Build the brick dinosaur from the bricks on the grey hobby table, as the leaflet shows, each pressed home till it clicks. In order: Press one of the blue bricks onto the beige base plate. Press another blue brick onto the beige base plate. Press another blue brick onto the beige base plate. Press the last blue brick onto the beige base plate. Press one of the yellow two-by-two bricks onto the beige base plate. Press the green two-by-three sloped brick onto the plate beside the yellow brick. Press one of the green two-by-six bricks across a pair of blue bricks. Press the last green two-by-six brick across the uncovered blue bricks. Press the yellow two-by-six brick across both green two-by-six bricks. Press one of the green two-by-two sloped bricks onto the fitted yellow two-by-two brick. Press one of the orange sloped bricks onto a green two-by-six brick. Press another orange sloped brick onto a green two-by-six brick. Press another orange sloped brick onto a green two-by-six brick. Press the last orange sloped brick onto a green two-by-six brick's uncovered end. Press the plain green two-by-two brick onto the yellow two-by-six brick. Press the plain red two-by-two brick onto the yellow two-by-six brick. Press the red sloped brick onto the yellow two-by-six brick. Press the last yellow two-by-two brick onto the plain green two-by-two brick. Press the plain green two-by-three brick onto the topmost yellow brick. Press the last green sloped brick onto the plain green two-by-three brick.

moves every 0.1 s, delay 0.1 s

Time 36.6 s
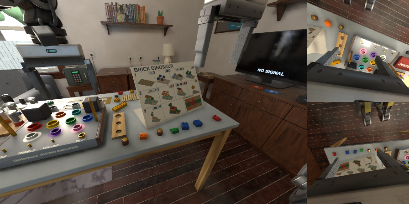C529 R535510314500600500409500458110e589478272 L437533321500600500409500458110e412490254

hold
R500497500 L500498500
R500491500e500491500 L500491500e500491500
R500483500e500482500 L500483500e500482500
R500477500e500478500 L500476500e500478500
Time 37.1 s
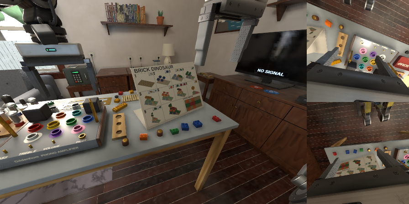C529 R535510314500600500409500458110e589479271 L437532321500600500409500458110e412491254

R500474500e498478500 L500474500e502478500
R500477500e499479500 L500477500e501479500
R500480500e500480500 L500479500e500480500
R500481500e501480500 L500481500e499480500
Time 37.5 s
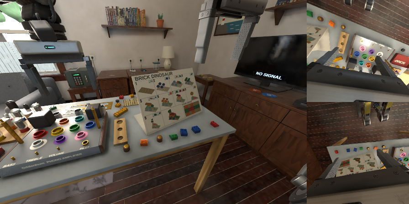C529 R535508314500600500409500458110e588479272 L437531321500600500409500458110e412491254

R500482500e501480500 L500482500e499480500
R500486500e503482500 L500487500e498481500
L500494500
hold
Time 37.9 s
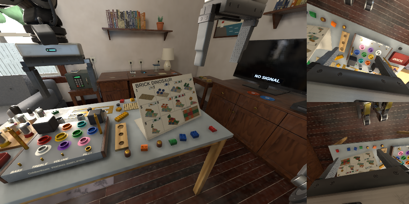C529 R535510314500600500409500458110e589479272 L437533321500600500409500458110e412491254

hold
hold
L500499500
L498499500
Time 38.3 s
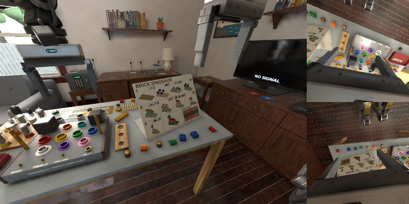C529 R535510314500600500409500458110e589478272 L437533321500600500409500458110e412490254

L491496500
L481492501502500501500
L467486502506502503500
L455480503511504505500
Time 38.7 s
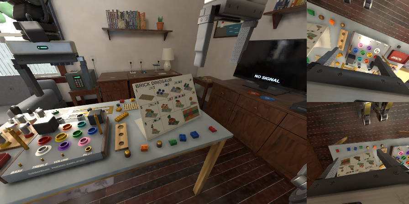C529 R535510314500600500409500458110e589478272 L431530321499600502409500459110e410490253

L447476504515505506500
L444475504518505507500e476496470
L446475504517505507500e479497471
L451477504515505506500
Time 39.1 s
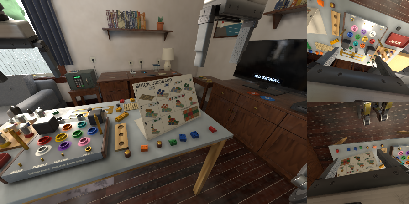C529 R535510314500600500409500458110e589478272 L408520323491596525406500466110e401489243

L463483503511503504500
L475489502506501502500
L488494501
hold
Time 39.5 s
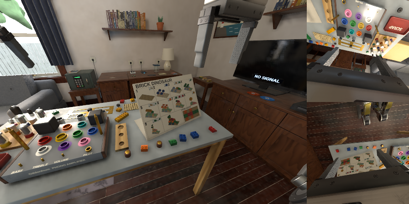C529 R535510314500600500409500458110e589478272 L393513324488591539405500469110e395490236

hold
hold
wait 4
R501499500500502500500
R503499501501504501500
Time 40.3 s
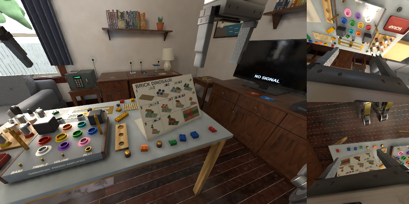C529 R535510314500600500409500458110e589478272 L393513324488592538405500469110e395490236

R506498502501506502500
R508497503501509502500
R511497504501513502500
R513496505502515503500
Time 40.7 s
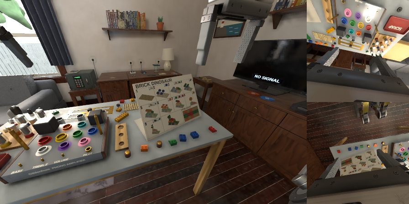C529 R537509314498600501406498467110e590479270 L393513324488592538405500469110e395490236

R515496506502517504500
R517496506501520505500
R520496506501523505500e513510494
R522496506501525506500
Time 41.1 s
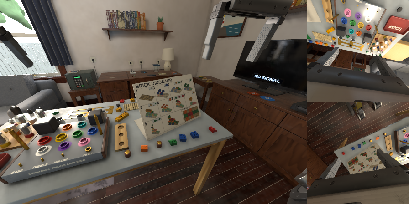C529 R544508317493600505400493493110e595481267 L393513324488592538405500469110e395490236

R524497506500527507500
R526498506500529508500
R527499507499530508500e516516492
R528501507498532509500e516518495
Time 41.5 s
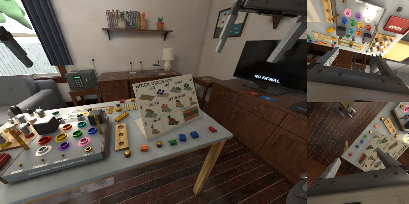C529 R554506319485598510407482533110e601486263 L393513324488592538405500469110e395490236

R530503507496533510500e516519493
R530505506495534512500e515520493
R530507506494536512500e515522494
R529509507493536513500e514522496
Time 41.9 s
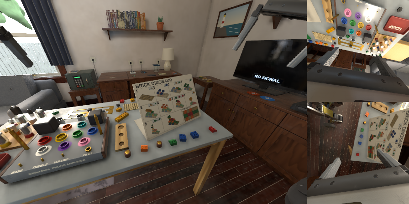C529 R567507322475596515438473574110e608495261 L393513324488592538405500469110e395490236

R528512508491536513500e514523497
R527515508489537514500e513524499
R525517508488537514500e511525501
R523518509486536514500e510526504
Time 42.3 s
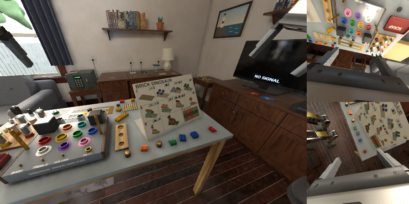C529 R579513326465592519493478597110e614506260 L393513324488591538405500469110e395490236

R520520510484536514500e508524506
R517522512483535514500e507525508
R513522513482534513500e505524510
R509522514481534513500e504524512
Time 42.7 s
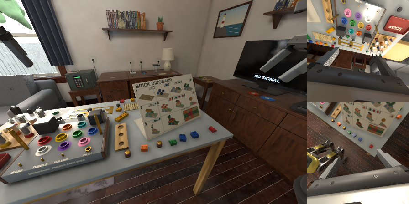C529 R588521330455587520547504588110e618517262 L393513324488592538405500469110e395490236

R506523514480533512500e503523513
R503522515479532511500e501521514
R500521516479531510500e499518517
R497519517478530509500e497516519
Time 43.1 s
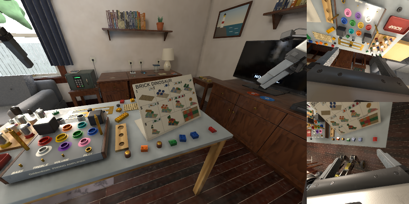C529 R591532337448584518578538549110e619527268 L393514324488591538405500469110e395490236

R495517517478529507500e496514521
R493516517478529506500e496510519
R491513517479528505500e495507519
R490511517480527503500e494505519
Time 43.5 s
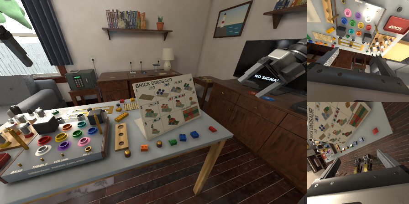C529 R589539344446583514583555496110e617533276 L393513324488592538405500469110e395490236

R489508517480527502500e493503520
R489506516481527501500e493501519
R489504515482526500500
R490501515483526499500
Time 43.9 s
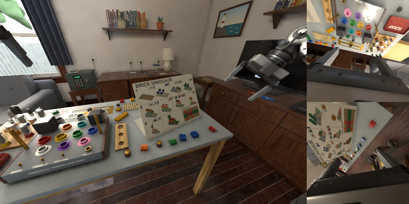C529 R585542351447584510570550448110e614534284 L393513324488592538405500469110e395490236

R491499514484526498500e491495515
R492498513486525498500e491495515
R493497512487525498500e492490511 Le500500500
R495496512487524497500e491487510
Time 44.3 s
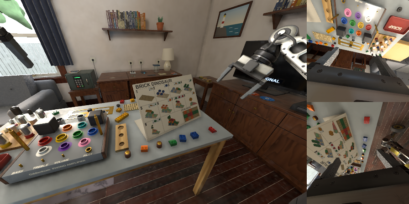C529 R580543358453588509544532416110e610534292 L393514324488591538405500469110e395490236

R496491512487527496500e491484510
R497489511488529496500e491484511
R499491509491524496500e493486507
R500493507492521497500e494488505
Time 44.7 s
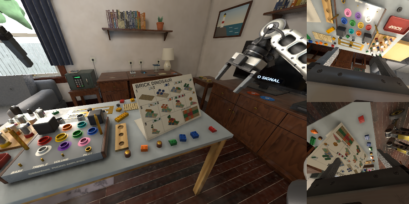C529 R579540362460591509511514402110e607527296 L393513324488592538405500469110e395490236

R501491506493520497500e494488504
R501491505495518497500
R502491504496517497500
R503492503496515497500
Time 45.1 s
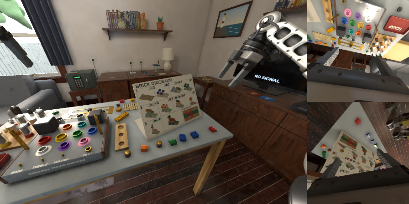C529 R579536365468594510481504402110e604522298 L393513324488592538405500469110e395490236

R502492503497513498500e496490501
R502493503498511498500e497491500
R502494502499509498500e498494500
R502496501499507499500e499496500
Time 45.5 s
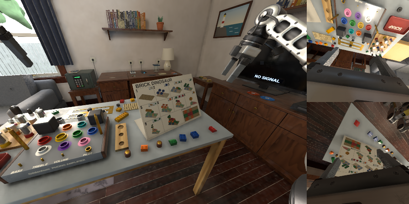C529 R580533366473596512462501408110e602519299 L393513324488592538405500469110e395490236

R501497501499505500500e499497500
R501499500499503500500
hold
R500500500
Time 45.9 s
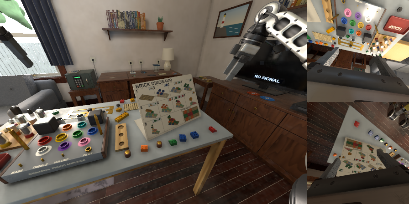C529 R580532367475596512454500411110e602518299 L393514324488591538405500469110e395490236

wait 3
B502500493
B507500482
B512500469
R501501501 L501500502500501500500 B516499457
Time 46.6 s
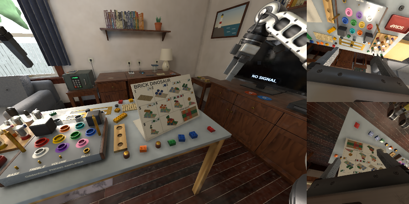C529 R580531367475596512454500411110e602518300 L393513324488591539405500469110e395490236

R502500500 B519499446
L501500501 B522499437
R501500500 B525499431
L500500501 B527498427
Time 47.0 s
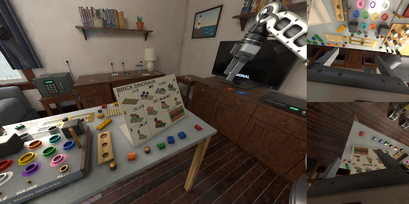C529 R581531366475596512454500411110e603518298 L393513324488591539405500470110e395490240

L501500501 B527498425
B527498425
R500500499 B526498428
B524498433
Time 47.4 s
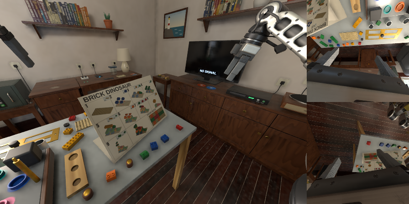C529 R581532366475596512454500411110e602518299 L394514324488592538405500470110e395490236

B521499441
B518499450
L499500499 B514499460
R499500500 L499500499 B510500472
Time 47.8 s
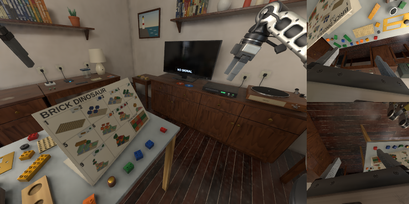C529 R581532366475596512454500411110e602518299 L393514324488592538405500470110e395490236

R499500500 B505500486
R498499500 L498499498
hold
hold
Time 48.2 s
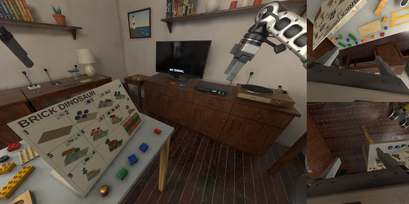C529 R581532366475596512454500411110e602518299 L393514324488592538405500470110e395490236

hold
hold
R491506497500499500500
R481513493500498500500
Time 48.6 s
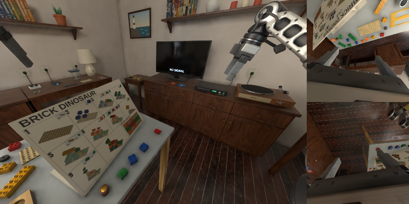C529 R580532366475596512454500411110e602518299 L393513324488591539405500470110e395490236

R468522487499493499500
R457528483499487498460
R451533481499483496460
R449534480499479496460
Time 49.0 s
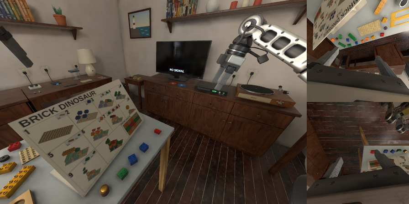C529 R565542360476597508467500406080e604522298 L393513324488591539405500470110e395490236

R449535479499476496476
R449535479499475495500e490494510
R448535479499473495500e485493515
R449534480500472495500e480493519
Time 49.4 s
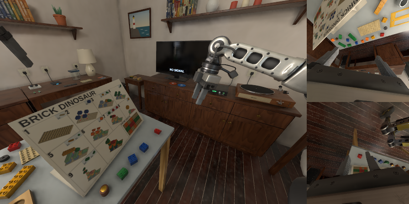C529 R543557351483599500502500400046e602523301 L393513324488591539405500470110e395490236

R449535481501472495500
R449535481502472495500
R449535481502473496500
R450534481502474496500
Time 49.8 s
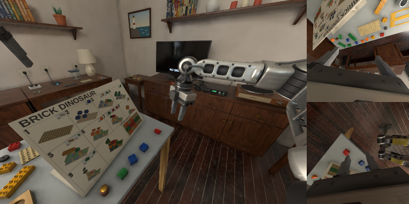C529 R520573343492600496543500410046e591520311 L393513324488591539405500470110e395490236

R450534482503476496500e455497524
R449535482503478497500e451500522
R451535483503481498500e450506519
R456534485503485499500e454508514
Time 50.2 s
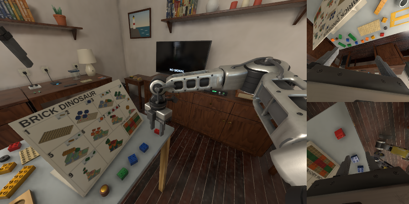C529 R498588335499600498572499430046e571519321 L393514324488591539405500470110e395490236

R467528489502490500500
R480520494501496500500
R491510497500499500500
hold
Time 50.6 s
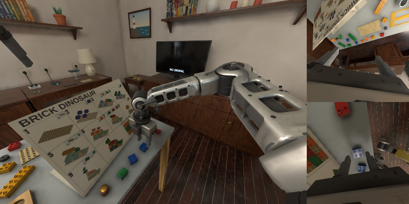C529 R486599330501600500580500440046e555523326 L393513324488591539405500470110e395490236

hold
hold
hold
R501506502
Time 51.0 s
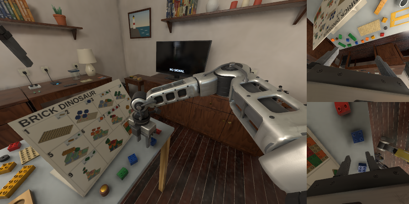C529 R486599330500600500580500440046e554523326 L393513324488591539405500470110e395490236

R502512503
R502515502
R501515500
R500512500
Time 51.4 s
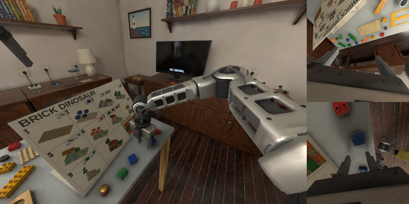C529 R486604331500600500580500440046e554525326 L393513324488591539405500470110e395490236

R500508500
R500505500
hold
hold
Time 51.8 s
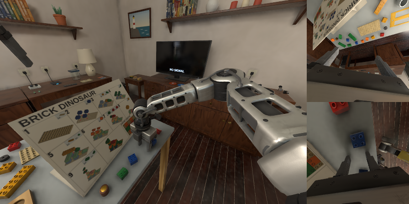C529 R486607331500600500580500440046e554527327 L393513324488591539405500470110e395490236

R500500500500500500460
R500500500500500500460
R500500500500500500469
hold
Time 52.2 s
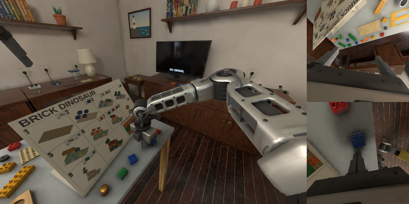C529 R486607331500600500580500440000e554527327 L393513324488591539405500470110e395490236

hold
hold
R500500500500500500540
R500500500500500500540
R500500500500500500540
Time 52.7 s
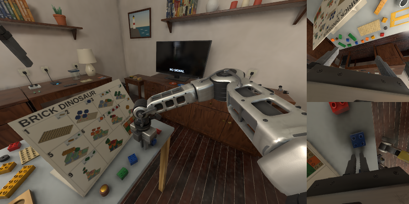C529 R486607331500600500580500440027e554527327 L393513324488591539405500470110e395490236

hold
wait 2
R500497500
R500492500
R500487500
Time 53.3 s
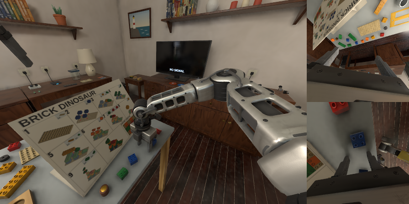C529 R486607331500600500580500440052e554527327 L393513324488591539405500470110e395490236

R500483500
R500483500
R500485500
R500491499
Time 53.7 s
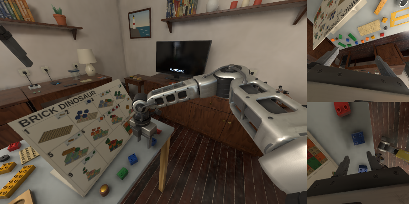C529 R486600331500600500580500440052e555524326 L393513324488591539405500470110e395490236

R500496500
hold
hold
hold
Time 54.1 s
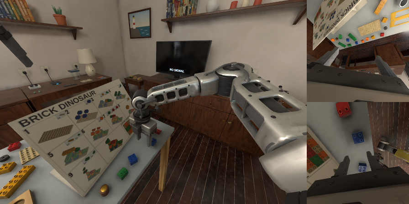C529 R486598331500600500580500440052e555523326 L393513324488591539405500470110e395490236

hold
R509500507500499500494
R518500515
R522500519
R520500517500499500500
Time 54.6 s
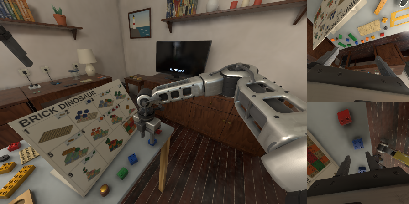C529 R491598335500600500580500441046e559523325 L393513324488591539405500470110e395490236

R513500510
hold
hold
R499500500
hold
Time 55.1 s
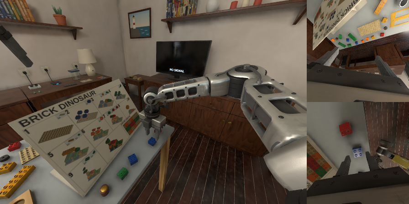C529 R496598339500600500581500441046e564524324 L393513324488591539405500470110e395490236

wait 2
R499508500
R499516500
R500519500e496506502
R500517500e498503501
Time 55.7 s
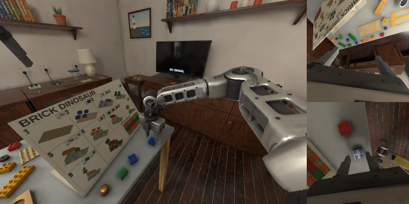C529 R495602339500600500581500441046e563526325 L393513324488591539405500470110e395490236

R500512500
R500508500
R500504500
R500502499
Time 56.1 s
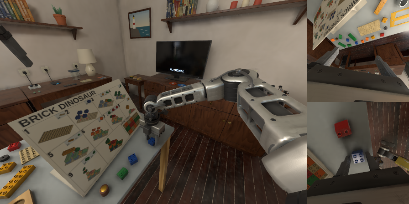C529 R495607339500600500581500441046e562527325 L393513324488591539405500470110e395490236

hold
R500500500
R500500500500500500460
R500500500500500500460
R500500500500500500468
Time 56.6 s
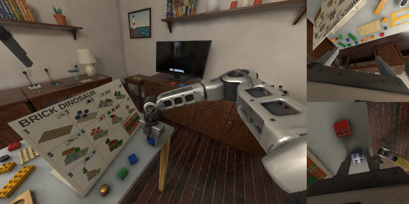C529 R495607339500600500581500441032e562527325 L393513324488591539405500470110e395490236

hold
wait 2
R501493502 L507507499
R503485505 L517515499
R508475512500499500500 L529525498498499499500
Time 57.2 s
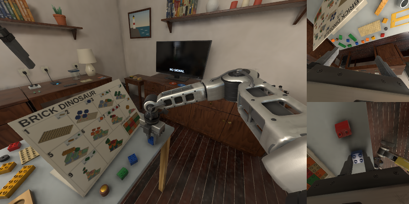C529 R496605339500600500581500441030e562527325 L395515324488591539405500470110e395490235

R512468519 L539534496496497499460
R514466522 L545539496495496498460
R514468522500499500500 L548541495494496498460e508498511
R511475518 L548542495493496497475e512498516
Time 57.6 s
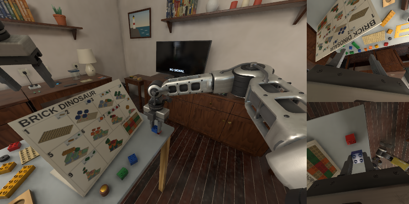C529 R501592347500600500582500442030e567523323 L412530322488594533406500466070e395491236

R508484512 L548542495493496497500e513500520
R504493506 L548542495493495496500e515503523
R501498502 L548542495492495496500e518504526
L548542495492495496500
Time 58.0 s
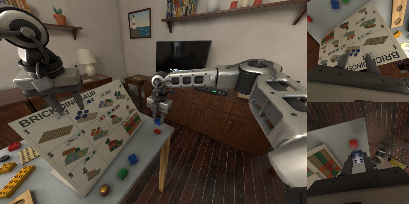C529 R504586352500600500582500443030e569520322 L434549320490597521409500459046e401490245

L548542495493495496500
L548542494493495496500
L547542495493495496500
L545543496494495496500e527517528
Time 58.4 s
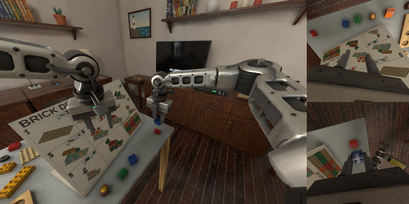C529 R504586352500600500582500443030e569521322 L455568317494599509412500452046e410495258

L542546496495496496500e527519526
L535549496496496497500e523524524
L527548497496497497500e519526521
L516539498
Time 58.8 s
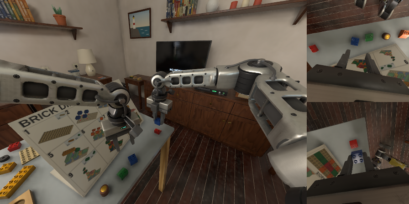C529 R504586352500600500582500443030e569521322 L471588315498600501416499446046e422504269

L507527499
L502513500
hold
hold
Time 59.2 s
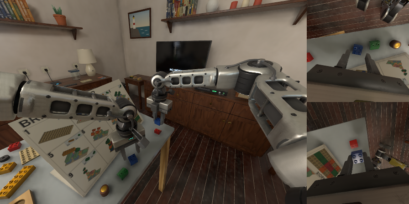C529 R504586352500600500582500443030e569521322 L475598315500600500416500446046e425511274

L499500500
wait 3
L501508501
L502516501
L501518501
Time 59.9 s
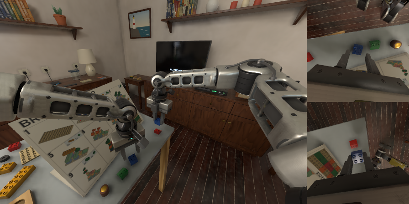C529 R504586352500600500582500443030e569521322 L475599315500600500416500446046e425511274

L500516501
L500512500
L500508500
L500504500
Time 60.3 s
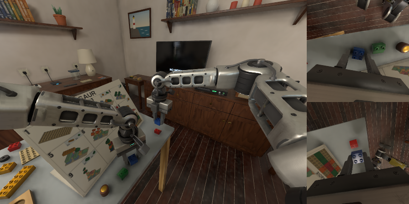C529 R504586352500600500582500443030e569521322 L475606316500600500416500446046e427515276

L500502500
hold
L500500500499500500460
L501500500499500500460
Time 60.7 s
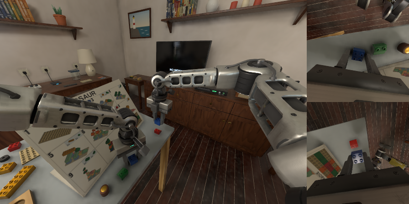C529 R504586352500600500582500443030e569521322 L475608316500600500416500446046e427516276

L501500500500500500460
hold
hold
hold
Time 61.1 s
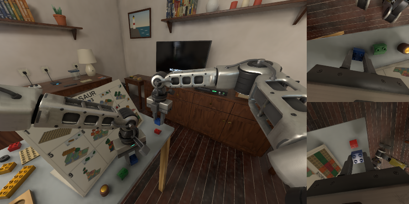C529 R504586352500600500582500443030e569521322 L475608316500600500416500446030e427516276

L498489499
L495477496
L486466486500503500500
L475461476500507500500e470468475
L464466466500509500500e461469467
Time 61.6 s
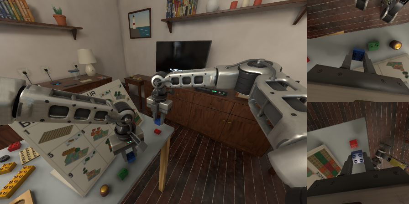C529 R504586352500600500582500443030e569521322 L472599313500600500415500447030e422510273

L458477459499510500500e456477462
L455486457499510500500e455485460
L456492458499510500500e459491459
L466496467499507500500
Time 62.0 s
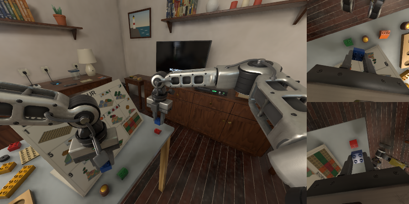C529 R504586352500600500582500443030e569521322 L455587297500600501408501460030e404500257

L477498477499504501500
L488500489
L496500496
hold
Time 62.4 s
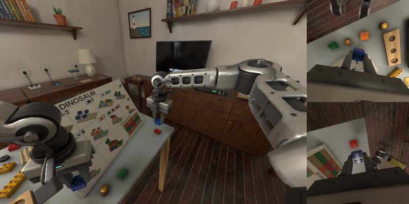C529 R504586352500600500582500443030e569521322 L444586286500600500406500467030e394498246

hold
hold
B499500495
B497500485
B495500473
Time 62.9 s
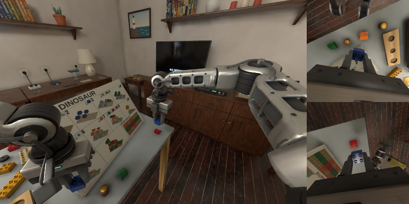C529 R504586352500600500582500443030e569521322 L444586286500600500406500467030e394498245

R501500500 L501500501 B494500462
R501500500 B492500453
R501500500 B491501444
R501500499 B489501437
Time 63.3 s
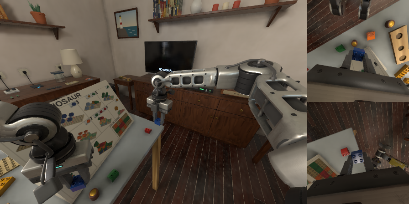C529 R504586352500600500582500443030e569521322 L444586286500600500406500467030e395498246

L501500500 B488501431
R501500500 B488501426
B488501423
B487501422
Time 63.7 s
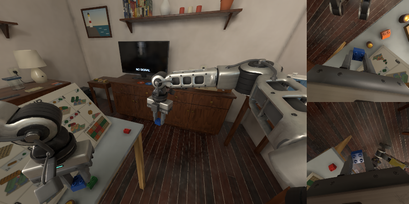C529 R504586352500600500582500443030e569521322 L445586286500600500406500467030e395499246

B487501423
B487501425
B488500428
B489500432
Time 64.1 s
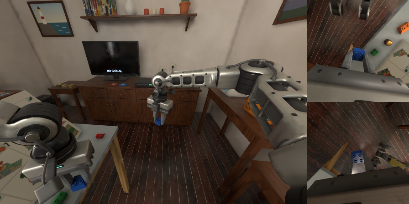C529 R504586352500600500582500443030e569521322 L445586286500600500406500467030e395498246

B490501439
B491501447
B493500457
R499500500 L499500500 B495500466
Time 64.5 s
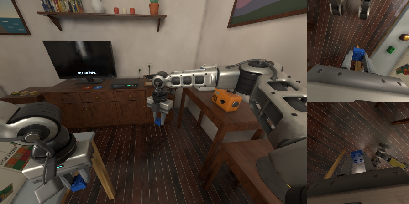C529 R504586352500600500582500443030e569521322 L445586286500600500406500467030e395498246

B496500477
B498500488
R499500500 L500500499
hold
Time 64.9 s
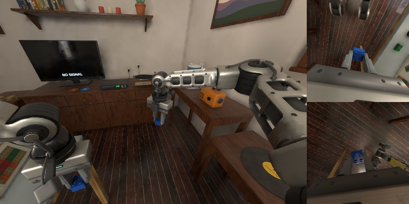C529 R504586352500600500582500443030e569521322 L444586286500600500406500467030e394499246

hold
hold
R500500500
hold
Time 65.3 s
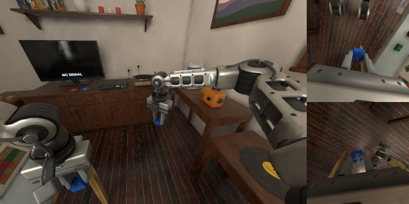C529 R504586352500600500582500443030e569521322 L444586286500600500406500467030e394499246

hold
B502500498
B510500492
B521500483
B532499474
R501501501 B541499466
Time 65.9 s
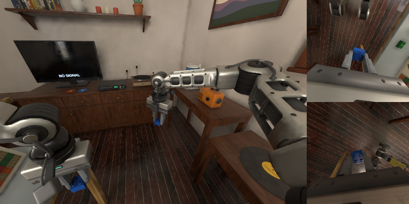C529 R503586352500600500582500443030e569521323 L444586286500600500406500467030e394499246

B549498459
B556498454
B561497450
L501500501 B565497446
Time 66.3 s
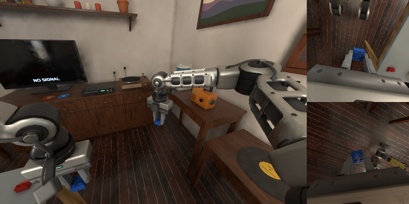C529 R504586352500600500582500443030e569521323 L444586286500600500406500467030e394499246

B566496444
B566496445
L500500500 B564497447
B561498450
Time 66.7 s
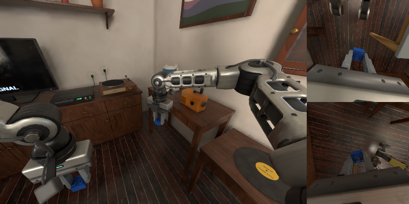C529 R504586352500600500582500443030e569521322 L445586286500600500406500467030e395498246

B555498454
B548498460
B540498466
B531499474
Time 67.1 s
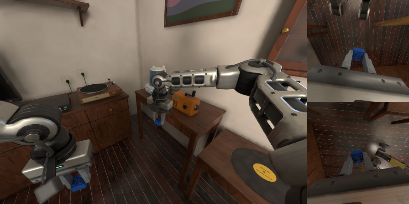C529 R504586352500600500582500443030e569521322 L445586286500600500406500467030e395498246

B520500483
R499499499 B509500492
L500499498
hold
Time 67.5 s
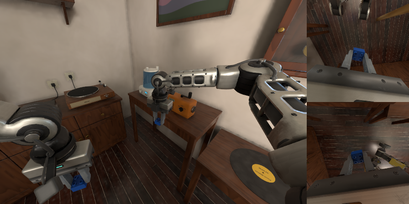C529 R504586352500600500582500443030e569521322 L445586286500600499406500467030e395498246

hold
hold
hold
B502500502
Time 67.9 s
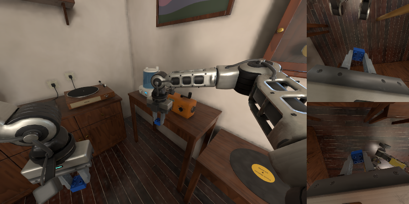C529 R504586352500600500582500443030e569521322 L445586286500600500406500467030e394498246

B506500507
B512500513
B518500520
B524501527
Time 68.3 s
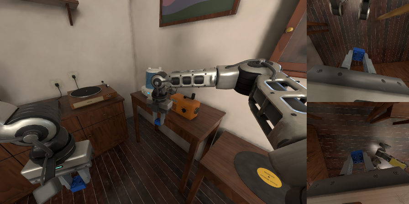C529 R504586352500600500582500443030e570521321 L445586286500600500406500467030e395498246

R499500500 B530501533
L499500500 B535501538
B540501543
B544502549
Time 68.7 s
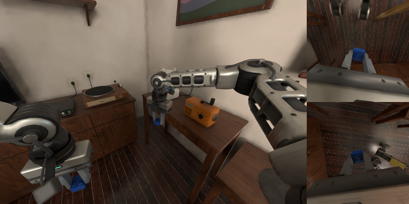C529 R503586352500600500582500443030e571521319 L444586286500600500406500467030e396498245

B548503554
R499500500 B553503559
B557503563
R499501501 B560504567
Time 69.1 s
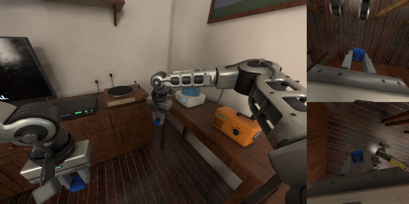C529 R503586352500600500582500443030e572521318 L444586286500600500406500467030e396498245

B563504571
L499500499 B566504574
B568505576
B570505578
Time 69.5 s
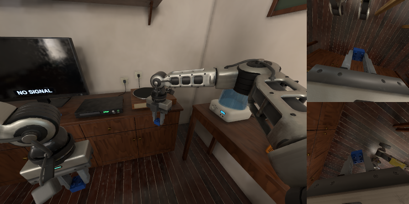C529 R503586352500600500582500443030e572521317 L444586286500600500406500467030e396498245

B572505579
R499500500 B573506581
B573506581
B573506581
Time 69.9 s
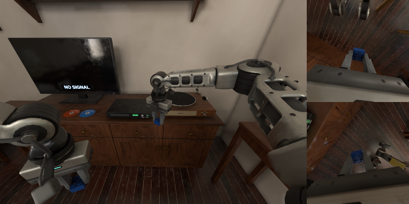C529 R503586352500600500582500443030e573521317 L444586286500600500406500467030e397498245

B572505581
B571505580
B570505579
B569505577
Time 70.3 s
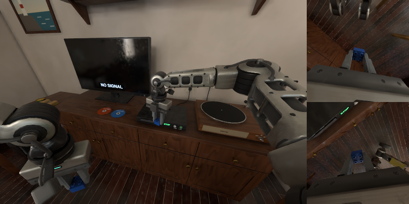C529 R503586352500600500582500443030e573521317 L444586286500600500406500467030e396498245

B567505574
B564504571
B560504567
L500500500 B557503564
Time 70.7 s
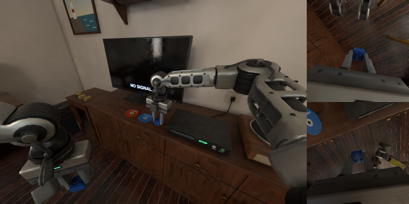C529 R503586352500600500582500443030e572521318 L444586286500600500406500467030e396498245

R501499499 B553503560
B549502555
B545502549
B540502544
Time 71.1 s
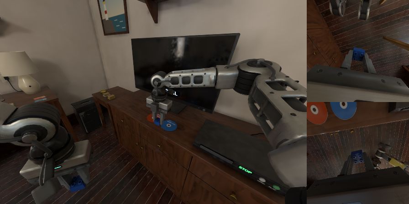C529 R503586352500600500582500443030e571521319 L444586286500600500406500467030e396498245

B535501539
B530501534
R501500500 L501500500 B525501528
B519500521
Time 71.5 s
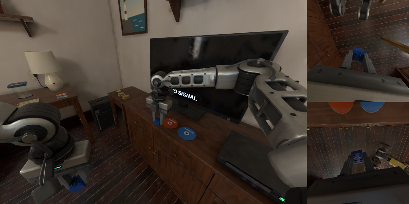C529 R503586352500600500582500443030e570521320 L444586286500600500406500467030e395498245

B513500514
R502500499 B507500508
hold
hold
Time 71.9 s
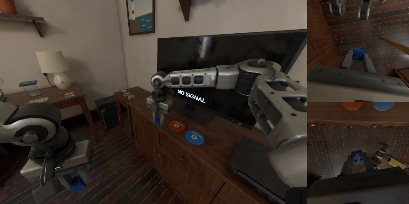C529 R504586351500600500582500443030e569521322 L445586286500600500406500467030e394499246

hold
hold
hold
B501500501
B506500504
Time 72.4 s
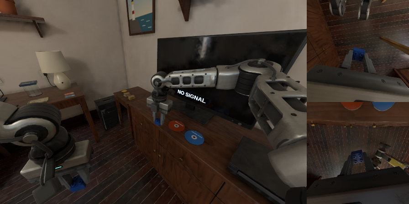C529 R504586352500600500582500443030e569521322 L444586286500600500406500467030e394499246

B514500508
B523500513
B531501518
B538501522
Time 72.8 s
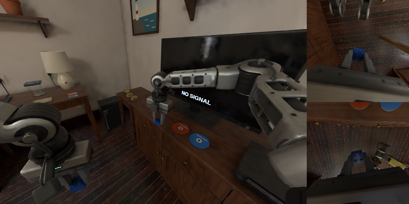C529 R504586352500600500582500443030e570521320 L444586286500600500406500467030e395498245

B544501526
B550501530
B556502533
B561502536
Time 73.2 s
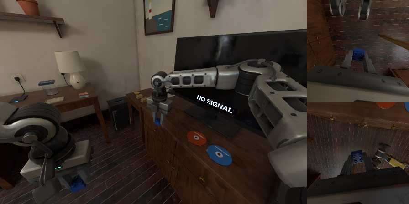C529 R503586352500600500582500443030e571521319 L444586286500600500406500467030e396499244

L499500500 B564502538
R499500500 B567502540
R499500500 B569503541
B570503542
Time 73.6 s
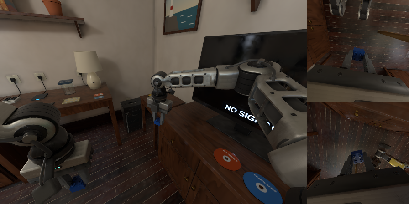C529 R503586352500600500582500443030e572521318 L444586286500600500406500467030e396499244

B570503542
B569503541
B567502540
B564502538
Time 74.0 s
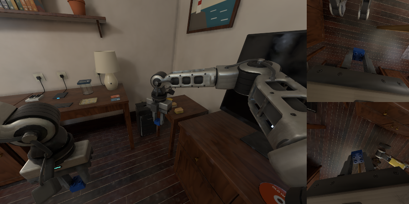C529 R503586351500600500582500443030e572521318 L444586286500600500406500467030e396498244

B560502536
B556502533
B550501530
B544501526
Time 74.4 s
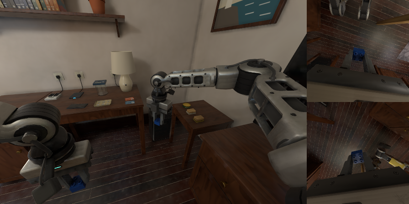C529 R503586351500600500582500443030e571521319 L444586286500600500406500467030e396498244

B537501522
B530501517
R501500499 L501500500 B522500513
B514500508
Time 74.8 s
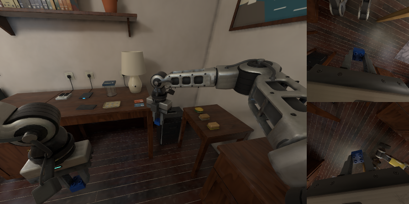C529 R503586351500600500582500443030e570521321 L444586286500600500406500467030e395498245

R501499500 B506500504
hold
hold
hold
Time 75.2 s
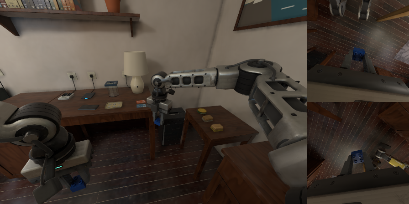C529 R504586352500600500582500443030e569521323 L445586286500600500406500467030e394499246

hold
hold
B502500502
B505500505
B510500509
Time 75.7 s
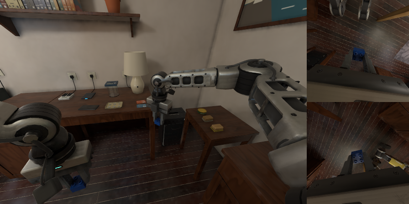C529 R504586352500600500582500443030e569521322 L444586286500600500406500467030e394499246

B515500514
B520500518
B524501522
B527501525
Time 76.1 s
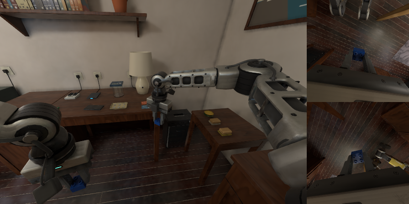C529 R504586352500600500582500443030e570521321 L444586286500600500406500467030e395499245

R499500500 B531501529
B535501533
B539501537
L499500500 B543501540
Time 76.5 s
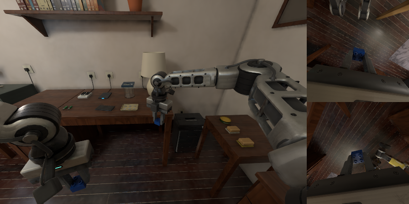C529 R503586352500600500582500443030e571521320 L444586286500600500406500467030e395498245

B547502543
B550502546
R499500500 B553503550
R499500500 B556503553
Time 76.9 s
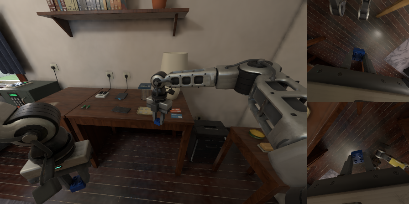C529 R503586352500600500582500443030e572521318 L444586286500600500406500467030e396499245

B558503555
B561503557
B564503560
B566504562
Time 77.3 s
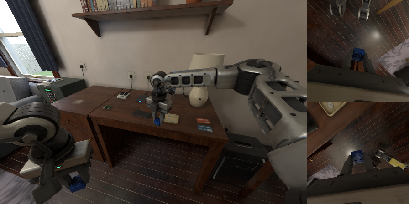C529 R503586352500600500582500443030e572521318 L444586286500600500406500467030e396499245

B568504563
B570504565
B571504567
B572505568
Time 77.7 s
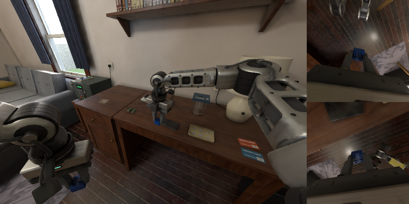C529 R503586352500600500582500443030e572521317 L444586286500600500406500467030e396499245

B573505568
B574505569
B575505570
B575505570
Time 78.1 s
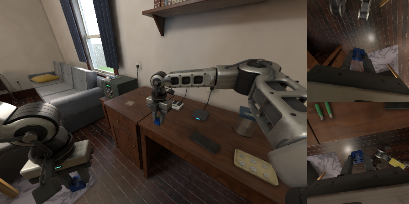C529 R503586352500600500582500443030e573521317 L444586286500600500406500467030e396498244

B575505570
L500500499 B574505570
B574504569
B573504568
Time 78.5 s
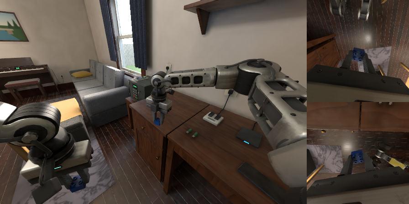C529 R503586352500600500582500443030e573521317 L444586286500600500406500467030e396498244

B572505568
B570505567
B569504565
L500500500 B567504563
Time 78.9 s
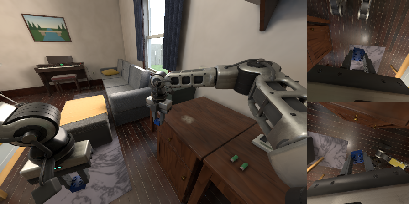C529 R503586352500600500582500443030e572521317 L444586286500600500406500467030e396498245

B565503561
B563503559
B561503556
B558503554
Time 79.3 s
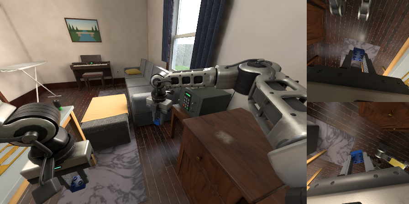C529 R503586352500600500582500443030e572521318 L444586286500600500406500467030e396499245

B555503551
B552502549
B548502546
B545502542
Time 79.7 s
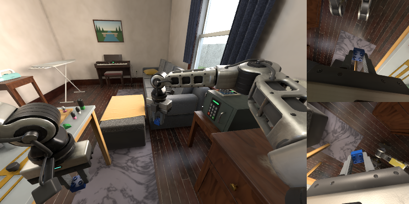C529 R503586352500600500582500443030e571521319 L444586286500600500406500467030e396499245

B542502538
B538501535
R501500500 B534501532
B530501528
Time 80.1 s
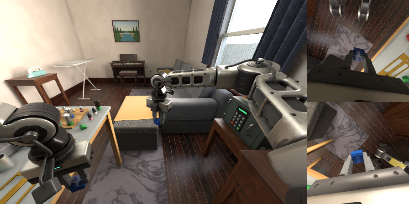C529 R503586352500600500582500443030e570521320 L444586286500600500406500467030e395499245

B526500524
B521500521
L501500500 B517500517
B513500512
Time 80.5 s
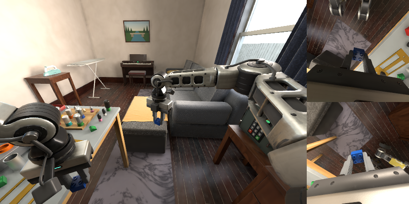C529 R503586352500600500582500443030e570521321 L444586286500600500406500467030e395499245

R501500500 B509500508
hold
hold
hold
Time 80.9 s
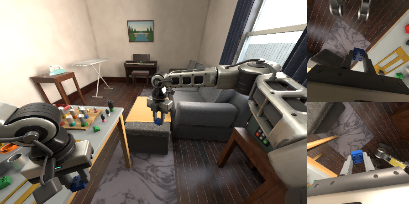C529 R504586352500600500582500443030e569521322 L445586286500600500406500467030e394499246

hold
hold
hold
B500500505
B500500514
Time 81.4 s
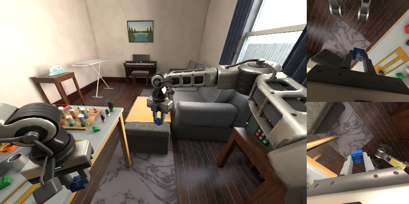C529 R504586352500600500582500443030e569521322 L444586286500600500406500467030e394499246

B500500524
R499500500 B501500533
B501500541
R499500500 L499500500 B501500548
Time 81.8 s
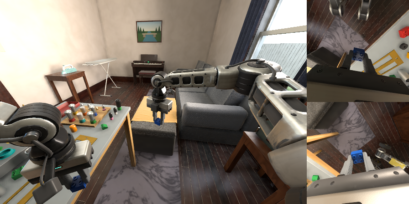C529 R503586352500600500582500443030e570521321 L444586286500600500406500467030e395499247

B500500555
B500500562
L500500499 B501500568
R499500500 B501500573
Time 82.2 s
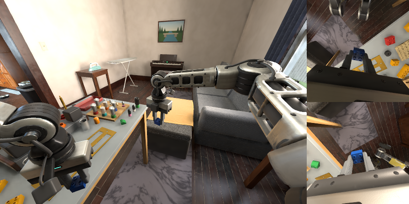C529 R503586352500600500582500443030e571521321 L444586286500600500406500467030e395499248

B501500576
B501500579
B501500580
B501500581
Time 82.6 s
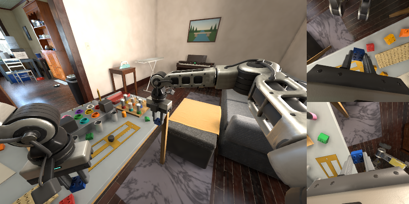C529 R503586352500600500582500443030e571521320 L444586286500600500406500467030e395499249

B501500580
B501500579
B501500576
B501500572
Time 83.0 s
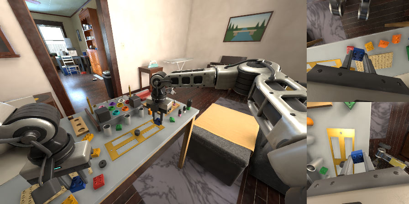C529 R503586352500600500582500443030e571521320 L444586286500600500406500467030e395499248

B501500567
B501500561
B501500555
R501500500 B501500547
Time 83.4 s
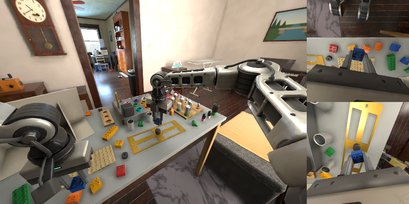C529 R503586352500600500582500443030e570521321 L444586286500600500406500467030e395499248

B500500539
B500500531
B500500523
R501500500 L500500501 B501500513
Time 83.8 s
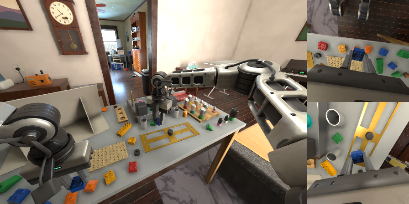C529 R503586352500600500582500443030e569521322 L444586286500600500406500467030e394499246

L501500501
hold
hold
hold
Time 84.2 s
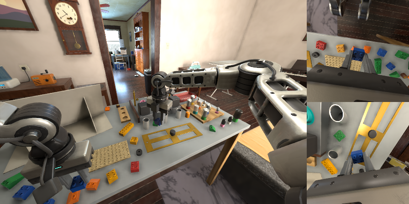C529 R504586352500600500582500443030e569521322 L444586286500600500406500467030e394499246

hold
L501504508
L502508517
L503515530500498500500
L503520540500496500500
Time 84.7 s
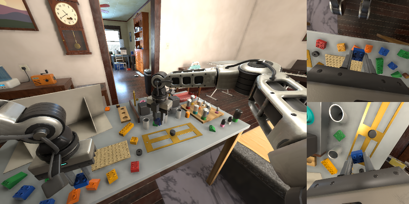C529 R504586352500600500582500443030e569521322 L445588289500600500406500467030e395500249

L503524543501495500500
L504524541501495500500e518520527
L503521530e516516521
L501516518501498500500
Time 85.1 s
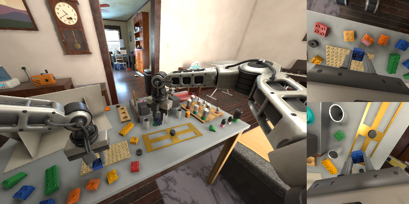C529 R504586352500600500582500443030e569521322 L447597307500600499408500460030e402509261

L500511508501499500500
L500506503
hold
hold
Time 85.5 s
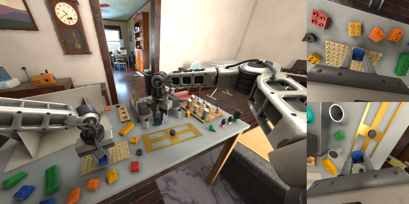C529 R504586352500600500582500443030e569521322 L447603312500600500409500459030e405513265

L500500500
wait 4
L501501501500501500500
L503501503
L504502505500501500500
L503502504500502500500
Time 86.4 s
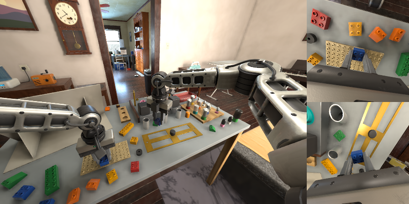C529 R504586352500600500582500443030e569521322 L447603313500600500408500460030e406513265

L501502502
L500503501
hold
L500502500
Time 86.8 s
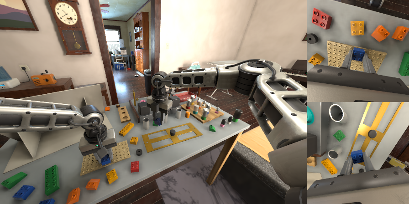C529 R504586352500600500582500443030e569521322 L448604314500600500408500461030e406514266

L500504500
L500507500
L500509500
L500512500
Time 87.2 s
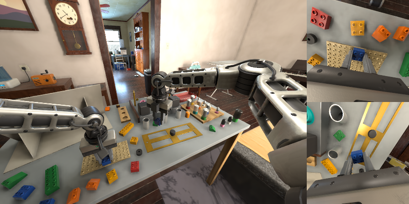C529 R504586352500600500582500443030e569521323 L448605314500600500408500461030e406515267

L500515500
L500516500
L500511499
L500507499
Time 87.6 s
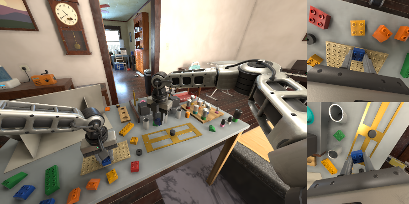C529 R504586352500600500582500443030e569521323 L448606314499600501408500461030e407515267

L500504499
L500501499
L500500499
hold
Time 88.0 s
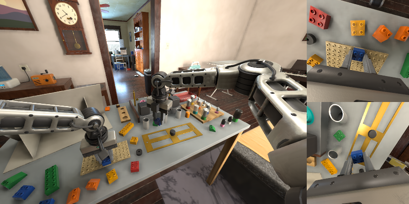C529 R504586352500600500582500443030e569521322 L448606314500600501408500461030e406515267

hold
hold
L500500500500500500516
hold
hold
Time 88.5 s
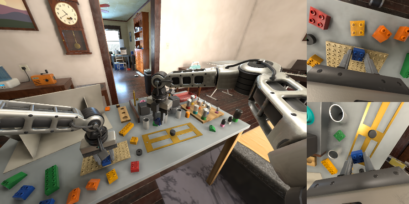C529 R504586352500600500582500443030e569521322 L448606314500600500408500461047e406515267

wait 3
R495502496 L500490500
R489503491500499500500 L498479499500499500500
R481505485500493500500 L488474495500495500500
R474508480500486500500 L475477489499490500500e483482479
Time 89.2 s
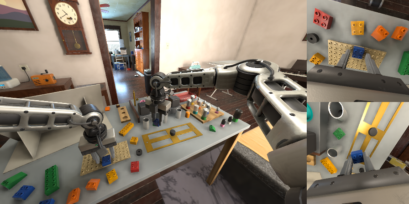C529 R501587350500600500582500443030e567521323 L448601314500600501408500461046e406513265

R468510475500478500500 L459484482500481499500e474484470
R464511472500471501500 L447492476500471499500e464495462
R463511471500467501500 L441498474500463500500e457511457
R464511472500466500500 L441501474499460500500e458521455
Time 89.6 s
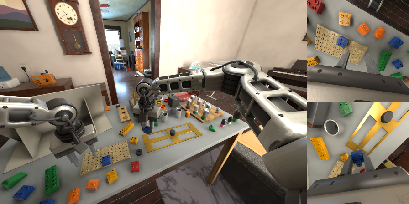C529 R488591339500600500596500472030e557522325 L431594306500600500423501437046e394507253

R464512471500466500500 L441502474499460500500e465520454
R464513472500468500500 L441503474500462500500e471520453
R468514475500475501500 L444503475500468501500e478517456
R472513478500482501500 L450504478500476501500e485516463
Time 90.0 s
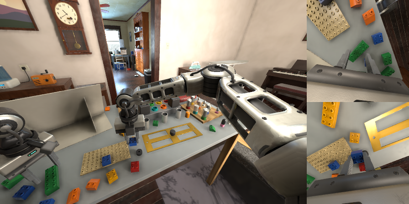C529 R472596327501600500598499522030e542524326 L406595295501600500472500404046e378516232

R481512485500490500500 L466507485500486500500e490517475
R489510492 L481510491
R496508497 L491506497
R499506499 L497502500
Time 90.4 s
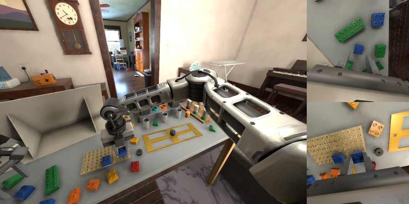C529 R463601320500600500592500539030e533528326 L390598288501600500495500400046e373523220

R500503500
hold
hold
hold
hold
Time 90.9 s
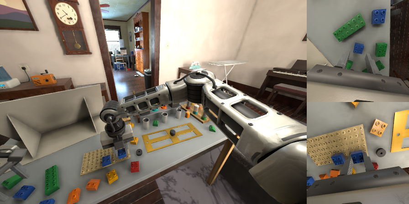C529 R463603320500600500592500539030e532528326 L389598288500600500495500400046e373523220

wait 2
R500502500
R500505500
R500505500500499500500
R500504500
R500505500
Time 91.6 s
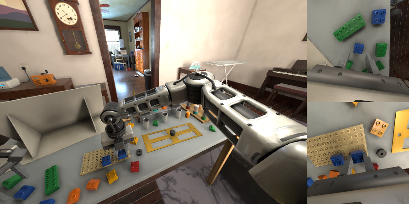C529 R463604320500600500592500539030e532529326 L389598288500600500495500400046e373523220

R500506500 L501501500
R500508500 L503508499
R500511500 L504516499499499500500
R500512500 L502519500
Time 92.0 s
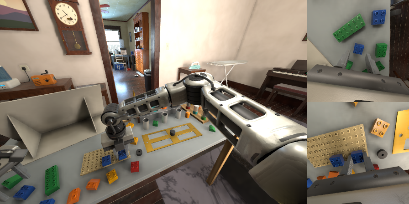C529 R463606320500600500592500539030e532530326 L390600288500600500495500400046e373524221

R500513500 L500517501
R500511500 L500513501
R500508500 L500508501
R500504500 L499505501
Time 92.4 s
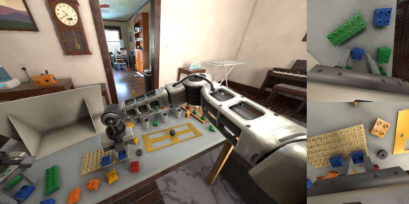C529 R463606320500600500592500539030e531530326 L390607288500600500496500400046e373526223

R500501500
hold
hold
R500501500500500500516 L500500500500500500460
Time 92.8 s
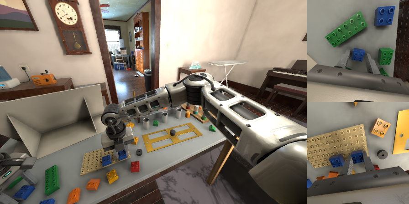C529 R463606320500600500592500539030e532530326 L390608287500600499496500400046e373527223

L500500500500500500460
R500500500 L500500500500500500460
hold
hold
hold
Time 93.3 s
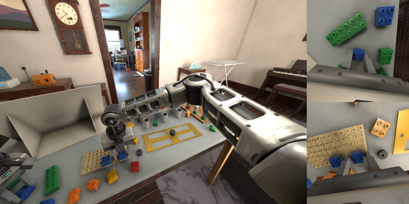C529 R463606320500600500592500539046e532530326 L390608287500600500496500400030e373527223

R500491500 L502490501
R501480500 L505480503
R505468503500497500500 L514471511500497500500
R511461507500493500500 L525468520500493500500
R523460514500484500500 L537476529500490500500e514483534
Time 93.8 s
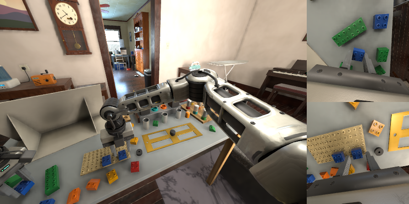C529 R464598320500600500591500541046e534526326 L393600290500600500497500400030e374524224

R534464521499476500500 L545489535500488500500e520486545
R540472525499474500500 L548499538500487500500e525493550
R539479524500475500500 L549505539501486500500
R531486519500482499500 L549508539501486500500
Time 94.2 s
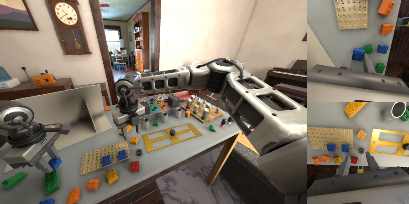C529 R477582328499600500575501566046e549520326 L411593304500600499515499401030e382518242

R520491513500490499500 L548509538501487500500
R509496506 L546511536500488500500
R503499501 L542512533501491500500
L531512525501495500500
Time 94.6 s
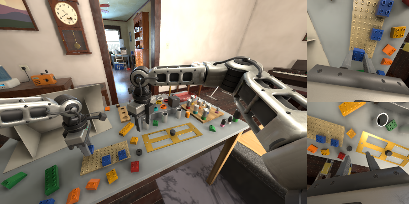C529 R487578334500600500561500579046e558520325 L432597321500600499534499406030e397521262

L519512515501497499500
L508509507
L502506502500500500500
hold
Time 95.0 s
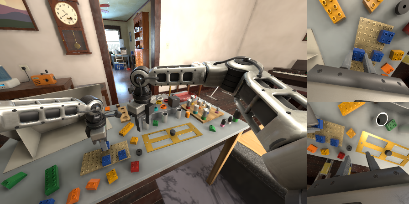C529 R487578334500600500562500579046e558519325 L442602328500600500540500408030e406525269

hold
L499500500
hold
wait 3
L500502500e501497500
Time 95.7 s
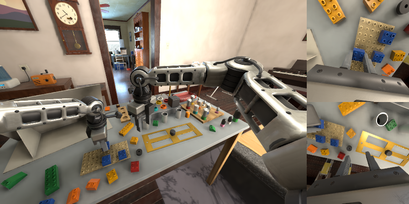C529 R487578334500600500562500579046e558519325 L442603328500600500539500408030e407526270

L500504500
L500504500
L500505500
L500505500
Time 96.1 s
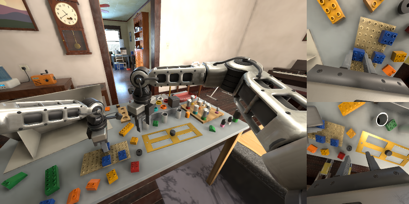C529 R487578334500600500562500579046e558520325 L442605328500600500539500408030e407526270

L500507500
L500508500
L500511500
L500513500
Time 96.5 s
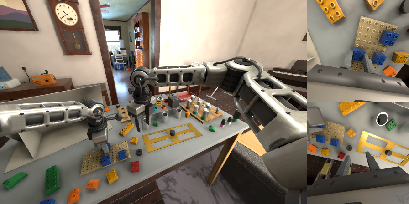C529 R487578334500600500562500579046e558520325 L442606329500600500539500408030e407527270

L500512500
L500511500
L500508500
L500504499
L500501499
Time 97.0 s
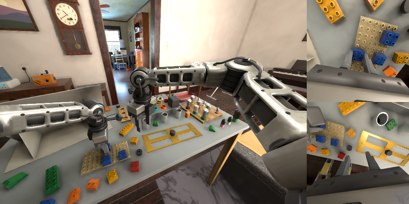C529 R487578334500600500562500579046e558520325 L442606329500600500539500408030e407527271

hold
L500500500
hold
hold
L500500500500500500516
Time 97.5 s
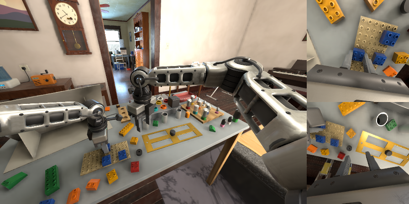C529 R487578334500600500562500579046e558520325 L442606328500600500539500408030e407527270

hold
hold
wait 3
L500490500
L499480498500499500500
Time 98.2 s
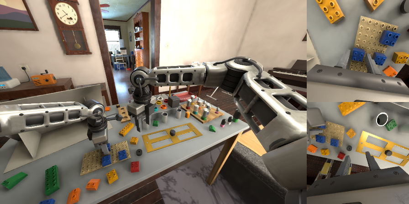C529 R487578334500600500562500579046e558520325 L442606328500600500539500408046e407527270

L494475489500494500500
L488476477500487500500
R497503501 L480483463500473500500
R494506503500499500500 L475492454500461500500e468478464
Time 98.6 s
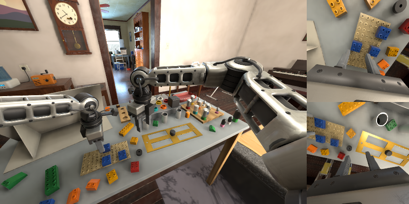C529 R487578334500600500562500579046e558520325 L439597323500600500548500412046e402520265

R491510504500497500500 L474498452500455500500e471481462
R488513505500494500496 L475500454500453500500e474486462
R484518507500487500500 L475502454500453499500e476489461
R481521508501481500500 L475502453499454499500e474498457
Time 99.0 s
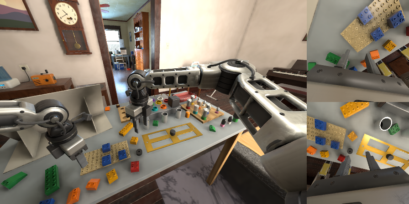C529 R483582336500600499558500582042e554521326 L429594303499600501591501458046e389512249

R481522507501478500500 L475503453499459500500e472510453
R482522507500478501500 L475505455499466500500e473518450
R485520506500484501500 L482508467500480500500e482518463
R489518505500490500500 L490510481e490516480
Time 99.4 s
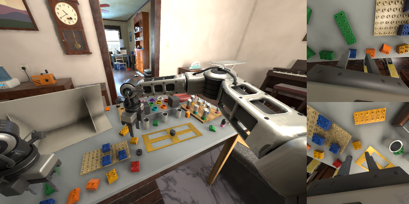C529 R475591339500600500530500595042e546527327 L418595283500600500598500518046e377515228

R493513504 L496506493499499501500e496509494
R496509502
R498504501 L500500500
hold
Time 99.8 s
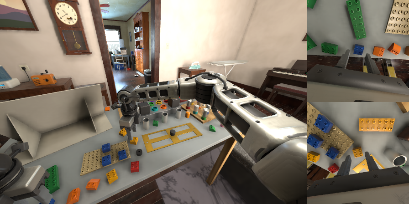C529 R471598341500600500521500598042e541530327 L415598278500600500597500524046e375519223

R500500500
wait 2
R502508499500498500504 L501508501
R503517498500497500500 L501517501
R503519499500498500500 L501519500
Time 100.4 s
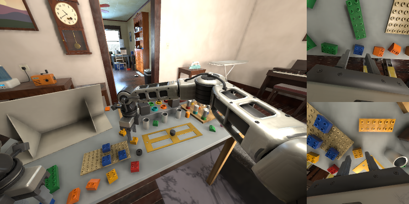C529 R472599341500600500520500598046e541531327 L415599278500600500597500524046e375520224

R501516500 L501516500
R500512500 L500512500e497512500
R500508500 L500508500e498512500
R500504500 L500504500
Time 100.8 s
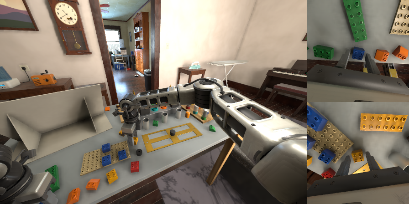C529 R472606340500600500519500598046e541535327 L416606278499600500597501524046e374524226

R500502500 L500502501
R500501500
hold
R500500500500500500460 L500500499500500500460
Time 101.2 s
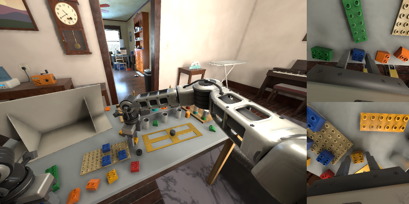C529 R472608340500600500519500598046e541535327 L416608278499600500597501524046e374525226

R500500500500500500460 L500500499500500500460
R500500500500500500460 L500500500500500500460
R500500500500500500490 L500500500500500500490
R500500500500500500490 L500500500500500500490
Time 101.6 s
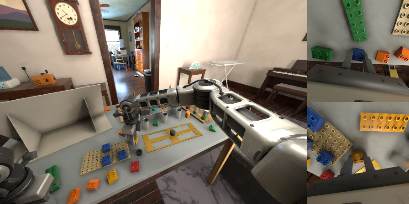C529 R472608340500600500519500598030e541535327 L416608278499600500597501524030e374525226

R500500500500500500490 L500500500500500499490
hold
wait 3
R503490504 L502490502
R507478511500501500500 L505479507
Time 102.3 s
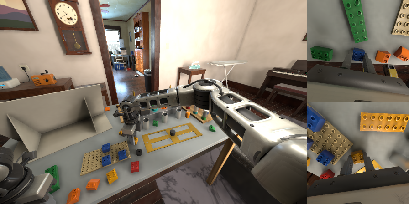C529 R472608340500600500519500598030e541535327 L416608278500600500597500524030e374526226

R513465522500505500500 L515473520500498501500
R519457532500509500500e515478498 L526473535500497501500
R523454538500512500500 L534480545500497500500
R523457537500512500500 L537489550500496499500
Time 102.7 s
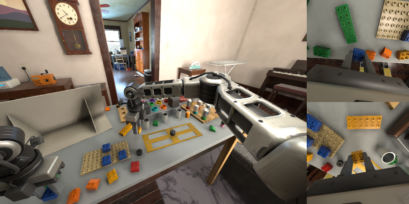C529 R478594349500600500526500597030e546529327 L422597287499600500596501526030e378520234

R518467529500509500500 L538495552500495499500e535496552
R512478520500505500500 L538498552501495500500
R506488511 L538500552501495500500
L538502552501496500500
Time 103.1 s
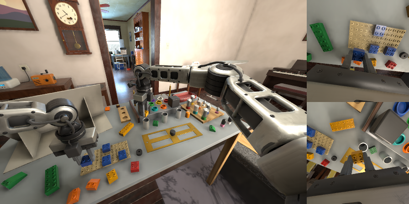C529 R486579362499600500539501592030e549523326 L438594309500600499595500533030e393519257

L536507550501496500500
L532513545501497500500
L521518531501498500500
L511519517
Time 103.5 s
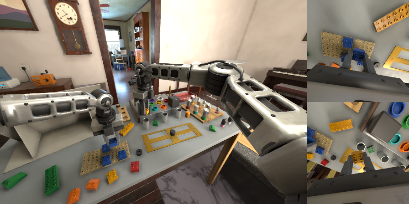C529 R486578363500600500539500592030e548522326 L454597330500600499592500538030e413525273

L503515507
L499509502
hold
hold
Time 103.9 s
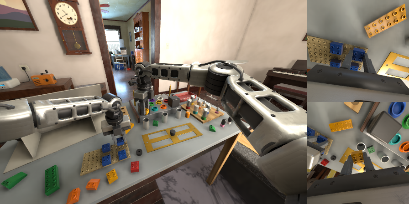C529 R486578363499600500539500592030e548523326 L457603335500600500592500539030e419530276

hold
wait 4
L500502499
L500505499
L500505499
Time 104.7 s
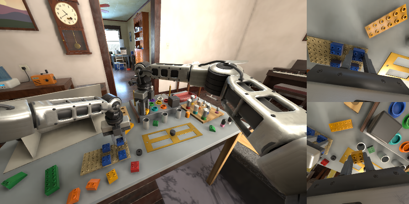C529 R486578363499600500539500592030e548523326 L457603334500600500592500539030e418530276

L500504500
L500505500
L500507500
L500508500
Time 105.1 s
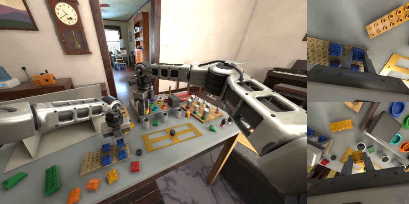C529 R486578363499600500539500592030e548523326 L457605334500600500592500539030e418531276

L500511500
L500511500
L500513500
R500501501 L500511500
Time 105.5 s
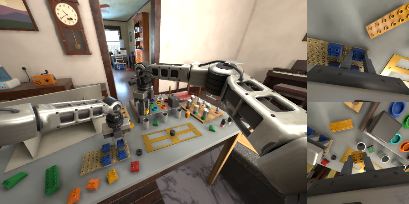C529 R486578363499600500539500592030e548523327 L457606335500600500592500539030e419532277

L500508500
L500504500
L500501500
hold
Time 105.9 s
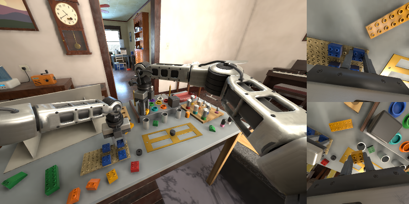C529 R486578363499600500539500592030e548523326 L457606334500600500592500539030e419532277

hold
R500500500 L500501500500500500516
hold
hold
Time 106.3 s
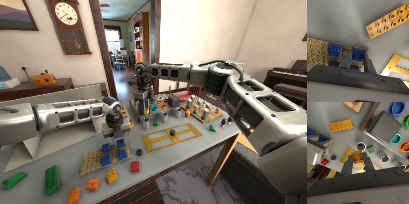C529 R486578363499600500539500592030e548523326 L457606334500600500592500539046e419532276

hold
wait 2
L500490500
R499500499 L499479499
R496501496 L495469497500501500500
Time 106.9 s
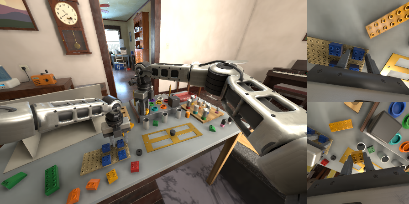C529 R486578363499600500539500592030e549523326 L457603334500600500592500539046e419531276

R491503492 L487466494500502500500
R485505486500497500500 L471473487500505500500
R479507481500494500500 L456484480499509500500
R473508476500491499500 L447494477499511500500e459490471
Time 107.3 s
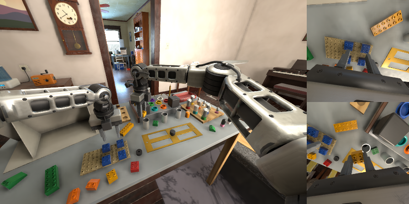C529 R481579358499600500536500593030e547523326 L448591330500600500594500533046e411523272

R470509472500487500500 L444500476500512500500
R468510470500484500500 L444503475500514500500
R468510471500482500500 L444504475499515500500
R468510471500482500500 L444505475499515500500
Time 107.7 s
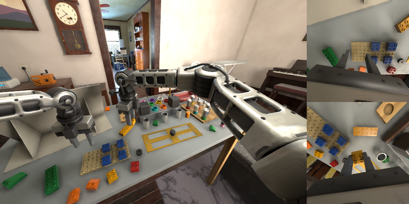C529 R468584346500600500516500599030e538524326 L424591319500600501599500514046e393521258

R468509471500481501500 L444505474500515500500
R468509470500481501500 L445504474500515500500
R468510470500481500500 L445504475499515501500
R469511471500482500500 L445504476499514501500
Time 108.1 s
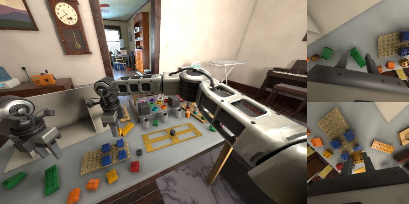C529 R454588333500600500487500599030e527526324 L399593308500600500600500492046e381524242

R469512472500484500500 L445504476500512500500e487504470
R471514473500487500500 L448505476500510500500e490502472
R474515476500489500500 L454506479500507501500
R482517483500493501500 L469509486500504501500
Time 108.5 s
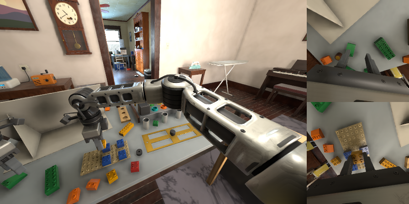C529 R441593321500600500465500594030e514530320 L376595298500600500597500475046e375526228

R489518490 L483510493
R495517496 L493506498
R498514499500500500500
R501509501
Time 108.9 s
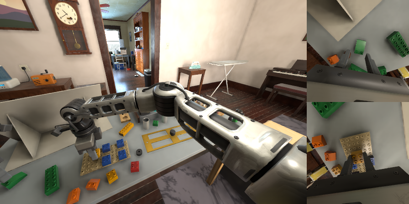C529 R436601317500600500461500592030e508534317 L369598295500600500596500473046e373528224

R501506500
hold
hold
hold
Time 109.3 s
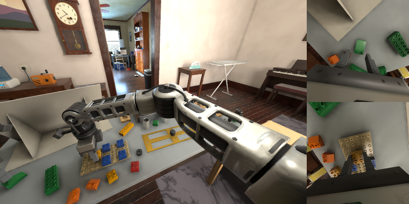C529 R437603317500600500461500592030e508536317 L369598295500600500596500473046e373528224

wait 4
R502502502
R504504503
R503504502
R501503501
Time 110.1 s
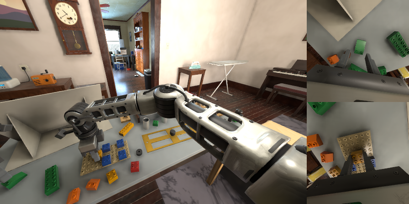C529 R438604318500600500461500592030e509536317 L369598295500600500596500473046e373528224

R500502500
R500502500
R500504500
R500507500 L500502500
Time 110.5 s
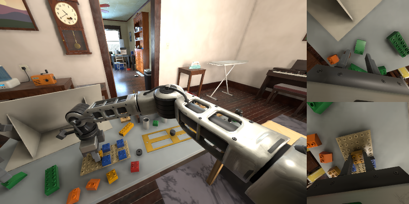C529 R438605318500600500461500592030e509537317 L369598295500600500596500473046e373528224

R500508500 L502509500
R500511500 L504516501500501500500
R500512500 L503518501
R500513500 L501517501
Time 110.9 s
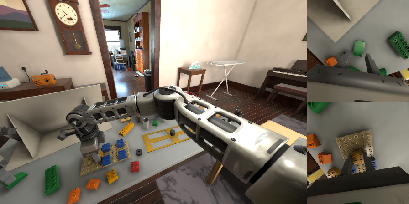C529 R437606318500600500461500592030e508537318 L370602295500600500596501472046e373529225

R500511500 L500513501
R500508500 L499509501
R500505500 L499505501
R500502499
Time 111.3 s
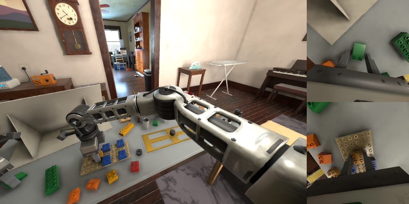C529 R437606318500600500461500592030e508537317 L370607295500600500596500472046e373531226

R500501499 L500501501
L500500500
R500501500
hold
R500501500500500500516 L500500500500500500460
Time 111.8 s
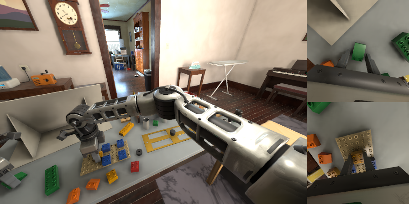C529 R438606318500600500461500592030e509537317 L371607295500600500596500472046e373532226

L500500500500500500460
L500500500500500500469
hold
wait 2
R500491500 L505491502
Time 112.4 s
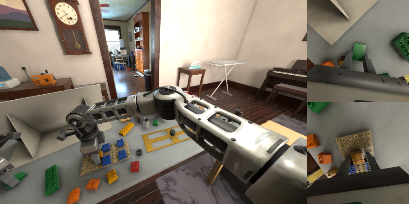C529 R438606318500600500461500592046e509537317 L371607295500600500596500472030e373532226

R500480501 L513481504500495500500
R504470504500499500500e505479502 L528478509500480499500
R509465509500497500500e509477504 L540481514500464499500
R520469521500493500500 L543486515499455500500
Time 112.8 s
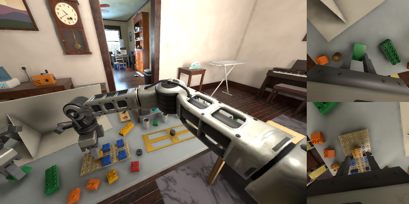C529 R439596319500600500460500592046e510533318 L379600298500600500600500492030e374529227

R530477532500489500500 L541491513500451500500e508489519
R537486539500486500500 L538494512500450500500e509488519
R539494541500484500500 L536496512500450499500
R541497543500483499500 L535498512500450499500
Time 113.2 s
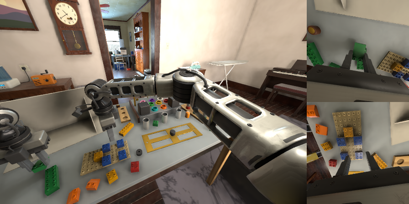C529 R452588333499600500444499583046e522527323 L397596304500600500580500560030e377524235

R540498543500483499500 L536497512500450500500
R538498540500485500500 L537497512500451500500
R535498537500488500500 L539499513501451500500e517491524
R527498528500492499500 L542504514501452500500e520493527
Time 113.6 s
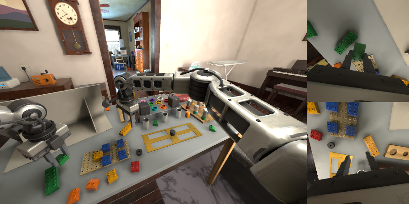C529 R469586351499600500427500568046e536528326 L413595309500600499518501598030e383522244

R518499518500495499500 L542509514500455499500e522497528
R509500509 L532515510500469499500
R502501503500499500500 L519518506500484500500
R499500500 L508514503
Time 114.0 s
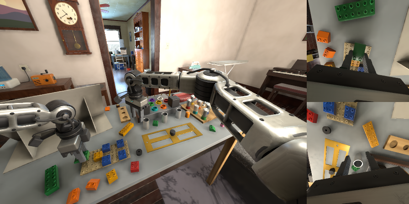C529 R476586358500600500422500563046e541528327 L428600314500600500464500593030e391520256

L502507501501498500500
L500502500
L500501500500500500500
hold
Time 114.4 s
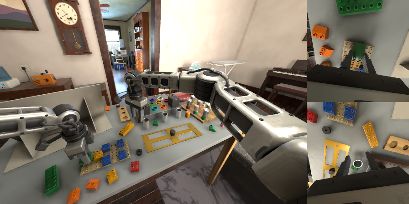C529 R476586358500600500422500563046e541528327 L430603314500600500461500592030e393522258

hold
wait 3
L502501500
L504503501500499500500
L504504501
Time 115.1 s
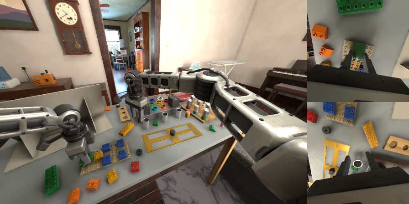C529 R476586358500600500422500563046e541528327 L430603314500600500461500592030e393522258

hold
L500502500
L500503500
L500505500
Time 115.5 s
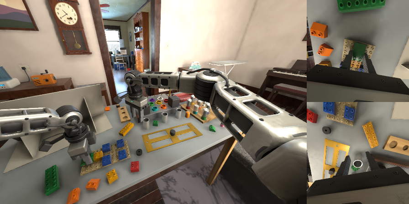C529 R476586358500600500422500563046e541528327 L431604315500600500460500592030e394523259

L500506500
L500508500
L500512500
L500514500
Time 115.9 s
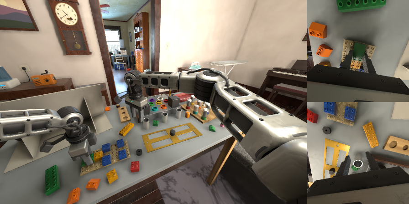C529 R476586358500600500422500563046e541528327 L431606315499600500460500592030e394523260

L500513500
L500511500
L500508500
L500505500
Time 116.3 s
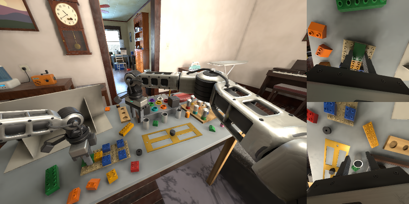C529 R476586358500600500422500563046e541528327 L431606315500600500460500592030e394524260

L500502500
L500501500
hold
hold
L500501500500500500516
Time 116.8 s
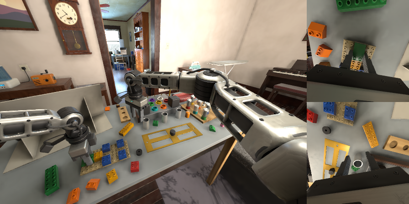C529 R476586358500600500422500563046e541528327 L431606315500600500460500592030e394524259

hold
hold
hold
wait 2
L500490500
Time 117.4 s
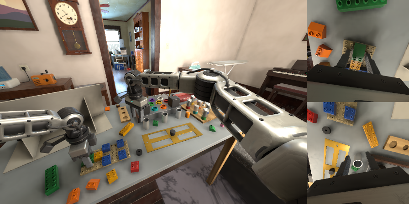C529 R476586358500600500422500563046e541528327 L431606315500600500460500592046e394524259

L498479498500502500500
L492471495500514500500
L486469491500528500500
L481476487500535500500
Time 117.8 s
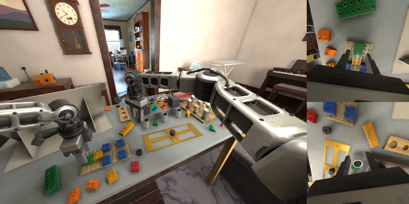C529 R476586358500600500422500563046e541528327 L428597313500600500474500597046e392520256

L478487485500537500500
L474497483499540500500
L471504481499544500500
L469509479500544500500
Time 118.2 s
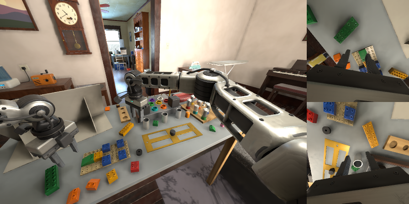C529 R476586358500600500422500563046e541528327 L418592306500600500532500595046e385519247

L469511479500540501500e484506472
L475513482500527501500
L483512488500513500500
L491508494
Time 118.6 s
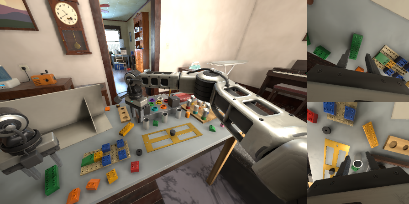C529 R476586358500600500422500563046e541528327 L406597298500600500573500569046e378523235

L497503498499501500500
hold
hold
hold
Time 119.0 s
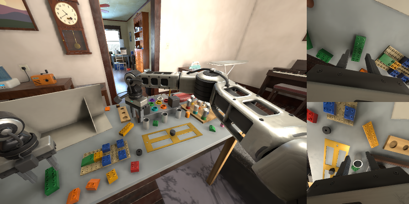C529 R476586358500600500422500563046e541528327 L405598297500600500574500567046e377524234

L500508500
L499516500
L499519500
L500516500501501500500
L500512500
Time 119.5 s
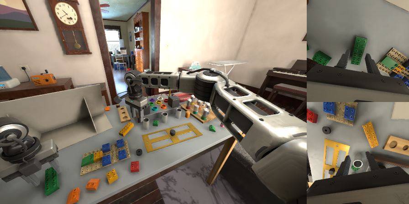C529 R476586358500600500422500563046e541528327 L405603297500600499574500567046e377526235

L500508500500500500500
L500504500
L500502500
hold
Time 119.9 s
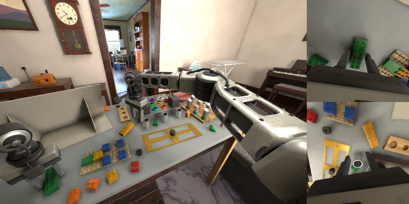C529 R476586358500600500422500563046e541528327 L405607297500600500575500567046e377528235

hold
L500500500500500500460
L500500500500500500460
L500500500500500500460
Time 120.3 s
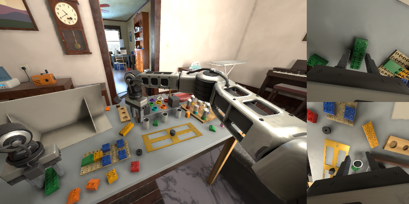C529 R476586358500600500422500563046e541528327 L405607297500600500575500567031e377528235

L500500500500500500490
L500500500500500500490
L500500500500500500490
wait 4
L503489501
L508478504500501500500
L523472514500505500500
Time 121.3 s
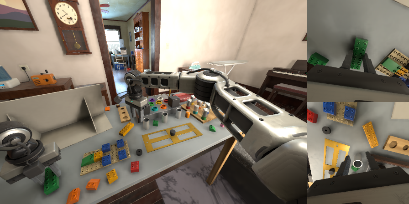C529 R476586358500600500422500563046e541528327 L406604298500600500575500566030e377527235

L539472524500510500500e518485531
L551480530500513500500e526486541
L556490533500515500500
L556498534500515500500
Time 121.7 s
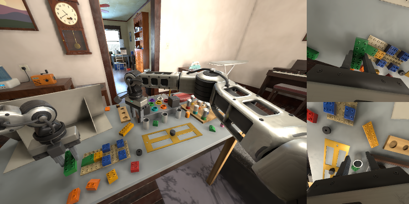C529 R476586358500600500422500563046e541528327 L423595308500600500584500554030e384522247

L553502531500513500500
L540506523501508500500
L525509515
L511508508
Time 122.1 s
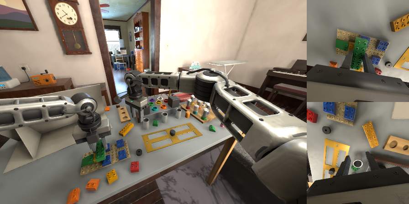C529 R476586358500600500422500563046e541528327 L443596320500600500592501540030e399523264

L503506502
hold
hold
L500500500
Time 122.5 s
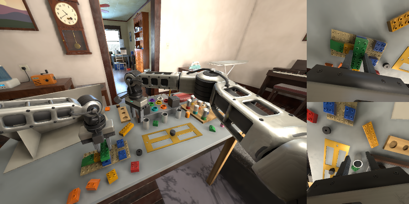C529 R476586358500600500422500563046e541528327 L445598321500600500592500540030e402525266

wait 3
L500500500500501500500
hold
hold
L500502500
L500505500500501500500
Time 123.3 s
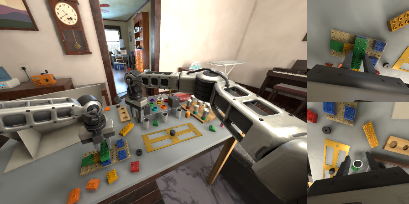C529 R476586358500600500422500563046e541528327 L445598321500600500592500539030e402525266

L500505500
L500504499
L500505499
L500507500
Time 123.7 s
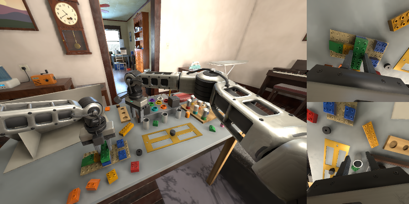C529 R476586358500600500422500563046e541528327 L445600321500600500592500538030e402526266

L500508500
L500511500
L500514500
L500515500
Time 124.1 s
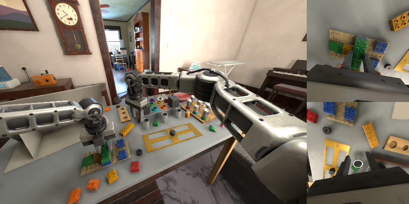C529 R476586358500600500422500563046e541528327 L445601321500600500592500538030e402527267

L500511500
L500508500
L500505500
L500501500
hold
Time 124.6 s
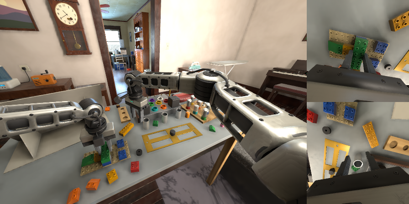C529 R476586358500600500422500563046e541528327 L445601321500600500592500539030e402527267

hold
hold
hold
L500501500500500500516
hold
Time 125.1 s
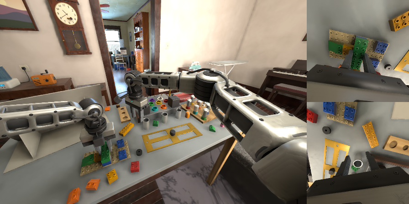C529 R476586358500600500422500563046e541528327 L445601321500600500592500539030e402527267

hold
hold
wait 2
L500490500
L499479499
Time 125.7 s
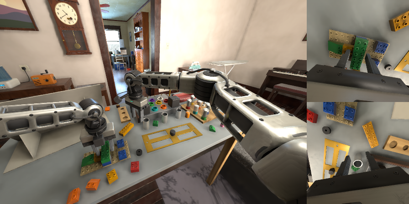C529 R476586358500600500422500563046e541528327 L445601321500600500592500539046e402527267

L495470497
L488467492500499500500
L474474482499497500500
L460486472499494500500e469488466
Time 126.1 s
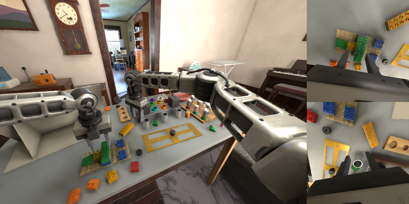C529 R476586358500600500422500563046e541528327 L443590319500600501592500539046e399521263

L452497467500493500500
L451503465500492500500
L450507465500491500500
L450508465499491500500
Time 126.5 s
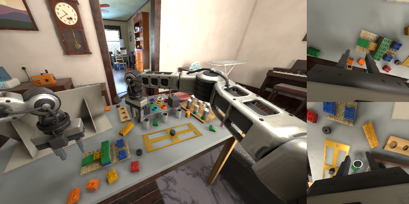C529 R476586358500600500422500563046e541528327 L424587306500600500588500548046e385518246

L450508465499491500500
L450507465500490500500e482508450
L450507464500490500500e487508451
R499501500 L450507465499491500500
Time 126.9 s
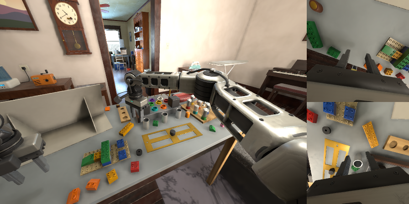C529 R476586358500600500422500563046e541528327 L402590290500600501580499560046e374522224

R494503501 L450508465499492501500
R488506502500499500500 L451508466500492501500
R479510504500494500500 L454508467500493500500
R472514506500489500500 L458509471499495500500
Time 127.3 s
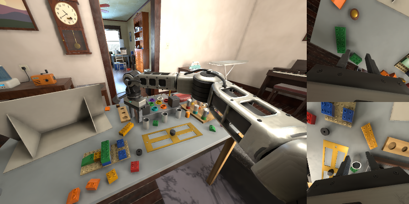C529 R473587359500600500422500562046e538529327 L380593275500600501571499570046e371528204

R468518506501487500500 L471511480
R470519505501487500500 L485511489
R479516504500491500500 L494506496
R488512503
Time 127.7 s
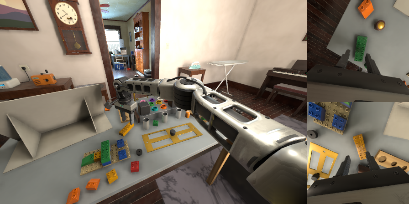C529 R459595361500600500411500546046e519535322 L367598265500600500568500573046e372532194

R495506502
hold
R500500500 L500500500
hold
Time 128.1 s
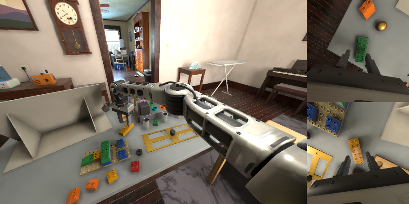C529 R457598362500600500410500544046e516536321 L367598266500600500568500573046e372532195

hold
R502508499 L502504502500497500500
R503516498500499500500 L505507504500495500500
R502519499 L505508505500495500500
R500516500 L504508505500495500500
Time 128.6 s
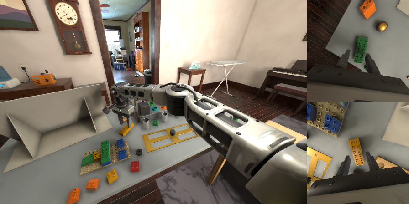C529 R458601361500600500410500544046e518538322 L367599266500600500565500576046e372532196

R500512500 L503510503e499498506
R500508500 L501512501e500497502
R500504500 L500512500
R500503499500500500460 L500511500
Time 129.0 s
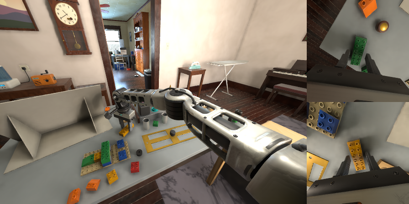C529 R458607361500600500410500544046e517541321 L369604268500600500562500579046e371532198

R500500500500500500460 L500508500
R500500500500500500465 L500505500
R500500500
hold
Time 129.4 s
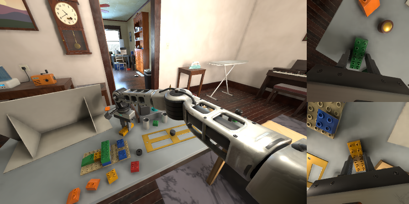C529 R458607361500600500410500544030e517541321 L369607268500600500562500579046e371532199

L500500500500500500460
L500500500500500500460
L500500500500500500469
hold
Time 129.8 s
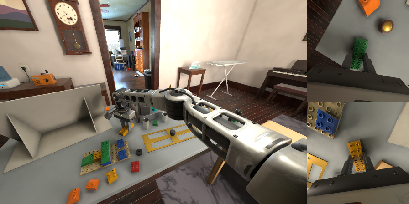C529 R458607361500600500410500544030e517541321 L369608268500600500562500579030e371532199

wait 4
R501492500 L501489501
R503482501500501500500 L504478503
R507469503500507500500 L516467510501502500500
R512460504500515500500 L529463519500504500500
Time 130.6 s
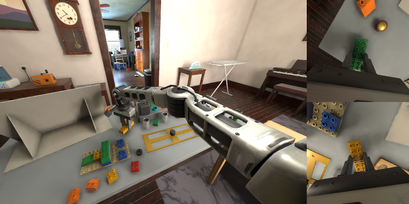C529 R459602362500600500411500545030e518539322 L370601269500600500562500578030e372531198

R517453505500524500500 L541469527500506500500
R520451507500529500500 L549481532500508500500e502482540
R520453507500529500500 L553491535500509500500
R519458507500525500500 L554496536500509500500
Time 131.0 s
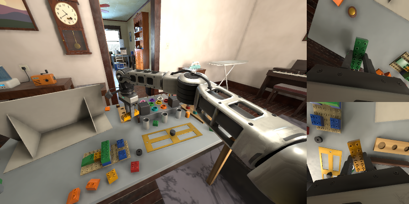C529 R466582364500600501433500575030e526529324 L389590281500600500570500572030e372525209

R515469505500517500500 L555499535500509499500
R510480503500509500500 L554500535500510499500
R505490502499504500500 L554500535501510499500e522491552
L554499535501510500500
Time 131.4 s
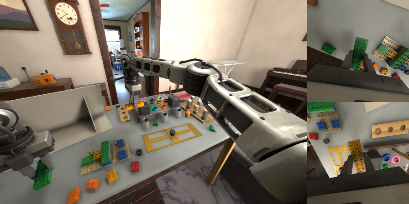C529 R472569366500600500452500588030e531522324 L413589296500600499579500561030e377521232

L554499535500510500500
L554499535500509500500
L554500536501509499500
L554502535501508499500
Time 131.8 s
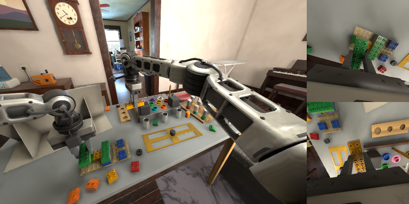C529 R472569366500600500452500588030e531522324 L436589312500600499587501549030e391519254

L551507533501507500500
L546513530501506500500
L531518521501504500500
L516519512
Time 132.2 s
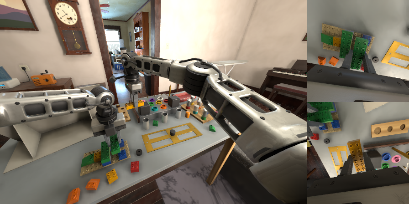C529 R472569366500600500452500588030e531522324 L458593325500600500592500540030e409523271

L504514505
L500507501500500500500
L499502500
hold
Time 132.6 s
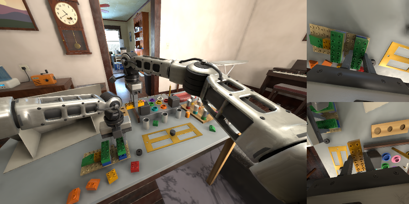C529 R472569366500600500452500588030e531522324 L460598327500600500592500539030e414527274

hold
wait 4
L500503500
L500505500
L500505500
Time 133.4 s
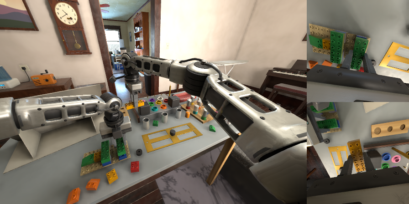C529 R472569366500600500452500588030e531522324 L460599327500600500592500539030e414527274

L500504500
L500505500
L500507500
L500508500
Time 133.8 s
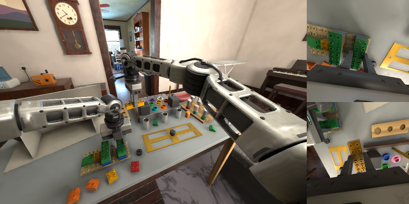C529 R472569366500600500452500588030e531522324 L460600327500600500592500539030e414528274

L500512500
L500514500
L500513500
L500511500
L500508500
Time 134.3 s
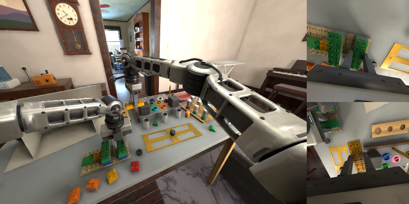C529 R472569366500600500452500588030e531522325 L460601328500600500592500539030e414529275

L500505500
L500502500
L500501500
hold
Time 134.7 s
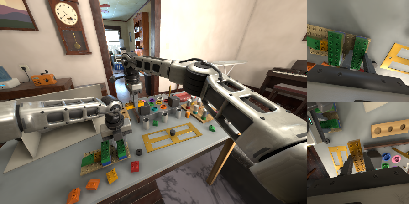C529 R472569366500600500452500588030e531522324 L460601327500600500592500539030e414529274

hold
L500501500500500500516
hold
hold
hold
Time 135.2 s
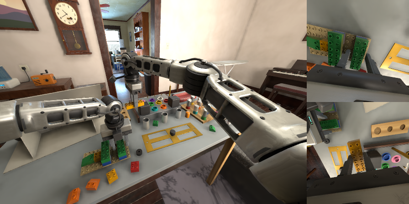C529 R472569366500600500452500588030e531522324 L460601327500600500592500539046e414529274

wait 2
L500490500
R500501499 L500479499e499487498
R498502495 L498471494500501500500e495479494
R495505489 L494468487500503500500e488479490
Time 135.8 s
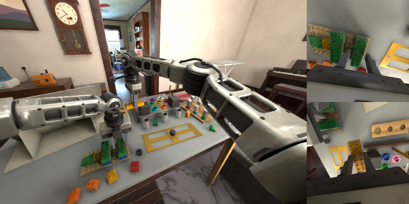C529 R472569366500600500452500588030e531522324 L460597327500600500592500539046e414526274

R491509480 L488476472500506500500e475482482
R487512473500501500500 L482488457499508500500
R484515467500503500500 L478499448499511500500
R483517463500503500500 L476506445500514500500
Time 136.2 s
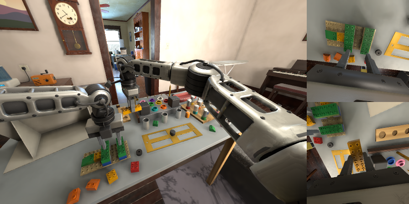C529 R468573358500600500452500588030e533523325 L455587315500600500595500531046e404518266

R482519461500503500500 L476510444500515500500
R482519461500504500500 L477511444499514500500
R482519462499504500500 L478511446499513500500
R482519463499503500500e488502497 L479510451499511500500
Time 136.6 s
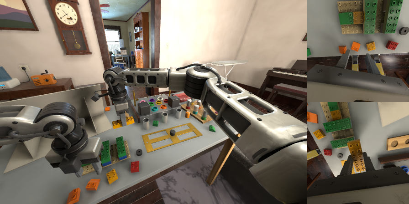C529 R461581341500600501457500590030e531525325 L445591291500600501599500511046e388518250

R485520467500502500500e487502497 L484508462499507500500
R487518472500502500500e490507498 L490505475499504500500
R492515481e493508499 L495503488
R495512489e495505499 L498501496
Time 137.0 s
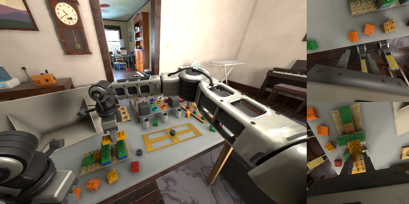C529 R454589327500600500461500592030e526527324 L438594275500600500600500499046e379521237

R498508496
R499505499
hold
hold
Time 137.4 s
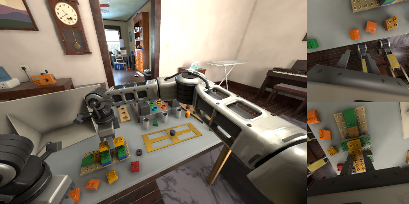C529 R453593324500600500461500592030e524528324 L438594273500600500600500499046e379521236

hold
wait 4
R500503501
R500505501
R500505500
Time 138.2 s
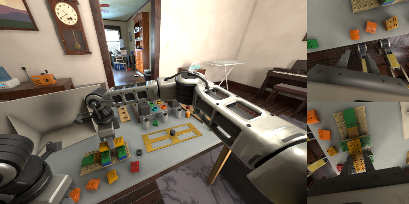C529 R453594324500600500461500592030e524529324 L438594273500600500600500499046e379521236

R499504500
R500505500
R500506500
R500509500
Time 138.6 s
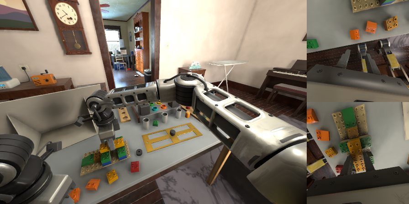C529 R452595324500600500461500592030e524530324 L438594274500600500600500499046e379521236

R500512500
R501515500
R501514500500500500500
R501512500
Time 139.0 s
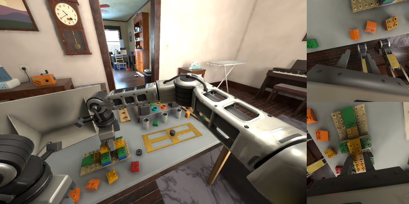C529 R452596325500600500461500592030e523530324 L438594274500600500600500499046e378521236

R501509500
R500505500
R500502500
hold
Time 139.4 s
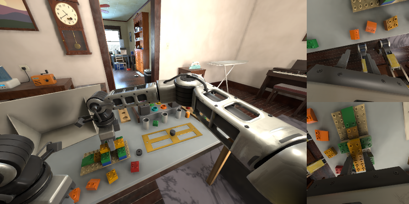C529 R452596324500600500461500592030e524530324 L438594274500600500600500499046e378521236

hold
R501501500500500500516
hold
R500501500
hold
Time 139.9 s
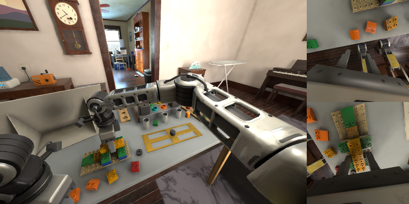C529 R453596324500600500461500592046e524530324 L438594273500600500600500499046e379521236

hold
hold
R501490500
R505479501
R517470505500502500500
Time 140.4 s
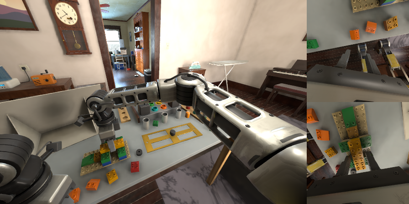C529 R453594324500600500461500592046e524530324 L438594273500600500600500499046e379521236

R531468510500505500500
R545476514500508500500
R555488517500509500500
R559499518499510500500
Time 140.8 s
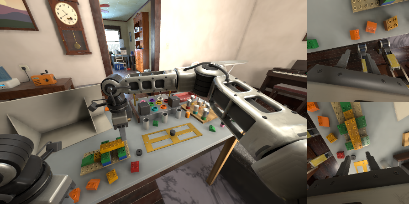C529 R468582329500600501469499595046e538523326 L438594274500600500600500499046e379521236

R560505518499511499500
R560508518500512499500e555502492
R560508518500513500500
R559507517500513500500
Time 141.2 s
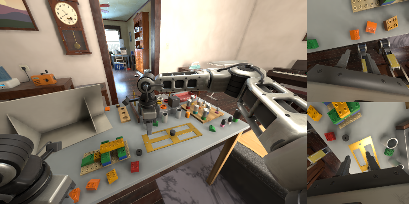C529 R495584337500600501486499599046e563524325 L438594273500600500600500499046e379521236

R559507518500513499500
R559508518500514499500
R560508518500514500500
R560507518500513500500
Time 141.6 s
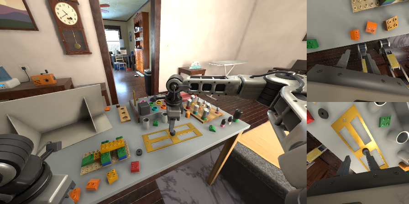C529 R521588345500600501507499600046e585528317 L438594273500600500600500499046e379521236

R559507518500513499500
R559508518500512499500
R560508518500512500500 L500500501
R560507518500511500500 L502501506
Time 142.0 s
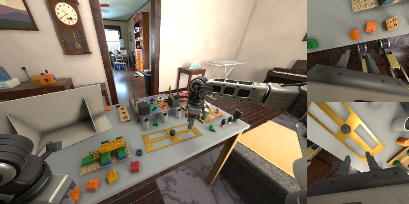C529 R547591353500600500525500597046e599532305 L438594274500600500600500499046e379521236

R559508518500510499500 L504501512
R556510517500509499500 L507502522
R552510516500507500500 L510503530e515497526
R539511512500504500500 L511505533500499500500
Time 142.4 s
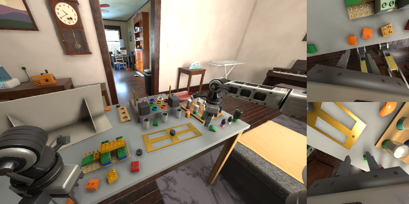C529 R572595360500600500539500592046e606535297 L440594281500600500600500499046e381521241

R524510507 L511507531
R510506503 L508508523501499500500
R503502501 L504507514
L502505506
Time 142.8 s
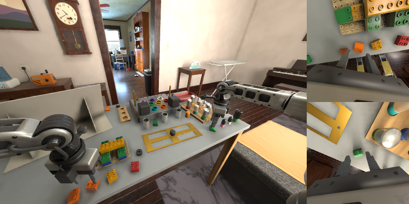C529 R582598363500600500541500591046e607536296 L444597292500600500600500500046e387522251

hold
hold
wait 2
R502508498500497500500 L499508500
R504516497500494500500 L499516500
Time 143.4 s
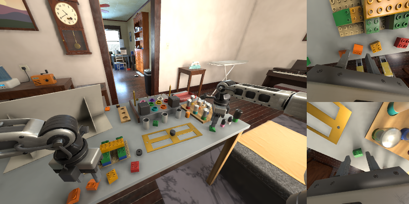C529 R582598363500600500541500591046e607536296 L444598293500600500600500500046e388522253

R504519498500495500500 L500518499
R502516499 L500516500
R500512500 L500512500
R499508500 L500508500
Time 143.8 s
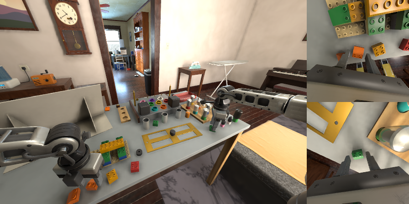C529 R583605362500600500536500593046e608537296 L444605293500600500600500501046e388526254

R500504500 L500504500
R500502500 L500502500
hold
hold
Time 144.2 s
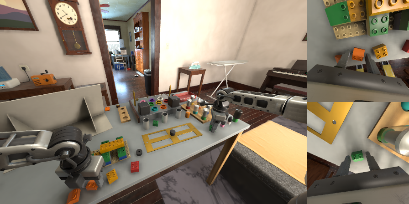C529 R583607362500600500536500593046e607537296 L444608293500600500600500501046e388527254

R500500500500500500460 L500500500500500500460
R500500500500500500460 L500500500500500500460
R500500500500500500462 L500500500500500500468
hold
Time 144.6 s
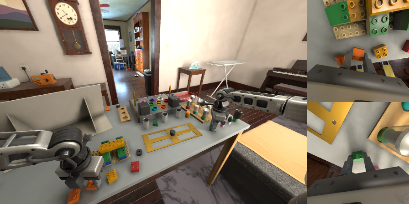C529 R583607362500600500536500593030e607537296 L444608293500600500600500501030e388527254

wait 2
R500490500 L500489500
R498480499 L498477498500499500500
R488477496500502500500 L488468490500496500500
R475481492500506500500 L476464480499493500500
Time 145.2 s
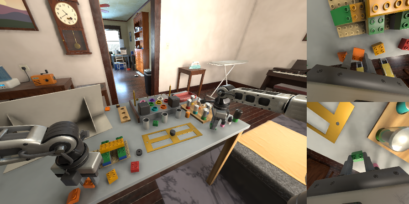C529 R582602362500600500536500593030e608537295 L443601292500600501600500502030e388525253

R457486487500512500500 L465467472499490500500
R444491483500519500500 L460475468500488500500
R438493481500524500500 L466483472500490500500
R436493481500527500500 L476490480499494500500e490498467
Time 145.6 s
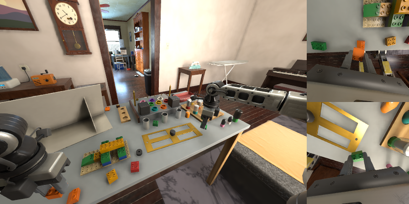C529 R562596356500600501555499583030e606536297 L428588280501600501599499517030e378520234

R437494481499530501500e478494524 L488496491
R437494481499533501500e474492526 L496499498
R437494481500535500500
R437493481500536500500
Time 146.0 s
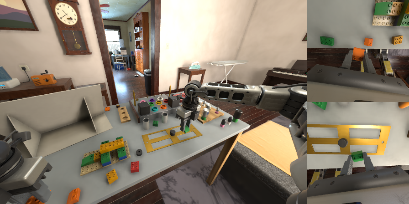C529 R534594347500600500587500550030e597534308 L424586277500600500598500520030e375519225

R437493481500537501500
R437494481500538501500
R437494481500538500500e450491523
R437493481500538500500e447489519
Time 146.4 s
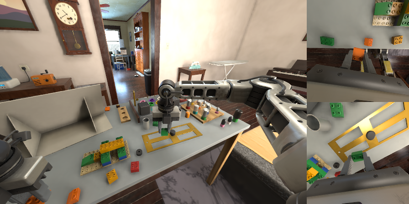C529 R506591339500600500600500497030e579532320 L424586277500600500598500520030e375519225

R438493481500537501500
R438493481500536501500
R437493481500534501500
R436493481500533500500
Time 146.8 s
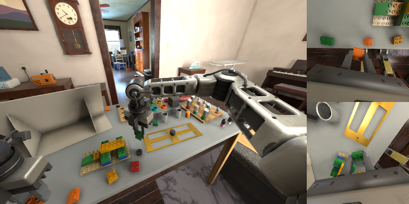C529 R479588330500600500584500446030e554528327 L424586277500600500598500520030e375519225

R437494481500530500500
R438494481501527501500
R440495482501523501500
R445499484500519501500
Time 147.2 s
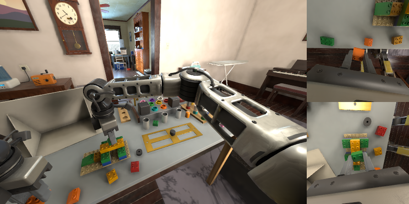C529 R452585322501600500553500415030e527526324 L424586277500600500598500520030e375519225

R461512489500512501500
R479524494500506501500
R492529498
R498526500
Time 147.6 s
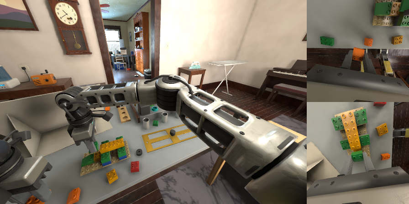C529 R437591317500600500539500408030e509530317 L424586277500600500598500520030e375519225

R500518501
R501509501
hold
hold
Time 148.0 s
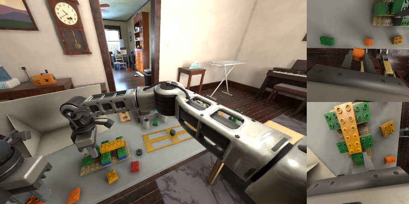C529 R437598318500600500539500408030e509534317 L424586277500600500598500520030e375519225

R500500500
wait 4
R502501501
R505503502
R504504502
R501503501
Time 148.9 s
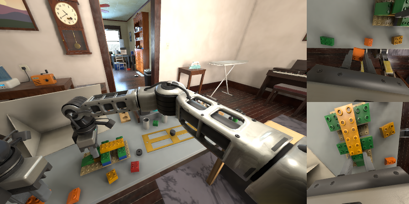C529 R438599318500600500539500408030e510534318 L424586277500600500598500520030e375519225

R500503500
R500503500
R500504500
R500506500
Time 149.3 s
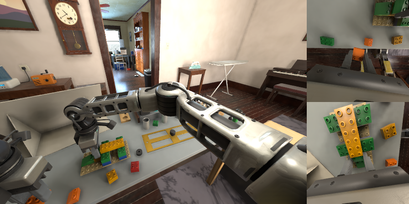C529 R438600318500600500539500408030e510535318 L424586277500600500598500520030e375519225

R500509500
R500511500
R500511500
R500513500
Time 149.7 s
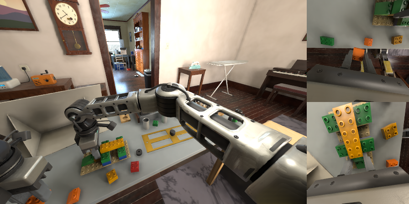C529 R438601319500600500539500408030e510536318 L424586277500600500598500520030e375519225

R500511500
R500508500
R500505500
R500502500
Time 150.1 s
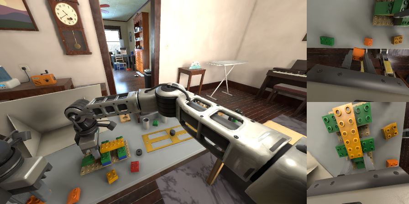C529 R438601319500600500539500408030e510536318 L424586277500600500598500520030e375519225

R500501500
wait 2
R500499500
R500497500
R500496500
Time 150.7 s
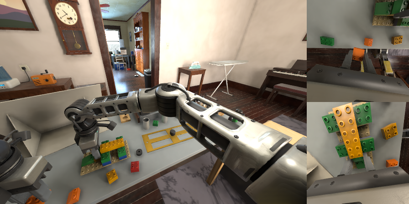C529 R438601318500600500539500408030e510535318 L424586277500600500598500520030e375519225

hold
hold
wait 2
R500502500
R500504500
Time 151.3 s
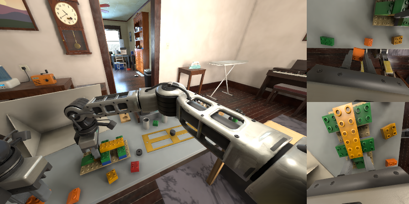C529 R438600318500600500539500408030e510535318 L424586277500600500598500520030e375519225

hold
hold
R500501500501500500516
hold
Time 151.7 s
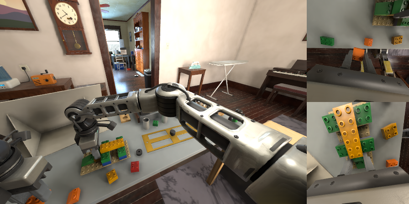C529 R438601318500600500539500408030e510535318 L424586277500600500598500520030e375519225

hold
hold
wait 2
R500489500
R500476500
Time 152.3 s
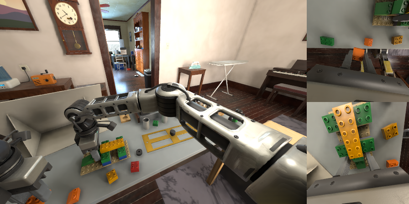C529 R438601318500600501539501408046e510535318 L424586277500600500598500520030e375519225

R501460500
R504451499
R516457498499496500500
R530470497499492500500
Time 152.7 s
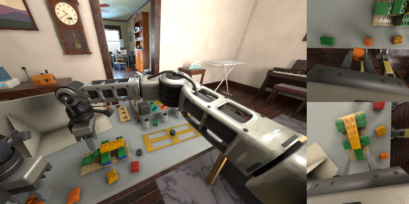C529 R440583318499600501540501408046e511527318 L424586277500600500598500520030e375519225

R547485498500488499500
R559496496500484499500 L501500501
R565501495500481500500e562497513 L504499510
R565502495499479500500e564499508 L507499522500499501500
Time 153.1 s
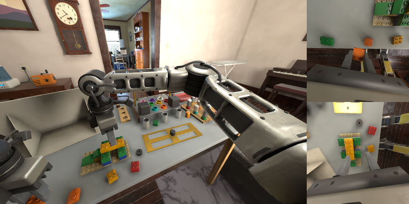C529 R461577317500600501558501418046e530522324 L424586277501600500598500520030e375519225

R565502495499478499500 L512498537500497501500
R566502494500477499500 L517498550500495500500
R566501495500478499500 L520497558500493500500
R565501495499479499500 L521497560501492500500
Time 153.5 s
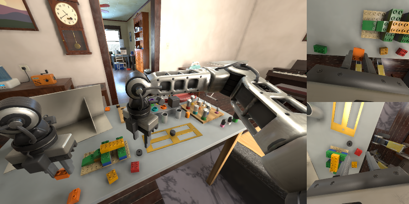C529 R490578314499600501581501442046e558523325 L430586295500600499597500526030e381518240

R564501495499482499500 L521498561501492500500
R559502495499485499500 L520500560501492500500
R546502496500489499500 L517505551501494500500
R531501497500494499500 L513512540501496500500
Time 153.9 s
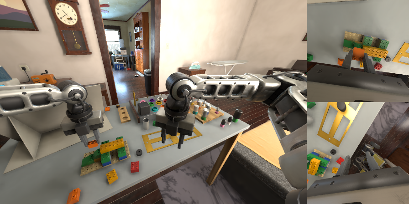C529 R516578312500600500593501463046e585528316 L439585321500600499593500537030e397519261

R515500499 L506517523
R505500500499499500500 L501519508
L499514501
L499508500
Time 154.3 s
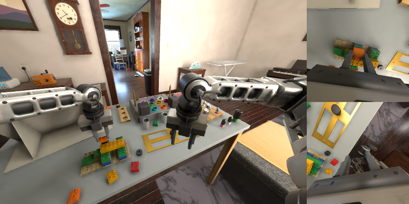C529 R522578312500600500595500467046e594530310 L442593330500600500592500539030e405525269

hold
hold
L500500500
hold
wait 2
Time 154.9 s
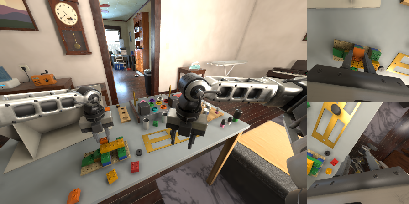C529 R522578312500600500594500467046e594529310 L442594330500600500592500539030e405525269

hold
L502502497
L503503495
L502504496
L500503499
L500503500
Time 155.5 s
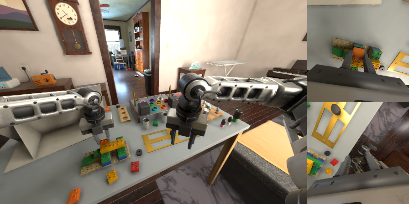C529 R522578312500600500594500467046e594529310 L442595328500600500592500539030e405526268

L500502500
L500504500
L500506500
L500508500
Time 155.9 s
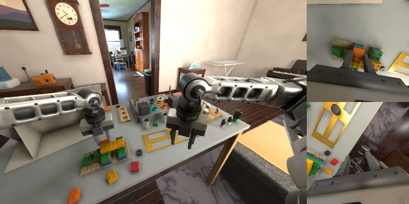C529 R522578312500600500594500467046e594529310 L442596328500600500592500539030e405526268

L500511500
L500512500
L500513500
L500511500
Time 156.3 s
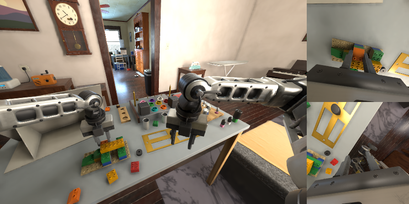C529 R522578312500600500594500467046e594530311 L442597329500600500592500539030e405527269

L500508500
L500504500
L500501500
hold
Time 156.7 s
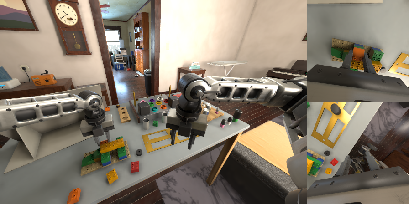C529 R522578312500600500594500467046e594530310 L442597328500600500592500539030e404527269

hold
L500501500500501500516
hold
hold
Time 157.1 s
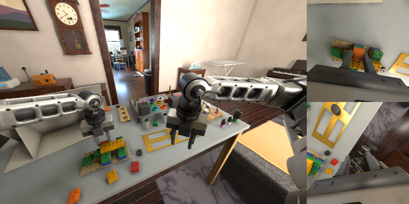C529 R522578312500600500594500467046e594529310 L442597328500600500592500539046e404527268

hold
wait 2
L500489500
L501478498e500485497
L504474487500499500500
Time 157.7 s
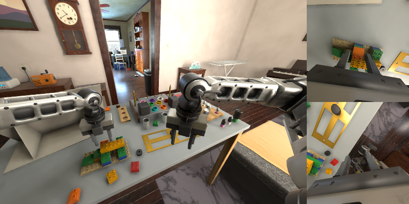C529 R522578312500600500594500467046e594529310 L442594328500600500592500538046e404526268

L508477474500498500500
L514485458500497500500
L518494446500495500500
L519500441499494500500
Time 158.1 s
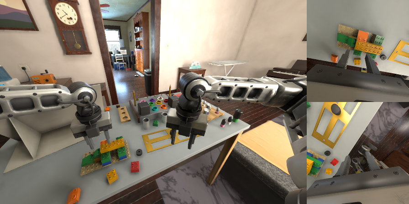C529 R522578312500600500594500467046e594529310 L447585314500600501591500542046e400518263

L518503444499495499500
L514503457499497499500
L509502471499498500500e497493494
L505502485
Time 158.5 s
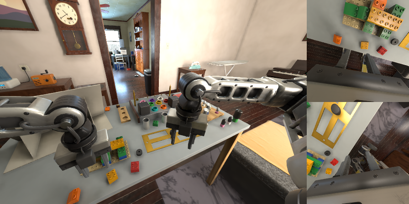C529 R522578312500600500594500467046e594529310 L454586293500600501588500547046e394514256

hold
hold
hold
B501500501
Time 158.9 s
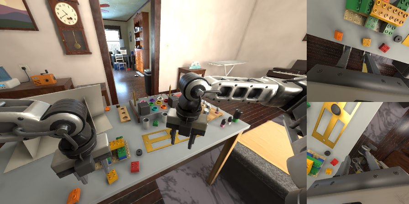C529 R522578312500600500594500467046e594529310 L454586291500600500588500548046e394513256

B509500510
B523500525
B539501542
R498501502 L498501501 B550503553
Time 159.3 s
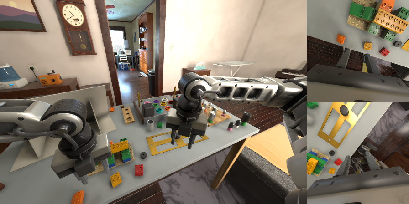C529 R522578312499600500594501467046e596529307 L454586291500600500588500548046e395513256

B553503557
B549502554
B540502544
B526501528
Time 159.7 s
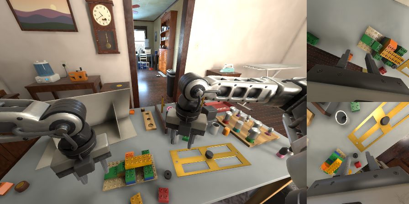C529 R522578312500600500594500467046e596529306 L454586290500600500588500548046e396513255

B510500511
R502499498501500500500 L502499499
hold
hold
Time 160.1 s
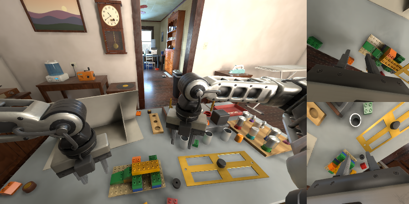C529 R522578312500600500594500467046e593529311 L454586291500600500588500548046e394513256

L499500501
hold
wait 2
B500500503
B499500511
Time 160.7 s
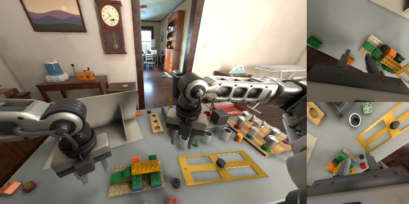C529 R522578312500600500594500467046e594529310 L454586291500600500588500548046e394513256

B498500523
B498500535
R499500500 B497500545
B497500554
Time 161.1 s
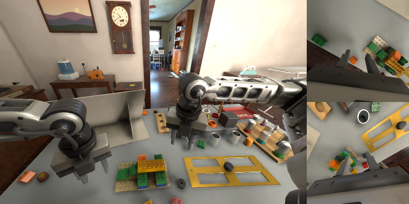C529 R522578312500600500594500467046e595529309 L454586291500600500588500548046e395513258

L499500499 B496500562
B496500568
R499500500 B496499573
B495499576
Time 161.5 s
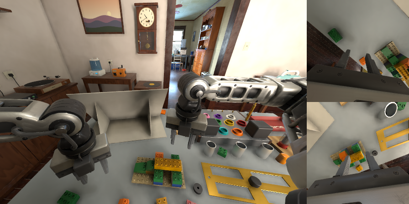C529 R521578312500600500594500467046e596529308 L454586290500600500588500548046e395513259

B495500578
B495500578
B496500575
B496500571
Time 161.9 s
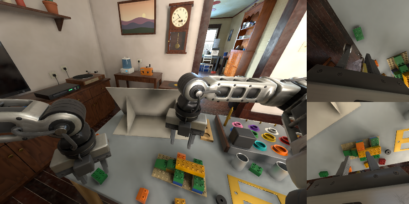C529 R521578312500600500594500467046e596529308 L454586290500600500588500548046e395513259

B496500566
B496499559
B497499550
R501500500 B497500540
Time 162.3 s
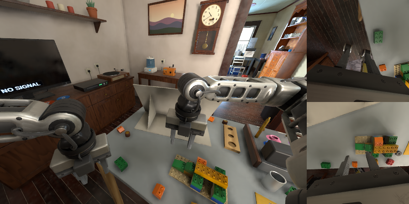C529 R521578312500600500594500467046e595529309 L454586290500600500588500548046e395513258

B498500529
L501500500 B499500518
R501500500 B500500508
R501500500
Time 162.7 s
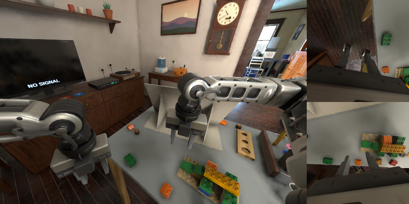C529 R521578312500600500594500467046e594529310 L454586291500600500588500548046e394513256

hold
hold
hold
R500489500
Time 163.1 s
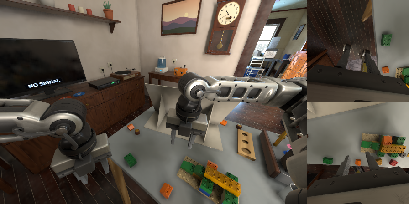C529 R522578312500600500594500467046e594529310 L454586291500600500588500548046e394513256

R501475501
R504458503500502500500
R507445505500503500500
R514440510500504500500
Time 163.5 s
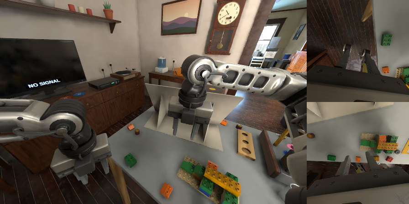C529 R523564313500600500594500465046e593526310 L454586291500600500588500548046e394513256

R520443515500505500500
R526456519500505500500e507490491
R529469521499504499500e512487485
R532477523499504499500e515483479
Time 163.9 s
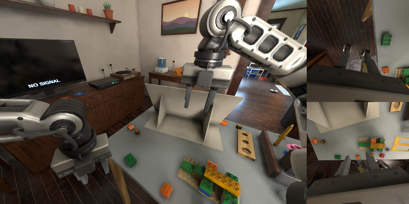C529 R532543319499600500591501459046e595521307 L454586291500600500588500548046e394513256

R539484529500505500500e518485475
R547491535501506500500e518490475
R552496539501506500500e515493478 L504501500
R553497540500506499500e509495485 L509502500
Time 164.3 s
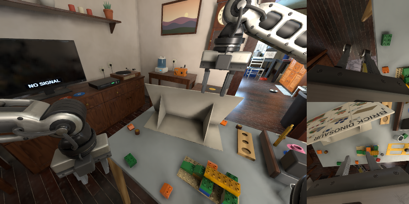C529 R550536333499600500588501452046e602515297 L454586291500600500588500548046e394513256

R554497540500507499500e504495491 L515502500500499500500
R554498541501508499500e500495497 L521503499500498500500
R554497541501507499500 L528505499500496500500
R554498541501507499500 L533506499500493500500
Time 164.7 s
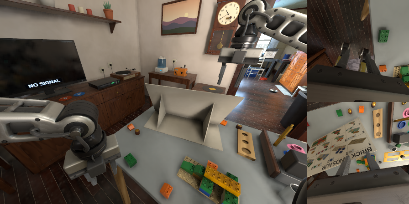C529 R576535352499600499582500442046e604512294 L464588290500600500586500551046e401513262

R553505540501507499500e488501516 L535506499500491500500
R551515538501507499500e486504520 L537506499500490499500
R543533533500507499500 L538507500500489499500
R534547527501507498500 L537507499500489500500
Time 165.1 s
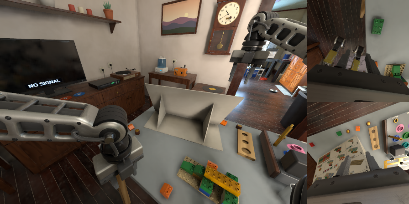C529 R596539366498600499576501435046e600512299 L478590290500600500579500561046e411513268

R525558520501506498500 L537506499500489500500
R518564515501506499500 L537506499501490500500
R512566510501506500500 L536508499501491499500
R509566507500505500500e505529502 L534508499500492499500
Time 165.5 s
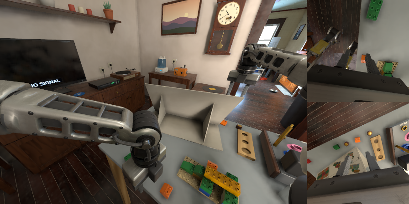C529 R606565374500600500570500428046e599519303 L494593289499600500568500573046e426514275

R505565504500504500500e503525502 L530508499500494500500
R503562503501504500500 L524508500500496500500
R502547501 L516508500
R500532501500501500500 L509506500
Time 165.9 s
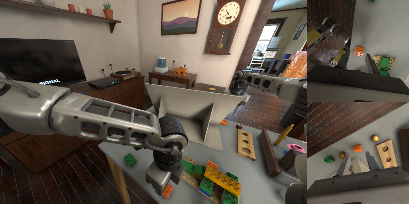C529 R608592376500600500565500424046e600529304 L506597289500600500562500579046e438517278

R500516501 L504504500
R500505500
hold
hold
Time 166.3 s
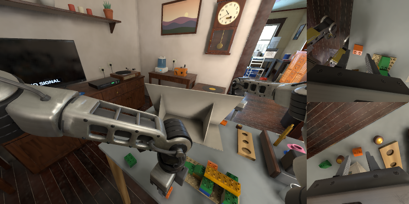C529 R608598376500600500565500424046e600532305 L508598289500600500562500579046e441518279

hold
R499508500 L501508499
R498516500 L501516499
R499518500 L501519499
R500515500 L500516500
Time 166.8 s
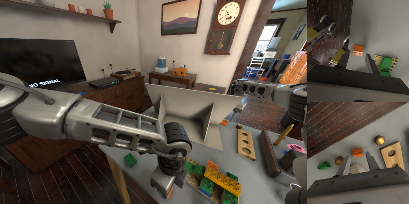C529 R608601376500600500565500424046e599533305 L508601289500600500562500578046e442520279

R500511500 L500512500
R500508501 L500508500
R500505500 L500504500
L500502500
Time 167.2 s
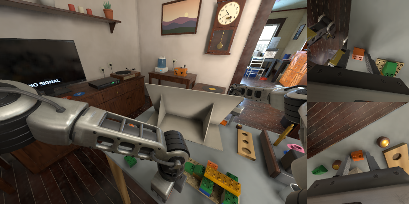C529 R608607376500600500565500424046e598535306 L508607289500600500562500578046e443522280

hold
hold
R500500500501500500460 L500500500500500500460
R500500500501500500460 L500500500500500500460
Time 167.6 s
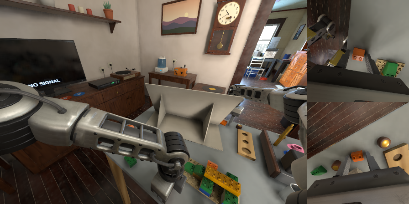C529 R608607376500600500565500424046e599535306 L508608289500600500562500579046e443523280

R500500500500500500468 L500500500500500500460
hold
hold
hold
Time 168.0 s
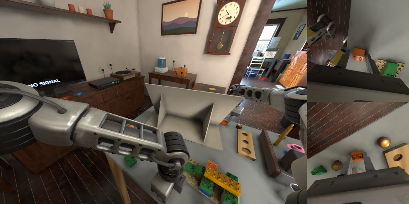C529 R608607376500600500565500424030e599535306 L508608289500600500562500578033e443523280

L500500500500500500490
L500500500500500500490
L500500500500500500490
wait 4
R500489500
R500476500
R499459499500497500500
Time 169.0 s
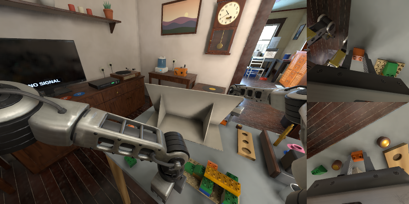C529 R608606376500600500565500424030e599534306 L508608289500600500562500578030e443523280

R498446498500494500500
R497438498500493500500
R496436497499491499500
R493436495499490499500
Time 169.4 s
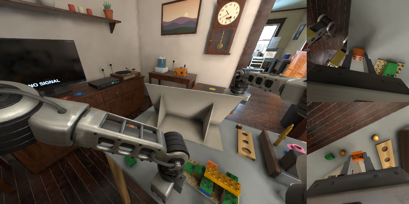C529 R607584375499600501570501428030e602529303 L508608289500600500562500578030e443523280

R490436493499489500500
R486437491499488500500
R481440488500488500500
R476449484500488500500
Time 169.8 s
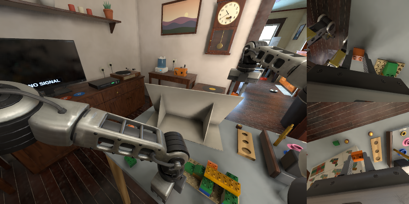C529 R603555372500600500581500441030e600521303 L508608289500600500562500578030e443523280

R472459482499488500500e499481493
R465470478499488500500e503479488 L499497500
R455482470500488500500e510486482 L497493500
R449494464500488501500e512495483 L492488499500501500500
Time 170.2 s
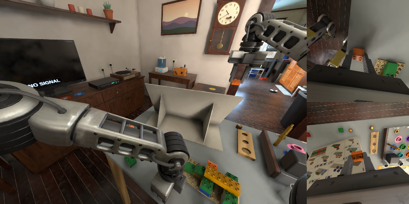C529 R590537364500600500590500457030e600513300 L508607289500600500562500578030e443523280

R446501463499487501500e509502489 L487484497500503500500
R445503464499487501500 L480480496500507500500
R444504464499488501500 L473478495500512500500
R445508464499489501500e497503506 L469477494500516500500
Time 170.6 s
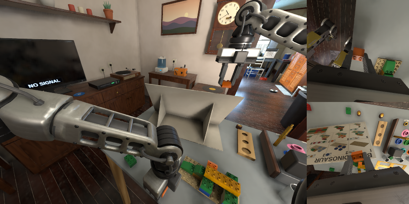C529 R568535349501600501597499475030e603513295 L502601288500600500566500575030e436518278

R446515465499490501500e495501507 L468477494500518500500
R452527469499491501500 L470479495500517501500
R462539475499493501500 L474483495499513501500
R475542483499495501500 L480487496499509500500
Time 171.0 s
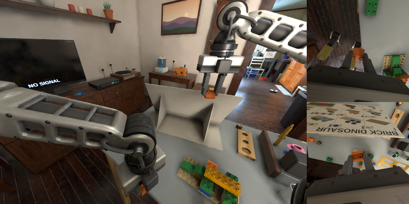C529 R546542334501600501600499490030e602512297 L489591285500600501583499556030e422512273

R487535492499497502500 L486491498500506500500
R495523497 L492495499
L497498499
hold
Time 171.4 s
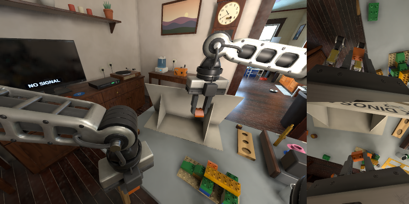C529 R539557329500600500600500496030e602517298 L482586284500600500588500548030e414511269

R499500501
hold
B500500498
B500500491
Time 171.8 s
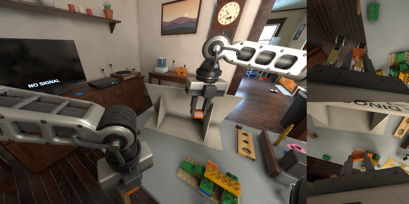C529 R538557329500600500600500495030e602517298 L482586284500600500588500548030e414510269

B500500482
B500500473
R501500500 L501500500 B500500464
B500500455
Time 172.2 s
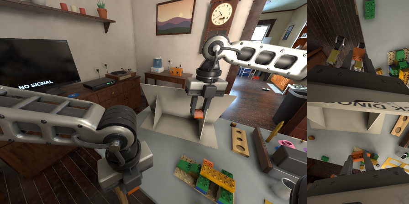C529 R538557329500600500600500495030e602517298 L482586284500600500588500548030e414510269

R501500499 L501500500500501500500 B500500447
B500500440
R501500500 B500500435
B500500430
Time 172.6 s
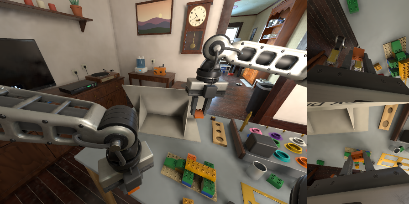C529 R539557329500600500600500495030e605517295 L482586284500600500588500547030e416511272

B500500425
B500500422
B500500421
B500500420
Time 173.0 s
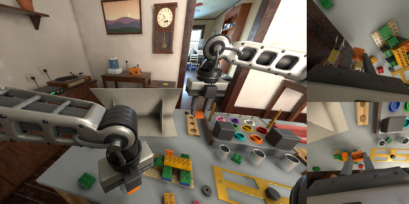C529 R539557329499600500600501495030e603517298 L482586284500600500588500547030e415511270

B500500420
B500500421
B500500424
B500500428
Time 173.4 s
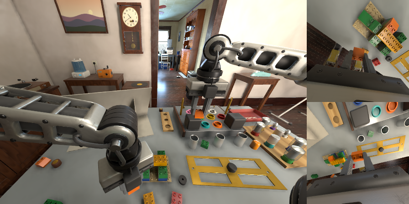C529 R539557329499600500600501495030e603517298 L482586284500600500588500547030e415511270

R500500500500500499500 B500500433
B500500438
B500500445
B500500452
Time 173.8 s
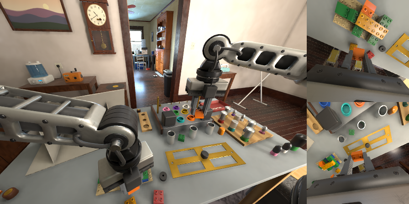C529 R539557329500600500600500495030e602517298 L482586284500600500588500547030e415511270

R499500500 B500500461
B500500469
B500500478
L499500500 B500500488
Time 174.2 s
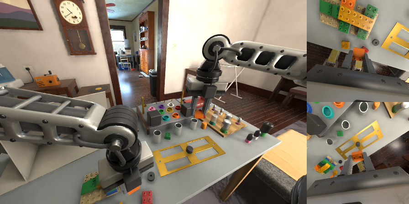C529 R539557329500600500600500495030e602517298 L482586284500600500588500547030e415511270

R499500500 L499500500500499500500
hold
hold
hold
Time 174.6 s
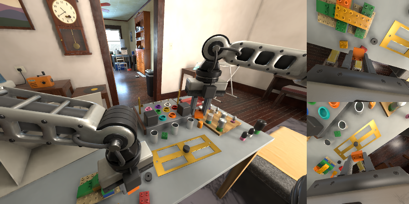C529 R539557329500600500600500495030e602516298 L482586284500600500588500548030e414511270

L494499510
L488498523500501500500
L480497538500504500500
L474498549500507500500
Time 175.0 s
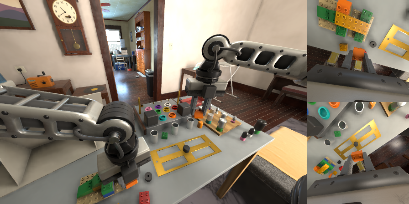C529 R539557329500600500600500495030e602516298 L480586289500600500588500548030e413511269

L474504549500507500500
L478510541500505501500
L487516525
L495519509
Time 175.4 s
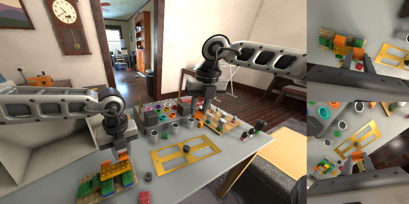C529 R539557329500600500600500495030e602516298 L469587309500600499592500539030e410517270

L500515501
L501508500
hold
hold
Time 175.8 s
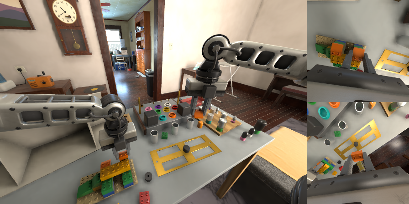C529 R539557329500600500600500495030e602516298 L468593311500600500592500539030e411521271

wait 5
L501502497
L502503495
L501503496
L500503499
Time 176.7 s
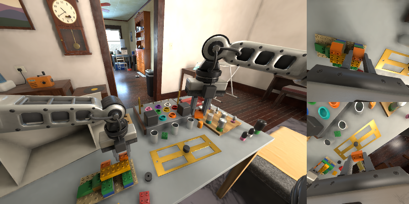C529 R539557329500600500600500495030e602516298 L469594310500600500592500539030e411521271

L500503500
L500503500
L500504500
L500506500
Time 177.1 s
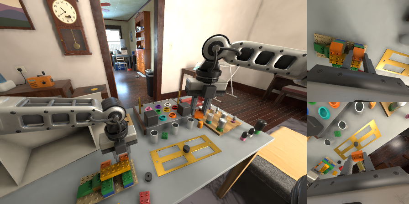C529 R539557329500600500600500495030e602516298 L468595310500600500592500539030e411521271

L500508500500501500500
L500511500
L500511500
L500513500500500500500
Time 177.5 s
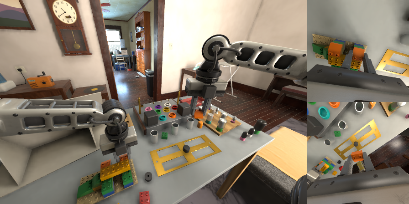C529 R539557329500600500600500495030e602517299 L468597310500600500592500538030e411522272

L500511500
L500508500
L500505500
L500501500
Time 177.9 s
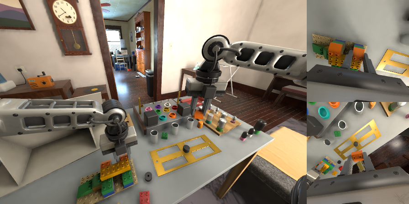C529 R539557329500600500600500495030e602517299 L468597310500600500592500538030e411522272

hold
hold
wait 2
L500501500500500500516
hold
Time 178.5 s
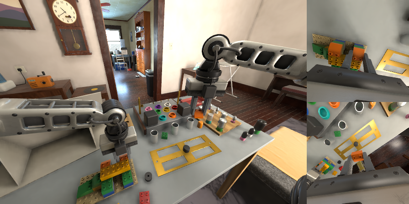C529 R539557329500600500600500495030e602516298 L468597310500600500592500538030e411522271

hold
hold
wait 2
R496501498 L500490500
R492503495 L499479499
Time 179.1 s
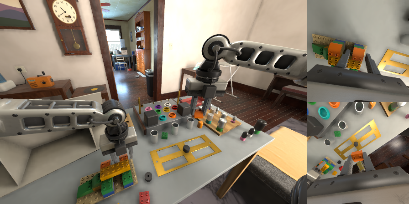C529 R538557329500600500600500495030e602516298 L468597309500600500592500538046e411522271

R486505492500499500500 L495470496500499500500
R480507489500498500500 L487467491500496500500
R474509486500497500500 L473475482500491500500
R469510483500496500500 L459487472500487500500e463487467
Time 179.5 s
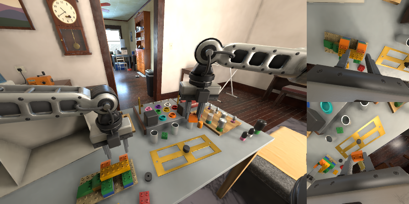C529 R531559325501600500600499497030e599514301 L464584307500600500591500542046e407516268

R467511482500495500500 L451498467500484500500e458493460
R467511482500493501500 L449504465499481500500e459499456
R467511482500493501500 L449508465499479500500e461503452
R467511482500493500500 L448508466500477500500e465506448
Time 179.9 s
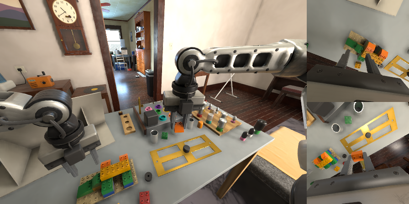C529 R517564317501600500600499506030e590507306 L443583292500600500577500564046e390513251

R466511482500492500500 L446508468500475500500e469511445
R466511482499492501500 L445509470499474500500e474513443
R467511482499492501500 L444509473499474500500e480516443
R467512483500492501500 L444508476500475500500e486517444
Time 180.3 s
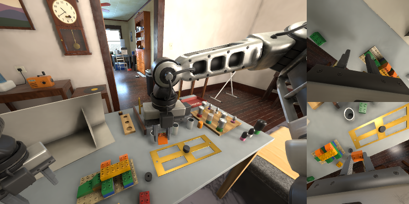C529 R502569309501600500598499518030e575502312 L420587279501600500547499588046e376517227

R467513483500492501500 L442508478500475501500
R468514483500493500500 L441508480499475501500
R469516483500493500500e459497505 L440508483499476500500
R470519484500493501500 L439508485500477500500
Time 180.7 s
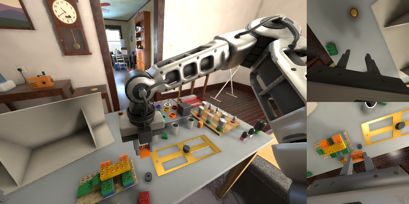C529 R488575302501600500596499529030e557499317 L395590269501600500511500599046e372525203

R473522486500494501500 L439508487500479501500
R477525488500495500500 L441508488499482501500
R483525491500496500500 L444508489499485501500
R490523494 L449509490500488501500
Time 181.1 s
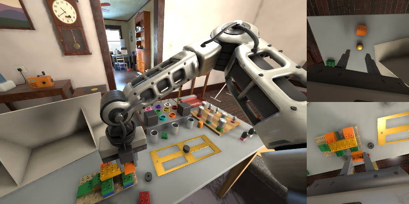C529 R477585296501600500593499537030e541501318 L369594263501600500481500598046e372531192

R495517497500499501500 L465510493
R498512499 L481510496500498501500
R500508501 L492507499
R501506501
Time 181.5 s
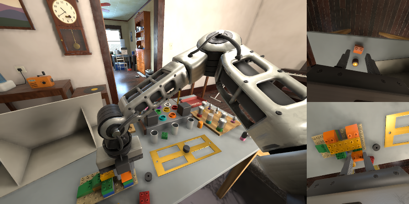C529 R475592294500600500592500539030e535505320 L355598260500600500472500596046e373533191

hold
hold
hold
hold
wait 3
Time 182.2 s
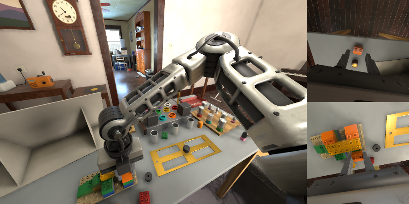C529 R475593295500600500592500539030e534506320 L355598261500600500473500596046e372533192

R498502503
R497503505
R498503504
R500503502
R500503500
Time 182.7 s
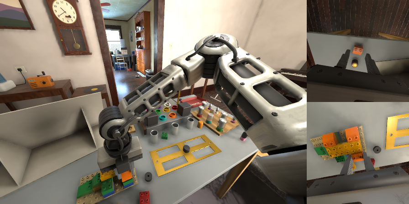C529 R474594296500600500592500539030e534507320 L355598261500600500473500596046e372533192

R500502500
R500504500
R500506500 L500501500
R500508499 L501508501500502500500
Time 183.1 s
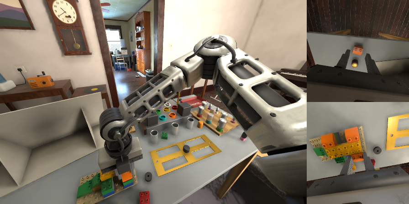C529 R474595296500600500592500539030e534507320 L355598261500600500473500596046e372533192

R500511499 L502516501500503499500
R500511499 L501518500
R500513500 L500516500500501500500
R500511500 L500513501
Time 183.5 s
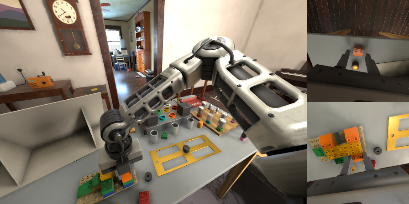C529 R474596296500600500592500539030e533508321 L356604261500600500475500597046e372534193

R500508500 L500509502
R500505499 L499505501
R500502499
R500501499
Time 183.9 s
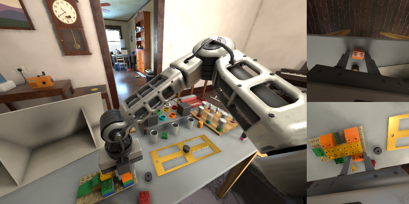C529 R474596296500600500592500539030e533508321 L356608261500600500476500597046e372534194

hold
hold
hold
R500501500500500500516 L500500500500500500460
L500501500500500500460
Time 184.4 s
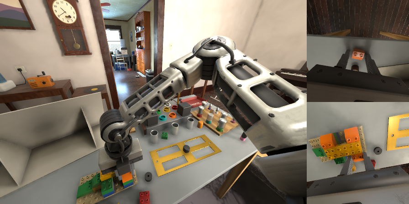C529 R474596296500600500592500539031e533508321 L356608261500600500476500597046e372534193

L500501500500500500465
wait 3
R500490500 L500492500
R501479501500499500500e507487495 L503483501
R504470505500498500500 L515478504500503500500
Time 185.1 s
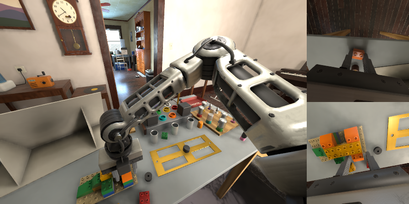C529 R474595296500600500592500539046e534507320 L356606261500600500476500597030e372534193

R509467512500495500496 L530479508500506500500
R518476527500488500500 L544483512500512500500
R528489540500481500500 L553487514500518500500
R533500548500475499500 L558490516500522500500e498490518
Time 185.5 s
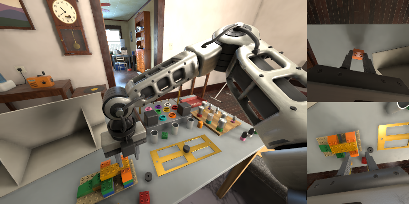C529 R478582302500600500588500548042e544502319 L368598264500600500486500599030e372533193

R535507550500470499500 L559491516500524499500e498487524
R535510551500468500500 L559491516500526499500e499487531
R535510550500467500500 L559492515500527499500e500487534
R535511550500469500500 L559492515500528500500
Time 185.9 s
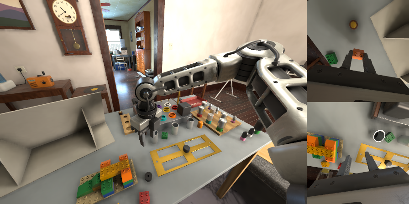C529 R493584324500600500561501579042e563511321 L393593271500600500522500598030e371528203

R534513549501472500500 L558492516500529500500
R530517542501479499500 L558492516500529499500
R523520532501487499500 L559492516500528499500e515484551
R512521518500493500500 L559491516500526499500
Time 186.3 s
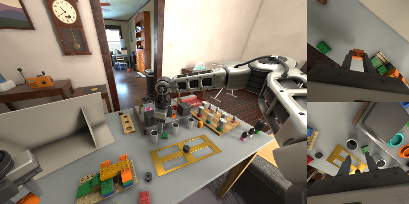C529 R508590344500600500525500597042e574519320 L419590278499600500561500579030e374522223

R504520506 L558491516500524500500
R500512500 L558493515500522500500
R499504500 L556496514500519499500
L547502512500513499500e531497538
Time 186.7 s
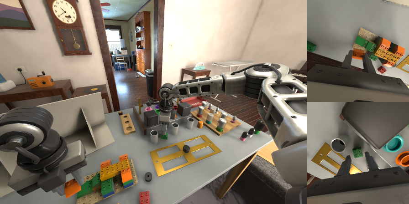C529 R511598349500600499519501598042e574523321 L444586284499600500586501552030e385516246

L535509509500508499500e526500528
Re500496499 L518515505
L506518502
L500514501501500500500
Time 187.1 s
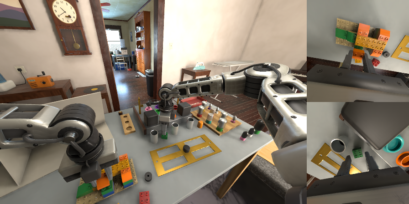C529 R511598349500600500519500598042e574522321 L460589288500600500592500539030e396516259

L500507501
L499503500
hold
hold
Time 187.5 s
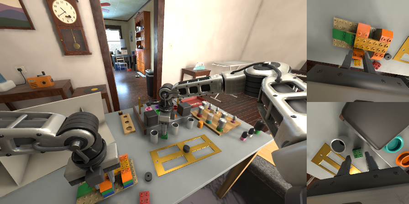C529 R511598349500600500519500598042e574522321 L460593289500600500592500539030e397518260

L500499500
hold
hold
hold
L499502502
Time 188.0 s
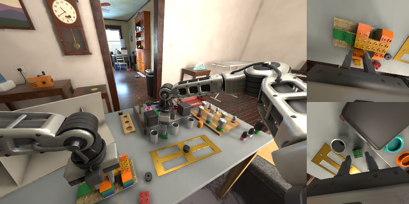C529 R511598349500600500519500598042e574522321 L460593289500600500592500539030e397518260

L498503504501500500500
L499503503
L500503501
hold
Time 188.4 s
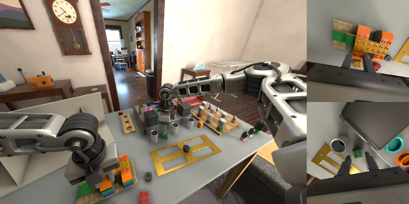C529 R511598349500600500519500598042e574522321 L459594290500600501592500539030e396519260

L500502500
L500504500
R500501500500500500504 L500507500
R502508499500499500500 L500508500
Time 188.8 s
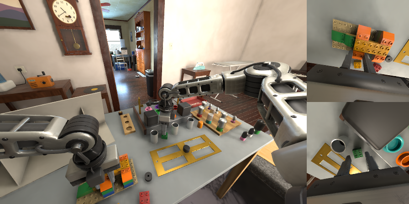C529 R511598349500600500519500598044e574522321 L459595290500600501592500539030e396520261

R504516498500498500500 L500510500
R503518499 L500511500
R501517500 L500513500
R500513501 L500511500
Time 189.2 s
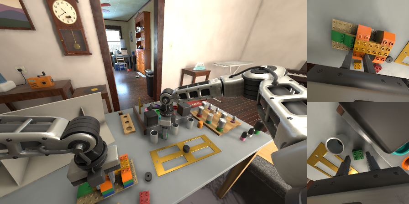C529 R512604349500600500518500598046e574524321 L459596290500600501592500539030e397520261

R500509501 L500508500
R500504501 L500504500
L500501500
R500500500 L500500500
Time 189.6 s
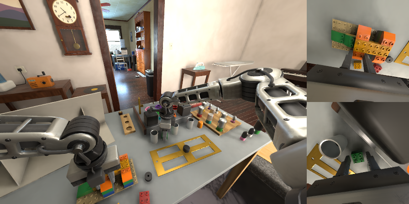C529 R512607349500600500518500598046e574526322 L459596290500600501592500539030e397520261

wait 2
L500498500
L500497500
L500497500
hold
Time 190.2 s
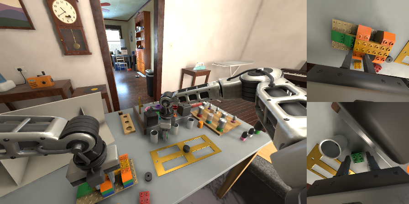C529 R512607348500600500518500598046e574526322 L459596290500600501592500539030e396520261

hold
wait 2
L500501500
L500503500
L500503500
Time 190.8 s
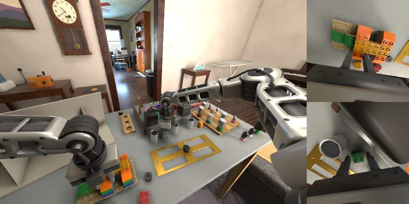C529 R512607348500600500518500598046e574526322 L459596290500600501592500539030e396520261

hold
hold
R500501500500500500460 L500501501500500500516
R500501500500500500460
R500500500500500500462 L500501500
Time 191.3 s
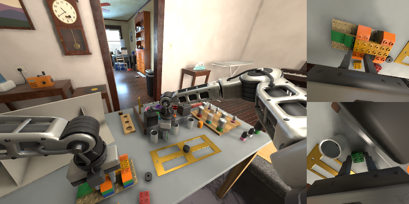C529 R512607348500600500518500598031e574526322 L459596290500600501592500539046e396520261

hold
hold
hold
R499490499 L500489500
R498478497500499500500 L498477499
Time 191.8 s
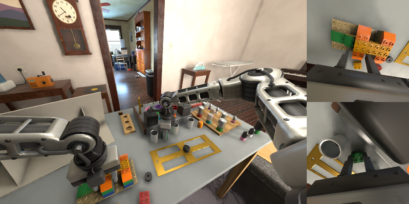C529 R512607348500600500518500598030e574526321 L459596290500600501592500539046e397520261

R496465488500496500500 L488467492500503500500
R492459477500492500500 L475463483500508500500
R486466461500487500500e501481495 L462466475500514500500
R480478449500484499500 L454471470499519501500
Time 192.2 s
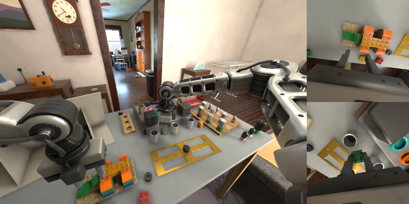C529 R509592341499600500509500600030e576520319 L452582285500600502595499531046e391515253

R473488445500483499500 L451475468499520501500
R467493448500482500500 L454479469499518500500
R459494454499481500500 L464485476499513500500
R452495461499482500500e447488508 L475490484499508501500e492503469
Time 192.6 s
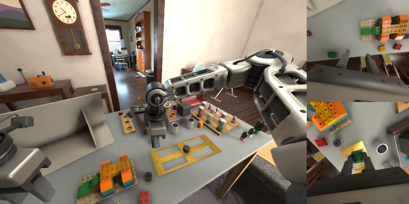C529 R497587318500600501482499598030e569514321 L432571272501600501600499505046e377516228

R449497468499485501500e442490504 L487495492
R450498474500489501500
R462503482500493501500
R476508489
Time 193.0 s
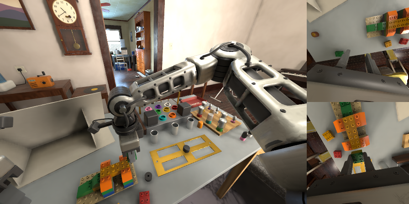C529 R476585305500600501462500593030e545510323 L427569269500600501600500500046e375516219

R489508495
R497506499500500500500
hold
hold
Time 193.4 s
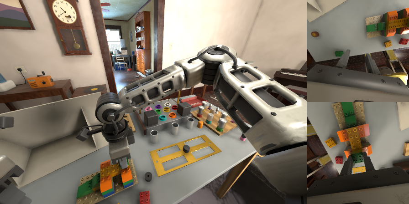C529 R471588303500600500461500592030e537512323 L427569269500600500600500500046e375516219

hold
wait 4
R500502501
R500504501
R500505501
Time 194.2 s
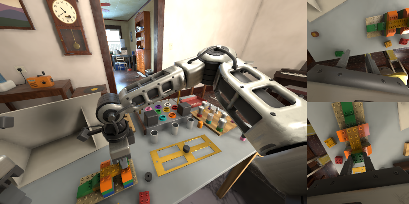C529 R471589303500600500461500592030e537512323 L427569269500600500600500500046e375516219

R500504500
R500505500
R500507500
R500508500
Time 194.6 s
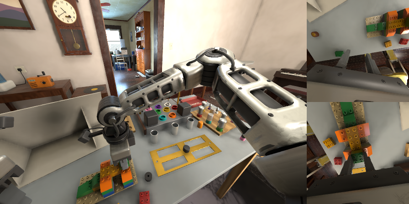C529 R471591303500600500461500592030e537513323 L427569269500600500600500500046e375516219

R500511500
R500511500
R500513500
R500511500
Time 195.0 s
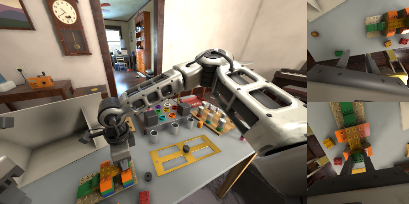C529 R471592303500600500461500592030e536514324 L427569269500600501600500500046e374516220

R500508500
R500505500
R500502500
R500501500
hold
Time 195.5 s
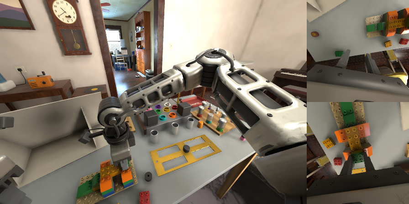C529 R471591303500600500461500592030e537514323 L427569269500600500600500500046e375516219

hold
R500501500500500500516
hold
hold
hold
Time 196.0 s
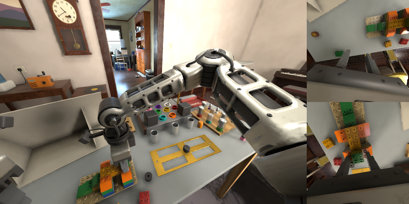C529 R471592303500600500461500592046e537514323 L427569269500600500600500500046e375516219

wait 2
R500489500
R502478498
R509475491500502500500
R518479481500506500500e515482495
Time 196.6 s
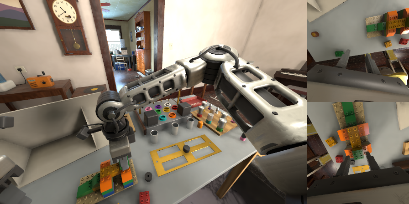C529 R472585302500600500461500592046e538512323 L427569269500600500600500500046e375516219

R531492468500512500500e518482494
R538507460500517500500
R534523464499516500500
R524533475499511500500
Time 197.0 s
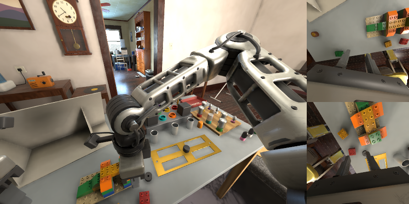C529 R485585288499600501480499598046e545505321 L427569269500600500600500500046e375516219

R513534486
R504528495500502499500
R500516500
R500505500500500500500
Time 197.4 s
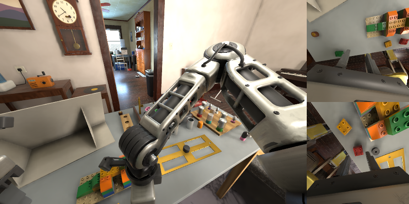C529 R490598283500600500487500599046e541511323 L427569269500600500600500500046e375516219

R500500500
hold
hold
hold
R500508501
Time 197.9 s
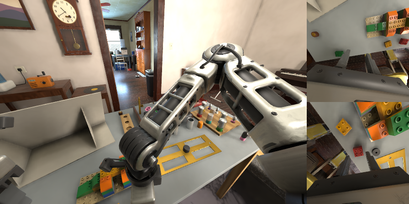C529 R490598283500600500487500599046e541511323 L427569269500600500600500500046e375516219

R499516502
R499518501
R500516500e493507502
R500512500
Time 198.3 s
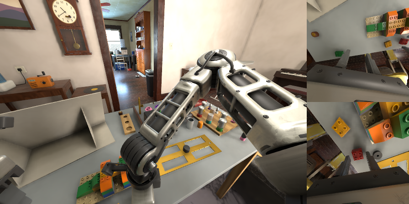C529 R490604284500600500487500599046e539515324 L427569269500600500600500500046e375516219

R500508500
R500504500
R500502500
hold
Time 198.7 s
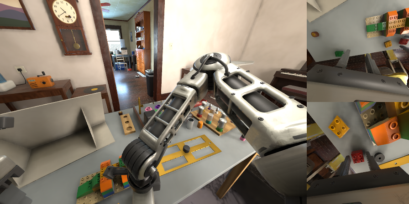C529 R490607284500600500487500599046e538516324 L427570269500600500600500500046e375516219

hold
R500500500500500500460
R500500500500500500460
R500500500500500500460
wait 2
R500500500500500500460
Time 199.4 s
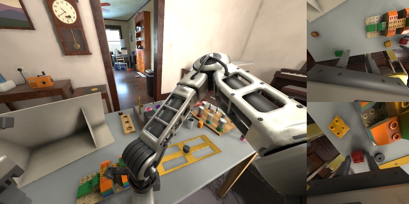C529 R490607284500600500487500599031e538517324 L427570269500600500600500500046e375516219

R500500500500500500490
R500500500500500500490
R500500500500500500490
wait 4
R500490500
R499478501
R495464503500497500500
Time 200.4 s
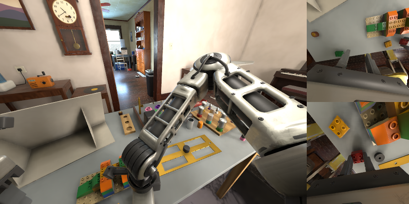C529 R490606283500600500487500599030e538516324 L427570269500600500600500500046e375516219

R490453506500494500500
R480450512500491500500
R469455517499490500500
R459468523499489499500e482492495
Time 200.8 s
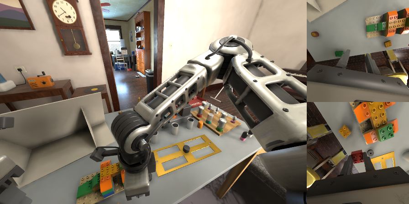C529 R485587287499600501479499598030e543507321 L427569269500600500600500500046e375516219

R454482526500489500500
R459501523501491500500
R469517518501494500500
R482524511501496501500
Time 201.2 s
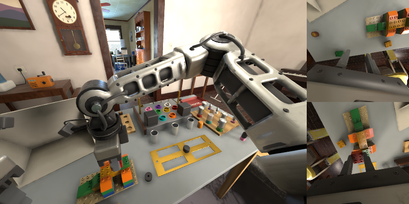C529 R467579296501600500464501593030e533507320 L427570269500600500600500500046e375516219

R493523504500498501500
R499516501
R500508500
R500503500
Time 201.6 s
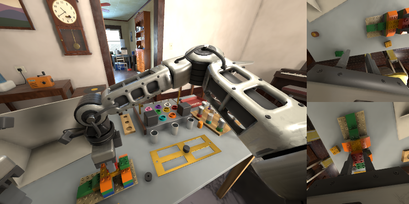C529 R462588299500600500461500592030e528512321 L427569269500600500600500500046e375516219

hold
hold
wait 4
R503502501
R505504502
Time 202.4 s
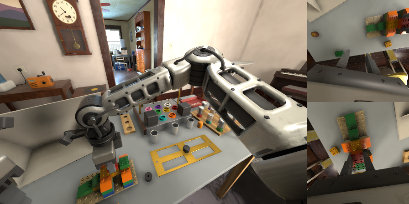C529 R462588299500600500461500592030e528512321 L427570269500600500600500500046e375516219

R503504502
R501503501
R500502500
R500502500
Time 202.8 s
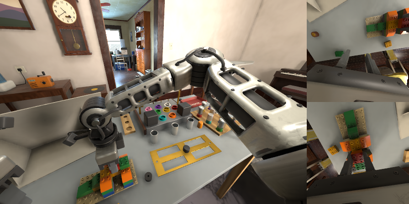C529 R464590300500600500461500592030e529513322 L427570269500600500600500500046e375516219

R500504500
R500506500
R500508500
R500511500
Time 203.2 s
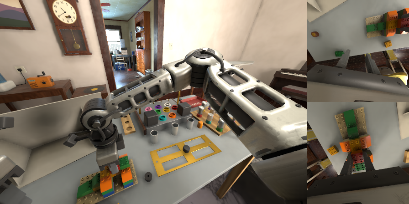C529 R464591300500600500461500592030e529514322 L427569269500600500600500500046e375516219

R500511500
R500513500
R500511500
R500508500
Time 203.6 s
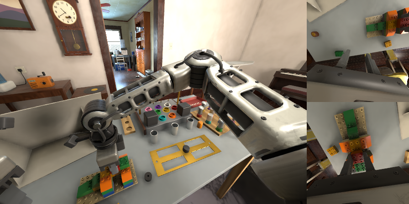C529 R463592300500600500461500592030e528514322 L427570269500600501600500500046e374516220

R500505500
R500502500
R500501500
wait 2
R500501500500500500516
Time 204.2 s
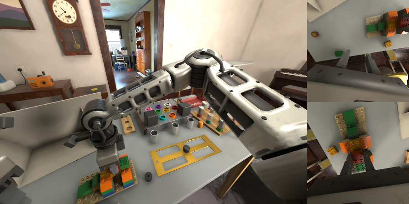C529 R464591300500600500461500592030e529514322 L427569269500600500600500500046e375516219

hold
hold
hold
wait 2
R500488500
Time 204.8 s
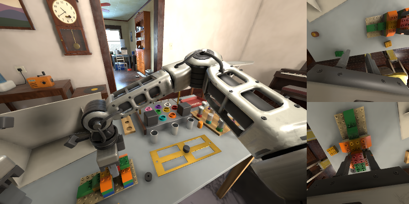C529 R464592300500600500461500592046e529514322 L427569269500600500600500500046e375516219

R502476501500501500500
R510470510500510500500e517482497
R519473518500519500500
R523481521500520500500
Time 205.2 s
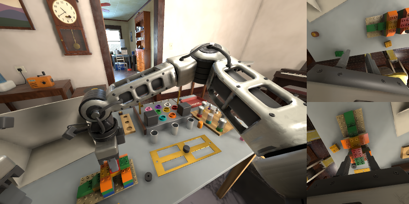C529 R466583302500600500467500594046e533510321 L427570269500600500600500500046e375516219

R520491518500517500500
R512498510500510499500
R504500504
hold
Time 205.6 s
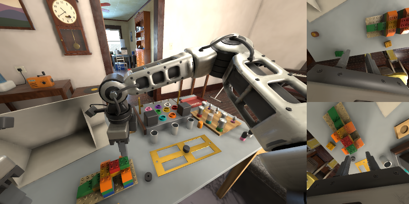C529 R473578309500600500490500600046e543507321 L427569269500600500600500500046e375516219

R499500500500500500500
hold
B498500505
B496500513
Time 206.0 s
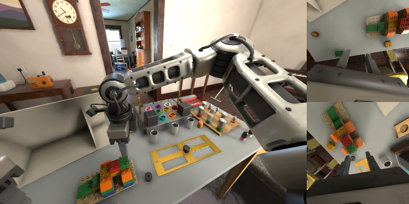C529 R473578309500600500491500600046e543507321 L427570269500600500600500500046e375516219

B492500523
B489500532
B486499541
L500500499 B484499549
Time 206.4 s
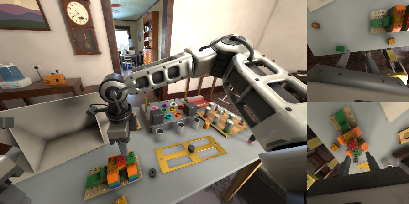C529 R473578309500600500491500600046e544507321 L427569269500600500600500500046e374516222

B481499556
R499500499 B479499563
B477499569
B475498573
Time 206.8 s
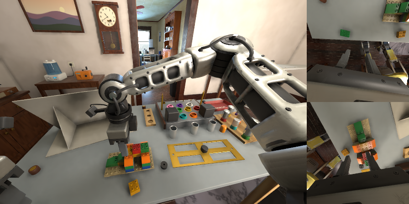C529 R473578309500600500491500600046e545507321 L427570269500600500600500500046e374516224

L499500499 B474498576
B473498579
L500500500 B473498581
B473498581
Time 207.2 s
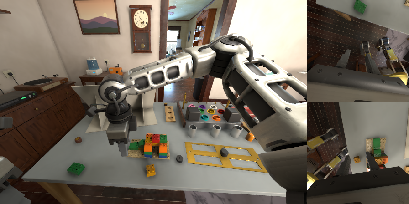C529 R473578309500600500491500600046e545507321 L427570268500600500600500500046e374517224

B473498579
B474498577
B475498574
B477498570
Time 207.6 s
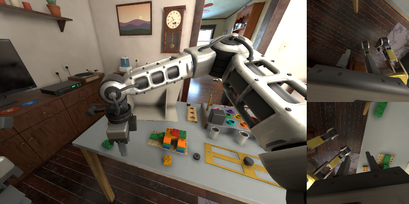C529 R473578309500600500491500600046e545507321 L427570268500600501600500500046e374517224

B478499565
B480499559
B483499552
B486499544
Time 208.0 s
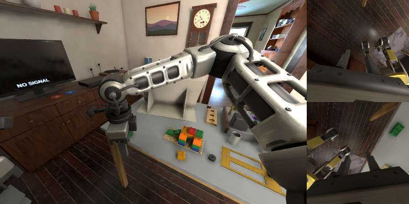C529 R473578309500600500491500600046e544507321 L427570268500600501600500500046e374517222

B488500535
R501500501 L500500501 B491500526
B494500517
L501500501 B498500508
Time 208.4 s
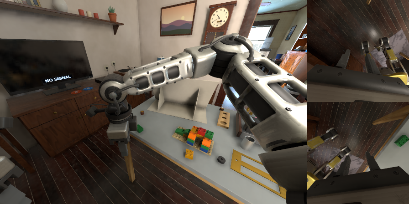C529 R473578309500600500491500600046e543507321 L427569269500600501600500500046e375516219

hold
hold
hold
L500500500
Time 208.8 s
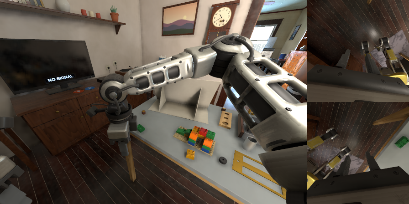C529 R473578309500600500491500600046e543507321 L427569269500600500600500500046e375516219

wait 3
B504500504
B511500514
B520500525
B529501536
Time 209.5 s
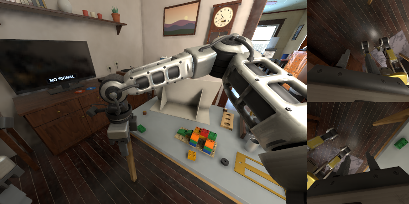C529 R473578309500600500491500600046e542507322 L427569269500600501600500500046e374516220

L499500500 B537502547
B544502556
R498500500 B550503563
B555503569
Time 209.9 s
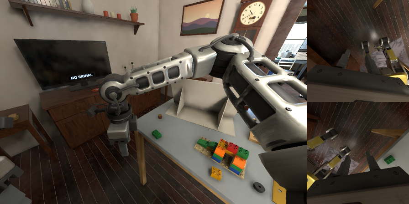C529 R473578309500600500491500600046e543507321 L427569269500600501600500500046e375516219

B559504574
B561504577
B561505577
B561505577
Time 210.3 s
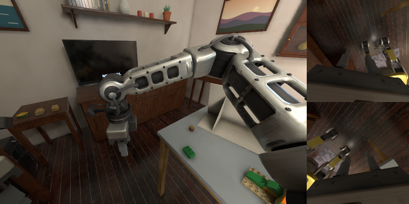C529 R473578309500600500491500600046e542507321 L427569268500600500600500500046e375516219

B559504575
B556504571
L500500499 B551503564
B545503557
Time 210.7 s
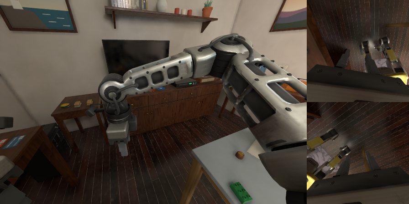C529 R473578309500600500491500600046e539507324 L427569268500600500600500500046e373516218

B538502549
B531501539
L501500500 B522500528
R501500500 B513500517
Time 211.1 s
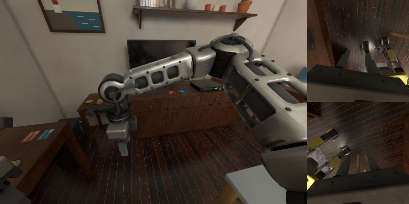C529 R473578309500600500491500600046e543507321 L427570268500600500600500500046e375516219

R502500499
hold
hold
hold
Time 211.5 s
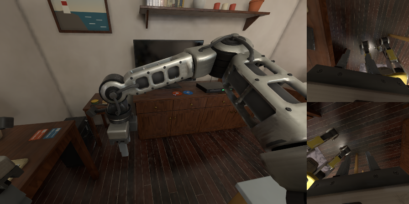C529 R474578309500600500491500600046e543507321 L427570269500600500600500500046e375516219

L500500501
hold
hold
hold
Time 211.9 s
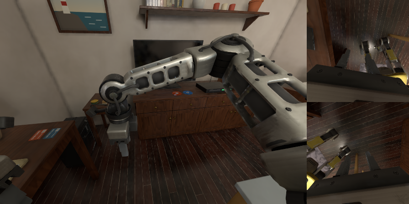C529 R474578309500600500491500600046e543507321 L427569269500600500600500500046e375516219

B501500498
B505500494
B512500487
B518500480
B523499474
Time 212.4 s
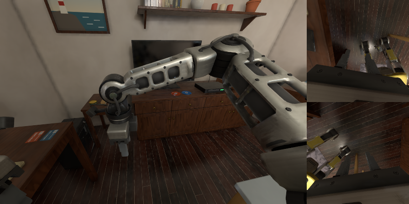C529 R473578309500600500491500600046e543507322 L427569269500600501600500500046e375516220

B528499468
B534499462
B539499457
R501500501 L500500501 B544498451
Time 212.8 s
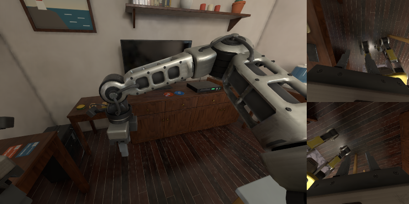C529 R473578309500600500491500600046e543507322 L427569269500600501600500500046e375516220

B548497446
L501500501 B552497441
B556497437
B559497433
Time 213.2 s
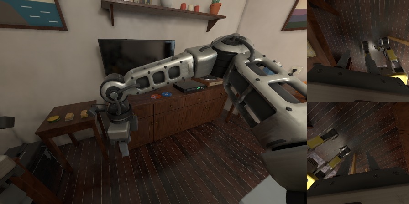C529 R474578309500600500491500600046e543507321 L428569269500600500600500500046e375516220

B562496429
B565495426
B568495423
L500500501 B570495421
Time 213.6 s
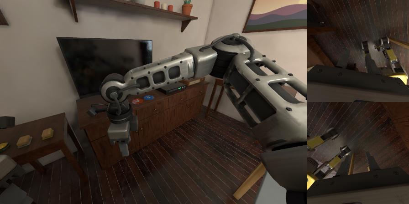C529 R474578309500600500491500600046e543507321 L428569269500600500600500500046e375516220

B571495420
B572494419
B573494417
B573495417
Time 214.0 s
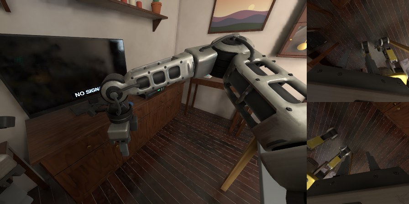C529 R474578309500600500491500600046e543507321 L428569269500600500600500500046e375516220

B573495418
B572495419
B571494420
L501500500 B569495421
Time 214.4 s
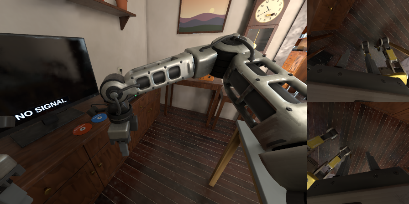C529 R474578309500600500491500600046e543507321 L428569269500600500600500500046e375516220

B567495424
B565496427
B562496430
B559496433
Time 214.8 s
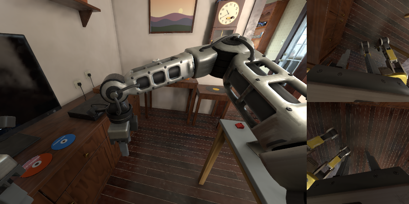C529 R474578309500600500491500600046e543507321 L428570269500600500600500500046e375516220

B555497438
B551497442
B547498447
B542498452
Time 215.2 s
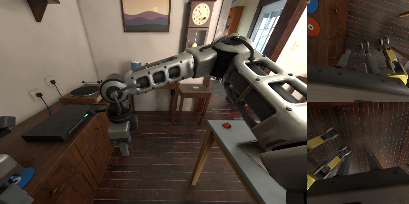C529 R474578309500600500491500600046e543507321 L428570269500600500600500500046e375516220

L500500499 B537499458
R500500499 B532499464
B527499470
B522499476
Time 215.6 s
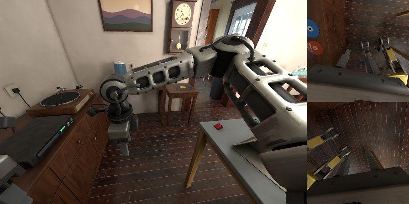C529 R474578309500600500491500600046e543507321 L428570269500600500600500500046e375516220

B516500482
R499500499 L499500499 B510500488
hold
hold
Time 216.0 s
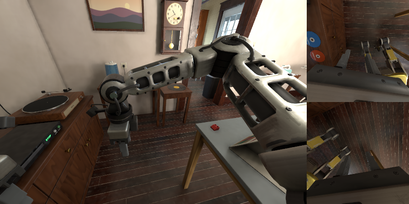C529 R474578309500600500491500600046e543507321 L428570269500600500600500500046e375516219

hold
hold
hold
hold
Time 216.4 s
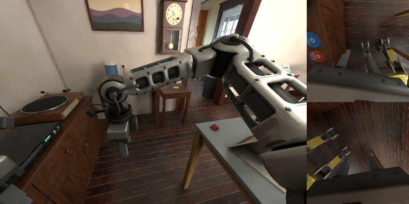C529 R473578309500600500491500600046e543507321 L427570269500600500600500500046e375516219

B504500498
B510500494
B517500490
B523500487
B528499484
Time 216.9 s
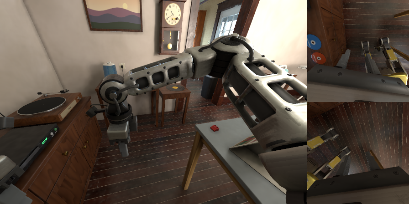C529 R473578309500600500491500600046e543507321 L427570269500600501600500500046e375517219

B534499481
B539499478
B544499475
B548499472
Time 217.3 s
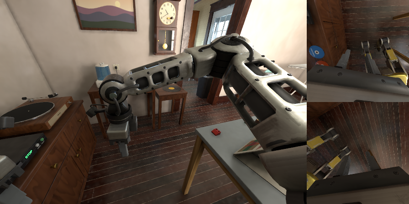C529 R473578309500600500491500600046e543507321 L427570269500600500600500500046e375517219

B553499469
B557498467
B560498466
B563498464
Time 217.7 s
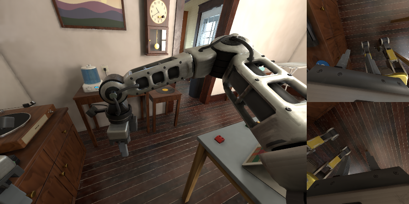C529 R474578309500600500491500600046e543507321 L427570269500600500600500500046e375517220

B566498462
L500500501 B569497460
B571497459
R501500500 B572497459
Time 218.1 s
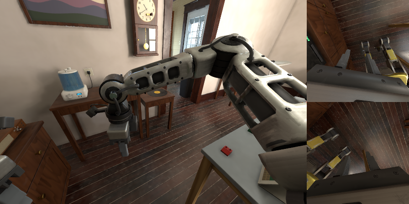C529 R474578309500600500491500600046e543507321 L427570269500600500600500500046e375516220

B573498458
B573497458
B573497458
B572497459
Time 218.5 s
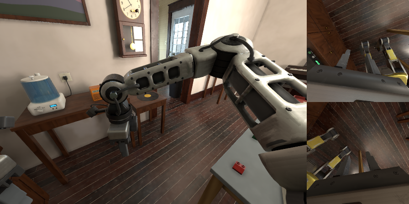C529 R474578309500600500491500600046e543507321 L427570269500600500600500500046e375516220

B571498459
B569498460
B567497461
B565497463
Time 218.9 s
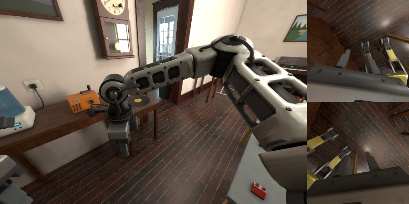C529 R474578309500600500491500600046e543507321 L427570269500600500600500500046e375516220

B562498464
B559499466
R500500500 B555499469
B550498471
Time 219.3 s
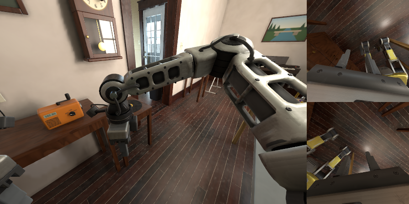C529 R474578309500600500491500600046e543507321 L427570269500600500600500500046e375516219

B545498474
B541499476
B536500479
B531500483
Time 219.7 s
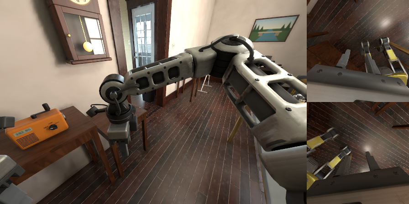C529 R474578309500600500491500600046e543507321 L427570269500600500600500500046e375516219

L500500499 B525500486
B519500489
B513500492
B507500496
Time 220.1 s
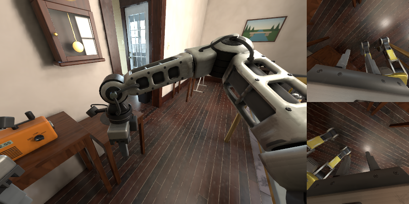C529 R474578309500600500491500600046e543507321 L427570269500600500600500500046e375516219

hold
hold
hold
B501500497
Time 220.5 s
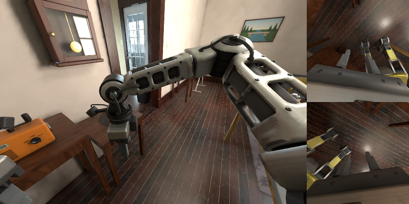C529 R474578309500600500491500600046e543507321 L427570269500600500600500500046e375517219

B501500492
B500500486
B500500480
B500500474
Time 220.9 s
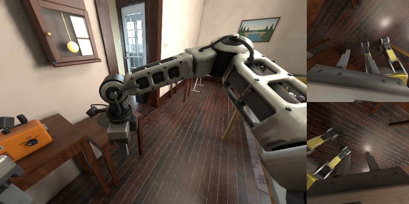C529 R474578309500600500491500600046e543507321 L427570269500600500600500500046e375517219

B500500468
R501500500 B500500462
B500500457
L501500501 B499500452
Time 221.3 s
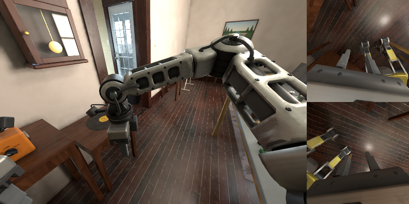C529 R474578309500600500491500600046e543507321 L427570269500600500600500500046e375517219

B499500447
B499500442
B500500438
B500500434
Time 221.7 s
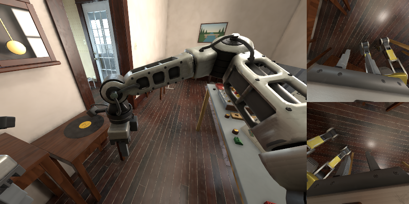C529 R474578309500600500491500600046e543507321 L428570269500600500600500500046e375516220

B500500430
B499500427
R501500500 B499500424
L500500500 B499500422
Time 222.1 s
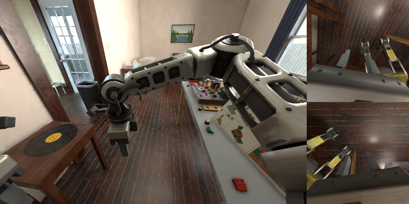C529 R474578309500600500491500600046e543507321 L428570269500600500600500500046e375516220

B499500420
B499500418
R500500500 B500500416
B500500415
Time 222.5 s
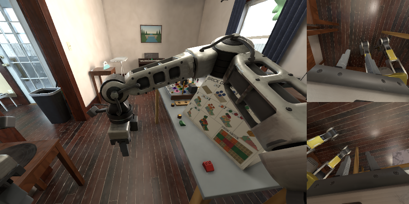C529 R474578309500600500491500600046e543507321 L428570269500600500600500500046e375516220

B499500415
B499500416
B499500416
B499500417
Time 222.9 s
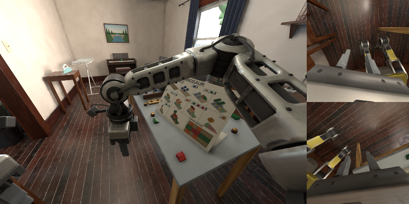C529 R474578309500600500491500600046e543507321 L428570269500600500600500500046e375516220

B499500418
B500500420
B500500422
B499500425
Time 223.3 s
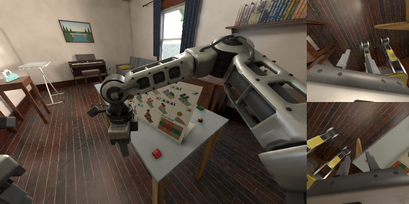C529 R474578309500600500491500600046e543507321 L428570269500600500600500500046e375516220

B499500428
B499500432
B500500435
B500500439
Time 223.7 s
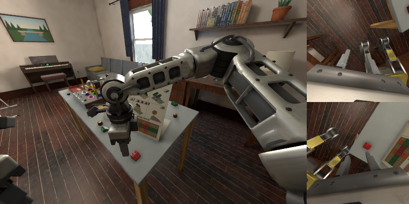C529 R474578309500600500491500600046e543507321 L428570269500600500600500500046e375516220

B499500444
B499500449
B500501454
R499500500 B500501459
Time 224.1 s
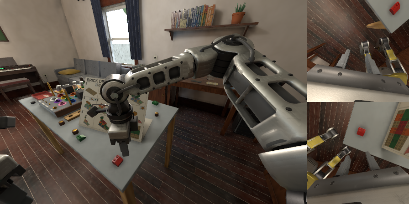C529 R474578309500600500491500600046e543507321 L428570269500600500600500500046e375516220

B500500464
L500500499 B500499470
B500500476
B499500482
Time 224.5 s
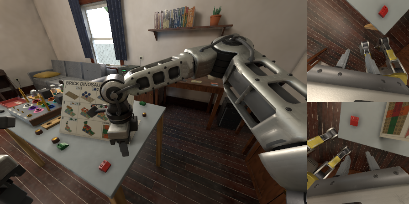C529 R474578309500600500491500600046e543507321 L428570269500600500600500500046e375516220

R499500500 L499500499 B499500488
B500500494
hold
hold
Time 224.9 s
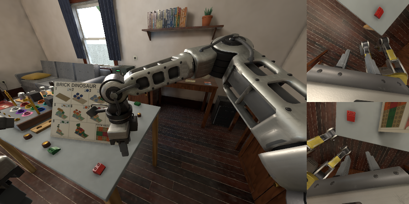C529 R474578309500600500491500600046e543507321 L427570269500600500600500500046e374517219

hold
hold
L499501501
L493504508
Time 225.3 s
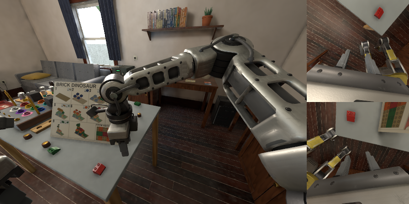C529 R474578309500600500491500600046e543507321 L427570269500600500600500500046e375517219

R499500500 L486507517500501500500
R495503500 L477513529500504500500
R490506499 L469517540500506500500
R484510499500503500500 L463520546500508500500
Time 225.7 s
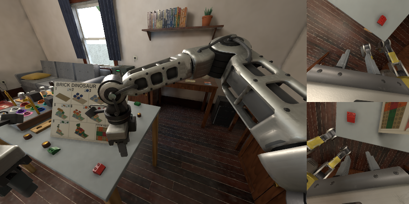C529 R472579309500600500491500600046e542507321 L420574278500600500600500496046e374519221

R477513498500507500500 L461521547500510500500e504508521
R470516497500513500500 L461521548500511501500e506508525
R466519497500517500500 L461521548501511501500e508509528
R465521497500519501500 L462522549501511500500e511510531
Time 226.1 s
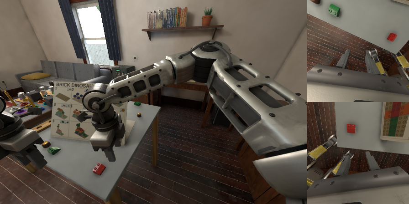C529 R461585308501600500505500600046e531510321 L403583299500600499598500482046e376523231

R465522497500518501500 L462522548501510500500
R470520498500514500500 L463522547501509501500
R476518498500510500500 L466522543501508501500
R484514499 L476519532
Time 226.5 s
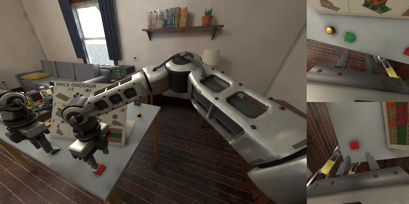C529 R447594307501600500529500596046e516516318 L387593319500600499595500468046e382529246

R491510499 L485515520501502500500
R496505499501500501500 L493508510
hold
hold
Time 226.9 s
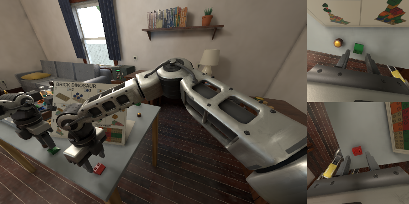C529 R444598306500600500531500595046e511519316 L381598326501600500594499465046e389534255

hold
hold
R499508500 L501508501
R499516500499499500500 L501516501
R499519499 L501519501
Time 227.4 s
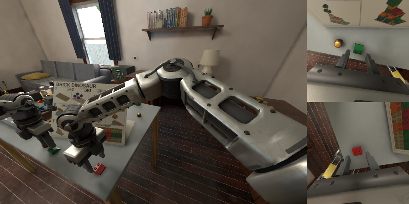C529 R443599306500600501531500595046e511520316 L381599327500600500594500465046e389535255

R500516500 L500516500
R500512500 L500512500
R500508500 L500508500
R500504500 L500504500
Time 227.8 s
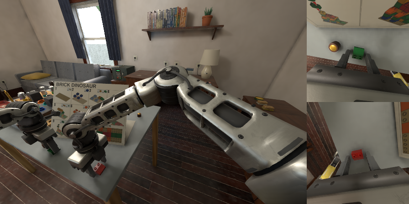C529 R443606306500600500530501595046e509524317 L381607327500600500594500465046e390539256

R500502500 L500502500
hold
hold
R500500500500500500460 L500500500500500501460
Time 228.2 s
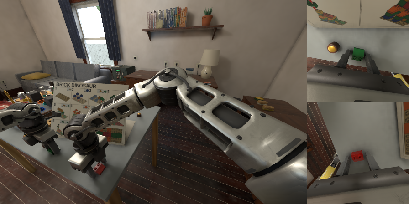C529 R443607306500600500530500595046e509525317 L381608327500600500594500465046e390539256

R500500500500500500460 L500500500500500501460
R500500500500500500469 L500499500500500500460
L500500500500500500490
L500500500500500500490
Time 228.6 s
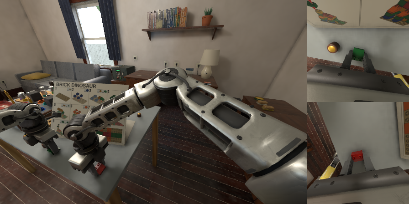C529 R443607306500600500530500595030e509525317 L381607327500600500594500465030e390539256

L500500500500500500490
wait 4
R504494501 L503491495
R510487504500502500500 L508481488500501500500
R521480509500511500500 L515471475500503500500
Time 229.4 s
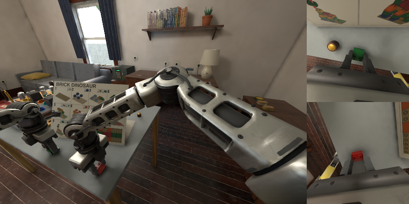C529 R444606307500600500531500595030e510524317 L382605325499600500594501465030e389538255

R531478513500521500500 L522466463499506499500
R536479515500531500500e534474507 L527464456499508499500
R537481515500537499500 L529464453499510499500
R536482515500539499500 L530465451499511500500e486481461
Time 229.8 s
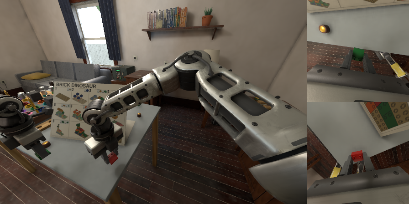C529 R458597312499600500563500578030e522515320 L392591309499600500590501456030e379529241

R535483515500539499500 L530465451499510500500
R535484514500537500500 L529466453499509499500
R534485514500533500500 L527469456499508499500
R527488511499523499500 L521476466499506500500
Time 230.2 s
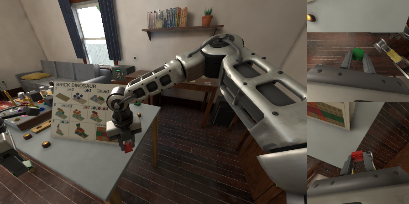C529 R473589319499600500595501532030e538507321 L405575289500600501582501443030e374523225

R519492508500513499500 L514484477499504500500
R509497505500506500500 L507492488
hold
R500500500
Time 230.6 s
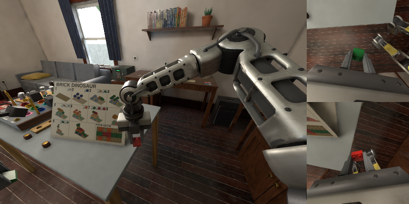C529 R480586322500600500599500514030e547504320 L410569280499600500579501439030e373521218

hold
hold
B499500495
B499500487
B498500478
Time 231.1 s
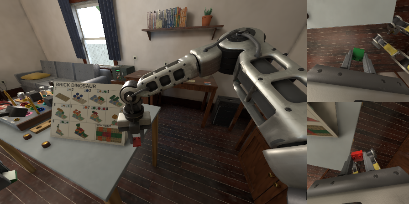C529 R480586322500600500599500514030e547504320 L410570280500600500579500439030e374521218

B496500468
B495500459
L501500501 B495500452
R501500500 B494500445
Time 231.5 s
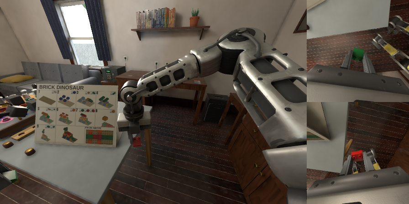C529 R480586322500600500599500514030e547504320 L410569280500600500579500439030e373521218

B493501438
B492501432
B492501428
B492500424
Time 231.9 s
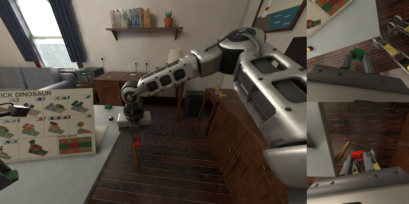C529 R481586322500600500599500514030e548504320 L410570280500600500579500439030e374521219

B491500421
L501499500 B491501420
B491501420
R500500500 B491501420
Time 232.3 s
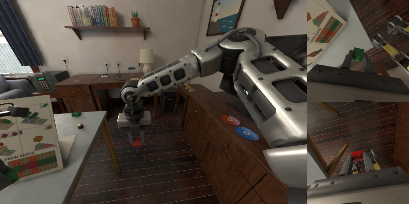C529 R480586322499600500599501514030e547504320 L410569280500600500579500439030e373521219

B491500422
L500500500 B492500425
B492501429
B493501433
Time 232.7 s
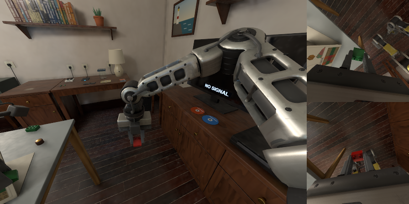C529 R481586322499600500599501514030e548504320 L410569280499600500579500439030e373521219

B493501439
B494500446
B495500454
R499500500 B496500462
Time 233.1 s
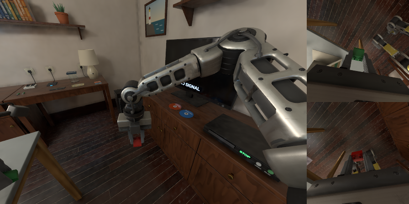C529 R481586322499600500599501514030e548504320 L410569280499600500579500439030e373521219

L499500499 B497500471
B498500479
B499500489
R499500500
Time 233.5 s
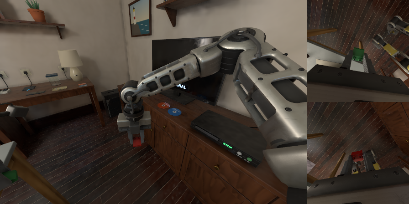C529 R480586322499600500599501514030e547504320 L410569280499600500579500439030e373521219

hold
hold
hold
hold
B503500500
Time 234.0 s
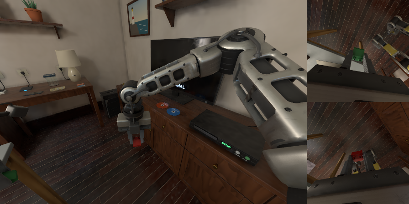C529 R480586322500600500599500514030e547504320 L410569280500600500579500439030e373521218

B508500502
B514500503
B520500504
B526500505
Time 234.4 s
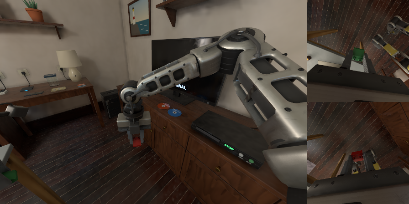C529 R480586322500600500599500514030e548504319 L410569280499600500579500439030e374521218

B532500506
B537500507
B542501508
B547501509
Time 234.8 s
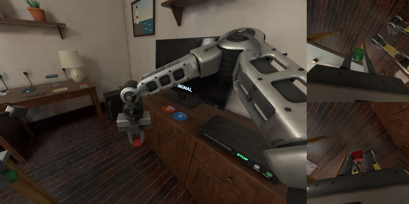C529 R480586322500600500599500514030e548504318 L410569280499600500579500439030e374521217

B552500510
B556500511
B559501511
B562501512
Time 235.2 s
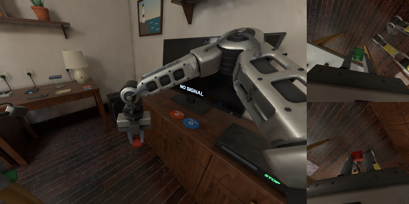C529 R480586322500600500599500514030e549504317 L410569280499600500579500439030e375521216

B565501513
B568501513
B570501513
B572501514
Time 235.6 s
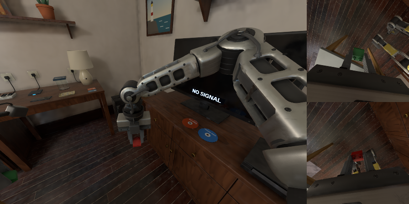C529 R480586322500600500599500514030e549504316 L410569280500600500579500439030e375521216

B573501514
B573501514
B573501514
B572501514
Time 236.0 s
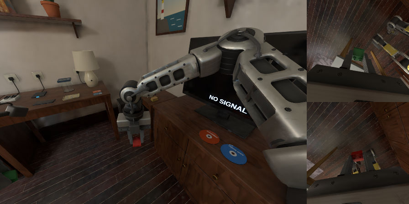C529 R480586322500600500599500514030e549504316 L410569280500600500579500439030e375521215

B571501514
B570500514
B568500513
B565501512
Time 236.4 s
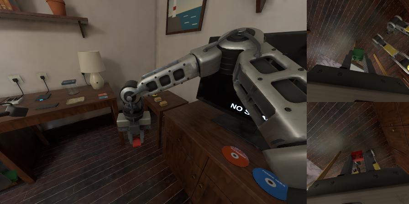C529 R480586322500600500599500514030e549504316 L410569280500600500579500439030e375521216

B562501512
B559501512
B555501511
B550500510
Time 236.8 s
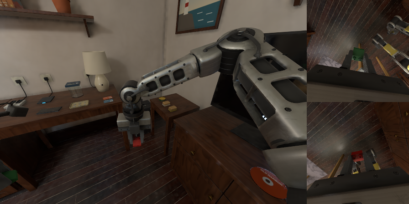C529 R480586322500600500599500514030e549504317 L410569280500600500579500439030e375521216

B546500509
B541500508
B536500507
B531500506
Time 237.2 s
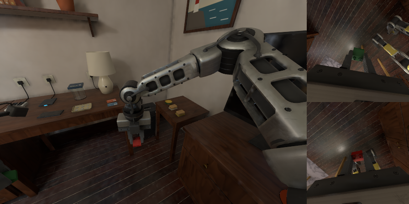C529 R480586322500600500599500514030e547504320 L410569280500600500579500439030e374521218

B525500505
B519500503
B513500502
B508500501
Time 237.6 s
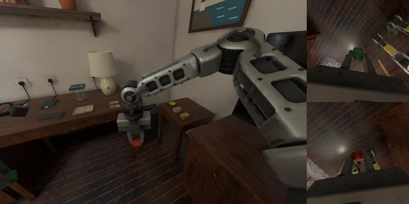C529 R480586322500600500599500514030e548504319 L410569280500600500579500439030e374521218

hold
hold
hold
hold
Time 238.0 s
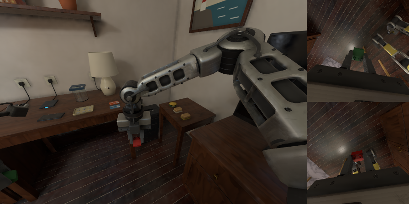C529 R480586322500600500599500514030e547504320 L410569280500600500579500439030e373521219

hold
B501500501
B503500504
B507500509
B511500515
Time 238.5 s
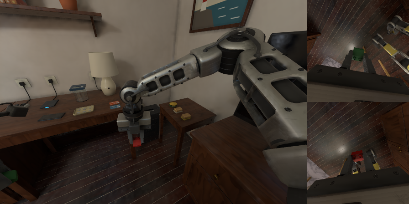C529 R480586322500600500599500514030e547504320 L410569280499600500579500439030e373521219

B515500521
B519501526
R499500500 B522501531
B526501535
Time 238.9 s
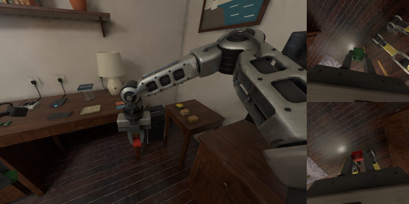C529 R480586322500600500599500514030e547504320 L410569280499600500579500439030e373521219

B529501540
L499500500 B532501545
B536501550
B539502554
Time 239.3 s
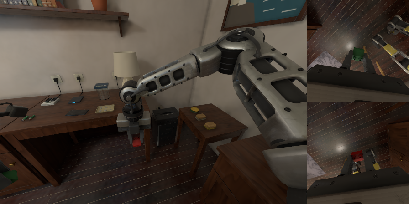C529 R480586322500600500599500514030e547504320 L410569280499600500579500439030e373521218

B542502558
B544503561
L500500499 B547503565
R499500500 B550503568
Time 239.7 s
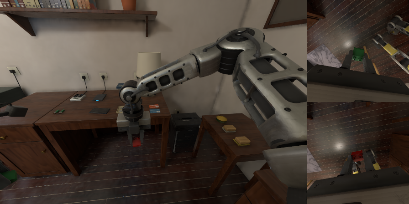C529 R480586322500600500599500514030e547504320 L410569280499600500579500439030e373521218

B552503572
B554504575
B555504577
B557504579
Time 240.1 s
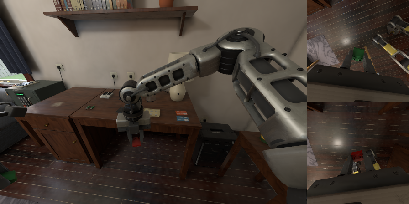C529 R480586322500600500599500514030e547504320 L410569280499600500579500439030e373521218

B558504581
B560505582
B561505584
B561505585
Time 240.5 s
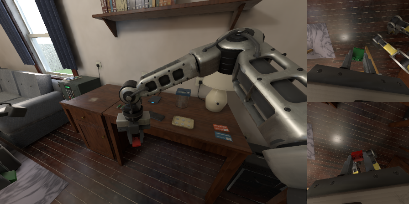C529 R480586322500600500599500514030e547504320 L410569280499600500579500439030e373521218

B561505585
B561505585
B562505585
B561505585
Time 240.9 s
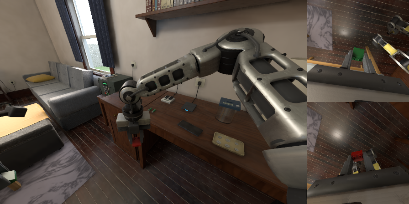C529 R480586322500600500599500514030e547504320 L410569280500600500579500439030e373521218

B561504584
B560504583
B559504582
B557505580
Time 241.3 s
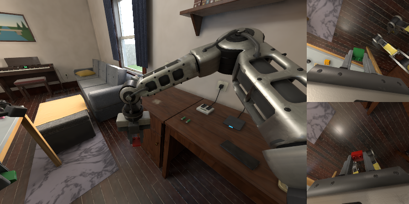C529 R480586322500600500599500514030e547504320 L410569280500600500579500439030e373521218

B556504578
B554504575
B553503573
B551503570
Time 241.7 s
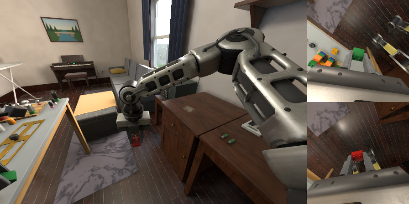C529 R480586322500600500599500514030e547504320 L410569280500600500579500439030e373521218

B548503566
B545503563
B542503559
B540502555
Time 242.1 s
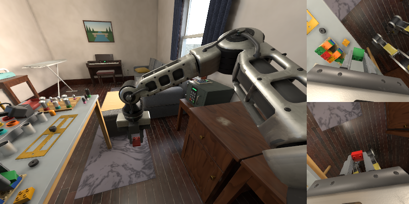C529 R480586322500600500599500514030e547504320 L410569280500600500579500439030e373521218

B537501551
B534501547
B530501542
L500500500 B527501537
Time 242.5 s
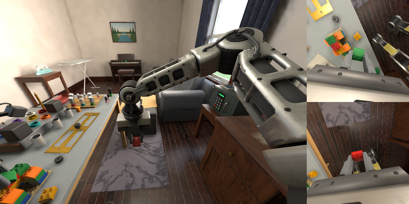C529 R480586322500600500599500514030e547504320 L410569280500600500579500439030e373521218

R501500500 B524501533
B520501528
B516500522
L501500500 B512500517
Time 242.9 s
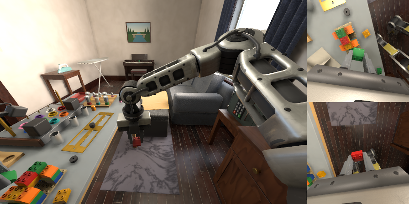C529 R480586322500600500599500514030e547504320 L410569280500600500579500439030e373521218

R501500500 B508500512
B504500506
hold
hold
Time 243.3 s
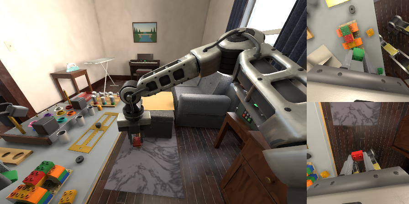C529 R480586322500600500599500514030e547504320 L410570280500600500579500439030e374521218

hold
hold
B500500502
B499500509
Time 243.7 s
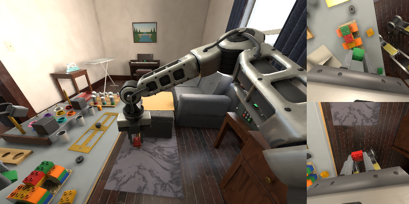C529 R480586322500600500599500514030e547504320 L410569280500600500579500439030e373521218

B497500521
B495500533
L499500499 B493500543
R499500500 B492500552
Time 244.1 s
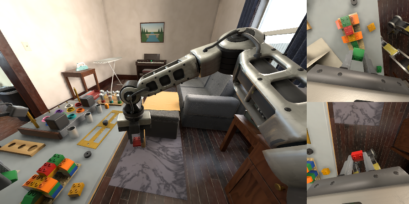C529 R480586322500600500599500514030e549504320 L410569280500600500579500439030e373521221

B491499560
R499500499 L500500499 B490499567
B489499572
B488499576
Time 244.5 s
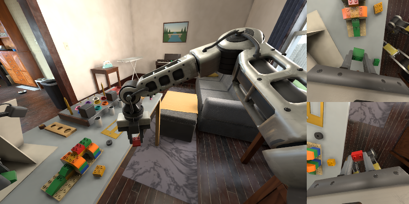C529 R480586322500600500599500514030e549504319 L410569280500600500579500439030e373521222

B488499578
B488499578
B489499576
B489500572
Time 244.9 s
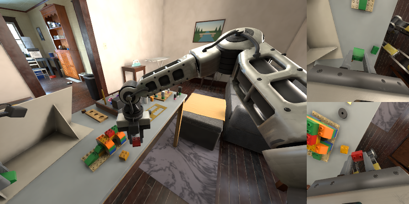C529 R480586322500600500599500514030e549504319 L410569280500600500579500439030e373521222

B490500566
B491500560
B492499552
B493499542
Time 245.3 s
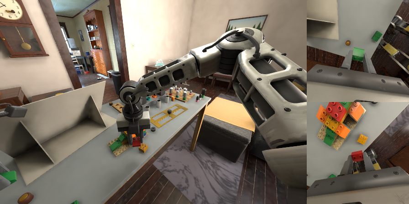C529 R480586322500600500599500514030e549504320 L410569280500600500579500439030e373521221

B495500532
R501500501 L500500501 B497500521
B499500510
L501500501
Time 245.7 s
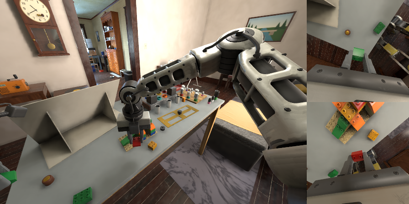C529 R480586322500600500599500514030e547504320 L410569280500600500579500439030e373521219

R501500500 L501500501
hold
hold
R499499509500502500500
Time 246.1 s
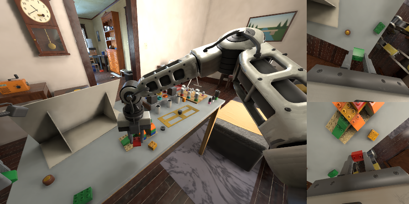C529 R480586322500600500599500514030e547504320 L410569280500600500579500439030e373521218

R498498519500507500500
R497499526500520500500
R496499529500533500500
R496498529500541500500
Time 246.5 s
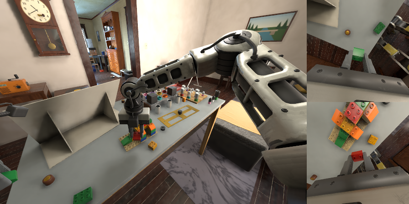C529 R479586330500600500600500493030e547505321 L410569280499600500579500439030e373521218

R496499528500543500500
R496500529501542500500e491507503
R496502529501539499500e491510504
R497504525500526500500e491509503
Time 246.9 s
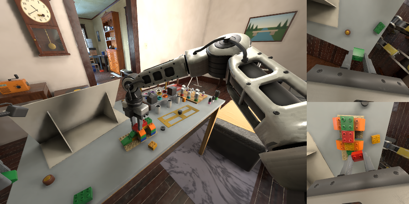C529 R477586343500600500576500435030e543507321 L410569280499600500579500439030e373521218

R498506519500513500500
R499507510
R500505504
R500502501
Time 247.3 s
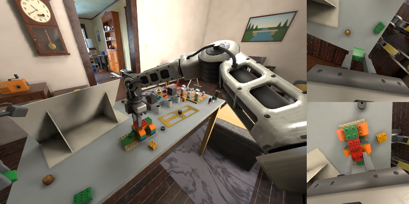C529 R477588350500600500563500422030e539510322 L410569280500600500579500439030e373521218

hold
hold
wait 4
R502502501
R503504503
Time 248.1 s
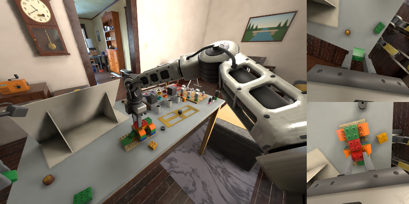C529 R477588350500600500563500422030e539510322 L410569280500600500579500439030e373521218

R502504502
R501503501
R500502500
R500502500
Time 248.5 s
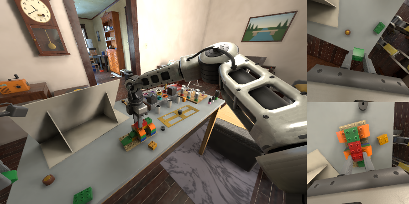C529 R477590351500600500563500422030e540511323 L410569280500600500579500439030e373521218

R500504500
R500507500
R500508500
R500511500e501509503
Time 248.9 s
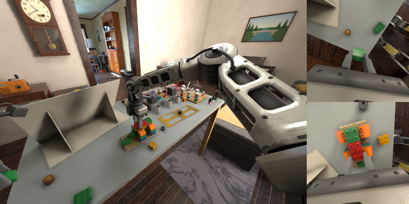C529 R477591351500600500563500422030e539512323 L410569280499600500579500439030e373521219

R500512500e502512504
R500513500e502510503
R500511500e501507502
R500508500
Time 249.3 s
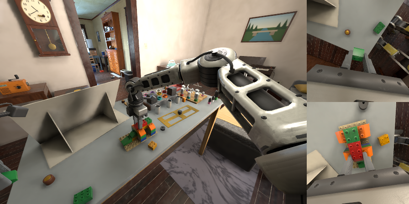C529 R477592351500600500563500422030e540514324 L410569280499600500579501439030e373521219

R500505500
R500502500
R500501500
hold
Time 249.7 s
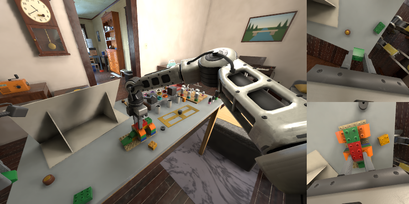C529 R477591351500600500563500422030e541514324 L410569280500600500579500439030e373521218

hold
R500501500500500500516
hold
hold
hold
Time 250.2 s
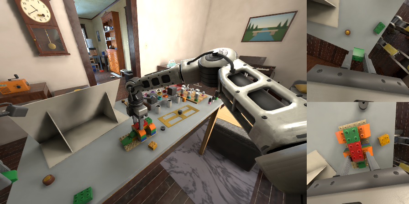C529 R477592351500600500563500422046e541514324 L410569280500600500579500439030e373521218

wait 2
R500489500
R501478498
R508475491500498500500
R519479483499495500500
R531492471499489500500
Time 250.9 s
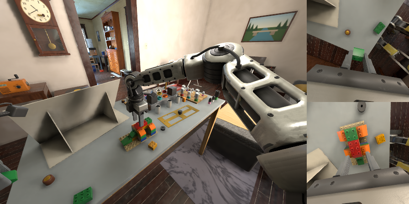C529 R479584349500600500564500423046e543510323 L410569280500600500579500439030e373521218

R539508463500484500500
R534524467500485500500
R524533477500490500500
R512534488499495500500
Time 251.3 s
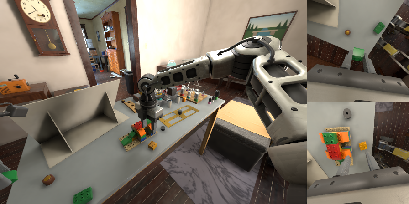C529 R493587336499600500577501437046e560508321 L410569280500600500579500439030e373521218

R504527495e502518506
R500515499e500515505
R500505500
hold
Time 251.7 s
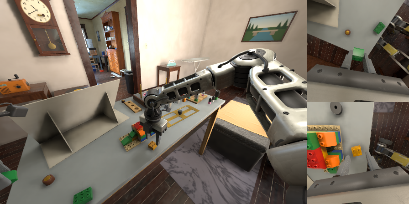C529 R496598332500600499580500440046e562515322 L410569280500600500579500439030e373521218

R500500500
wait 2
R499508501
R499516502501501499500
R499519502
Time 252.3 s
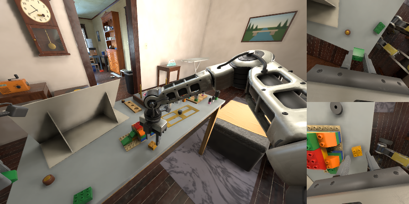C529 R496599333499600500580500440046e562516323 L410569280500600500579500439030e373521218

R499516501500500500500
R500512500
R501508500
R500504500
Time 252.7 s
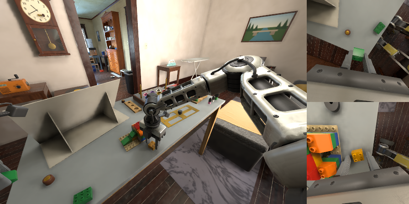C529 R496606333500600500580500439046e560519324 L410569280500600500579500439030e373521218

R500502500
hold
hold
R500500500500500500460
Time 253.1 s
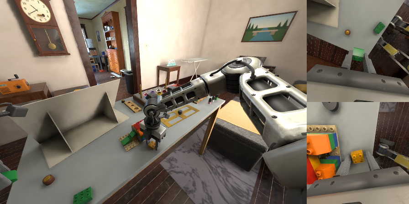C529 R496608333500600500580500439046e560519324 L410569280500600500579500439030e373521218

R500500500500500500460
R500500500500500500460
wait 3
R500500500500500500460
R500500500500500500490
R500500500500500500490
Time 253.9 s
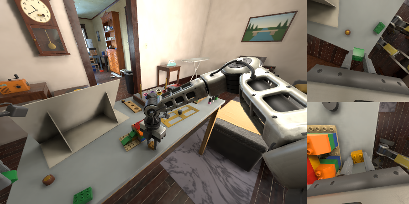C529 R496608333500600500580500439030e560519324 L410569280500600500579500439030e373521218

R500500500500500500490
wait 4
R500490501
R499478502500501500500
R498463505500504500500
R497453511500507500500
R495453523500510500500
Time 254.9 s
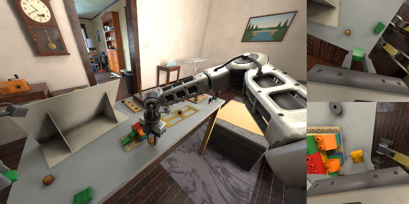C529 R496598334500600500578500437030e561516323 L410569280500600500579500439030e373521218

R492460535500511500500
R489475546500511500500e479494502
R488489549500510500500
R491501538500506500500
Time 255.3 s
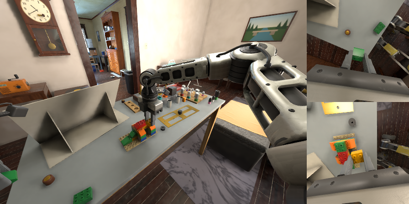C529 R492581349500600500567500426030e558511322 L410569280499600500579500439030e373521218

R495508524
R498509512
R499506504
hold
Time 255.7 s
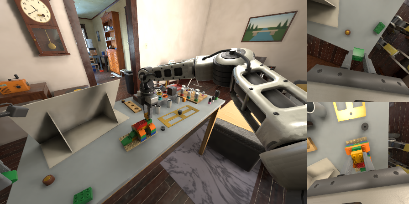C529 R489583360500600499563500422030e550514324 L410570280499600500579500439030e373521218

hold
hold
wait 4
R500503500500501500500
R500505500
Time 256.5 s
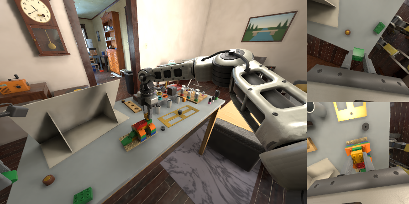C529 R489584360500600500563500422030e550514324 L410570280500600500579500439030e373521218

R500505500
R500504500
R500505500
R500506500
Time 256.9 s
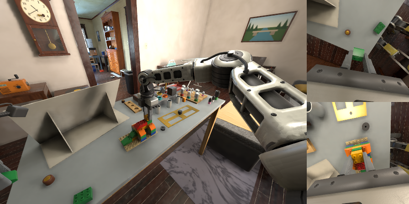C529 R489586360500600500562500422030e550515324 L410570280500600500579500439030e373521218

R500508500
R500511500
R500512500
R500513500
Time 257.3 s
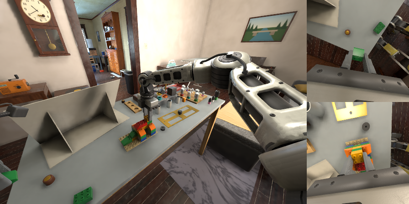C529 R489587361500600500562500422030e550516325 L410570280499600500579500439030e373521219

R500511500
R500508500
R500505500
R500502500
R500501500
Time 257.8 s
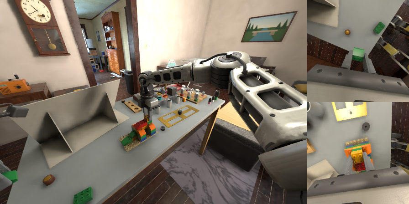C529 R489587361500600500562500422030e550516325 L410570280500600500579500439030e373521219

hold
hold
R500501500500500500516
hold
hold
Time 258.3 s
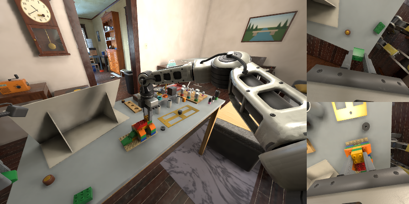C529 R489587360500600500562500422046e550516325 L410569280500600500579500439030e373521218

hold
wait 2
R500489500 L498493504
R499478498500499500500 L495484509500498500500
R493476489500493500500 L491473517500492500500
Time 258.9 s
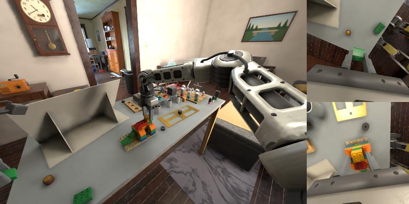C529 R489584360500600500563500422046e550515324 L409567281500600500579500439030e374521219

R485482477500485500500 L487464522500486500500
R476492465500472500500 L486460524500483500500
R471502456500460500500 L487461523500483500500
R471509456500453500500 L490470519500487500500
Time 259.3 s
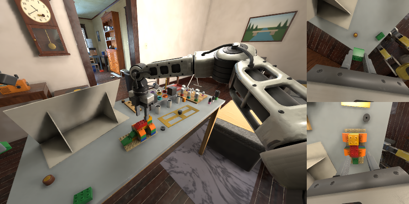C529 R482578349500600500584500446046e549511323 L404552291500600500590500457030e376515225

R474511460500452500500e482502500 L493480513501493500500
R475510463500452500500 L496491506501497501500
R477509465500452500500
R478509466499452500500 L500500500500500500500
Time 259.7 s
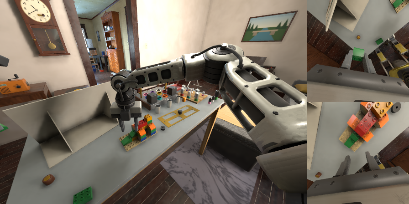C529 R470582331500600501599500515046e542512323 L401544295500600500594500466030e379511230

R478509466499452500500
R478509467500452500500
R478509467500452500500
R477510466500451500500e473506495
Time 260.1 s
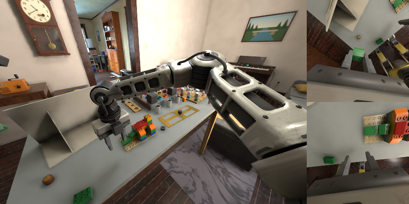C529 R461586316500600500563500577046e532515323 L401544295500600500594500466030e379510230

R476510464500451500500
R475510462500452500500
R474511459499453500500
R472513457499456500500
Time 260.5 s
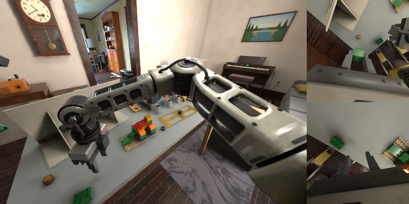C529 R450590300501600500495500600046e519519320 L401544295500600500594500466030e379511230

R472514458500462501500
R479514468500477501500
R488513482500491500500
R495508493
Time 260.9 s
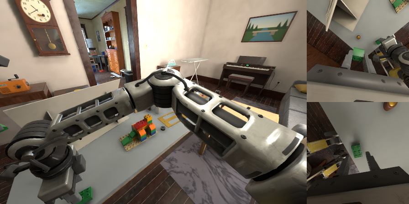C529 R440597284500600500451500587046e505525314 L401544295500600500594500466030e379511230

R499503498
hold
hold
hold
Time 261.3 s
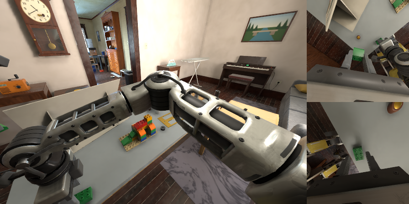C529 R439598283501600500451500587046e503526312 L401544295500600500594500466030e379511230

R500508501
R500516501
R500518500
R500516500
R500512500500500501500
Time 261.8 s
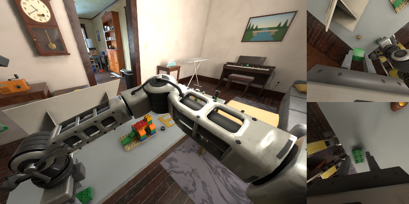C529 R439603284501600500451500587046e502529312 L401544295500600500594500466030e379511230

R500508500
R500505500
hold
hold
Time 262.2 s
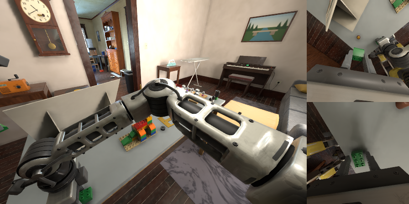C529 R439607284500600500451500587046e502531313 L401544295500600500594500466030e379511230

R500500500500500500460
R500500500500500500460
R500500500500500500462
hold
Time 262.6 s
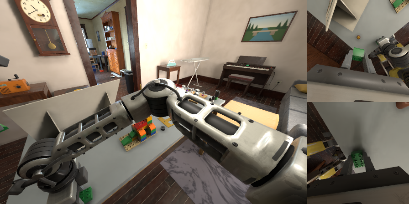C529 R439607284500600500451500587030e502531313 L401544295500600500594500466030e379511230

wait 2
R503493506
R508485513
R517479525500499500500
R525477537
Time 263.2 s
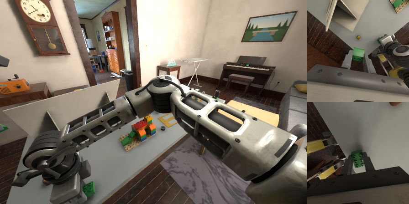C529 R442603287500600500450500587030e504529314 L401544295500600500594500466030e379511230

R529476544500498499500
R531477547500497499500
R532478548500496500500
R532478549500496500500e541489510
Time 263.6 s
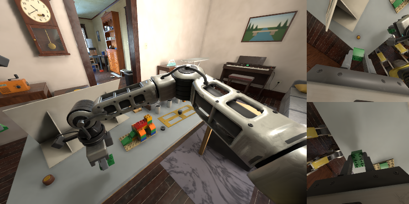C529 R454593307500600500447500585030e521524322 L401544295500600500594500466030e379511230

R532479549500497499500e538489506
R532479548500497499500
R532479548500496500500
R532478549500496500500
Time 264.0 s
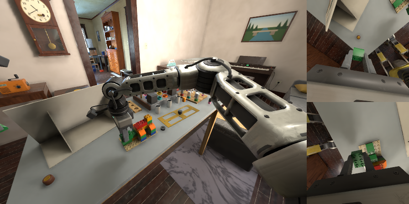C529 R469583328500600500443500582030e538520325 L401544295500600500594500466030e379511230

R532480549500496499500
R531482548500497499500
R530488546501498500500
R528495542501498500500
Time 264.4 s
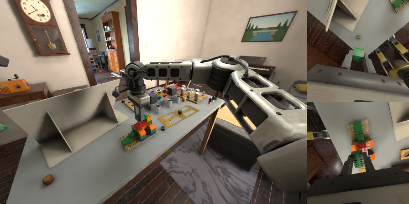C529 R482575350500600499439501579030e549519325 L401544295500600500594500466030e379511230

R519505529
R509512515
R503512506
R501508502
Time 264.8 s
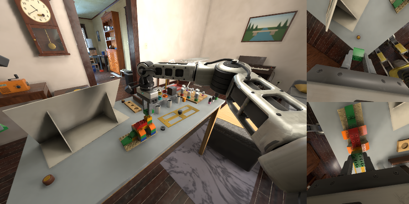C529 R489578360500600500438500578030e553521326 L401544295500600500594500466030e379511230

hold
hold
hold
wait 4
R500502500
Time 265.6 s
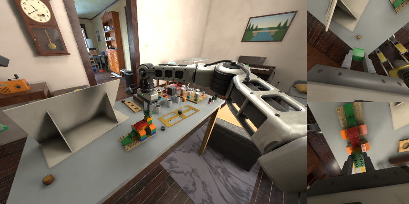C529 R490579361500600500438500578030e553522326 L401544295500600500594500466030e379511230

R500504500
R500505500
R500504500
R500505500
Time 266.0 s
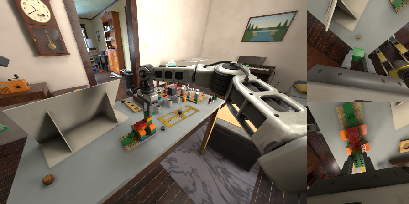C529 R489580361500600500438500578030e553523326 L401544295500600500594500466030e379511230

R500507500
R500508500
R500511500
R500513500
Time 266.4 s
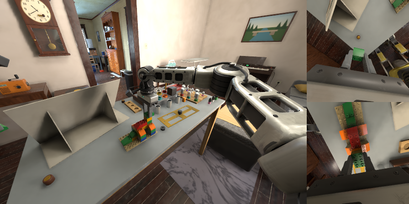C529 R489582361500600500438500578030e553524326 L401544295500600500594500466030e379511230

R500513500e500502500
R500511500
R500508500
R500505500
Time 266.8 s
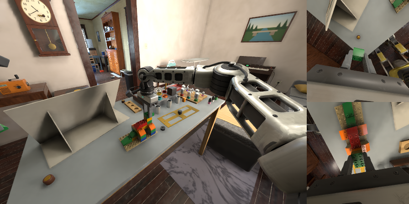C529 R489582361500600500438500578030e553523326 L401544296500600500594500466030e379511230

R500502500
R500501500
hold
hold
R500501500500500500516
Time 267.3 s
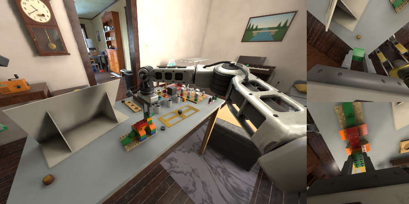C529 R489582361500600500438500578030e553523326 L401544295500600500594500466030e379511230

hold
hold
hold
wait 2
R500491500
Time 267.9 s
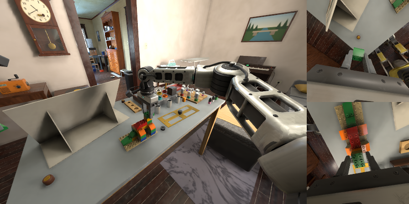C529 R489582361500600500438500578046e553523326 L401544295500600500594500466030e379511230

R500482499
R501474496
R502472492
R506482482
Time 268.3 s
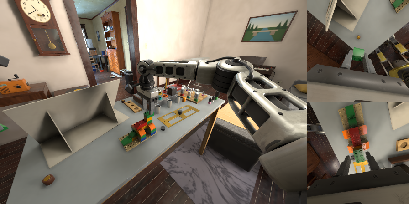C529 R490574359500600500438500578046e553520325 L401544295500600500594500466030e379511230

R511497471
R513510464
R513518462e526502495
R511517470
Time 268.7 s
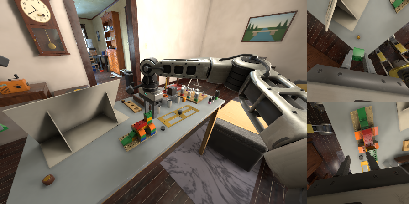C529 R494574346500600501438499578046e562518324 L401544295500600500594500466030e379511230

R507512480
R503507490
hold
hold
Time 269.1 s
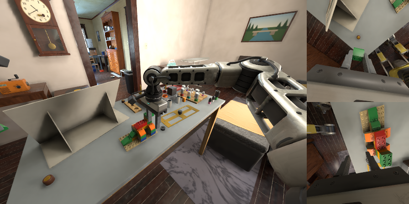C529 R497578339500600501438499578046e567519323 L401544295500600500594500466030e379511230

hold
B500500497
B500500489
B500500478
R501500500 B500500467
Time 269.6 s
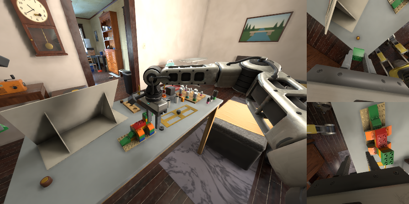C529 R497578339500600500438500578046e566519323 L401544295500600500594500466030e379511229

L501500501 B500500456
B500500447
R501500501 B500500439
B500500432
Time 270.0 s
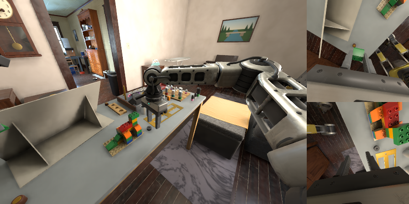C529 R497578339500600500438500578046e565519324 L401544296500600500594500466030e379511227

R501500500 B500500427
L501500501 B500500424
B499500423
B499500423
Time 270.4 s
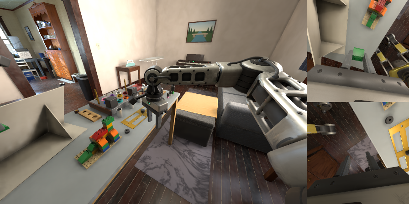C529 R497578339500600500438500578046e565519324 L402544296500600500594500466030e379511227

B500500425
B500500429
B500500434
L500500499 B500500441
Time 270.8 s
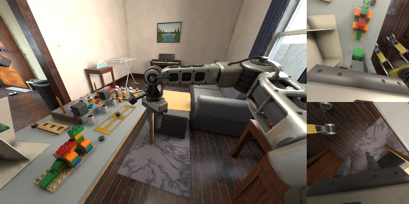C529 R497578339500600500438500578046e568519322 L402544296500600500594500466030e380510230

B500500450
R499500500 L499500499 B500500460
B500500470
B500500481
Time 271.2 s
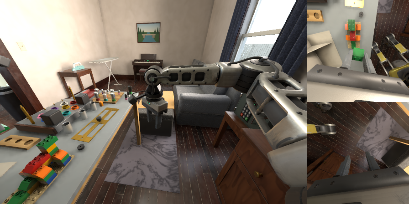C529 R497578339500600500438500578046e566519323 L401544296500600500594500466030e379511229

R499500500 L499500500
L499500499
hold
hold
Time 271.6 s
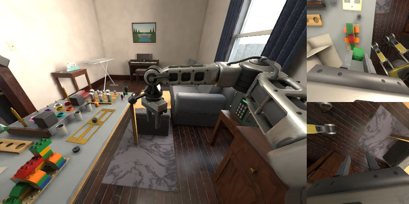C529 R497578339500600500438500578046e567519323 L401544295500600500594500466030e379511230

R500500500
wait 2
L497508505
L494518511500498500500
L490531518500493500500
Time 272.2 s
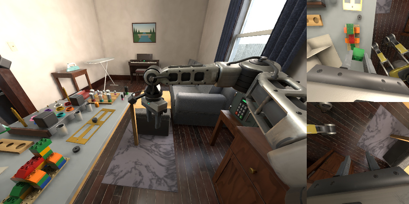C529 R497578339500600500438500578046e567519323 L400547297500600500594500467030e379511230

L487540524500489500500
L486545526500487500500
L487545525500487500500
L490536518501491500500
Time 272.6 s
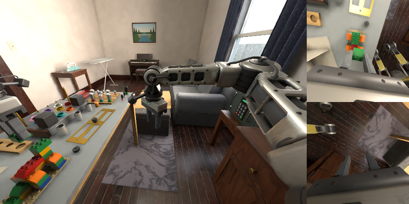C529 R497578339500600500438500578046e567519322 L395564307500600499598499483030e380517236

L494525511501496500500
L498514504
L500507501
hold
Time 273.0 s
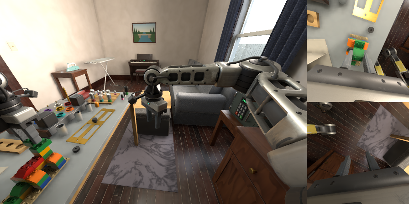C529 R497578339500600500438500578046e567519323 L393574311500600500599500489030e380522240

hold
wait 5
L500502500
L500505500500499501500
L500505500
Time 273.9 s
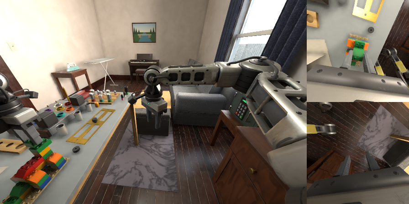C529 R497578339500600500438500578046e567519323 L393575311500600500599500489030e380523240

L500504500500500500500
L500505500
L500506500
L500508500
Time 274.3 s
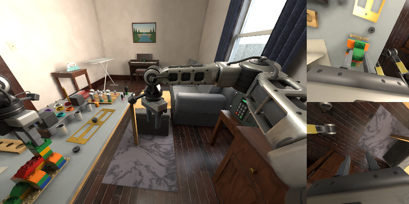C529 R497578339500600500438500578046e567519323 L393577311500600500599500489030e380524240

L500511500
L500513500
L500512500
L500511500
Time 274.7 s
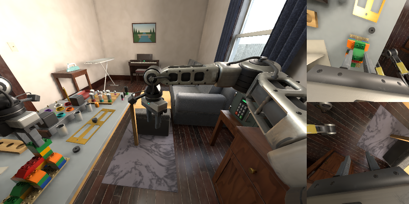C529 R497578339500600500438500578046e567520323 L393577311500600501599501489030e379524240

L500508500
L500504500
L500501500
hold
L500500500
hold
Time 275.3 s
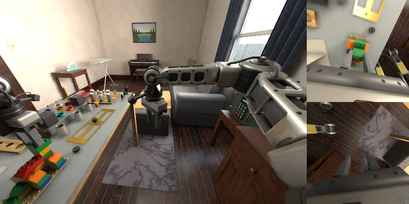C529 R497578339500600500438500578046e567519323 L393577311500600500599500489030e380524240

hold
L500500500500500500516
hold
hold
hold
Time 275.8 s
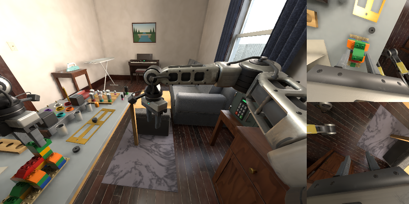C529 R497578339500600500438500578046e567519323 L393577311500600500599500489046e380524240

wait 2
L500492501e502493501
L501482503500500500534
L502469510
L502461517
L502459524
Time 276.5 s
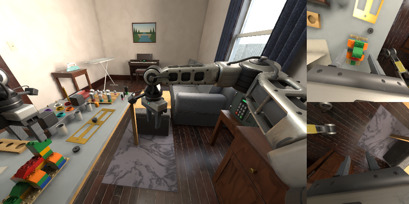C529 R497578339500600500438500578046e567519323 L393570313500600500599500489079e382520242

L503463528
L503473524
L502484517
L500493508
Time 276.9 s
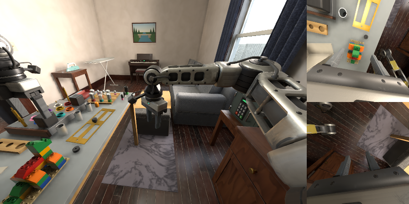C529 R497578339500600500438500578046e567519322 L394554324500600500599500489080e391514253

L500498503
hold
hold
hold
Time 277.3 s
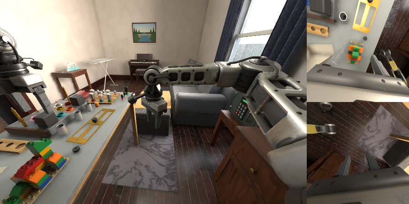C529 R497578339500600500438500578046e567519323 L395552326500600500599500489080e394513256

hold
hold
hold
hold
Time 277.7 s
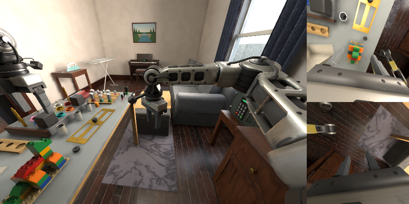C529 R497578339500600500438500578046e567519323 L395552326500600500599500489080e394513255

hold
hold
hold
hold
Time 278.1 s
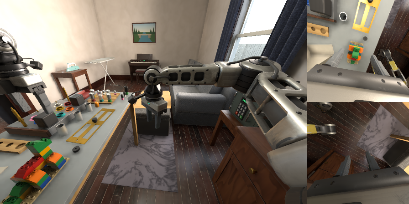C529 R497578339500600500438500578046e567519323 L395552326500600500599500489080e394513255

done
